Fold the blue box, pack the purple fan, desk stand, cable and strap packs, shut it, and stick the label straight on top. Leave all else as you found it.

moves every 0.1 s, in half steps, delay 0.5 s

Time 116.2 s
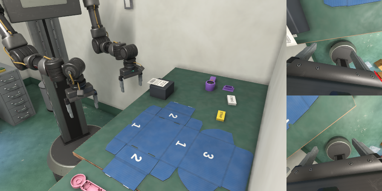C531 R426632435500600500418500442110e358575469 L477638498500600500418500442110e429589559

hold
R498500500
R490504499
R478508500498498496500
R462512502495498494500
R446514504495496492500e439538534
R432514507495494492500e424542542
R421510514493492493500e413542549
R412504521491492491500
R406496528489490491500
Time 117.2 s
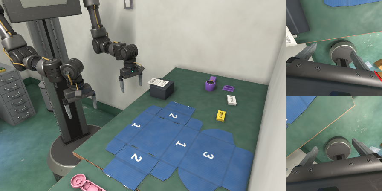C531 R423633435501600499419501442110e356576470 L477638498500600500418500442110e429589559

R403488532489488491500e390528562
R405480538491486491500e392518559
R412474541491486491500e399510559
R425472538493488493500e413502549
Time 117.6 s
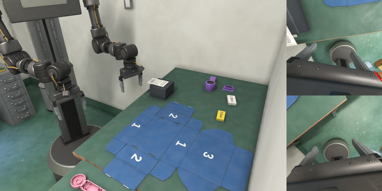C531 R409635437507600495421502438110e341584478 L477638498500600500418500442110e429589559

R439474532493490495500
R456478527496492496500
R472484517
R487492507500498498500
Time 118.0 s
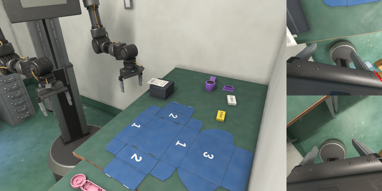C531 R390632444515598489427503432110e320590490 L477638498500600500418500442110e429589559

hold
hold
hold
hold
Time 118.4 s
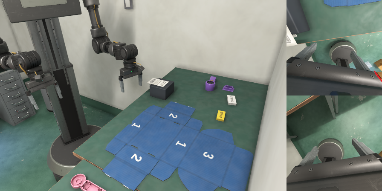C531 R379627450519597486432503427110e305590499 L477638498500600500418500442110e429589559

L463488496494506497473
L427478493487512495460
L403474492483514494460
L405472492483514494460
L405472492483516494460
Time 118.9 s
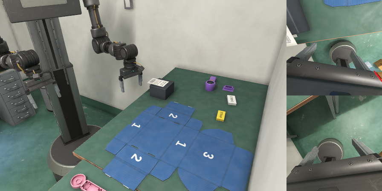C531 R378627450520597486432504426110e304590501 L477638498500600500418500442110e429589559

L409474491483516494460
L409474491483514496460
L413476491485514495460
L441484494490510497465
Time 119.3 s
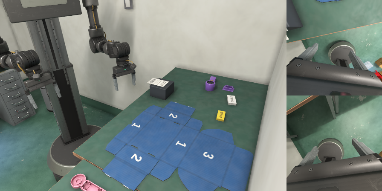C531 R378627450520597487432504426110e304590501 L466634497503600493415499448093e422590565

hold
L498500498
hold
hold
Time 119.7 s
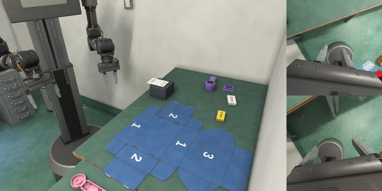C531 R378627450520597487432504426110e304590501 L447629495506598481410497457036e415590576

hold
hold
B505500506
B515500515
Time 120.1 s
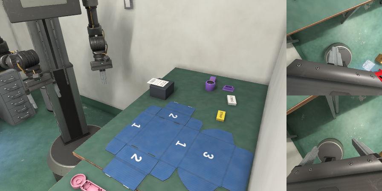C531 R378627450520597486432504426110e304590501 L440627495507597476408497461000e416590581

B526501528
B536501538
R508502495 B546502547
L504502500 B555503555
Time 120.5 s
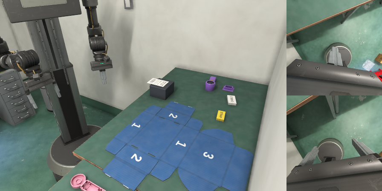C531 R378627450520597486432504426110e304590501 L440627494506597476408497461000e416590581

B559503562
B564504566
R502500502 B568504571
B570505572
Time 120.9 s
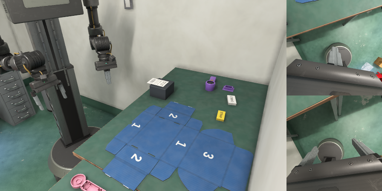C531 R390627445521597488438504422110e313590490 L448627493508597477411497455000e419590578

B570505571
L502500502 B567504568
B563504564
B556503558
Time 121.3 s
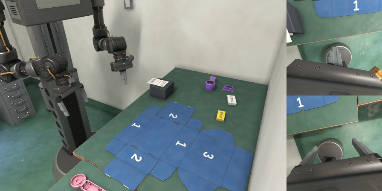C531 R423627434523597492453504412110e340590465 L473627492512597479420497440000e428590569

R496498502 B550503552
B542502543
B532502532
L496498500 B522501521
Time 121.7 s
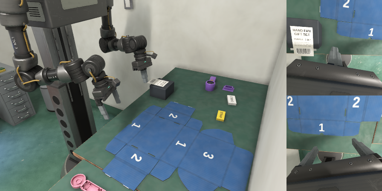C531 R466627428524597497472504404110e377590441 L501627495516597482435497424000e441590562

R494498501 B511501510
R492498499 L494498499 B502501497
B499501482
R496498500 L498498498 B499501465
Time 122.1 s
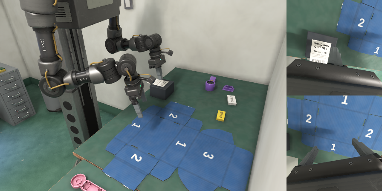C531 R497627430524597501488504401110e407590429 L522627502519597485447497415000e451590559

R500500498 B500501450
L504500496 B500501439
B500501432
B500501429
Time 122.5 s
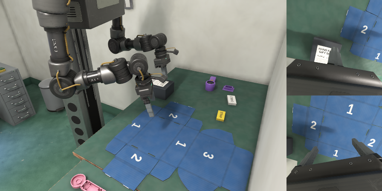C531 R504627431524597501491504400110e415590427 L527627503519597485450497413000e455590558

B500501433
B501501440
B501501453
B501501466
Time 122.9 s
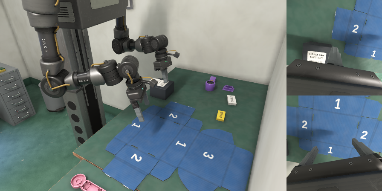C531 R495627421524597498478504403110e405590429 L527627490517597483439497421000e463590554

B500501484
R500498502 L500500504
hold
L500500502
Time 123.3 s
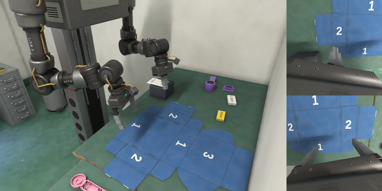C531 R478627410523597494459504409110e393590435 L523627471514597480425497434000e474590546

R502502500
hold
hold
hold
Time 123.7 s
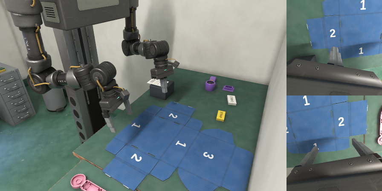C531 R473627407523597492453504412110e389590438 L522627465512597479421497439000e478590543

R480522484501504506470 L494524521507490505500 B500500500
R461544468503506514460 L488548541513480509500
R448558459504508518460 L483564552515474512500
R450556461504510518460 L485562552515474512500
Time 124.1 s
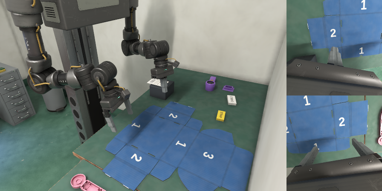C531 R474627407523597492454504412110e390590437 L522627465512597479421497439000e477590543

R447556457502510520460 L483564554515474512500
R449558457504510520460 L485566550517474512500
R456570462506508517460 L488574535513480511500
R467582473507506513460 L490580521509486507500
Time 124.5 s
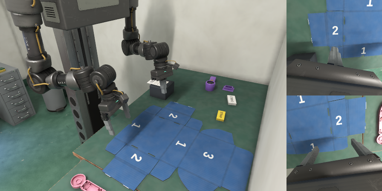C531 R470631404518598493452502413098e389590438 L521631469510598484425497434000e478590545

R483576488507504505460 L493568511504494504500
R494558499506502501500 L496546502
R500532502 L498524500
hold
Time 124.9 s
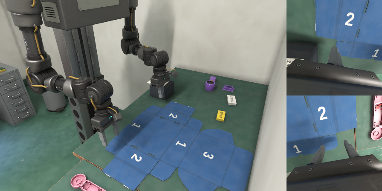C531 R460643396505600494446498416055e389590436 L518644479504600496439499421000e476589548

hold
L498506500500500502500
hold
hold
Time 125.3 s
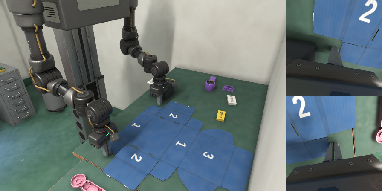C531 R455657392500600500443500418000e393590438 L517658482500600500444500417000e475589546

hold
R507502509 L491502489
R514498519 L484500480
R514496519 L484498480
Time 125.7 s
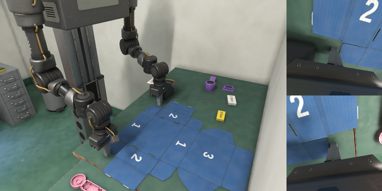C531 R455658392500600500443500418000e394590438 L517658482500600500444500417000e474589546

R505494508 L495494490
R505486508500498498500 L495486490
R505478510 L495476488
R507470513500498496500 L493468487498500500500
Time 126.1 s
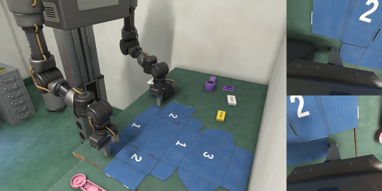C531 R456658393500600500443500418000e394590438 L516658481500600500444500417000e475589546

R510464515501500494500 L490462483496500496500
R514458521501500492500 L486456477491502493500
R519452528501500492500 L483452472487502489500
R526454536501498492500 L476454464483502490500
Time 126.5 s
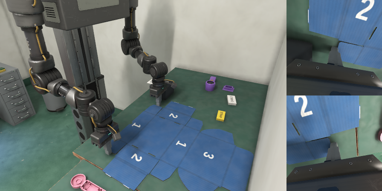C531 R457656394499600499443498418000e393590437 L515657480501600501444501417000e476589546

R528460541503498492500 L471458457481502490500
R533470549505498489500 L467466449479502492500
R536478553507498489500 L464476447479502492500
R535484551507500489500 L466484447479502496500
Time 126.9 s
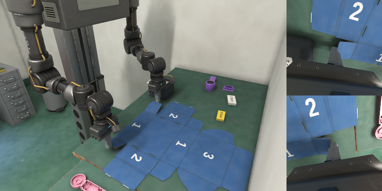C531 R458649396502600498443499418000e391590438 L514649478504600499444502417000e480589549

R536494553507500491500 L465494449480504502500
R536506553507498491500 L463506450481504508500
R531518549507498493500 L463516452483504508500
R529530545506500495500 L467528455486504505500
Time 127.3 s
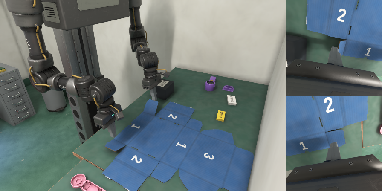C531 R463641404508600500444504417000e390590440 L508641470512598487443496418000e488588554

R526540538504500498500 L474538460490502505500
R516550520504500502500 L488550477497502508500
R502554504504500504500 L500556496501500512500
R495548494505500506500 L503550508505500514500
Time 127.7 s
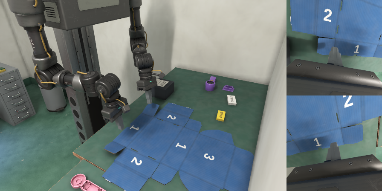C531 R471641415514599504445511417000e393589446 L501641460509596474441484421000e487589552

R493536493503500506500 L503538510507500513500
R497530494501500506500 L505528506509500513500
R498526496501500506500 L502526504509500511500
R500516498 L502516502505500508500
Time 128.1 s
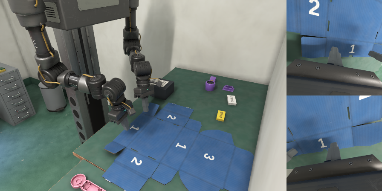C531 R475649421514599508445514418000e396589448 L497649453504595469441477423000e477589546

hold
hold
hold
R494480477498496504500 L504492504514496501500
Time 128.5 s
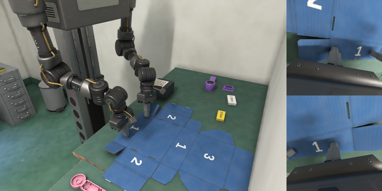C531 R474657419510599509445513418000e399589448 L498657455495596474443476421000e468589539

R485454451497492506500 L509472511526494499500
R470450423493494507500 L521452530528494497500
R453464414493498507500 L531442549524496496500
R443478411493500507500 L539448566517496494500
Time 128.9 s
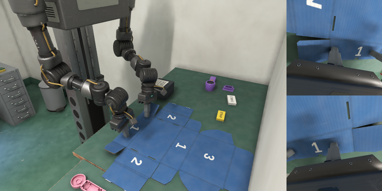C531 R474657419509599510445513418000e400589447 L498657455493596475444475421000e466589535

R441482412491500507500 L546458576515498492500
R443492411491500507500 L548482577511500493500
R449508417492500505500 L545508570510500495500
R466536443 L529538545
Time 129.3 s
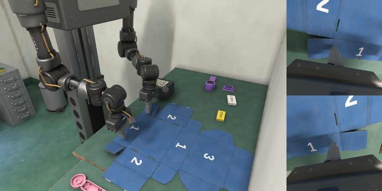C531 R470650409505600507447508416000e399590443 L501651458494599489446488417000e472590535

R488556479 L510552515502500498500
R505544508 L495538490
R512516519 L488514479
R514486523 L486492479
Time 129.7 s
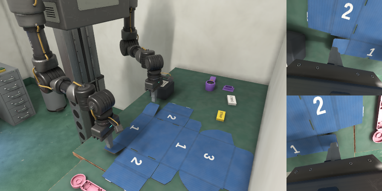C531 R458647391501600501447501415000e396590438 L510644473499600498447498415000e475590542

R510470521498500500500 L488480481
R512460523 L488472479498500500500
R515460527500500498500 L486470477494500503500
R519462530502500496500 L483472476492500503500
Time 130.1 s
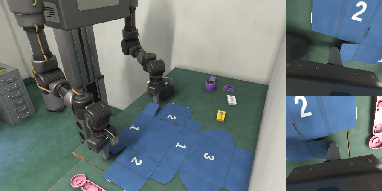C531 R456656387500600500447500415000e397590436 L511652476500600500447500415000e477589545

R522462534503500494500 L483474474490500503500
R526466542505500491500 L476472462488500505500
R529470549507500491500 L471472453487500507500
R534480553507500493500 L466480447487502507500
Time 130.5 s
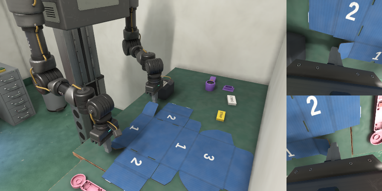C531 R458649391500600499447499415000e395590436 L509648472501600500447500415000e478590544

R531492551507500493500 L469492449488502505500
R533504551507500493500 L469504449489500507500
R531514551510500495500 L469514451487500507500
R529526547 L471528455488500505500
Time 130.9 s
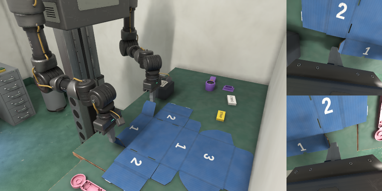C531 R463642399504600501447504415000e395590439 L505642466497600493447492415000e474590541

R524536540504500498500 L474538460
R514548521 L486546477
R505554506502500500500 L497552494498500502500
R497550494500500502500 L505550506500500502500
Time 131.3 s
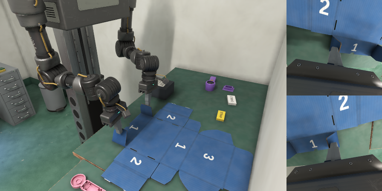C531 R469641409509599506448510415000e397590445 L499641455493599485447483417000e469589534

R495536492498500504500 L505538508502500500500
R495530492496500504500 L505530508506500497500
R498526496496500504500 L502526504
R498520498 L500518502
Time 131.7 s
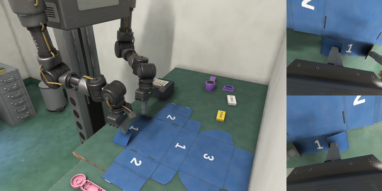C531 R473649415510599509448513416000e399589447 L495649449491598481447479418000e468589530

L500518502502500500500
hold
hold
R496496496499500492500 L500494504500500502500
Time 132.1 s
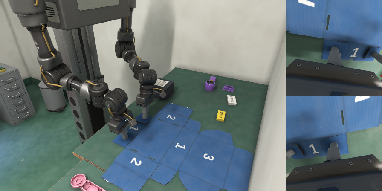C531 R473656414508599508447511416000e400590445 L495656450491598483448480417000e469589530

R491470491496498484500 L501470508498500502500
R486442481488500485500 L506442516502500502500
R484424478483500490500 L510424523508500499500
R477422470481502494500 L519422532514500499500
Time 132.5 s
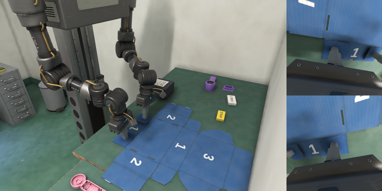C531 R473656414507599508447510416000e401590444 L495656450491598483447481417000e470589530

R476432458483502496524 L530430539516500500524
R483450431492502499500 L553448545512500501500e503500490
R493468410500500504540 L575468547510500499540e502500484
R502486403505500512540 L589488545510500495540e525502487
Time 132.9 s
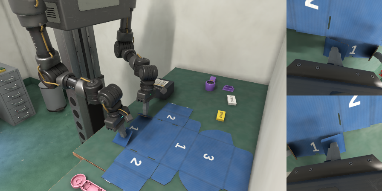C531 R471649412515599503448510415000e396589448 L496649452490598483448481417000e467589531

R510498404504500516540 L594500539509500493540e548504495
R520518405503500514540 L595518524509500491540e560506496
R527534409503500510540 L592534513509500491540
R531544414503500508540 L591544507507500493540
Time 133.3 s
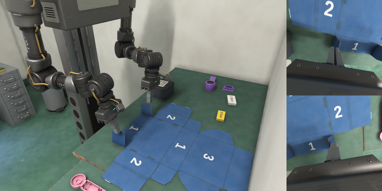C531 R467636401517598494448505415005e388589441 L504636460491599492448488416010e469589531

R532548420503500506540 L587548505504500496535
R528560439507500505500 L569562503498500498500
R520572462509500505500 L544574501494500499500
R512566485506500503500 L518568498492500501500
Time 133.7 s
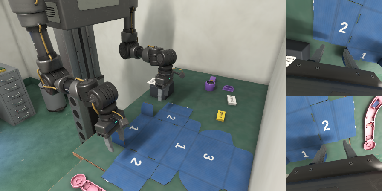C531 R470638382509600498447503415062e403590435 L522637467495600498447496415068e475590529

R504548498504500502500 L502548498494500499500
R500526502 L496524498
R498510502
L500502500
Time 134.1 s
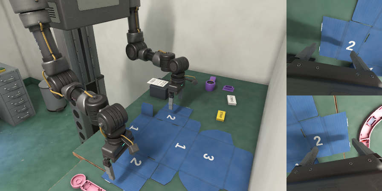C531 R475649368504600502447504415109e416588423 L538649467497600499447498415110e486590525

hold
hold
hold
R507500509 L493500489
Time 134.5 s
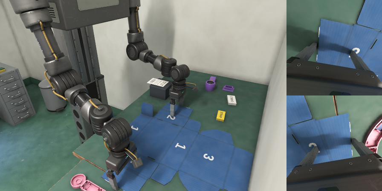C531 R476657367503600505447506415109e421587418 L539657467498600496447495415110e487590525

R512500517 L486500479
R510498515 L486498481
R507496513 L490494485498500502500
R508488515 L492484485498502504500
R510478515 L490476485499502506500
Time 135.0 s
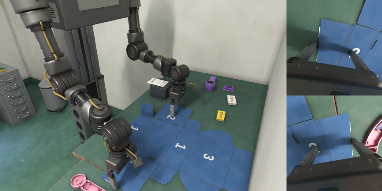C531 R476657367503600504447505415109e421587419 L539657467498600496447495415110e487590525

R510472517 L488468481499502508500
R512468521502498496500 L488464477
R515466525 L485462473497500506500
R517466528503500494500 L483464470
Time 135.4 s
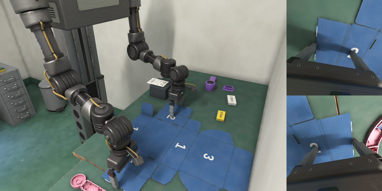C531 R477657368502600503447504415110e420587419 L538657466498600498448497415110e488590525

R521466532501500492500 L480464466
R524468538501498490500 L478466460492502503500
R527472544501498490500 L473470455490502499500
R531476547501500492500 L471472451487500495500
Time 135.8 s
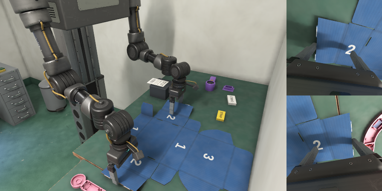C531 R478651369502600502447503415110e419587420 L537651465496600500448497415110e488590523

R534482555 L469478449489500491500
R536490559 L468484447489500491500
R538500560508498495500 L466494445487500491500
R538510560510498495500 L466504441485500491500
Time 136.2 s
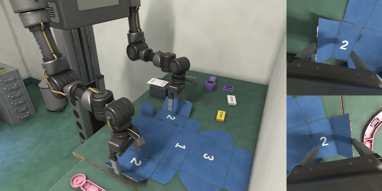C531 R480643373505600499447502415110e417588422 L535643461495600500447497415110e488589520

R536524557510500495500 L466520443487500489500
R533536549 L471532449491500489500
R526548538 L476544460
R516552522502500498500 L485548475
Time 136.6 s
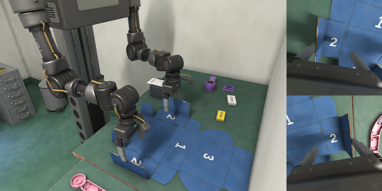C531 R486638382507600497447501415110e416589424 L529639451501600494447495415110e487590520

R507538511 L492534485498500500500
L495514494
hold
hold
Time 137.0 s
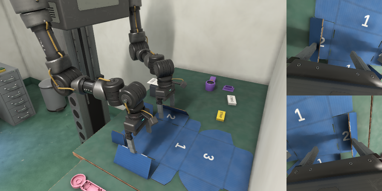C531 R493641394509600501447506415109e419588429 L522642440509599486447492416110e491589521

hold
R500502500500500500500
hold
R500496498 L500498500
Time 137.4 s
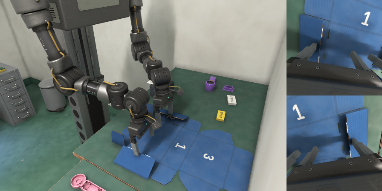C531 R495649397510600501447506415109e420588430 L520649437510598485446492416110e492589519

R495472492500500504500 L502486502503500508500
R488442481499500506476 L505472506508500515500
R479426456495500507500 L505462510512500517500
R469432437492500505500 L507458513514500515475
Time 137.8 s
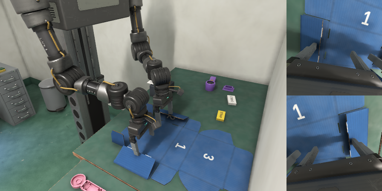C531 R495649397510600501448506415110e420588430 L520649437510598485446492416110e492589520

R477456448494500505500 L523448532511500505500
R491482473496500502473 L545442550508500495460
R515498466496500504500 L571458547507500487460
R532500438495500509461 L591482525509500485460
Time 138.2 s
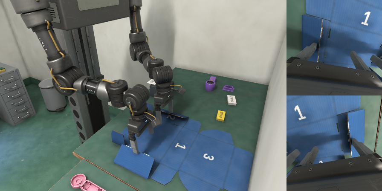C531 R494643395508600501448505415107e420588428 L521646438505599487447491416110e490589517

R544502415495500511500 L599500504511498489460
R547504407495500509464 L602504496512498495460
R545506409495500507500 L600506496512500497460
R539510414495502507482 L595510502512500497466
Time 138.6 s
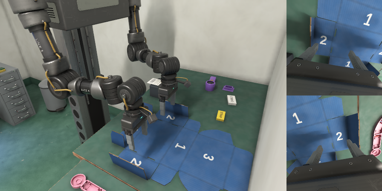C531 R490634386505600497447500415072e418588422 L525636443501600494447495415092e489589516

R527534433498500504500 L573536511510500501500
R513566454504500502500 L550566513505500506500
R504590478508500497500 L523590508497500508500
R499594490509500493500 L508592503491500511500
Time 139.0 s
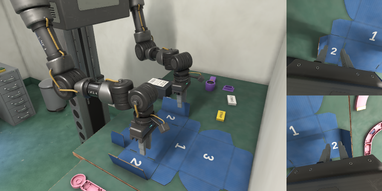C531 R497634371499600494448494415018e429583411 L544634446508600501448505415034e501587513

R498576500509500491500 L498576500489500509500
R498554502507500493500 L496552500491500507500
R502528504504500496500 L498528500494500503500
hold
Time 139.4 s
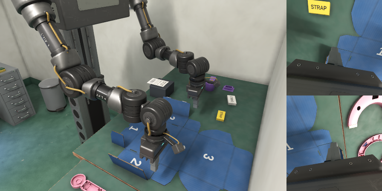C531 R503641357495600493448492415000e440575402 L559641447507599507447510416000e511582507

hold
R498500500 L498500500
hold
hold
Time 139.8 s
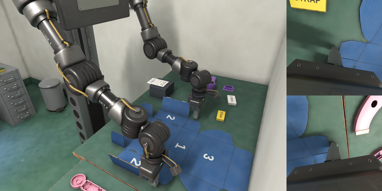C531 R503657356499600500447499415000e446571399 L560657448500600502447502415000e512581505

R507500507 L493500489
R514498515 L488500481500498500500
R514496515500498498500 L488498481
R507494509 L493494489
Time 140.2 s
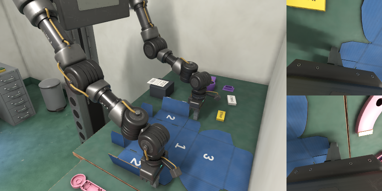C531 R503658356500600500447500415000e447570398 L560658448500600500447500415000e512581505

R505490512 L493486489
R507482513 L493478487
R508472517 L490470485
R512464521502500500500 L488462479496502504500
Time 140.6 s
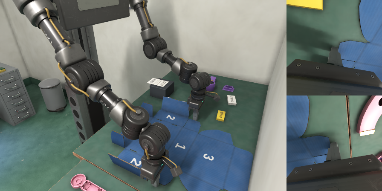C531 R504658357500600500447500415000e447570399 L559658446500600501448501415000e512581504

R515460527506500501500 L485458475502500516500
R519458532508500503500 L481456470507500527500
R524462540512498503500 L478458460507500527500
R527468545514500503500 L473464455502500522500
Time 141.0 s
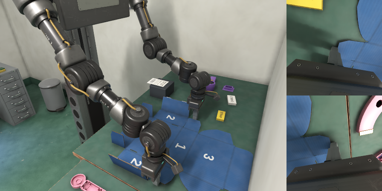C531 R505656357500600499448499415000e446572400 L559656446501600502448502414000e511581504

R531474551516500500500 L471470449498498516500
R532482553516500498500 L471478451497498514500
R532490555516500496500 L471484449493498513500
R532496553514502497500 L469494451491498513500
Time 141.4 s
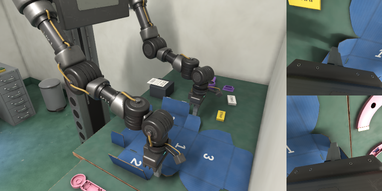C531 R506647360499600500447499415000e445573403 L557647443492600504448500414000e512579498

R532506555514502495500 L469504449489496511500
R532520555514502495500 L470514447489496507500
R529540549510500495500 L475530452490498505500
R528546537 L478542460494498503500
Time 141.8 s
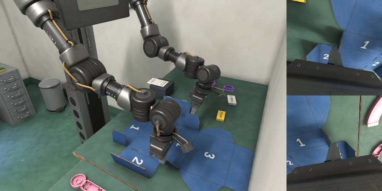C531 R512641369498600509448507415000e449572406 L551641433479598505449494414000e512574489

R514550521499500494500 L490550479495498494500
R501554506495500492500 L496554496495500486500
R493548495493500493500 L503548508494502483500
R493538493491500493500 L503538510498502480500
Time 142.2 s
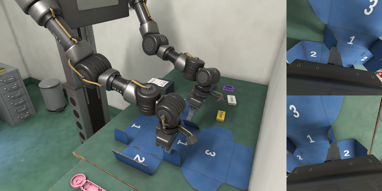C531 R518641380502598518447516417000e453570411 L545641424472596498452484414000e512570482

R497532492491500495500 L505532506500500480500
R498528496492500499500 L502528502500500484500
R500520498 L502528502501500490500
hold
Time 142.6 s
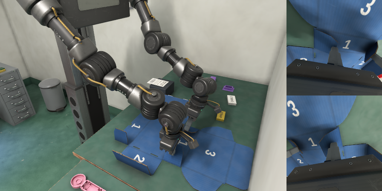C531 R521651384505598519448519417000e456569411 L542651418475597494452483414000e513568479

hold
R513490511498498502500 L517504524506500495500
R520464522494498503500 L529478543509498489500
R515436512490498503500 L531450549511498485500
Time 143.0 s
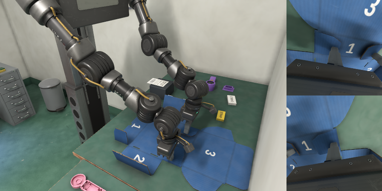C531 R520657384509599513449516416000e455569410 L543655419488599493449488415000e510571482

R497420494486500505500 L520424540510500483500
R479420474485500508500 L516420541512502483500
R468428465483500506500 L512428537511504485520
R450442481480500500500 L484456522507516489500
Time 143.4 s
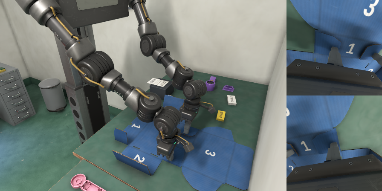C531 R520657384508599512449514415000e455569411 L543655420491599494449490415000e509573484

R429458513479502494500 L448484507501528494538
R412474543485500493500 L424498500498538498500
R407486556493500493500 L417498498496540502526
R405498556499500494500 L419502496496540504500
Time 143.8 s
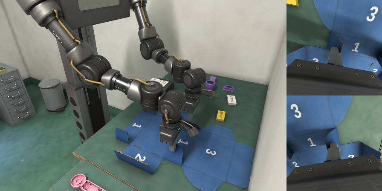C531 R521643384505600504449505414000e450574415 L548643429502600501449502414000e508579495

R407502554502500496500 L427512493496540504516
R409504552502500496500 L437526494494540503500
R411502551500500496500 L445536496490538501511
R407502554499500494500 L449542495490538499500
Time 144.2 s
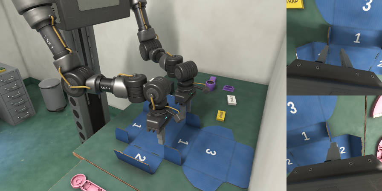C531 R509634385507599491449496414000e432583416 L541638432508600501435506424040e504583502

R409500556501500494500 L449546495490538499509
R409500556501500494500 L453558497492536499500
R411502553501500494500 L461566496492530499500e510502517
R415514549502500496500 L478562498494518499500e517500508
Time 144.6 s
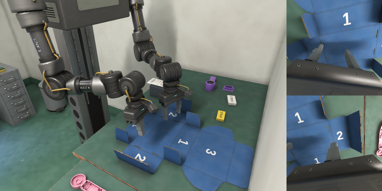C531 R491633396511599490449497414000e411589422 L526640431506600496417503445070e497585506

R426530544504500498500 L492550499
R453560529506500503500 L500530500
R479584514507500509500
R500566500505500510500
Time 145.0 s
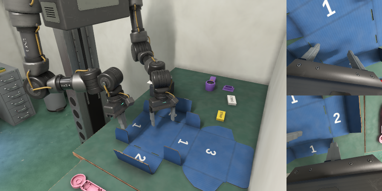C531 R472633407515598490448500414000e389590427 L516649430504599488405500468090e493587510

hold
hold
R500500498
hold
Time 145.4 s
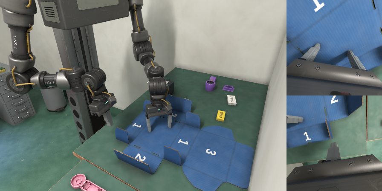C531 R457639415517598493449502414000e373586434 L513657429504599485403500476090e496587511

R512496497502500500500
R524486496504500500500
R537474490504500500500
R542464482502500502500
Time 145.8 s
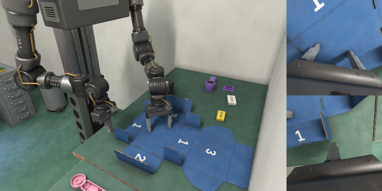C531 R457647416513599495449502414000e376587439 L513657429504599485403500476090e495587511

R551460471
R562462459500500502500
R574474454498500502500
R581488449498500502500
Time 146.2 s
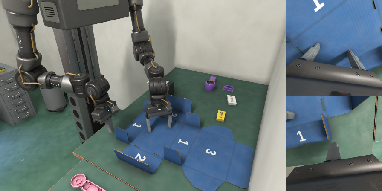C531 R459646416514599496449503414000e377588440 L513657429504599485403500476090e495587511

R553492468498500502500
R496484500
R488470505496500502500
R530468479494500503500
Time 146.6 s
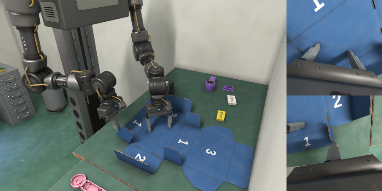C531 R467638412512599497449504414000e387590436 L513657429504599485403500476090e495587511

R583476449494500503500
R604490437
R606500437
R602502439
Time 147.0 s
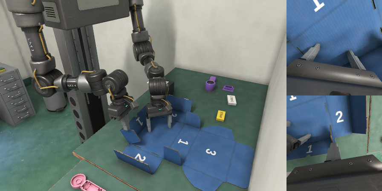C531 R476635407511599496449502414000e396590430 L513657429504599485403500476090e495587511

R602504439500500498500
R602506437
R604506437500500498500
R604506437500500496500
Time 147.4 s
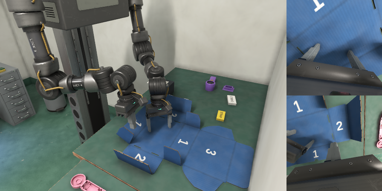C531 R487630400509599492449498414000e409589423 L513657429504599485403500476090e495587511

R600512439
R594524440501500494500
R572550454501500492500
R538584476501500492500
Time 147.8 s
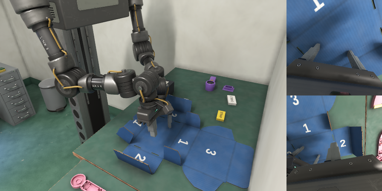C531 R507630388510599493449499414000e430584418 L513657429504599485403500476090e495587511

R504582498499500494500
R483538508500500496500
R471494513
R465472516
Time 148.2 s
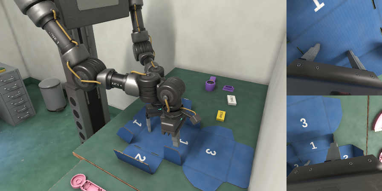C531 R527633376512599493449500414000e450573412 L513657429504599485403500476090e495587511

R456470523
R447470530500500500500
R435482537500500498500
R428492540498500498500
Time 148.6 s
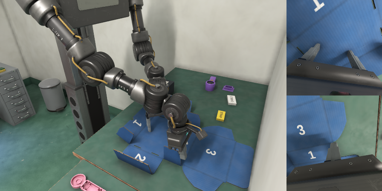C531 R530644374516599494449503414000e455569411 L513657429504599485403500476090e495587511

R426504542498500496500
R428518540495502492500
R433530537497502490500
R441540532497500490500
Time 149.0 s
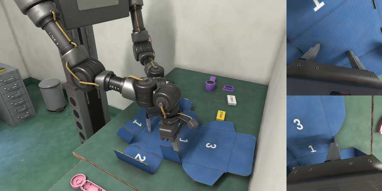C531 R524636378518598492449503414000e444577416 L513657429504599485403500476090e495587511

R453540527497500494500
R468534517500500498500
R483522508
R492514503
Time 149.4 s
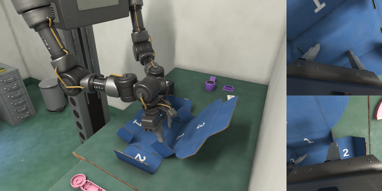C531 R510634386523597489449503414000e427586423 L513657429504599485403500476090e495587511

hold
R500508498
hold
L502514502502500500500
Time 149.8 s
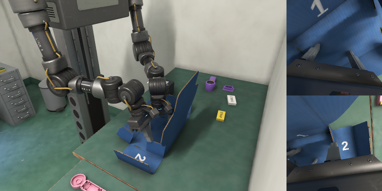C531 R500639392529595487449503414000e414589429 L513657429504599485403500476090e495587511

L505480510503510492500
R500508498500500500500 L508440517506524481500
L507414525504532478500
R500508500 L501418532502534482500
L498432538501536486500
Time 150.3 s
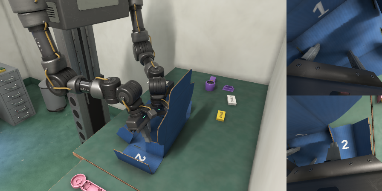C531 R499640393529595487449504414000e413589430 L513657429504599485403500476090e495587511

L496444541501536490500
L495452545501536492500
L493456547501536494500
L489464553504534498500
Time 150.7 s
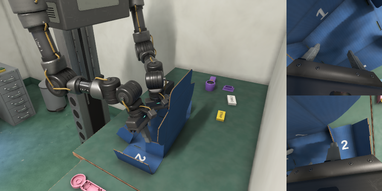C531 R499640392529595487449504414000e412590430 L514647432511598487401510489090e498588516

L486476560506534503500
L485488568509534507500
L485502570511534511500
L490536555513526513500
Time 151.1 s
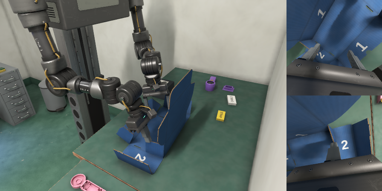C531 R499640392529595487449504414000e412590430 L512635441516597483403518514090e495589525

L497564532513516513500
L524550502511508507500
L550514477508502501500
L561490464508500497500
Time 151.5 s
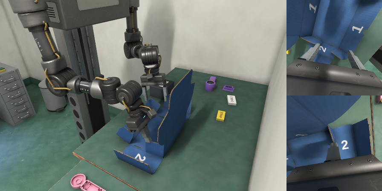C531 R499640392529595487449504414000e412590430 L510630453510598483409516538090e479590531

L560494462510498495500
L559506464510498495500
L559514466508498495488
L548526475506500499500
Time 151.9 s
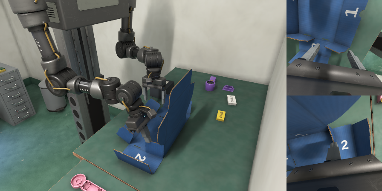C531 R499640392529595487449504414000e412590430 L510638460501600490414506551090e471590530

L534532482504500502480
L515526492
L506516497
hold
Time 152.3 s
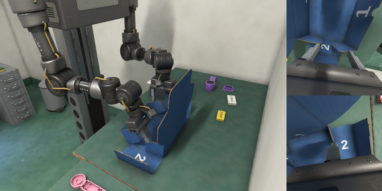C531 R499640392529595487449504414000e412589430 L520636453501600497414503551090e481589519

hold
R491476487503500506514 L504516500502498500500
R477450470503500512540
R465452449503500512540
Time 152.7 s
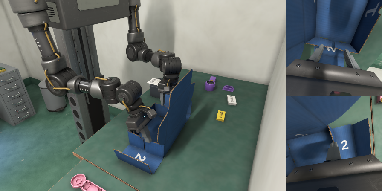C531 R499640392529595487449504414000e412589430 L527639450500600501414500552065e488588513

R453484436503500512540
R445512431503500512540
R449530437501500510536
R467562457501500508500
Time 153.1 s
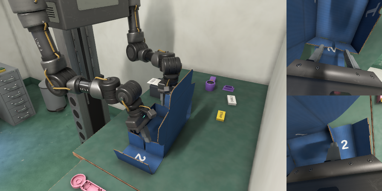C531 R498639392528595487449504414000e412590430 L527639449501600501414500551065e488588514

R490586481500500504475
R502568500
R507532507
hold
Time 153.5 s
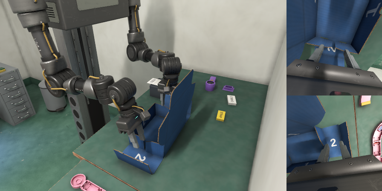C531 R489634381521597489449502414041e413589428 L527639449501600501414501551066e489588514

hold
hold
R504502498500500500470
hold
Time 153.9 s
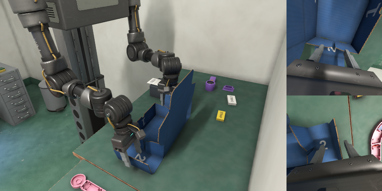C531 R485647376518598490449501414060e413589427 L527639449501600501414501551065e489588514

R504502500
hold
hold
hold
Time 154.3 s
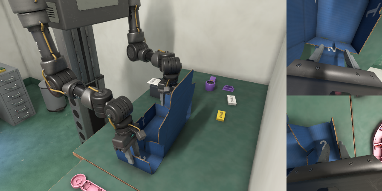C531 R485647376518598490449500414030e413589427 L527639449501600501414501551065e489588514

R506478503500500500500
R509456507500500498500
R514440517
R519438526500500496500
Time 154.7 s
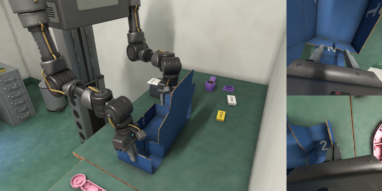C531 R485647376518598489449500414002e413589427 L527639449501600501414501551065e489588514

R526442538499498494500
R533446545499498492500
R537456550
R540468554497498492500
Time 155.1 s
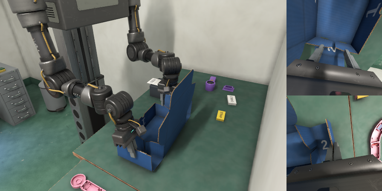C531 R486642377518598489448499414002e412589427 L527639449501600501414501551065e489588514

R540480554497498490500
R535490549499498490522
R525498532
hold
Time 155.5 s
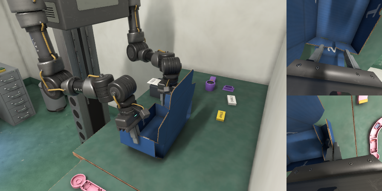C531 R490630384518598488448499414002e411589424 L527639449501600501414501551065e489588514

hold
hold
hold
R502498498500500500526
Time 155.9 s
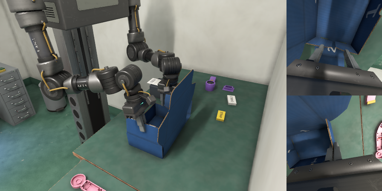C531 R496626394520597487448499414003e412589421 L527639449501600501414501551065e489588514

R499478490498500498500
R492460477498500496492
R474462446e491500495
R455480418500500500466e495502507
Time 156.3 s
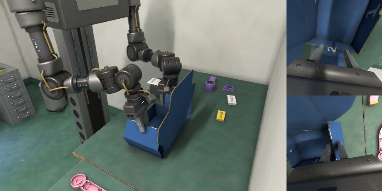C531 R496626395522597487449500414024e412589422 L527639449501600500414501551065e489588514

R445496399500500504500
R446510401
R460540424500500504500
R477570452500500502514
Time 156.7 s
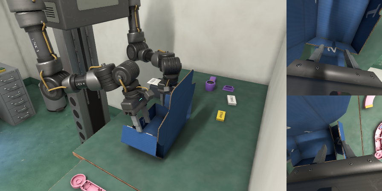C531 R495621392524596486449500414050e411589422 L527639449501600500414501551065e489588514

R497582488
R512574515500500500534
R526546538
R533516551500500500528
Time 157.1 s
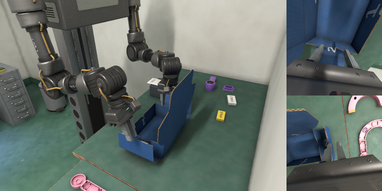C531 R484620374523596487449500414016e411589424 L527639449501600501414501551065e489588514

R538498556
R538500560
R543504566498500500500
R543510568498500498500
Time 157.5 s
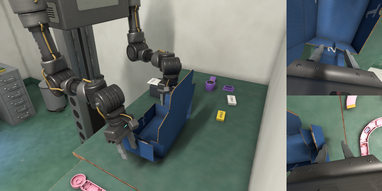C531 R483635372523597487449501414051e413590429 L527639449501600501414501551066e489588514

R540516560497500492500
R533520547495500488486
R524528536493500489500
R519534526493500489480
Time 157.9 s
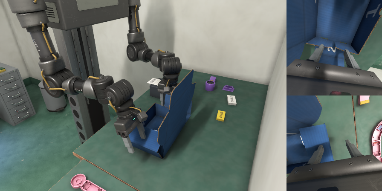C531 R490635384523596487449500414072e411590428 L527639449501600501414501551065e489588514

R514536517495498490500
R509534511495498490494
R504536502495500490500
R502540498495500492482
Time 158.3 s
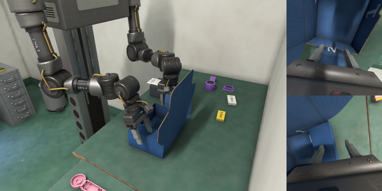C531 R497638395528594483448500414061e409590427 L527639449501600500414501551065e489588514

R499536494
R502534500500498498490
R500536498502498502490
R500536498502498502490
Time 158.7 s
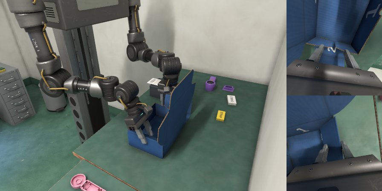C531 R499644399535591479449500414042e406590430 L527639449501600500414501551065e489588514

R500530496504498502491
R500524496504498502492
R500520498502498504494
R502520502502498504495
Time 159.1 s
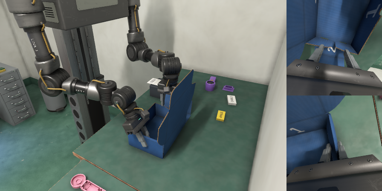C531 R498648396539589476448499415020e404590432 L527639449501600501414501551066e489588514

hold
hold
hold
hold
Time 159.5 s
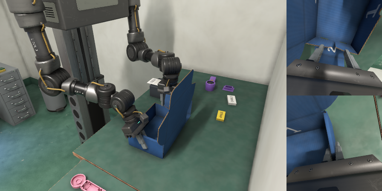C531 R497651395539589477448500414009e404590433 L527639449501600500414501551066e489588514

R500520504502500504509
hold
R501522506
R501524506
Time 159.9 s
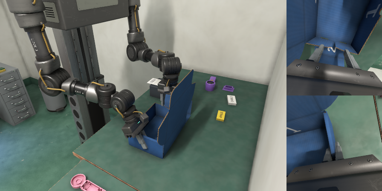C531 R497651395539589476448500414008e404590432 L527639449501600500414501551065e489588514

R500520504502500502509
R502520504
R502520504
R504518504
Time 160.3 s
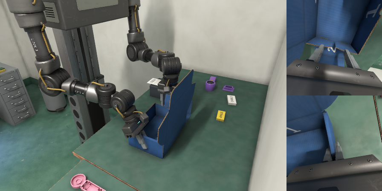C531 R497651395539589476448500414010e404590432 L527639449501600500414501551065e489588514

R502522504
R504524504
R504526502
R504528502
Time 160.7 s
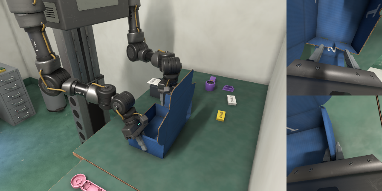C531 R496653396538589476448500415010e404590433 L527639449501600500414501551065e489588514

R504532502
R504536502
R504536502500498498509
hold
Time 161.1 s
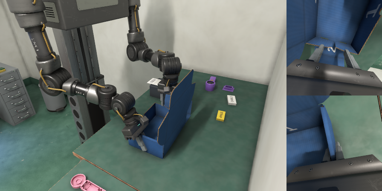C531 R496654396537590477448500415010e405590433 L527639449501600500414501551066e489588514

hold
hold
hold
hold
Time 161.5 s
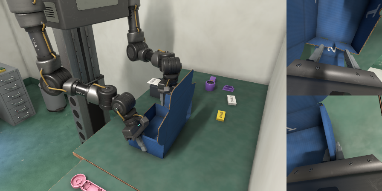C531 R496655396537590477447500415011e405590433 L527639449501600500414501551066e489588514

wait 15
R506522499498498496490 L504504502496486500500
R508514499 L504490502492472499500
R508512499 L504480502488462497500
L504474504488462497500
L507480509488462499500
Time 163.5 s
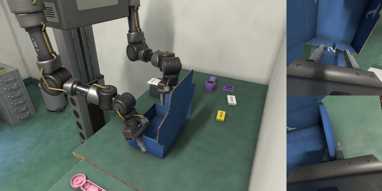C531 R496655396536591478448500415011e406590433 L527639449501600500414501551066e489588513

L511486511488462499500
L516492516490462499500
L518496520490462497500
L520500522492464499500
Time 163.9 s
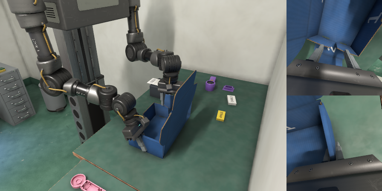C531 R496655396535591478448500414009e405591433 L527637450502600496407504537066e486589516

L521502524492464499503
L523502524494464499500
L521502526496464498500
L523502526496464500500
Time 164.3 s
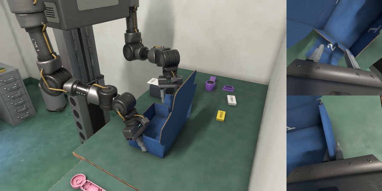C531 R496655396535591478448500414009e405590433 L529633452505599488401507511066e483590520

L521502526494462501500
L521504524496462500500
L521504524496464500500
L520506522496464500500
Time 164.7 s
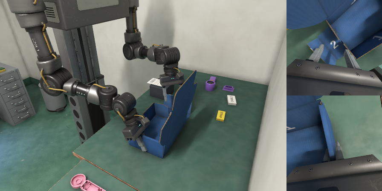C531 R496655396535591478448500414009e405590433 L533633457510598484401508485069e482590527

L518510520496464500500
L516518516498464500500
L513528513498464502496
L509538507498464504500
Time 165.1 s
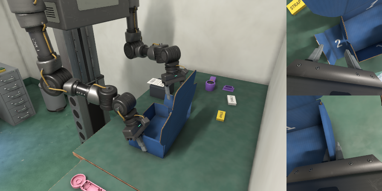C531 R496655396535591479449500414009e405590433 L536633463514598484409507460069e483591533

L504548504498462504493
L502552500496462504500
L502550498494466505468
L497534492496478504500
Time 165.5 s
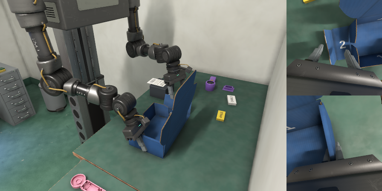C531 R496655396535591479449500414009e405590433 L540634467518597486422505438069e486590538

L495516490
L497504490
hold
hold
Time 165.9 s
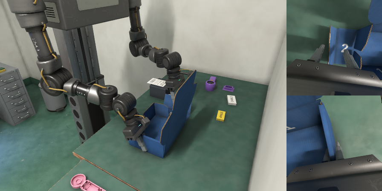C531 R496655396535591479449500414009e406590433 L541643468519598489440502420062e490590540

L502502500500500500470
hold
hold
hold
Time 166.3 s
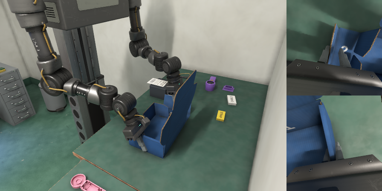C531 R496655396535591479449500414009e406590433 L540647467518598489449500414030e490590539

hold
hold
hold
hold
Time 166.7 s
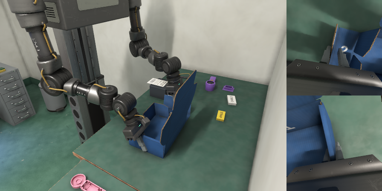C531 R496655396535591479449500414009e406590433 L540647467518598489449500414016e490590539

hold
L499478494500502500500
L497456490498502498500
L492440481
L485438473496502496500
L478440460
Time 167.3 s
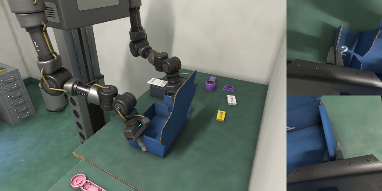C531 R496655396535591479449500414009e406590433 L540647467518598489449500414002e490590539

L475446452496502496500
L470456445493502495500
L468468441
L468480441493502495500
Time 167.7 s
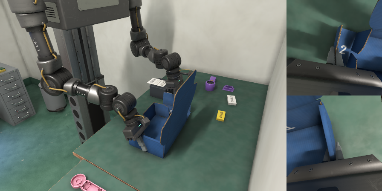C531 R496655396535591479449500414009e405590433 L540640466518598490449501414002e492590539

L473492449493502495522
L482500466
hold
hold
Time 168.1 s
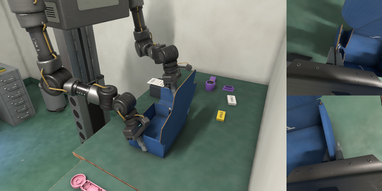C531 R496655396536591478449500414009e405590433 L535629458520598490449502414002e499589536

hold
hold
L504496498500500500526
L507478505498500498500
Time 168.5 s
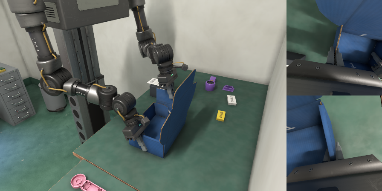C531 R497655396536591479449500414009e405590433 L529626449521597489449501414010e503588530

L516458518498500496492
L533462551
L550478577500500500466
L558496597502500502500
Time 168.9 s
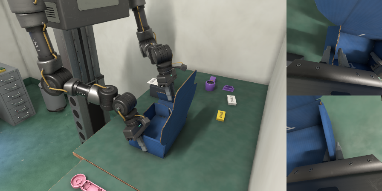C531 R497655396535591479449500414009e406590433 L529626449522597487448500414024e504588531

L560510598502500504500
L548542575
L529572543502498500487
L507582509
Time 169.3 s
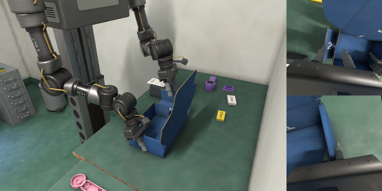C531 R497655396535591479449500414009e406590433 L532620453524596485448500414050e504588535

L492572483502500500536
L480542460
L472514447500500500539
L468500441
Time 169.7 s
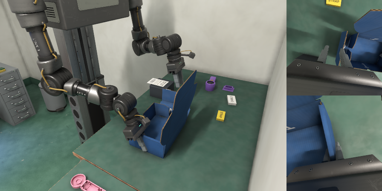C531 R497655396535591479449500414009e406590433 L543622471522597486448499415029e493590543

L465498437
L461502432498500498500
L459508432498500496500
L463514437495502492500
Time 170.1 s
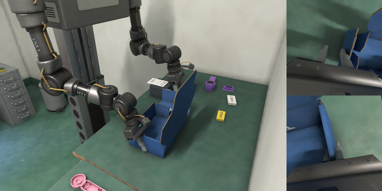C531 R497655396535591479449500414009e406590433 L542635470522597487448500414047e491590544

L471520449493502491486
L478526462493500489500
L485532471493500489482
L492534481493500491500
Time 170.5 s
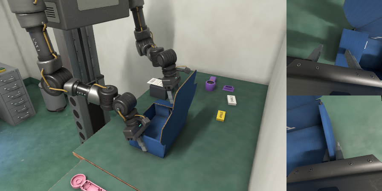C531 R497655396535591479449500414009e406590433 L535635458523596486449500414072e500589539

L495534488495500492494
L500536496495500492500
L502538500495502492482
R504512498 L505538506
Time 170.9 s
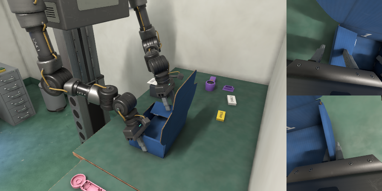C531 R497655396535591479449500414009e406590433 L528639448529594483449500414058e509587534

L500532502498502498490
L500534502500502502474
L500530504
L500526500
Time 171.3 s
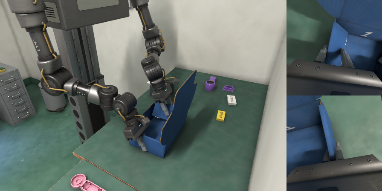C531 R497655396535591479449500414009e406590433 L527645445536591479449500414043e514585532

L498524498
R504512498
L498526498
R504512498
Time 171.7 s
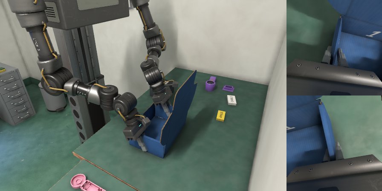C531 R497655396535591479449500414009e406590432 L529650448539589478449501414014e515585534

hold
hold
L492526503500500502509
L487526507
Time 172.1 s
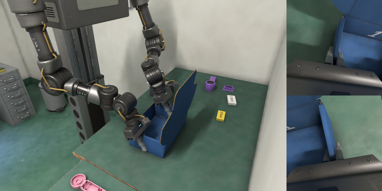C531 R496655396535591479449500414009e406590432 L529650448538590477449500414008e514585535

L485528508
L488522505502500502509
L492516503
L496514500
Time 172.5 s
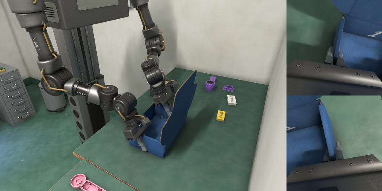C531 R496655396535591479449500414009e406590432 L529650448538590477449500414008e514585535

L498514500
L498516500
L498520500
L498522500
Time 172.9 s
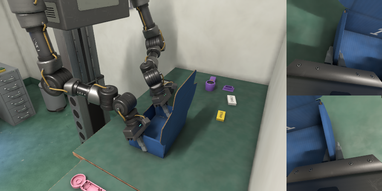C531 R496655396535591479449500414009e406590433 L528653449539589477449500414010e514585535

L498524500
L500526500
L500530500
L500534500498502496500
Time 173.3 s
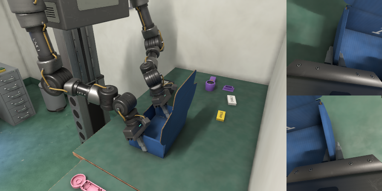C531 R496655396535591479449500414009e406590433 L527654449538590478449500414009e513586535

hold
hold
hold
L502530498
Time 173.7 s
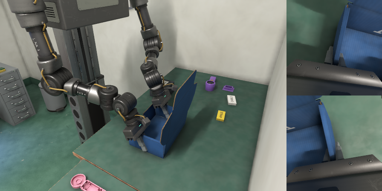C531 R496655396535591479449500414009e406590433 L527655449536591479450500414010e511586535

R506510497 L504526498
R504502500 L508510495
R506492499 L515494492
R523490492497504494500 L538490478495506494500
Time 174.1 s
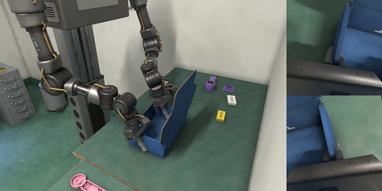C531 R496655396535591479449500414009e406590433 L527655449535591480450500414010e510586535

R542492482497506494500 L563492465498510496500
R554496476500506498500 L572496460498508498500
R556496476500508500500 L572498458500508498500
R556496476502508502500 L570498459500508498500e516492460
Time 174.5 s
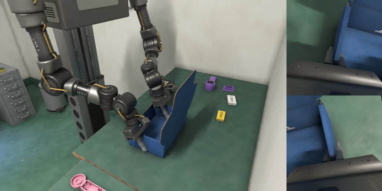C531 R496655396535591479449500414009e406590433 L527655449536591480450500414010e510587535

R556496476502508500500 L570498459500510498500e522488458
R556496476502508500500 L570498459500510498500e525486453
R552498479500508500500 L566500461500508498500e525486453
R541504484502506500500 L555508468498506498500e522486458
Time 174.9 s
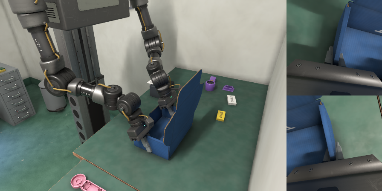C531 R503654393537590475444500417009e411590431 L536654444536590476444500417010e512586533

R527512489502504500523 L540514476500504498523e516488464
R516510496 L521514488500502498500e510492479
R510508499 L512512495
L510512497
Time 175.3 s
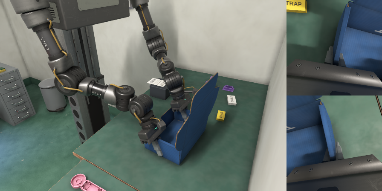C531 R513654387535590472438500422009e424587428 L550654436534590474439500421009e515584525

hold
hold
hold
hold
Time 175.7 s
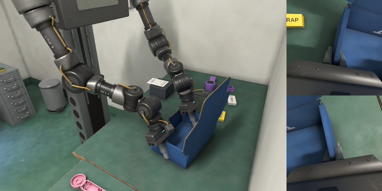C531 R518655385532591473435500424009e432584426 L558654432533590472435500424022e518582518

hold
hold
R500490500498500502500 L506490497500502502500
R496472500500502502500 L506474495502502502500
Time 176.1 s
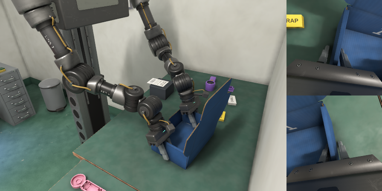C531 R519655385533591473435501424032e432584426 L558654432533590472435500424032e518582518

R498472498 L506474495
L500486500
L498496504500500500500
L498500502
hold
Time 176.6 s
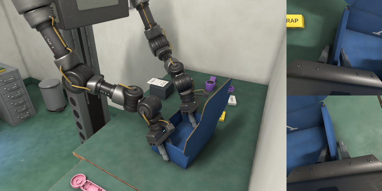C531 R519654385533591473436500424032e432584426 L559654431533590472435500424032e518582518

hold
hold
R500500498 L498502498
hold
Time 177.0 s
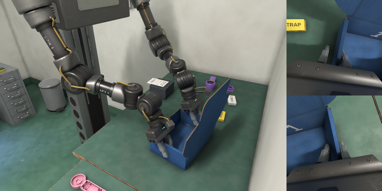C531 R519650385533591473435501424032e430585426 L559650431532591473435500424032e519582518

hold
hold
R502500500500500502497 L500500500500500500497
R500500500500500502508 L500500500500500500496
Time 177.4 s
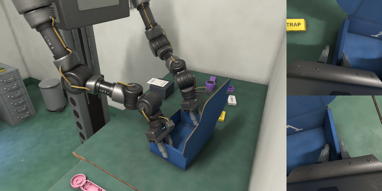C531 R519651385533591473435501424032e430585426 L559651431532591473435500424032e519582518

hold
R500500500500500500497 L500500502500500500497
hold
L500500502500500500497
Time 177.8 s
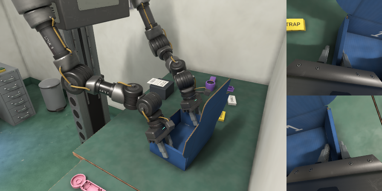C531 R519651385533591473435501424032e430585426 L559651431532591472435500424032e518582518

R500500500498500500497
L500500500500500500497
R498500500500500500497 L500500500
R498500498 L500500500500500500497
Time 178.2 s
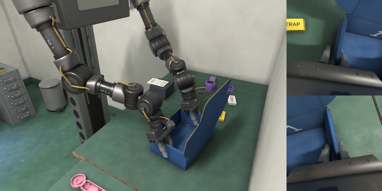C531 R519651385532591473435500424030e431585425 L559651431532591472435500424026e518582518

R500500498500502500497
L500500500500500500497
R500500500500500500497
L500500502500500500497
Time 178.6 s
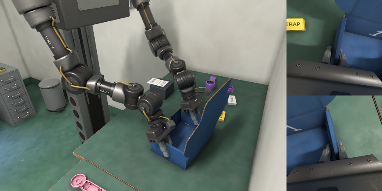C531 R519651385532591472435500424021e431585425 L559651431532591472435500424020e518582518

R498500500500500500497
L500500500500500500497
R500498500500500500497 L500500500
hold
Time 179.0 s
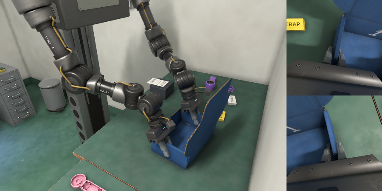C531 R519651385532591472434500425015e431585425 L559651431532591472435500424014e518582518

R502500500
R502508500498500498500
R504514500498500496500
R502520500
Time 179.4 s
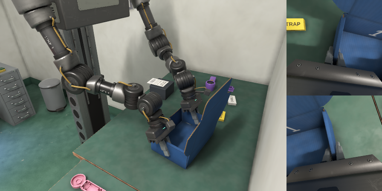C531 R519651385532591473434500424009e431585426 L559651431532591472435500424009e518582518

R500526500
R500530502
R500530502
R500532502
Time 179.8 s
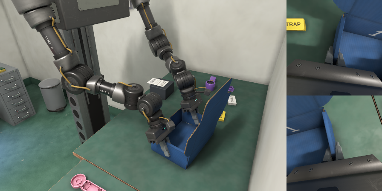C531 R519651384533590472435500424010e431585425 L559651431532591473435500424009e518582518

R500538502
R500544502
R500550502
R500550500
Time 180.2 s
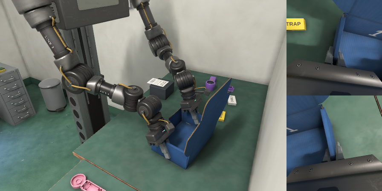C531 R519654384534590471435500424010e431584426 L559651431532591473435500424009e518582518

R500548500
R506504495500500500500 L506506495500500500500
hold
hold
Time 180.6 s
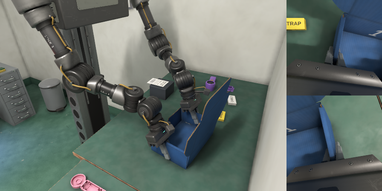C531 R519655384533590472435501424010e433584425 L559651431533591473435500424009e519582517

hold
R502506498 L500500498
R502508498 L500500498500502502508
R504512496493498493500
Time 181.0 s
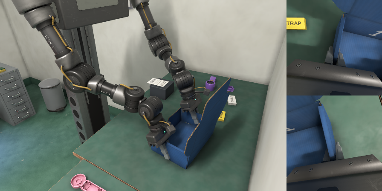C531 R519655385531592474435500424010e433584425 L559651431533591473436501423009e519582517

L492500505500502498500
R504514498493498495500 L478502518495500494500
L467506530493500493500
R502518500 L463516534491500493500
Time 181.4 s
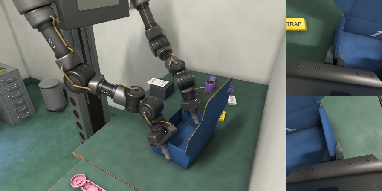C531 R520655384531591474435501424010e434584425 L559651431533591473436501423009e519582517

R502518500498500496504 L474520525493500495500
L487524511498500496500
L502520500
L507514493
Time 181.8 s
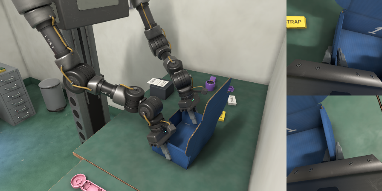C531 R520654384533590472436500423010e433584425 L556651433535589471435500424017e518583520

R500518498 L513504489
L517504488
L517504488
R500520498498500498497 L513506491500498500497
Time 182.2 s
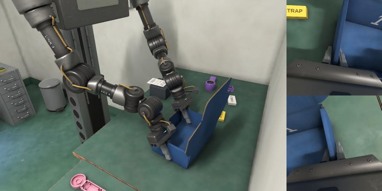C531 R520654384534590472436500423014e433584425 L551654437538587468435500424017e516584528

R500516498 L511502491500498500496
hold
R500516498498500498497 L509504493502500500497
hold
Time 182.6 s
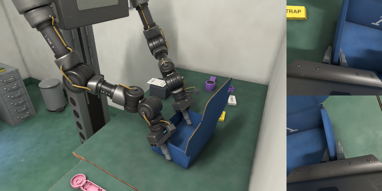C531 R521654384534590472436501423014e433584425 L552654436538587468435500424017e516584527

L505504493500500500497
hold
hold
hold
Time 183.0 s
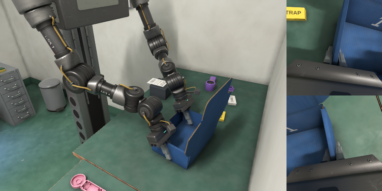C531 R520654384534590472436500424010e433584425 L553654436538587468436500424011e517584526

R502520500 L505508493
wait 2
R502526500
R502534500498500498500
R502552500
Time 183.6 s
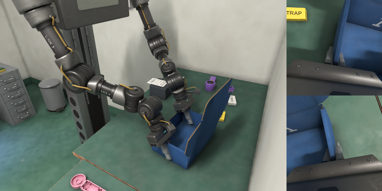C531 R520654384534590472435500424009e433584425 L553654436538587468436500424009e517584526

R502566500
R500568500500500498500
R507506493502500502500 L505500493500500502500
R507506493
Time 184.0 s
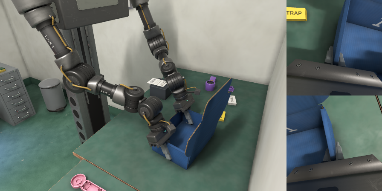C531 R520654384534590471435500424009e433584425 L553654436538587468436500424009e517584526

hold
hold
R498500500495502494500 L496498500
R498498498495502494508
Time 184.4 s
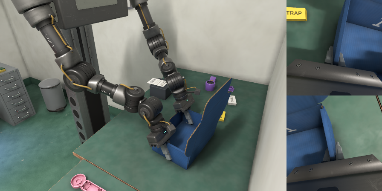C531 R520655384534589471435500424010e435583425 L553654436538587468436500424009e517583525

R500490498
R491484507495502492500
R472486525491500489500
R463494532491500489500
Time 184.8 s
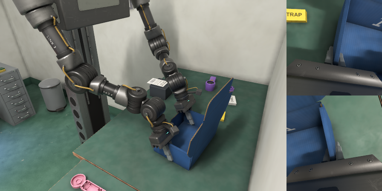C531 R522655383532591473436500423009e435583424 L554654436538587468436500423009e517584526

R469504527491500489500 L498498500500500500500
R482512516493500493500
R495520507
R508516495 L502502500498500500508
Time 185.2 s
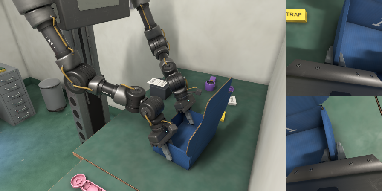C531 R521653383534590471435500424017e432584425 L554654435538587469436500423009e517584526

R509512493
R509512493500500500497 L504496498500500500500
R509512491498500500496 L511488493502500504500
L526490479505500506497
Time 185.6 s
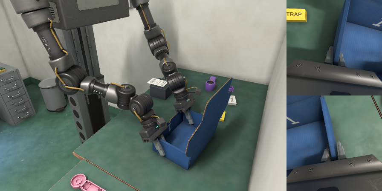C531 R515653388540585466435500424017e422588430 L554654436538587469436501423009e517584525

L541500468507500507500
R503514494498502500497 L539506468
L522504482502500504500
R504512496500500500497
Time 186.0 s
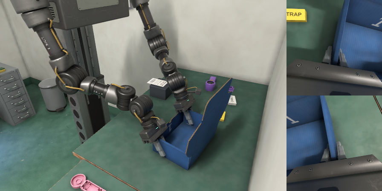C531 R516654388541585467436501423017e423587430 L554653436538587469436500423017e517584525

L502502500
L502502500500500500497
hold
L502504498500500500497
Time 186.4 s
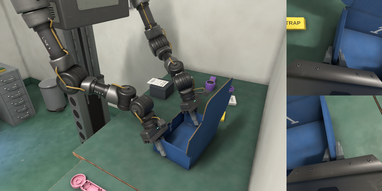C531 R516654388541585466435500424011e424587430 L560652431534590472436500424014e519582517

hold
R504510496 L500500496
hold
L500506496
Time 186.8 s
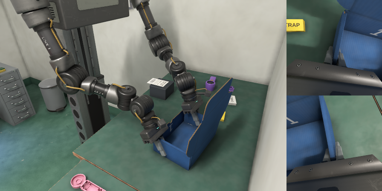C531 R516654388540585466435500424009e424587429 L560652430534590472436500423011e519582516

L502514496
L502524496
L502532496
L500544496502500502496
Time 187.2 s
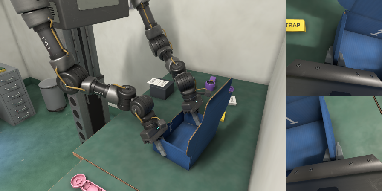C531 R516654388540585466435501424009e424587429 L561652430534590472436500423009e519582517

L500556496502500502497
L500562498
L500562498
R507508493500500502500 L507508493500500502508 B500500500
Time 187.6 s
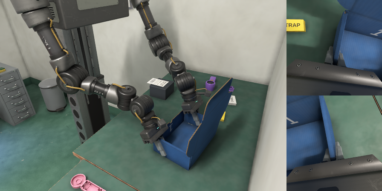C531 R516654388540585466435500424009e424587429 L561653430534590472436500423009e519582516

R507506493
L509506493500500498500
hold
hold
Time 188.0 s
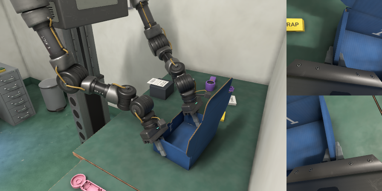C531 R516654388540585466435500424009e425587429 L561654430534590472436501423010e519581514

R502506500500500500521 L502506500498500498521
hold
hold
hold
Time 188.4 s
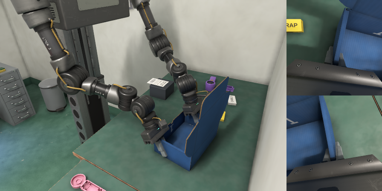C531 R517654387540585466435500424009e425587429 L561655430533590473435501424010e519581514

R500504500 L502506500
R504476496505500508500 L500474504506500499500
R509438489512500515503 L497432508512500503504
R514408482514500519500 L499400514519500504500
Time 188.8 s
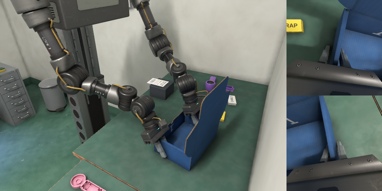C531 R517654387540585467435501424028e425587429 L561655429533590472435500424030e519581514

R510404481514498519500 L498396522522502504508
R498424480510494515500 L505422534524508502500
R484458478501490510500 L512460543524512500503
R471484477494486505500 L521488550522514498500
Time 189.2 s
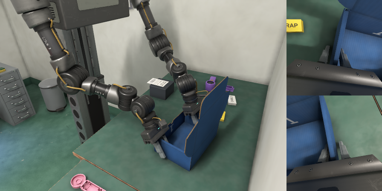C531 R517653387539586468435500424030e425587429 L561653430533591474435501424030e519581515

R471488477492484503500 L523494552520516498503
R469492477492486501500 L521496552518516500500
R471494477492486501500 L521498552517516504500
R469500477492486499500 L521500550517516506500
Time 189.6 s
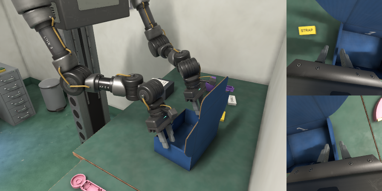C531 R519635383529593476437500423033e430584422 L561635434530594485433510426038e518582514

R470500479490484499500 L521500550515516507505
R461500472488482499500 L527500564511522511500
R452498465486476499500 L535502583508526517500
R459498470488480499500 L542504598504530522500
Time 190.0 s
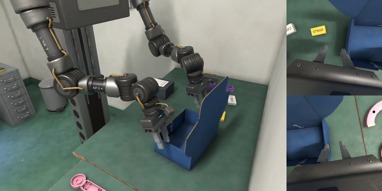C531 R513632379529592475445495417033e425586418 L565633444530595496426520436044e519582517

L543504604500532522503
R496500498 L543506602496534517500
L545506602493536511500
L544506600490536503500
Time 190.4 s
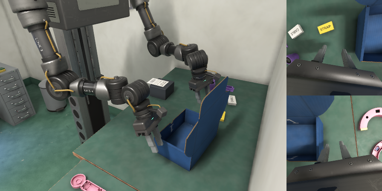C531 R506632374532590472454489412033e417587418 L570633455525597501418522448049e517583518

R500500500 L545504602490536499504
L543504604492534497500
L545502604492534497500e546486517
L545504602494536499500
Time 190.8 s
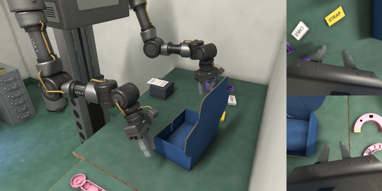C531 R501632370535589470462484409033e411589419 L578633475511599498406509468052e511584516

L544504600496536498503
L545504602498536498500e552482553
L543502602498534496500e547482562
L540504600500534496500e548478575
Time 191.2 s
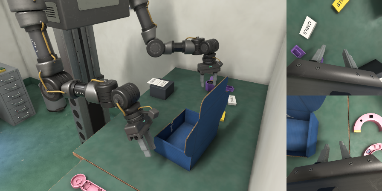C531 R501632370535589470462484409033e411589419 L587635495508599488401507492056e514584517

L540504600502534496500e549474589
L532502573502524496500
L516500537502512498500
hold
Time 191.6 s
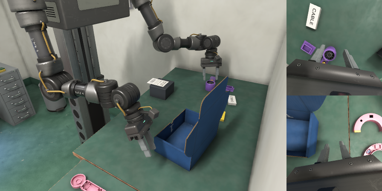C531 R501632370535589470462484409033e411588419 L596636515505598483402508516059e525580524

hold
hold
hold
hold
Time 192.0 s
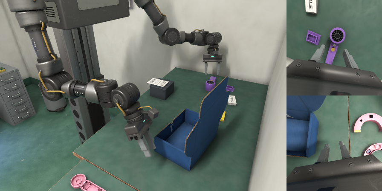C531 R501632370535589470462484409033e411588419 L604636534504598482408511537059e534575540

R500500504 L500502502
L500502500
hold
hold
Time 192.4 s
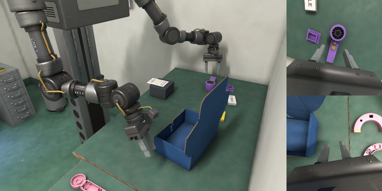C531 R501632370535589470462484409033e411588419 L604636535504598482408511539059e535574541

hold
L504524502510502501500
L506552503521504504496
L505572506525504506500
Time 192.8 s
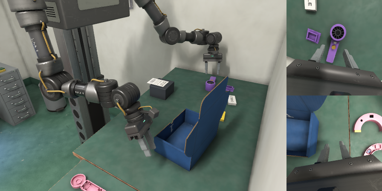C531 R501632371535589470462484409033e411588419 L604637535504598482408511539059e535574541

L505576506522502504500
L502572504514502501496
L500556502
L498532502
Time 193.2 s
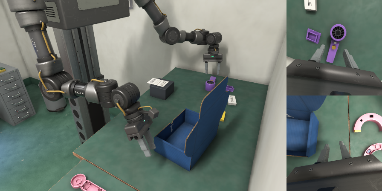C531 R501632370535589470462484409033e411588419 L605638535504599484409510539059e535574542

L500512500
hold
L500500500502500500496
hold
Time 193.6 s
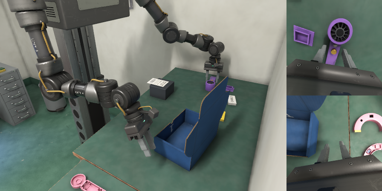C531 R501632371535589470462484409033e411588419 L606652535500600499409501542051e538572547

L498500500500500500496
R500500500
L500500500500500500496
hold
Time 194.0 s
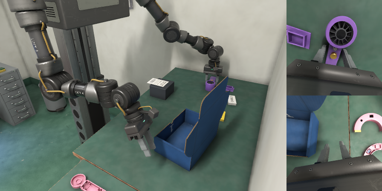C531 R501632371535589470462484409033e411588419 L606657536501600499409501542051e539571547

L500498500500500500496
hold
L500500500500500500496
hold
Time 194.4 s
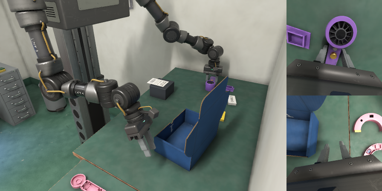C531 R501632370535589470462484409033e411588419 L606657536501600499409501542043e538571548

L500496500
L500486500
L500470498
L500442498
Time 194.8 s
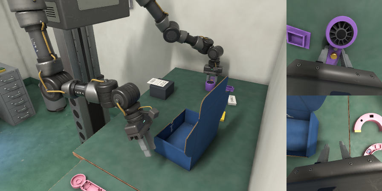C531 R501632370535589470462484409033e411588419 L606657536501600499409501542036e538571548

L498424500
L498442502
hold
L500496500
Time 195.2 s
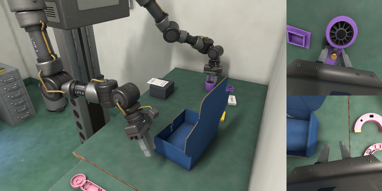C531 R501632370535589470462484409033e411588419 L606656536501600500409501542036e538571548

hold
hold
hold
hold
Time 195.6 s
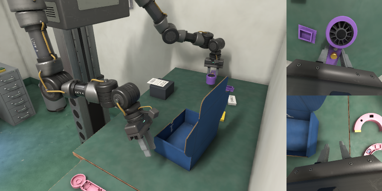C531 R501632371535589470462484409033e411588419 L606644536501600500409501542036e536573546

L498498498
hold
hold
L500498500
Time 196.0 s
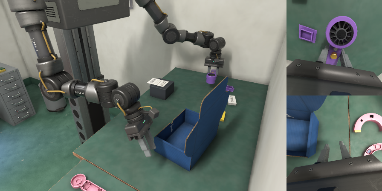C531 R501632371535589470462484409033e411588419 L606644536501600500409501542036e536573546

hold
hold
L486462477513502493500e465526471
L471430453524506483500
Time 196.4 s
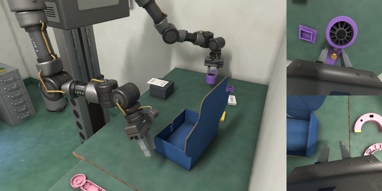C531 R501632370535589470462484409033e411588419 L605644536501600500409501542036e536573546

L454432424520508480500
L446454409508508483500
L441478399499508488500
L443490399495508488500
L443496399493508489500
L441496397491508489500
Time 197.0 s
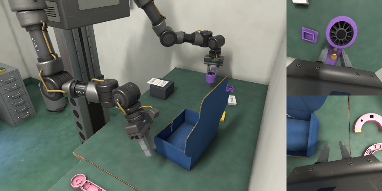C531 R501632371535589470462484409033e411588419 L603637532506600507410502544036e530577541

L441494395489508493500
L441494397489508495500
L443494397489508495500
L443496399489508495500
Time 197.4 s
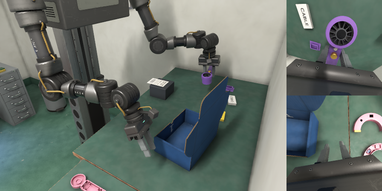C531 R501632370535589470462484409033e411588419 L592631513517598509413511549036e517584531

L443496399488508497500
L443494399490508499500
L443494397492508503500
L443496397495508509500
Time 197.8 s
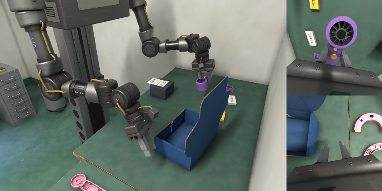C531 R501632370535589470462484409033e411588419 L580630492523597502417519553036e507587527

L441500397497506514500
L441502399500506518500
L443504399502506518500
L443504397504506518500
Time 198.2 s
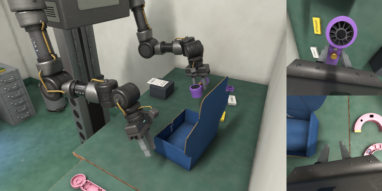C531 R501632371535589470462484409033e411588419 L569629472526596494421525555036e504587525

L443506399510504517500
L441506397512504517500
L443506399512504515500
L443508399509504513500
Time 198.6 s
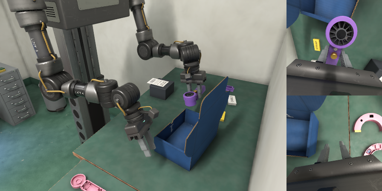C531 R501632370535589470462484409033e411588419 L557629452517598491421519559036e503586512

L451526413505504508500
L461552432
L476582460496502498500
L490600485
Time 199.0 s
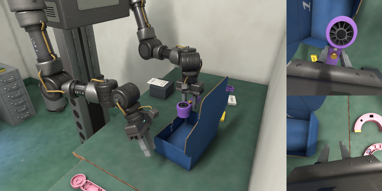C531 R501632370535589470462484409033e411588419 L546630431505600497422506562036e506579496

L500594500496500498500
L504570502496500498510
L502538500
hold
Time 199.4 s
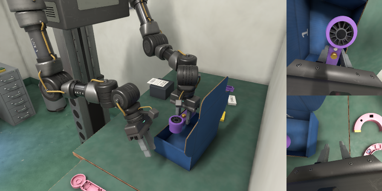C531 R501632370535589470462484409033e411588419 L536636413499600502423498564036e512570482

hold
hold
hold
hold
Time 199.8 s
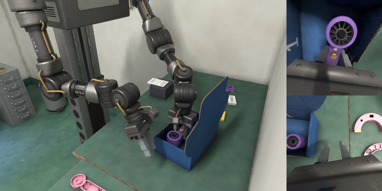C531 R501632370535589470462484409033e411588419 L535653412500600500423500564036e515564477

hold
R500468500 L498454500506500497500
R500436500 L500408502510500495500
R500414500 L509382511509496491500
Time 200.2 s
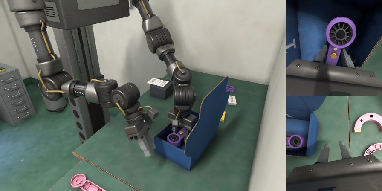C531 R501632370535589470462484409033e411588419 L535655412501600499424501564046e515564476

R498418500 L521398530507488489503
R500416500500498500500 L544426556501478488500
R500422498 L564460578497468490500
R500450500 L576480591491462491500
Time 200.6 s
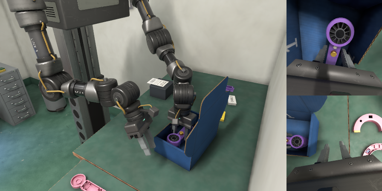C531 R501628370535589470462484409033e411588419 L535650411502600502424500564046e515565477

R502480502 L578484593489460489500
L576484593487460489500
L576482593487460489504
L576482591487462489500
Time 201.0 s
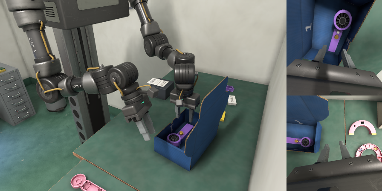C531 R501612370536588470463484409033e412587413 L541632419509600504417505556049e512571485

L575482589487462491506
L575482589487462493500
L576482591485462493500
L575480589485462495500
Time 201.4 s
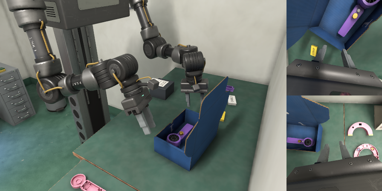C531 R501607370536589470463484408033e413586411 L556628437515599499406514531049e512580501

L576480591486462497500
L573480589488462499500
L573480589492460499503
L575480589492460499500
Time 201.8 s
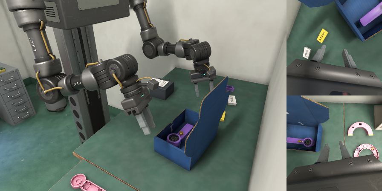C531 R501607370536589470463484408033e413586411 L571625455521598494402521504055e511583513

L577478589492462501504
L575480589492462501500
L575478589492460501500
L574480591494460501500
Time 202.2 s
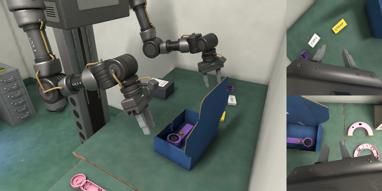C531 R501607370536589470463484408033e413586411 L586621473524597491405521476055e511585518

L575478589494462501500
L575478589494462501500
L575478589492460501503
L573480589492460501500
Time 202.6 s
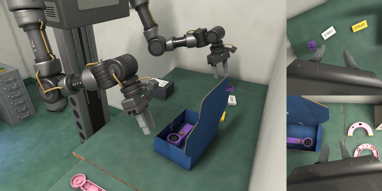C531 R501607370536589470463484408033e413586411 L601617490526596492415518450059e517583519

L569480583492464501500
L546486556496476500500
hold
hold
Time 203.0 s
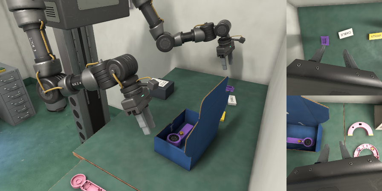C531 R501607370536589470463484408033e413586411 L617613508527596494432515428059e527579524

hold
hold
hold
hold
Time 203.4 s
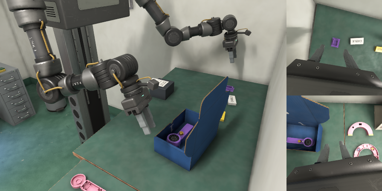C531 R501607371536589470463484409033e413586411 L628610522527596495449510415062e538573529

hold
hold
R500500498
hold
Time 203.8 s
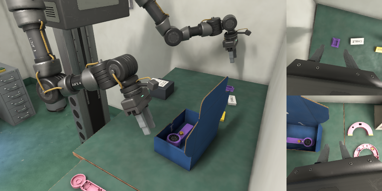C531 R501607370536589470463484408033e413586411 L628609522527596496449511415062e538572529

R500500498
hold
hold
hold
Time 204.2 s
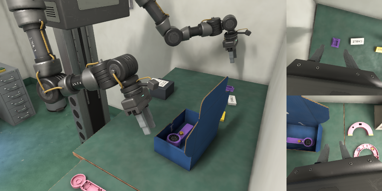C531 R501607370536589470463484408033e413586411 L628609522527596496448511415062e538573529

R498508500e498510498 L500506500e502508500
R498522500e498524498 L500522500e502522500
R500540500e500538500 L500540500e500538500
R502550500e498544504 L500552500e498546502
R502556500e498546504 L500554500e498546502
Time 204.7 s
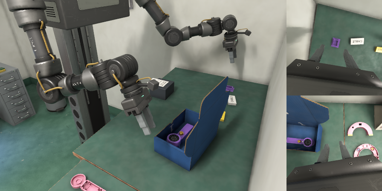C531 R501607370536589470463484408033e413586411 L628610522527596496448511415062e538573529

R500548500e498544502 L500548502e500544500
R498546500e498544500 L500544502e500544500
R498540500e500544498 L498540500e500544500
R500544500e500544500 L498544498e500544500
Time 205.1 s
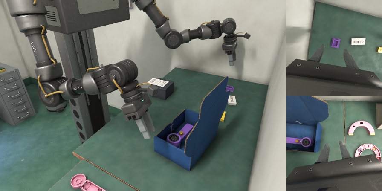C531 R501613370536589470463484409033e413590411 L628615522527596496449511415062e538576529

R500542500e500544500 L500544500e500544500
R500542500e500544500 L500542500e500544498
R500530500e501542494 L500530500e504542496
R500516500e503528494 L500516500e504528496
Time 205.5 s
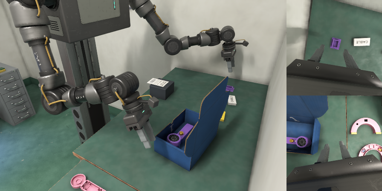C531 R501623370536589470463484409033e413599411 L628625522527596496448511415062e538586530

L500504500
hold
hold
hold
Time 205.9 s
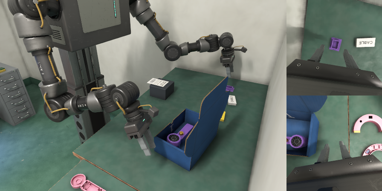C531 R501632370536589470463484408033e413608411 L628634522527596496449511415062e538594530

hold
L502532498492500505500
L504564496487500507497
L504584496485502508500
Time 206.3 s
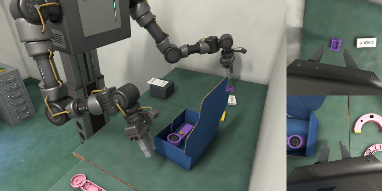C531 R501633370536589470463484409033e413612411 L628635522527596496448511415062e538598529

L504580498488502505500
L502568500494500503497
L500550500
L498526500500500500497
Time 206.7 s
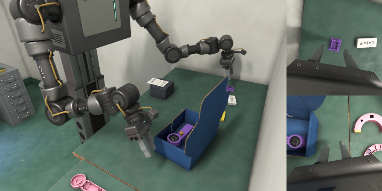C531 R501633370536589470463484408033e413612411 L628639522525597493448507415062e538598529

L498510500
hold
L500500500500500500497
hold
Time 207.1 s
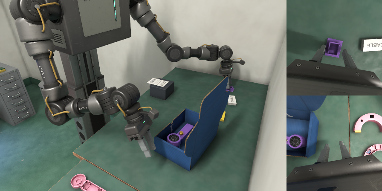C531 R501633370536589470463484408033e413612411 L629654521522597486448500415056e540596530

L500500500500500500497
hold
L500500500500500500497
hold
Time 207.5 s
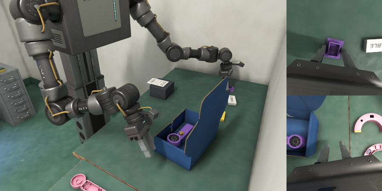C531 R501633370536589470463484408033e413612411 L629656521522597486448500415049e540596530

L500498500500500500497
hold
L500500500500500500497
hold
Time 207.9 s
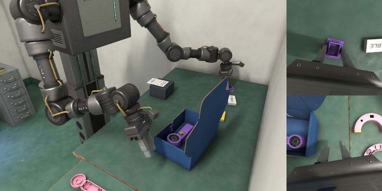C531 R501633370536589470463484408033e413612411 L629656521522597486447500415043e540596530

L500500500500500500497
hold
L500500500500500500497
hold
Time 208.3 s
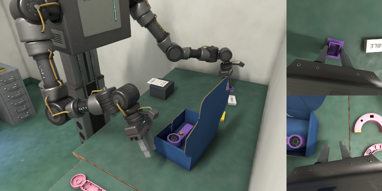C531 R501633370536589470463484409033e413612411 L629656521522597486448500415037e540596530

L498496500
L500486500
L500470498
L500442498
L500426500
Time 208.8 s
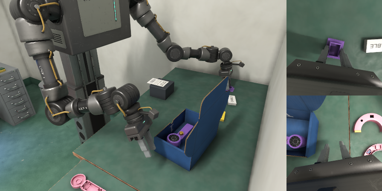C531 R501633370536589470463484409033e413612411 L629656521521597486447500415035e540596530

L500444500
L500476500
L500496500500500500500
R500500500
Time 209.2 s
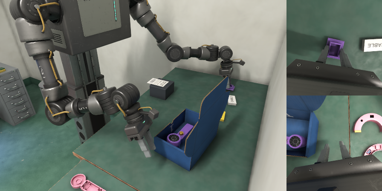C531 R501633370536589470463484409033e413612411 L629652521521597486448500415035e540596530

hold
hold
hold
L500498498
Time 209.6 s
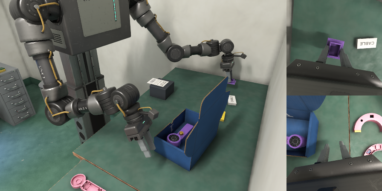C531 R501633370536589470463484409033e413612411 L629643521522597486448500415035e540596527

hold
hold
hold
L484464480500502496500
L467432457497504492500
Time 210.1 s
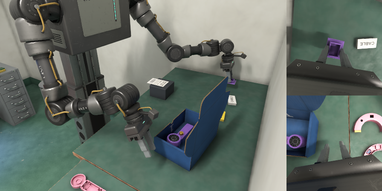C531 R501633370536589470463484409033e413612411 L629643521522597486448500415035e540596527

L449432433497504490500
L440456422499502492500
L433480412501504494500
L432492410501504494500
L430498409499504494500
L430496409499504494500
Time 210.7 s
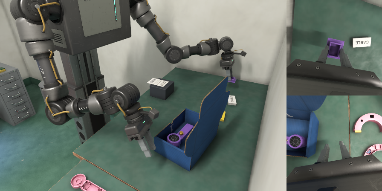C531 R501633370536589470463484409033e413612411 L626636517524596485446500416035e537598523

L430496409502504496500
L432496408504504500500
L432498410504502502500
L432496408504504500500
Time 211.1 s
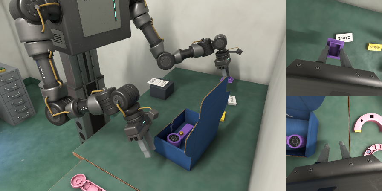C531 R501633370536589470463484409033e413612411 L614630501529595485445504417035e525604515

L432496408506504499500
L432496408506504499500
L432496408504504496500
L432496408503504492500
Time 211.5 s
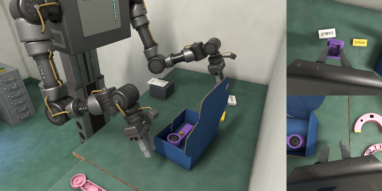C531 R501633370536589470463484408033e413612411 L600630483532594486443507418035e515608514

L436496408501504490500
L438500408501504492500
L440502406499504494500
L442502403499502494500
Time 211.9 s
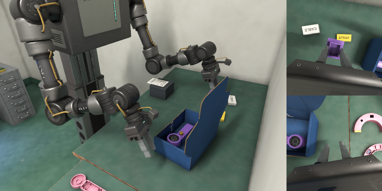C531 R501633370536589470463484409033e413612411 L586629464532594489441510420035e514609515

L444504401498502496500
L444504401496502500500
L444504403494504503500
L442502403494504503500
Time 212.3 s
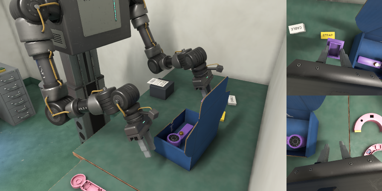C531 R501633370536589470463484409033e413612411 L572629446538592489440516422035e518607515

L440502402494504503500
L442502403494502503500
L442504403494502505500
L444508407497502506500
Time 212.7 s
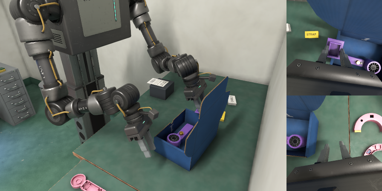C531 R501633370536589470463484409033e413612411 L561629426540591488439516422035e522603505

L449528417499502514500
L461554436500502524500
L476584464501502526500
L491600489500502522500e488488479
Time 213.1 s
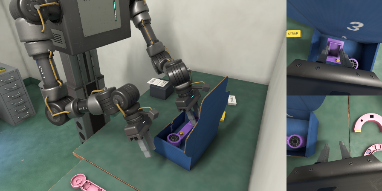C531 R501633370536589470463484409033e413612411 L549630407538591484438513423035e520597491

L500590502499500512500
L502568504499500506511
L500536502
hold
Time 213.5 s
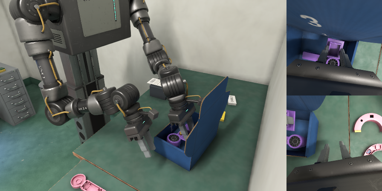C531 R501633370536589470463484409033e413612411 L539636390530594483436507423035e514590476

hold
hold
hold
hold
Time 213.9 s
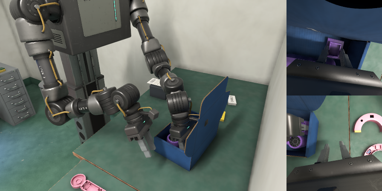C531 R501633370536589470463484408033e413612411 L538653389520597484435500424038e512588473

hold
L500456500496500496500
L502412502493500493500
L507390511491498489500
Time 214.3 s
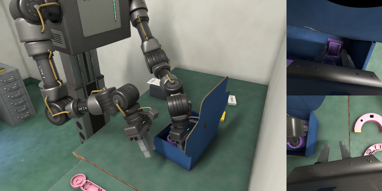C531 R501633370536589470463484409033e413612411 L538655389520597483435500424046e512588473

L515402527493496491505
L534438553497494494500
L552472577500492500509
L562496596502488502500
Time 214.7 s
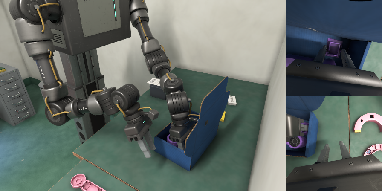C531 R501633370536589470463484408033e413612411 L538649388521596482435499424046e512589474

L565498600502488502505
L562498598502488502500
L562500596502490502504
L560500594502490502500
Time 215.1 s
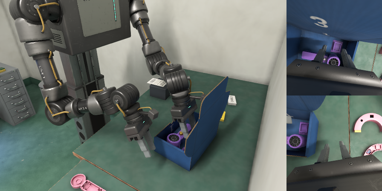C531 R501633370536589470463484408033e413612411 L542633396527594478437500422055e513594481

L562500596502488502504
L562498596502488502500
L562500598502488502504
L560498594502490502500
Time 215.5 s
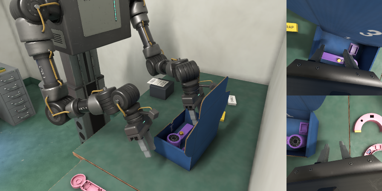C531 R501633370536589470463484408033e413612411 L555632415526595481444499417064e514601493

L562498594502490502505
L562498594502490500500
L564500594502488500507
L571502587502488502500
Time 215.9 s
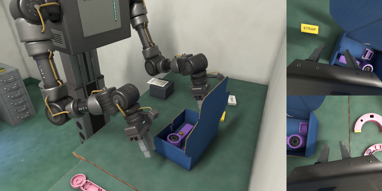C531 R501633370536589470463484408033e413612411 L567632434526595484450499413072e513605503

L578506578502488502509
L586508572502490502500
L590508569502490502508
L591508567502488502500
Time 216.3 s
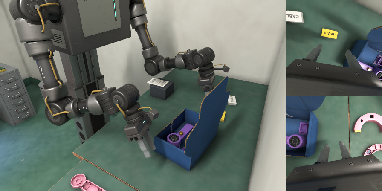C531 R501633370536589470463484408033e413612411 L580632453526596486456499410084e512608509

L591508565500488500509
L591508567500488500500
L583508562502490502500
L554504541
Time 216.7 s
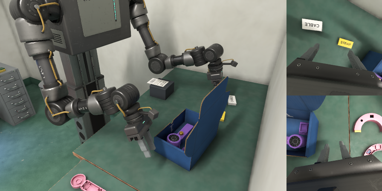C531 R501633370536589470463484408033e413612411 L596633469525596489463499407100e518606512

hold
hold
hold
hold
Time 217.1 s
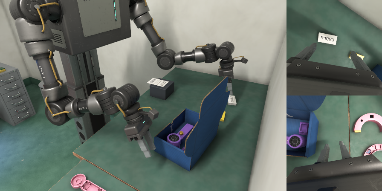C531 R501633370536589470463484408033e413612411 L614635482525597492471499404110e529601515

L504532500
L508564501500500500497
L506584501
L504578500e506500519
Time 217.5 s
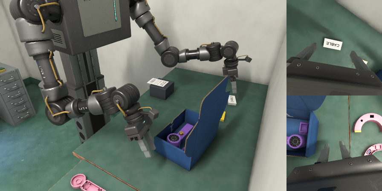C531 R501633370536589470463484408033e413612411 L619635486524597493472500404110e535599517

L500566500500502500497
L500550502
L500528500498500498497
L500510500
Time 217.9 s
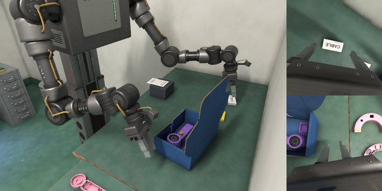C531 R501633370536589470463484408033e413612411 L620643486524597493472500404108e535599518

L498500500500500500500
L500498500500500500497
hold
L500500500500500500497
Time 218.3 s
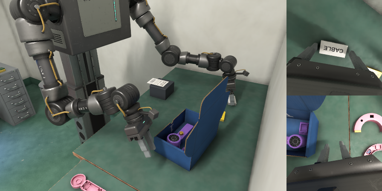C531 R501633370536589470463484408033e413612411 L620656486524597493471500404101e536598521

hold
L500500500500500500497
hold
L500500500500500500497
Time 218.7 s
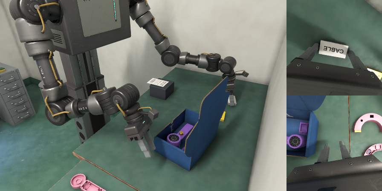C531 R501633370536589470463484408033e413612411 L620656486525597493472500404098e536599521

hold
L500500500500500500497
hold
L500500500500500500497
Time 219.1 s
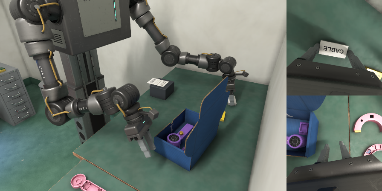C531 R501633370536589470463484408033e413612411 L620656486525597493472500404092e536599521

hold
L498498500
L500486500
L500470500500500500497
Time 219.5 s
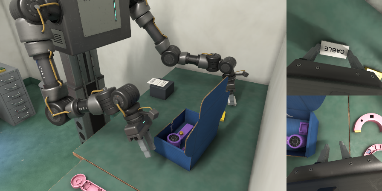C531 R501633370536589470463484409033e413612411 L620656486525597493472500404086e536599521

L500440500500500500496
L498426500500500500508
L500442500
hold
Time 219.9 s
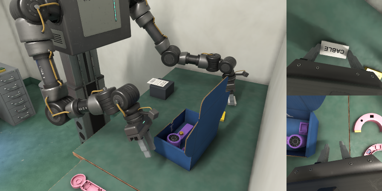C531 R501633370536589470463484408033e413612411 L620656486525597493472500404084e536599521

hold
hold
hold
hold
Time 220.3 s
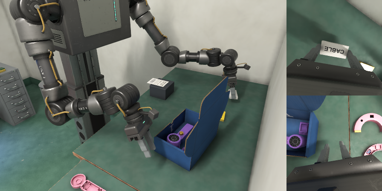C531 R501633370536589470463484409033e413612411 L620644486525597492472500404083e535599519

L478462484500506500500
L455430468500510498500
L431428451500514498500
L416454442500516498500
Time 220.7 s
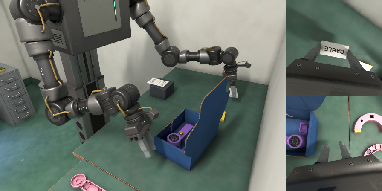C531 R501633370536589470463484409033e413612411 L620643486525597493472500404083e535599519

L407474435498518498500
L405484433498518498500
L405488433498518498500
L408490431498518498500
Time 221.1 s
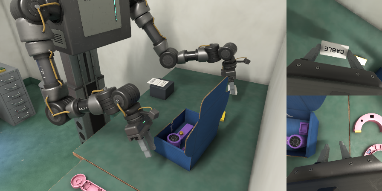C531 R501633370536589470463484409033e413612411 L615635482525596491468500405083e533600516

L417496420498516498500
L428500407500514498500
L440504402500510500500
L447506399498510500500
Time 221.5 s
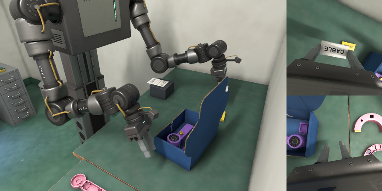C531 R501633370536589470463484409033e413612411 L596630469526596487457500410083e520605510

L449506397498510500500
L449506397498510498500
L449504397498508498500
L449506397498508498500
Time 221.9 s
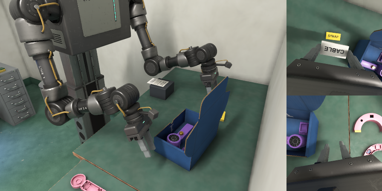C531 R501633370536589470463484409033e413612411 L580629453526595484447500415083e512607507

L449504397498510498500
L451508398498510500500
L457528412500508504500
L465554429505506506500
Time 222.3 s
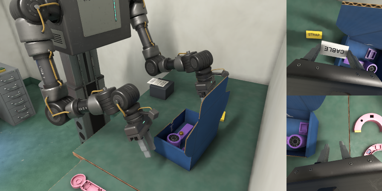C531 R501633370536589470463484409033e413612411 L570630432526595482442500419083e513605501

L480584460505504508500
L493600487505502508500
L500592502
L502568504500500502512
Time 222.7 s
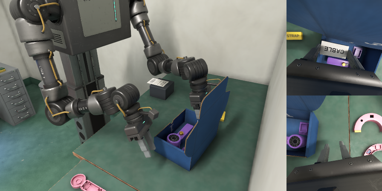C531 R501633370536589470463484409033e413612411 L560632412525595480437500422083e516600493

L502536502e510496501
L500512500
hold
L500500502
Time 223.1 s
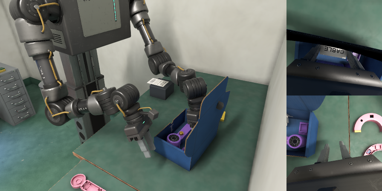C531 R501633370536589470463484409033e413612411 L556649405520597483435500424083e517596486

hold
hold
hold
L500456500498500496500
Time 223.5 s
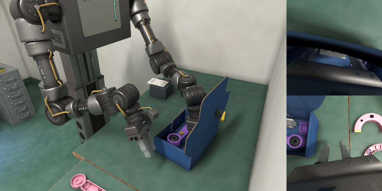C531 R501633370536589470463484408033e413612411 L556655405520597483435500424095e519595486

L500414500493500493500
L503392508491498491500
L508402523493496491500
L525432552497494494500
L538468580500492500500
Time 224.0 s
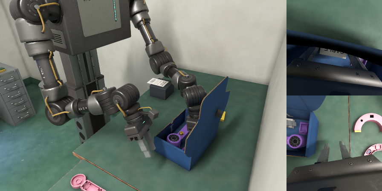C531 R501633370536589470463484408033e413612411 L556655405520597483435500424095e519595486

L548492598502490504500
L549496604502488504500
L546496600502488504500
L546498600504488504503
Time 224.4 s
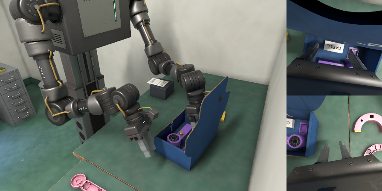C531 R501633370536589470463484408033e413612411 L557637407525594478436500423095e517598490

L548498600504488504500
L551498601504488504500
L552500595502486504500
L559504582502486504500
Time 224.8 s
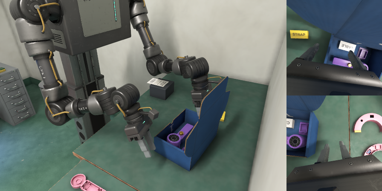C531 R501633370536589470463484408033e413612411 L566633424526595480441499419095e515603498

L572514535504488502500
L577522486504490502500
L558516474502492502503
hold
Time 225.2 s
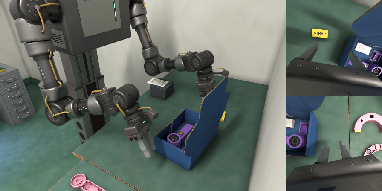C531 R501633370536589470463484408033e413612411 L575632444524596484448499415098e512607505

L502500498
hold
hold
hold
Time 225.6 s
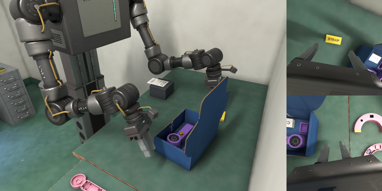C531 R501633370536588470463484409033e413612411 L589635452523596488455500411098e520604506

hold
hold
L502530500
L506562499500500500497
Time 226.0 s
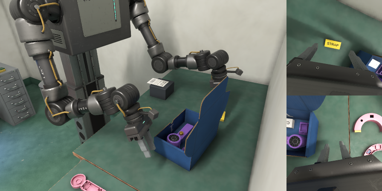C531 R501633370536589470463484409033e413612411 L592635451523597488457500410101e522602505

L508584499
L508580499
L502568500
L500550500500500498497
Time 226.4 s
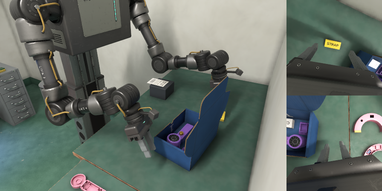C531 R501633370536589470463484408033e413612411 L592636451523597489457500410101e522603505

L498528500
L500510500500500500497
L500500500
L500498498500500500497
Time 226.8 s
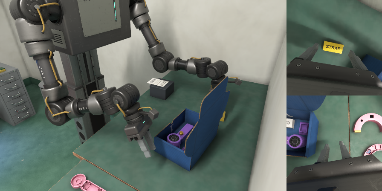C531 R501633370536589470463484408033e413612411 L593650450523597489457500410098e524603509

hold
L500498500500500500497
hold
L500500500500500500497
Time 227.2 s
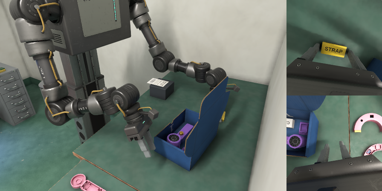C531 R501633370536589470463484408033e413612411 L593657451523597489457500410092e525603510

hold
L500500500500500500497
hold
L500500500500500500497
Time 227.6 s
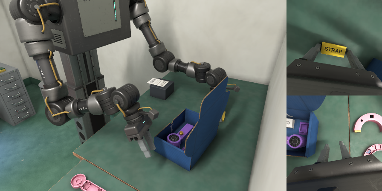C531 R501633370536589470463484408033e413612411 L593657450523597489457500410086e525603510

hold
L500500500500500500497
hold
L500498500500500500497
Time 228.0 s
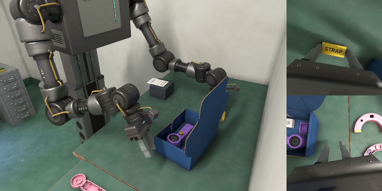C531 R501633370536589470463484408033e413612411 L593657450523597489457500410080e525603510

hold
L500496500
L500486500
L500470500
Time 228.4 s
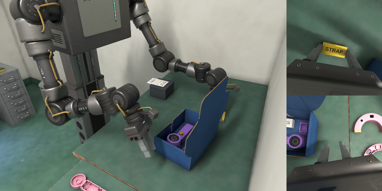C531 R501633370536589470463484408033e413612411 L593657450523597489457500410075e525603510

L498444500
L500426500
L500442500
L500476500500500500500
hold
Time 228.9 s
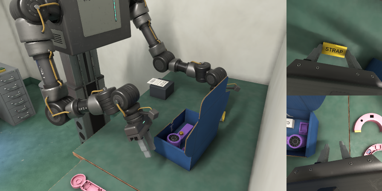C531 R501633370536589470463484408033e413612411 L593655450523597489457500410074e525603510

hold
hold
L479462514500504500500
L456428527498508498500
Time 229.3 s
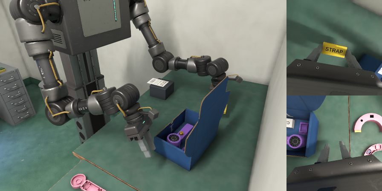C531 R501633370536589470463484409033e413612411 L593644450523597489457500410074e524603508

L434420527498514496500
L425440512497520494500e430520481
L424468470498518496500e448512481
L429492431500514498500e470504483
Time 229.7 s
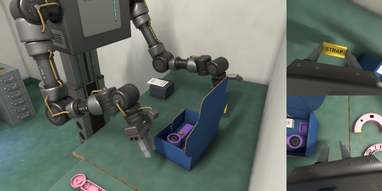C531 R501633370536589470463484408033e413612411 L593644450523597489457500410074e524603508

L430506409500510498500e491498487
L432508406500508498500
L430506407498508498500
L430506409498508498500
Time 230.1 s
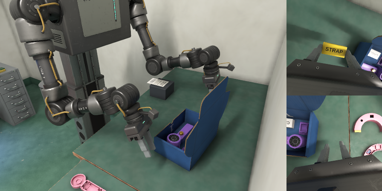C531 R501633370536589470463484409033e413612411 L582630454524596485449500414074e512607506

L430508407498510498500
L434510408498510500500
L439532420500508504500
L453556436503506506500
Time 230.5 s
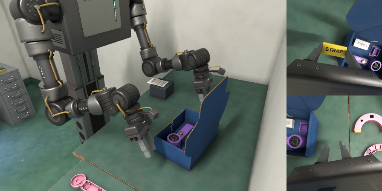C531 R501633370536589470463484408033e413612411 L568630439525595483442500418074e509607503

L472584465505504508500
L490598485505502508500
L498592500
L502570502500500502512
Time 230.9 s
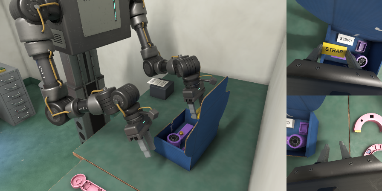C531 R501633370536589470463484409033e413612411 L554632421525595481437501422074e510604497

L502536502
L500512502
hold
hold
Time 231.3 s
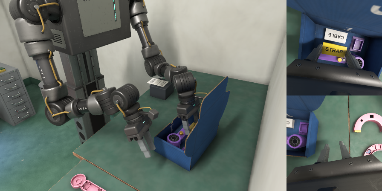C531 R501633370536589470463484409033e413612411 L548646412521596483435501424074e512602494

hold
hold
R500492500e500492500 L500492500e502490500
R500476500e500476500 L500476500e502476500
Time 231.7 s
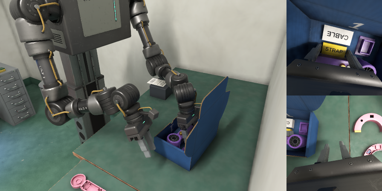C531 R501633370536589470463484408033e413612411 L548656412520597484435500424086e514602495

R500458500e500462498 L502460500e502460500
R500446500e502454496 L500446500e500456500
R500444500e502454496 L500444500e498454498
R500450500e500454498 L498450500e498456500
R500454500e500454500 L500456502e500454500
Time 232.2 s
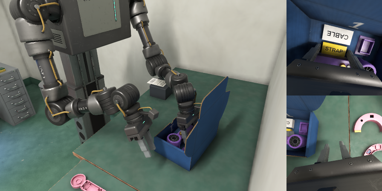C531 R501632370536589470463484408033e413611411 L548655412520597483435500424086e514602495

R500456500e498454502 L500456502e500454500
R500454500e500454500 L500454500e500454500
R500456502e498456500 L500456500e500454500
R500464500e498456504 L500462500e502454500
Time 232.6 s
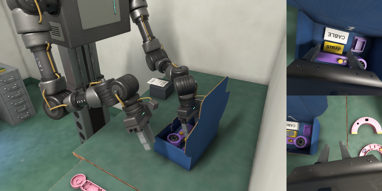C531 R501623370536589470463484409033e414603410 L548645412520597483435500424086e514593495

R500478500e497466506 L500476500e502464502
L500492500e502482500
hold
hold
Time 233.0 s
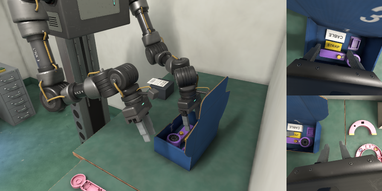C531 R501613370536589470463484409033e414594410 L548636412520597483435500424086e514584495

hold
hold
R504502498501488506500 L512492515506514497497
R510508497501474514503 L523486530512528495496
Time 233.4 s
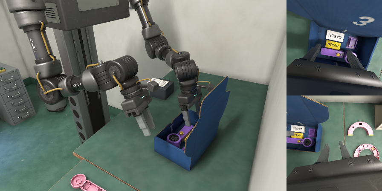C531 R501608370536589470463484408033e413587411 L548631412520597483435500424086e514577495

R514512497502468518500 L532482539514536495500
R514512497502466518500 L532484541516538494497
R512510495502468518500 L532484539516536496500
R512512495502468518500 L532484537516536496497
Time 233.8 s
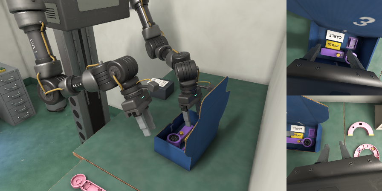C531 R501609370536589470463484408033e413587411 L548631412520597483435500424086e514577495

R511512493500466516500 L530482535518536496500
R511512493500466516500 L532482537518536496497
R512510495500468516503 L532482537516536496500
R514508495502468518500 L532484539512538495497
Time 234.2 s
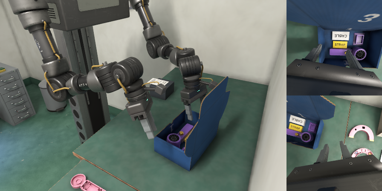C531 R503611369531592478483483403036e422587415 L553628419520597487420509440079e516578497

R515508492502466518500 L530484539510536495500
R517506490502466518500 L530484539510536495497
R519504488502466516500 L530482537510536495500
R522500484503466514500 L530484537508536495497
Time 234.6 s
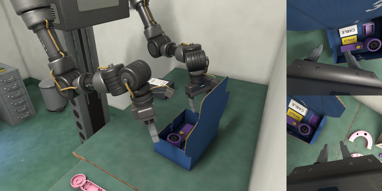C531 R505613368525596485508483402036e429585415 L559625426520598493408517464073e518577497

R530496477503466512500 L530484535502536498500
R535488470505466512500 L532482533494536501497
R541482466505466512500 L535482525490536503500
R543480465507466509500 L537484512490536503497
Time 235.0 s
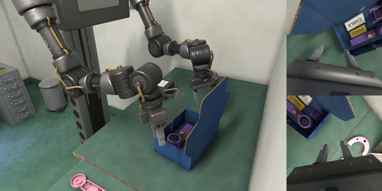C531 R509615367515598491533486407039e437581411 L566622434522597495403521490067e519578499

R545480465507466509500 L540482494495536507500
R541480466505466508500 L540482478499536510497
R528486477503478506500 L543478465505536512500
L544480461513536511497
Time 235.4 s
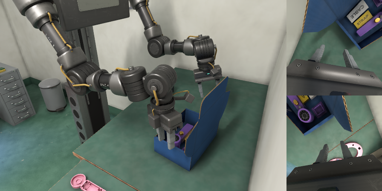C531 R514614362507600496555493417039e446574406 L572618441522597490404523515061e517579500

L546478461517538510500
R498498500 L541480466517534510497
L526486481511522507500
L511494493504508502497
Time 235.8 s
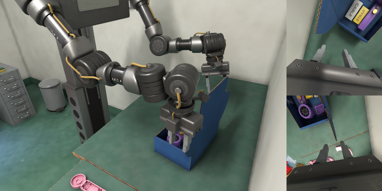C531 R523610355501600502574501433039e458562396 L580615441514597481410520538055e521574494

R498500500
L498498502500500500497
L498500502
hold
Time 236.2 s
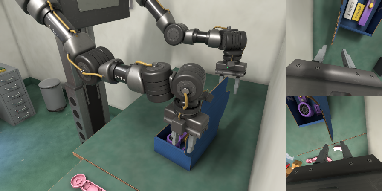C531 R524610354500600502576502435039e459559394 L589611433502599489421508561049e540558488

hold
hold
hold
R500498500 L498498500500498500497
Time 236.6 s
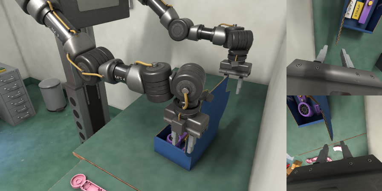C531 R524610354500600502576502435039e459559394 L590610432501600491424506564043e542555488

hold
L500500500500500500500
hold
hold
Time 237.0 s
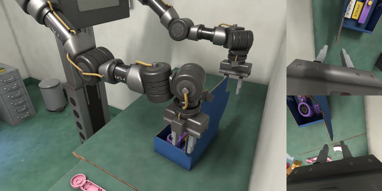C531 R524610354500600502576502435039e459559394 L590610432500600491424506564043e543554488

hold
hold
hold
R512504517498500500495 L484504484510500501494
R526510534496498500483 L469506469518500502483
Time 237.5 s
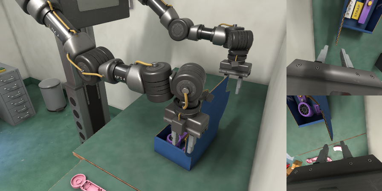C531 R524610354500600502576502435039e459559394 L590610432500600492423506564040e543555488

R532512541 L464508461516500502500
R528510533 L470506467
R516504520 L482504480
R507500509 L493500493
hold
R500500500500500500478 L500500500498500500478
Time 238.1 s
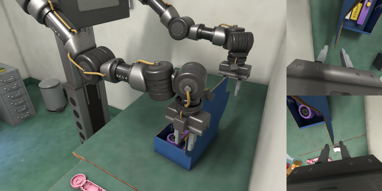C531 R526611357499600501576501435025e460559396 L587611429500600498423501564039e543552485

hold
hold
hold
hold
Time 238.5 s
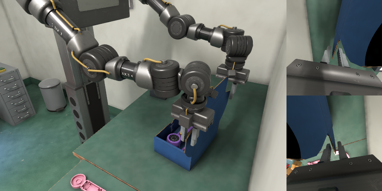C531 R530612362499600500577501436022e462558398 L583612425499600501423499564023e541550481

hold
R493500507497514494500 L490498505498486496500
R483500514493528491500 L481500512493472493500
R478502520493536489500 L474502517491466491500
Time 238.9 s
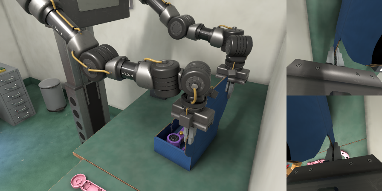C531 R530612362499600500577501436002e462558398 L583612425499600500423499564003e541551482

R478502522493536487500 L474502517491464491500
R480504524495538486500 L474504517489464491500
R482504522495536486500 L475504515489464493500
R484506524495536486500 L473506513487464493500
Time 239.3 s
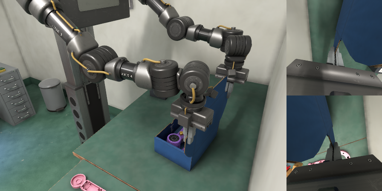C531 R530612362501600499573499432002e461559398 L583612425501600499420501559002e540552482

R484506524496536484500 L473506511487464493500
R484508524496536484500 L473508511487464493500
R486508524496534484500 L473508509487464495500
R488510523498534484500 L473510507485464495500
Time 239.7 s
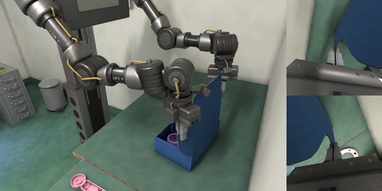C531 R525612366509599493553489416002e453569404 L578612429508599492408511538002e529564486

R488512523498534484500 L475510507486464497500
R490512523500534484500 L476512504486466497500
R490512523500534484500 L476512504486466497500
R494510521503534488500 L478508502488466501500
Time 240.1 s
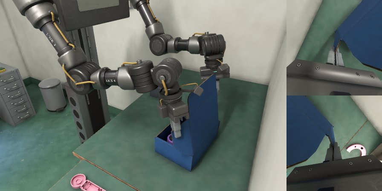C531 R522614371516598486529482406002e445576408 L573614431516598486403518513002e520573492

R498508518507534491500 L480506498491466507500
R502508516509534493500 L483506496493466509500
R504508516509534493500 L485506493493466511500
R504506516509534493500 L485506491493466509500
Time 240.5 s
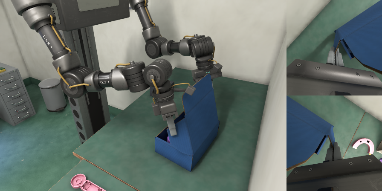C531 R520616375523595481504479402002e437581410 L568616432523595480403521487002e515580500

R504504516509534493500 L483504492491466509500
R504504516509532493500 L483502492491466509500
R506504516509534493500 L485502491493466509500
R508504515509534493500 L487502489493466511500
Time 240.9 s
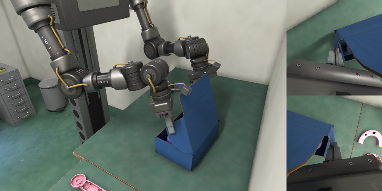C531 R520617379525594479479484404002e434582411 L565617432526594479408517463002e512582505

R507504513509534493500 L487504489493466511500
R509502513509532491500 L489500489491466509500
R507502513507530491500 L489502491490470505500
R499512514496520484500 L488508499485480495500
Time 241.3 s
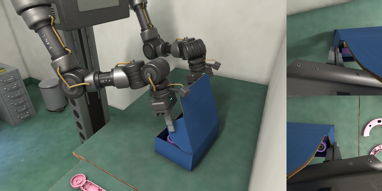C531 R521617382525594479457491410002e434582411 L562617431526594478419509442002e511583506

R489522515483508476500 L485518508480492482500
R482530516477502470500e427528510 L481526512477498472500
R482532516475500470500 L479528512475500472500
R484534516475500472500 L481532512477500474500
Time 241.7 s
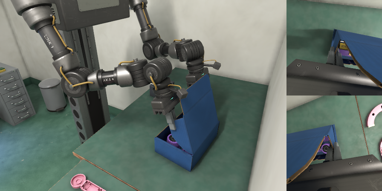C531 R523617384525595479437500423002e436581412 L560618428525594479435500424002e511583506

R487536511477500474500 L483534510477502476500e595450545
R489538509477500474500 L483536508479502476500e571456511
R489538507475498472500 L483538510479502474500
R489536507475500472500 L485538510477502472500
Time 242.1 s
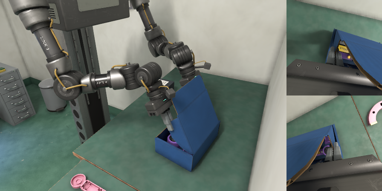C531 R521621387539586468432503427002e428585413 L557621430539586468440498420002e518584520

R491536507477500474500 L487536507479500474500
R494524505484500482500 L492522505486500481500
hold
R500504500
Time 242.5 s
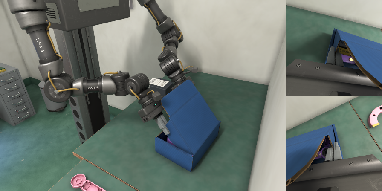C531 R518628389554572455432504426002e416588415 L554628432554571455439496421002e538574530

hold
hold
L496500500
hold
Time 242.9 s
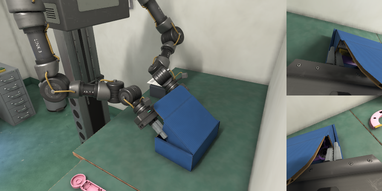C531 R517633390564556447434505425002e410590419 L553634433564556447438496422002e537574525

L494500501
hold
hold
hold
R498500500498500500518
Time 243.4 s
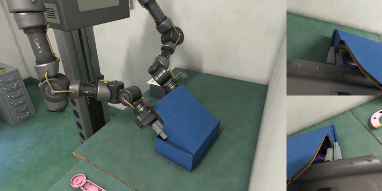C531 R517634390564556447434505425002e410590419 L553634433564556447438496421002e537574525

hold
hold
hold
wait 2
R494494505
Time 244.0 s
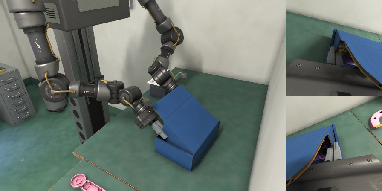C531 R517634390564556447434505425002e409590419 L553634433564556447439496421002e537574525

R481484514
R468472521502500502500
R460462522504500504503
R456466501505500512500
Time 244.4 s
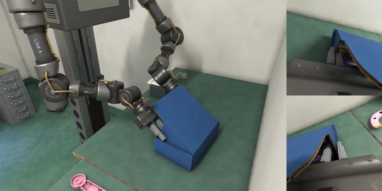C531 R517634390564556447434504425020e409590419 L552634433564556447438496421002e537574525

R446484461508496523500e467492453
R444498429511494531500 L498500500
R445500417515496533500
R461496434515494529505
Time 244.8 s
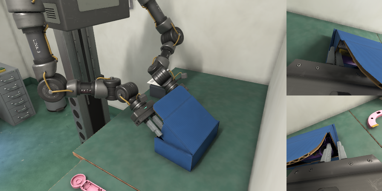C531 R513630393563557447434505425020e406590420 L552634433564556447438496421002e537574525

R484490461507482525500
R504488483498472522505
R513486491496468521500
R515486492496468521506
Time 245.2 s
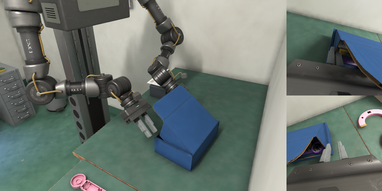C531 R502627385554570453436499424023e399589413 L552634433564556447438496421002e537574525

R516486494496466521500
R515486492496466521506
R515488492496468519500
R515488492496468519505
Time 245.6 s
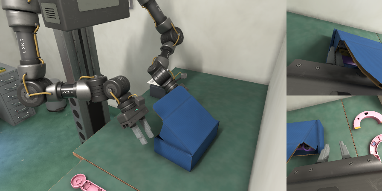C531 R499625378547580462447491416033e397587407 L552634433564556447438496421002e537574525

R514488495496468519500
R516486494496468521506
R515486492494468521500
R515484490494468521505
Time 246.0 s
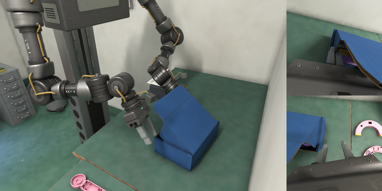C531 R502622376543585470469483406045e404589412 L552634433564556447438496421002e537574525

R513486493494468521500
R515486492494468521506
R517486494494468521500
R520488496494470521504
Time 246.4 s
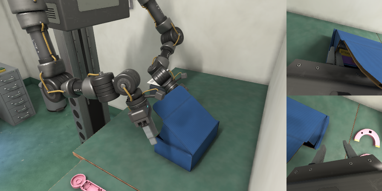C531 R505620375537590477493477403056e414589417 L552634433564556447438496421002e537574525

R524490502498468520500
R529492509502468520503
R538494518506466517500
R545496524508466515500
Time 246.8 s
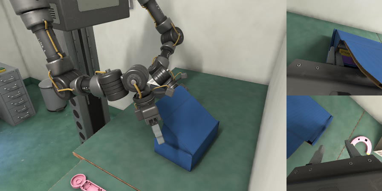C531 R508617373529594480519474405067e425586416 L552634433564556447438496421002e537574525

R549496525509464513500
R549496527511464513505
R549496527513464511500
R543508526517468508500
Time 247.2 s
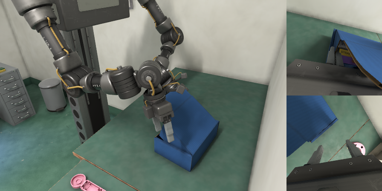C531 R514615374519597485543478413074e436582414 L552634433564556447438496421002e537574525

R532532519519476506500
R519542512517486504500
R506528503508494501500
hold
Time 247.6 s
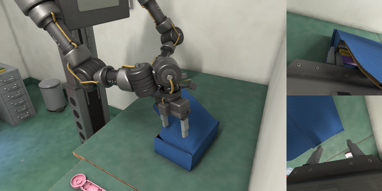C531 R524615379512599496565489425079e449575413 L552634433564556447438496421002e537574525

hold
hold
L500498500498500502518
hold
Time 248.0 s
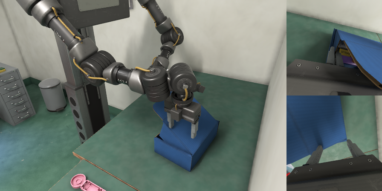C531 R529620382507599509576500435079e458568410 L552634433564556447438496422002e537574525

hold
hold
L494494505
L482484516e506496503
L473472527502500502500
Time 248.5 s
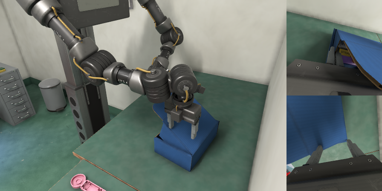C531 R529620382507599510577501436079e458567410 L552634433564556447438496421009e536574525

L473462535504500504500
R500502500 L493464545511502505503
L528482559522504504500
L557500567531504505500e553456569
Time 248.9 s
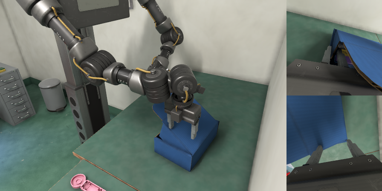C531 R529621382507599510577501436079e458567410 L551633434563556447438495421020e537574525

L567502567529502509500
R500510500 L544498558524500514488
R500530500 L489496547522498518500
R500548498 L437496535522498522477
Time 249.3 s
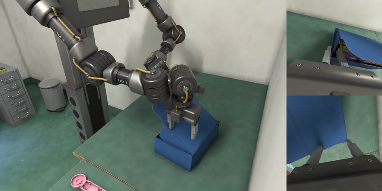C531 R529621382508599510577500436079e458568410 L548626442561560449437498422021e540572529

R500554496 L414496525520498522500
R500554496 L419500510520498522500
R500552498 L426508480518498520500
R500544498 L433514453516498520500
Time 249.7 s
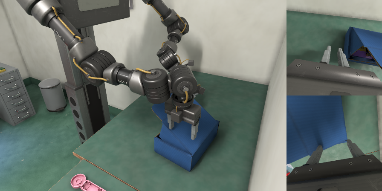C531 R530622382507599509576500436079e458568410 L558627454556573461437508423022e547565544

R502526498 L437514434516496520500
R499506494 L437518432516498520500
R493488489 L439518432514498523500
R486482481 L441520434513498525500
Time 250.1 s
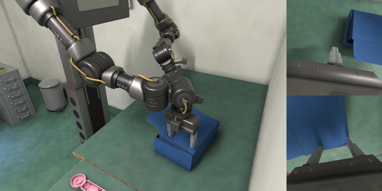C531 R529632382507599510576501435079e457567406 L543626458545585473436509424000e536573549

R477488474 L441522434511498527500
R477502474 L448520443508498523500
R486518483 L468512465504500516500
R498528496
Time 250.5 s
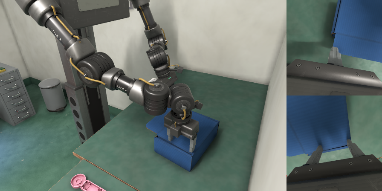C531 R529636382508599509576500435079e456567404 L530629446532593484436509424000e518585535

R502532502
R502526502
R502520502
R500520500
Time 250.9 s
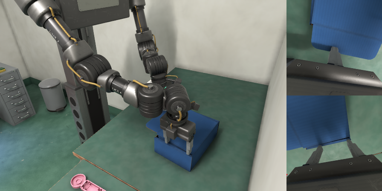C531 R525635377508599509576500435079e454569404 L519633434516598491436503423000e501588517

hold
hold
L505522493503498508500
L505544491505498514500
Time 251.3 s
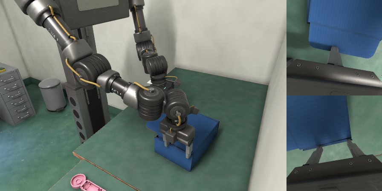C531 R525638377508599509576500435079e454567401 L518633434515598490436502423000e499588515

L501562492505498514500
L501564494503500506500
L502562498
L502560500
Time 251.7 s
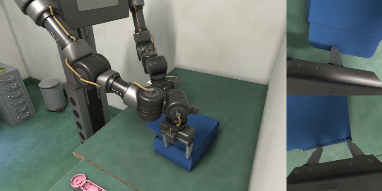C531 R525638377508599510576500435079e454567401 L518634434515598490436502423000e499588515

L504548498
L508534495
L513516491502500498500
L520496484501500494500
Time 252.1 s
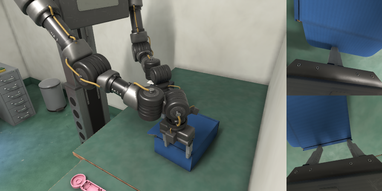C531 R525638377508599510576500435079e454567401 L518644433508599493436500423000e494588511

L526478479
L528466477
L526456477
L524452477498500500500
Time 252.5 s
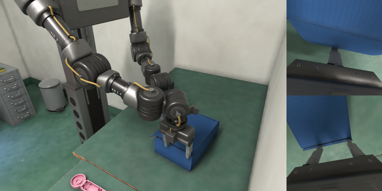C531 R525638377508599510576500435079e454567401 L518652433508599493436500423000e493588510

L522452480
L520454482
L520462482498500502500
L520474482498500504500
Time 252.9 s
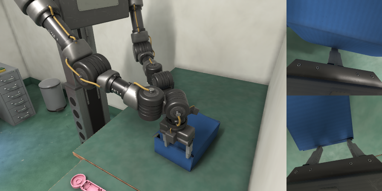C531 R525638377508599510576500435079e454567401 L522648430510599494436502423000e495587508

L524488479
L526500477
L522512482498500498500
L513520489496500496500
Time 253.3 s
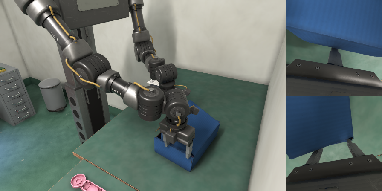C531 R525638377508599510576500435079e454567401 L525639428510599494436501423000e498586505

L506518495
hold
hold
R502478498
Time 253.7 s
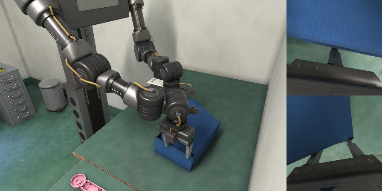C531 R525638377508599510576500435079e454567401 L529637425508599493436500423000e498584501

R503436494500498500500
R507398493
R506394497502500500500
R511418511
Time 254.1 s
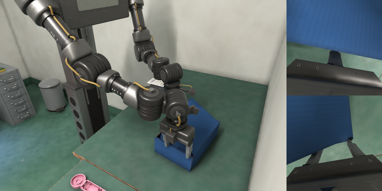C531 R525638377508599509576500435079e454567401 L529638424509599491436499423000e498584502

R520452520500500500500
R523486526
R522504522
R516526514
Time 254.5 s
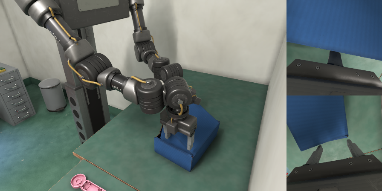C531 R526624376509599510577500436079e455568404 L529638424509599492436499423000e498584502

R509540505498500502500
R502548500
R500546498500500500500
R502540498 L502500500502500500500
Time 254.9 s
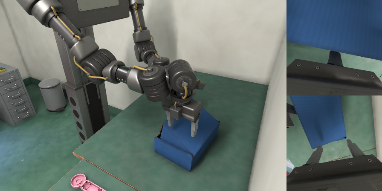C531 R529616381509599510576500436079e459567410 L529638424509599492436499423000e498584502

R502538498 L497492506502502502500
R504528498 L478484522490500501500
R500522500 L458480543478502498510
R500528502 L455478567477510492507
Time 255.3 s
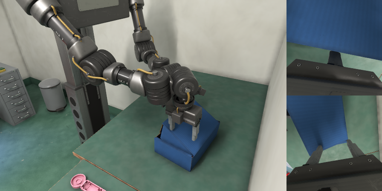C531 R530623382508599509576500435079e458566407 L529638424509599492436499423000e498584502

R498538502 L468474582485520489508
R500548500 L479474589489524489500
R504546498 L483474586489524489506
R504532498 L481474588486524485500
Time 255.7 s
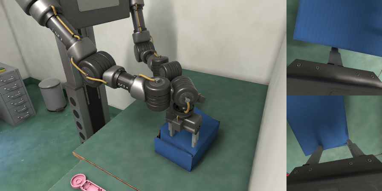C531 R531630381507599510576501436079e457566405 L527637426508599488436496423000e497585504

L479474589484524484500
L483476586482524482500
L487476586482522482506
L486476584480520480500e439462629
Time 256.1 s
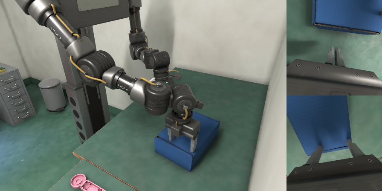C531 R530637382508599510576501436079e458565403 L520631443512596476426492433010e490591526

R502518498502500502503 L483476584478520478500
R502518498502500502503 L485476584479520472500
R502518498502500502503 L488478582483518470504
R502518498502500500503 L491486565489512469500
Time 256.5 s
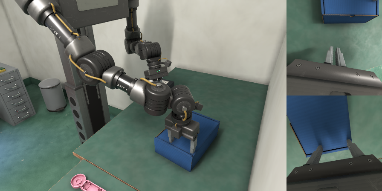C531 R530638382508599508577499436078e458564402 L516626461519591462415495447016e481590550

R502518498 L493492549495510472500
L496496537498508476500
L497496532498506480500
L500500520497504488500
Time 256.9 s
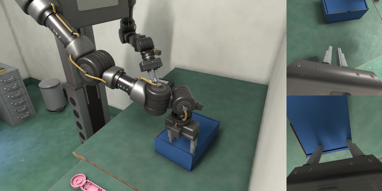C531 R530638382508599508577499436079e458564402 L512620478526580446409503459020e470580576

hold
L504502496500500498500
hold
hold
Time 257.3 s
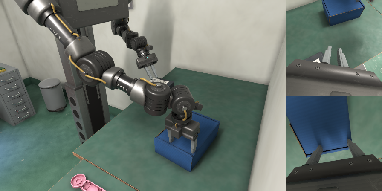C531 R530638382509599508577499436080e458565402 L510618489536572441408518466020e457568589

hold
hold
hold
L507502493
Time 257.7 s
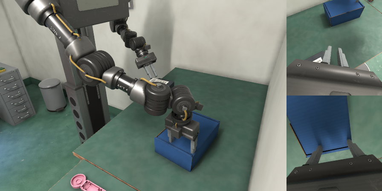C531 R530638382508599508577499436080e457565402 L509618491539569439408522466020e455565592

L509504493
L511504493
hold
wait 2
L499502510501504492500
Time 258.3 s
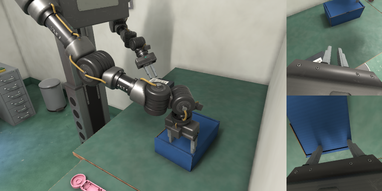C531 R530638382509599508577499436080e457565402 L510618491539569439409522466020e454565592

L496502524500508484500
L495502533500508478500
L496502535500508476503
L496504535500508478500
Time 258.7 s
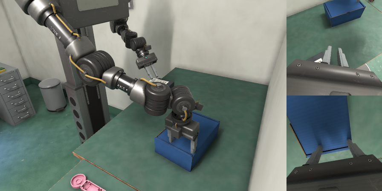C531 R530638382509599508577499436080e457565402 L510618490539569439409522466020e455566591

L495504533500510480500
L497504530502510480500
L497504530502510480500
L495504531502510480500
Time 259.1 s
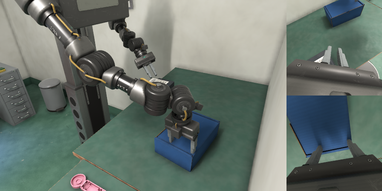C531 R530638382509599508577499436080e457565402 L509619496544564437410532470020e452561595

L495504533500510480500
L497504532500510482500
L495506533502510482500
L495506531502510482500
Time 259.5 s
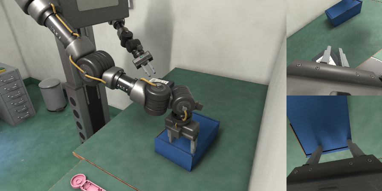C531 R530638382509599508577499436080e457565402 L507619503549558434414545476023e450554600

L495504531502510480500
L497504530502510480500
L495504533502510482500
L497504532502510482500
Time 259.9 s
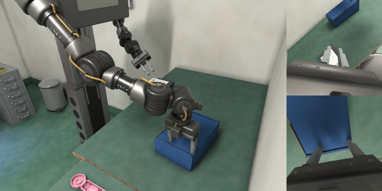C531 R530638382509599508577499436080e457565402 L506620510551551431420557482023e450549605

L497504532504510479500
L495504533504510479500
L495504531504510481500
L497504530504512481500
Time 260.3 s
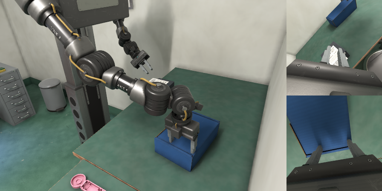C531 R530638382509599508577499436080e457565402 L504620518553544428428568489023e451545608

L497504530504512481500
L495504533502512482500
L493504533502512482503
L494506543506516475500
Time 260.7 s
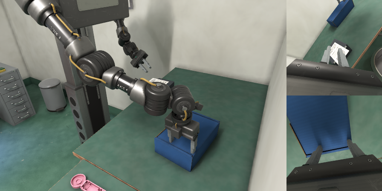C531 R530638382509599508577499436080e457565402 L503621525553538424437578495023e452541611

L495512549507518471500
L501520530507516473500
L510526503508510477500
L514528484510506481500
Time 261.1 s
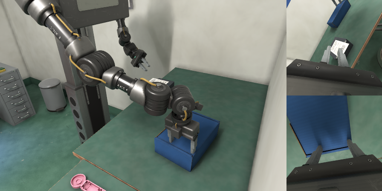C531 R530638382509599508577499436080e457565402 L501622532552532421448585501023e454539613

L514528484510504483500
L509520489507504489500
hold
hold
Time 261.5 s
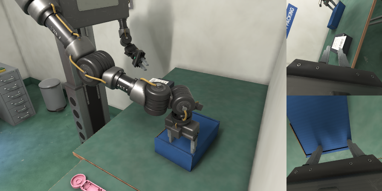C531 R530638382509599508577499436080e457565402 L500624540548527416465593510026e458539614

hold
hold
hold
L504498496
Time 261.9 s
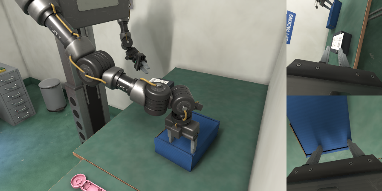C531 R530638382509599508577499436080e457565402 L502629538548526416475596515026e460544612

hold
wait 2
L511526489495500492500
L516548480490500485500
L521550472490500485500
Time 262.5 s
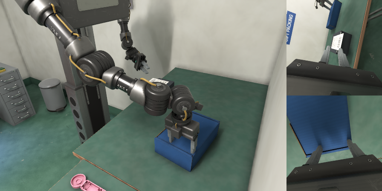C531 R530638382509599508577499436080e457565402 L502629538548526416475596515026e460544612

L521534470495500488496
L523520466
L522512464500500498490
L524506459
L524506461
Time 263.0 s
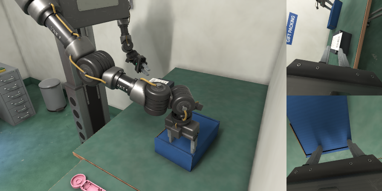C531 R530638382509599508577499436080e457565402 L503633537550520416480597512026e460551608

L517504472
hold
L504502496
L502502498500500502484
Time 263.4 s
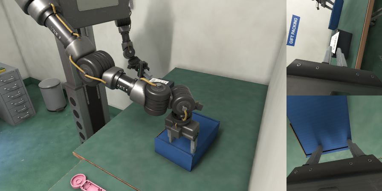C531 R530638382509599508577499436080e457565402 L507638531551515415486599509016e462559601

hold
L504500498
hold
L504502498
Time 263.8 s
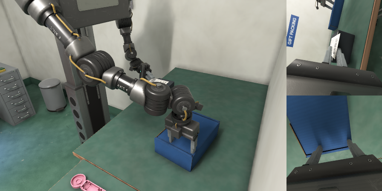C531 R530638382509599508577499436080e457565402 L510639526550515415486599509016e463561600

L504492498504498502500
L504478498505500506500
L500452500507500509500
L496436502509500513500
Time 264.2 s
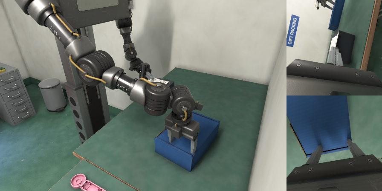C531 R530638382509599508577498436080e457565402 L510638526550515415486599508000e463561600

L496450500507500511500
hold
hold
hold
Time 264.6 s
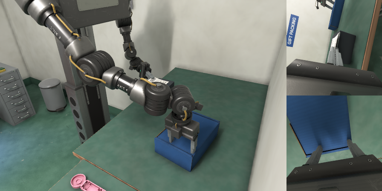C531 R530638382509599508577498436080e457565402 L510636526550516415484598510000e463559602

hold
hold
hold
L504502498
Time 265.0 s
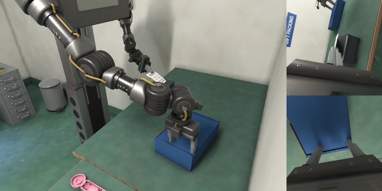C531 R530638382509599508577498436080e457565402 L509628526549524416478596514000e464550609

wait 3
R502494498504502502477 L509464475500502500500
R504474498506506499460 L517432450500506500500
R507466493510514497460 L524434421502506502500
R505470493514522497460 L525460407502506502500
R505478491516526498469 L524482397502504502500
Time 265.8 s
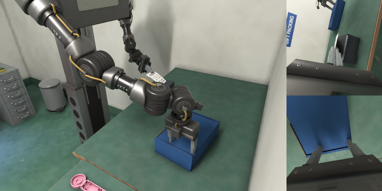C531 R530638382509599508577498436080e457565402 L509628527549523416478597514000e464550609

R507484491516528498466 L525494393502504502500
R509490491516528498500 L529500390502502504500
R509494491516526500500 L531502388502504504500
R505494493510516501500 L529502390502504504500
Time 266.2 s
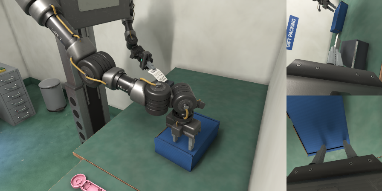C531 R531634381510599511574500432048e457566403 L512618518546524415478596515000e467547612

L527500391504504504500
R498500500 L527500393504502504500
R498502500500500500500 L529500390502502504500
L529500390502502504500
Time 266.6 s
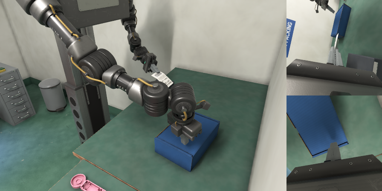C531 R532631380514597520560508420000e459564403 L517616497544526414477596517000e471558604

L529500390505504506500
L527500393
L527502391502502504500
L527500391502502504500
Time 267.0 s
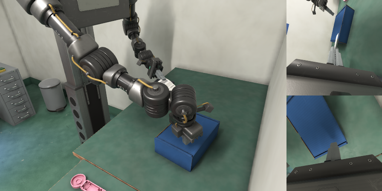C531 R533630379515596523554512416000e460563403 L523616474542529414475595520000e475572590

L527500391502504504500
L529500390502504504500
L529502394502502504500
L530512398505502506500
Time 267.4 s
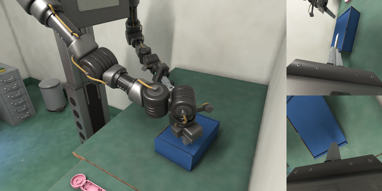C531 R533630379515596523554512416000e460563403 L529616452539532414473594522000e481583572

L527520411
L520516442502502504500
hold
hold
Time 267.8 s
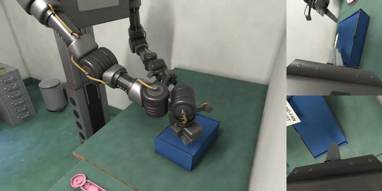C531 R533630379515596523554512416000e460563403 L534616430537534413471593524000e488589551

hold
hold
hold
hold
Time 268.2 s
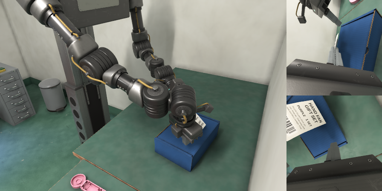C531 R533630379515596523554512416000e460563403 L539619412535536414469591526000e494590533

L498500502
L496500502
hold
R500498500
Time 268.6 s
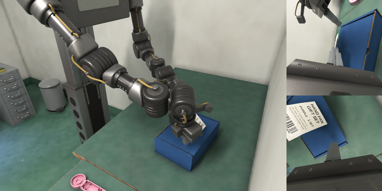C531 R533630379515596523554512416000e460563403 L540619412534537414468591526000e495590533

L500500500
hold
L500508500
L498524500500502500500
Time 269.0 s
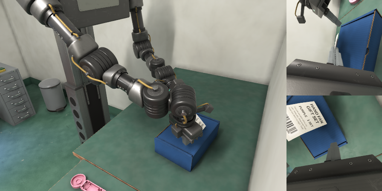C531 R533630379515596523554512416000e460563403 L539619413534537414468591526000e494590533

R509500511494500497500 L496538498
R527502531481502490500 L496540500498502496500
R544504556474502487500 L494540503495502494500
R553506569481500488500 L493538509493500493500
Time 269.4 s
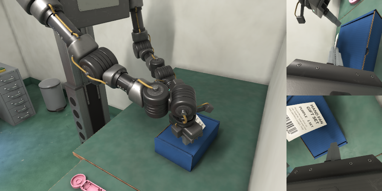C531 R533630379515596523554512416000e460563403 L539619412534537414468591526000e494590533

R553514569491500493500 L491536509491500491500
R546526556496500496500 L491532507491500489500
R534534537498500496500 L494524503493500491500
R518538518500500498500 L496512500495500494500
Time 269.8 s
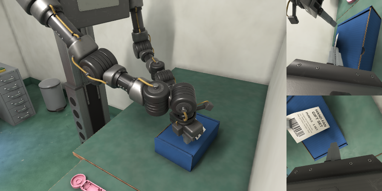C531 R535630381518597518554506416000e459565406 L539626412534536413469592526000e494590532

R505532508 L500500500498500498513
R500518502 L500494500
L500494500
L500496500
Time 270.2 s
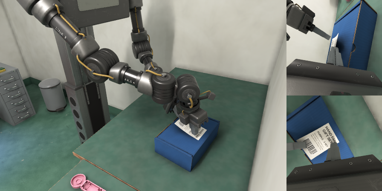C531 R546633394523597509553495416000e461566411 L537633414536529411475595521000e493591532

L495496515e486502518
L484490538502500502500
R498506498502500502500 L479484548505500506496
R495486494507500505500 L488470535509500511500
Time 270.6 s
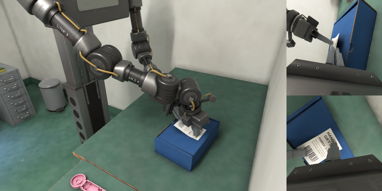C531 R548637396524597508553494416000e464563411 L537634414537526411478596519011e493590531

R482468480509500507525 L501462510512500515489
R463456452507500505500 L505458489514500517500
R450470443504500504500 L504468483514500515500
R466484463 L503482488
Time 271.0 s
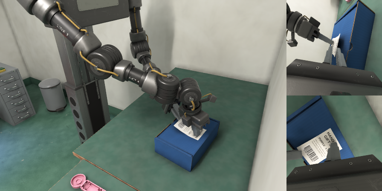C531 R548637396524597508553494416000e464563411 L535632417536527411477595519013e490591535

hold
hold
R502500502
L500500500
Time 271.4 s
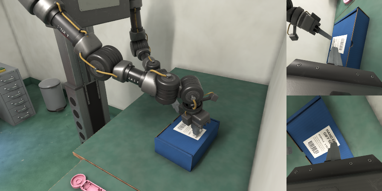C531 R545633393521597512554499416003e462564410 L534626421533537413469591526000e490591541

hold
hold
hold
hold
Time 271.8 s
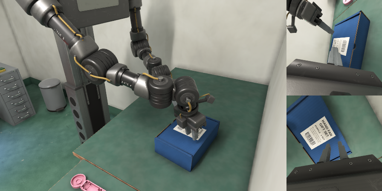C531 R540631388520597513554500416025e460566408 L534623420532541415465589530000e491591539

hold
hold
hold
L498498500
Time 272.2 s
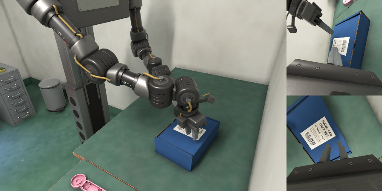C531 R540631388520597513554500416025e460565408 L534623419532541414466589530000e491591539

hold
hold
hold
R485502491496486504524 L513508474509498509500
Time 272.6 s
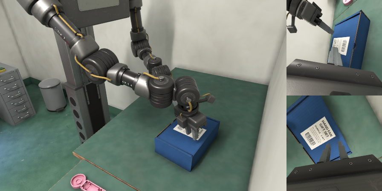C531 R540631388520597513554500416025e460565408 L535623420532541414465589529000e491591539

R468504483491472509540 L529516449518496518500
R459508476489464511540 L547514431522492522500
R459516476489464511538 L553514430526492521500
R468536479493472509500 L558512434526494519500
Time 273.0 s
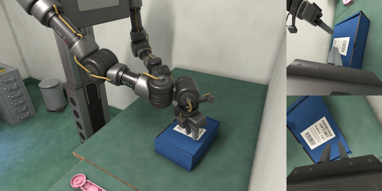C531 R540631388520597513554500416025e460565408 L534623420532541414465589529000e491591539

R479552488496482504500 L558514438524494520500
R489542495 L551536449518494516500
R496518498500496500500 L540554460513496511500
L522554480
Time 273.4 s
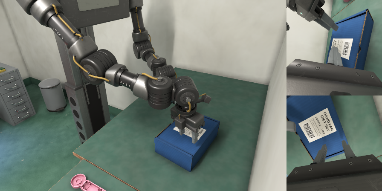C531 R535631385513598511566499425056e459565406 L539625412530552420456582536000e496590528

R498512500 L507534493
L485518512
L470510525e471520529
L454512539
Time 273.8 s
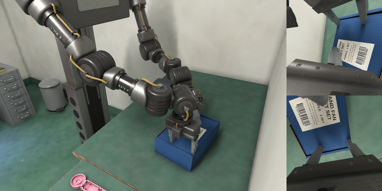C531 R531638382509599509576499435080e458564402 L551629399526567430445569546000e507584508

L444512546
L441512550
L439512551
L441512550
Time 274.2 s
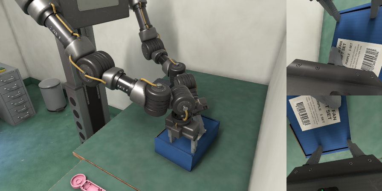C531 R531638382509599508577498436079e457565402 L553636397525569432443568547000e509582504

L444510546
L463510530
hold
hold
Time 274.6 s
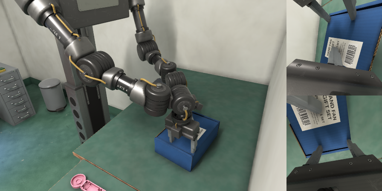C531 R531638382509599508577498436079e457565402 L544636405526568432444568547000e501587513

L496508502
hold
L498486504502500502511
L505446508504500502500e495500509
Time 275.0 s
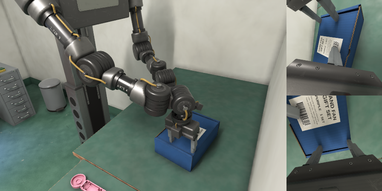C531 R531638382509599508577498436080e457565402 L534636413526568432444568547000e495590523

R496490498e497506508 L524420522506498497526
R487450493502504502500 L551428543511494491500
R473424489498512498500 L571448563517490486516
R450428487489522495500 L578454570516488484500
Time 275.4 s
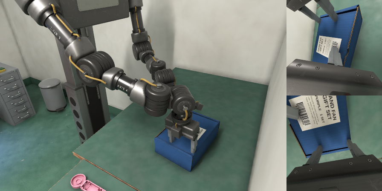C531 R531638382509599508577498436079e457565402 L534636413525569432444568547000e495590523

R433454491485530493500 L578458572516488482515
R427468489485534491500 L580460574518488482500
R429478489487534489500 L582462574518488484515
R430482487487534489500 L582462572518488484500e562478538
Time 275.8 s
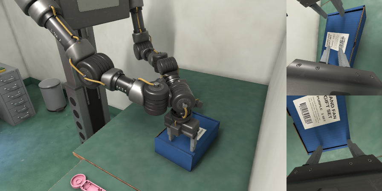C531 R529632381509599508576498435080e456567404 L540624419530572437444567550033e496590526

R445486492489528493500 L564472556513490487500
R470490497494516497500 L535484531
hold
R500500498 L500502500502500500500
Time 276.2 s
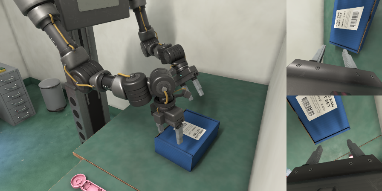C531 R517623379515599497561488422080e445577414 L556615434543574449448567553062e507588534

hold
hold
hold
hold
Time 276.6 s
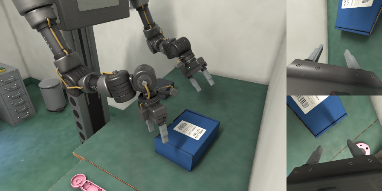C531 R508620378519598488547480414080e434584419 L566610443551574456450567555070e516585540

hold
hold
hold
hold
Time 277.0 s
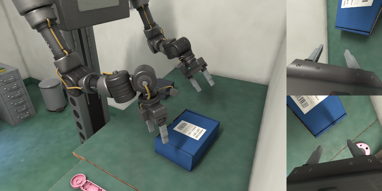C531 R508621378518598488547481414080e434584419 L566611443551575457450566556070e517585540

hold
hold
hold
hold
hold
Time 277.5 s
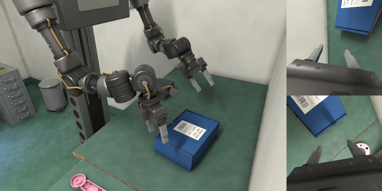C531 R508620378518598488547481414080e434584419 L566611443551574457450566556070e517585540

hold
hold
hold
hold
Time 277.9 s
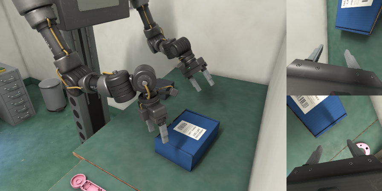C531 R508620378518598488547480414080e434584419 L566610443551574457450566556070e517585540

hold
hold
hold
hold
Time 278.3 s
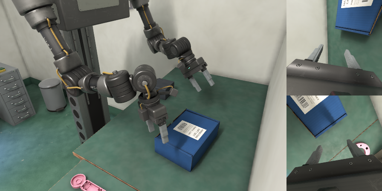C531 R508620378518598488547481414080e434584419 L566611443551574457450566556070e517585540

done
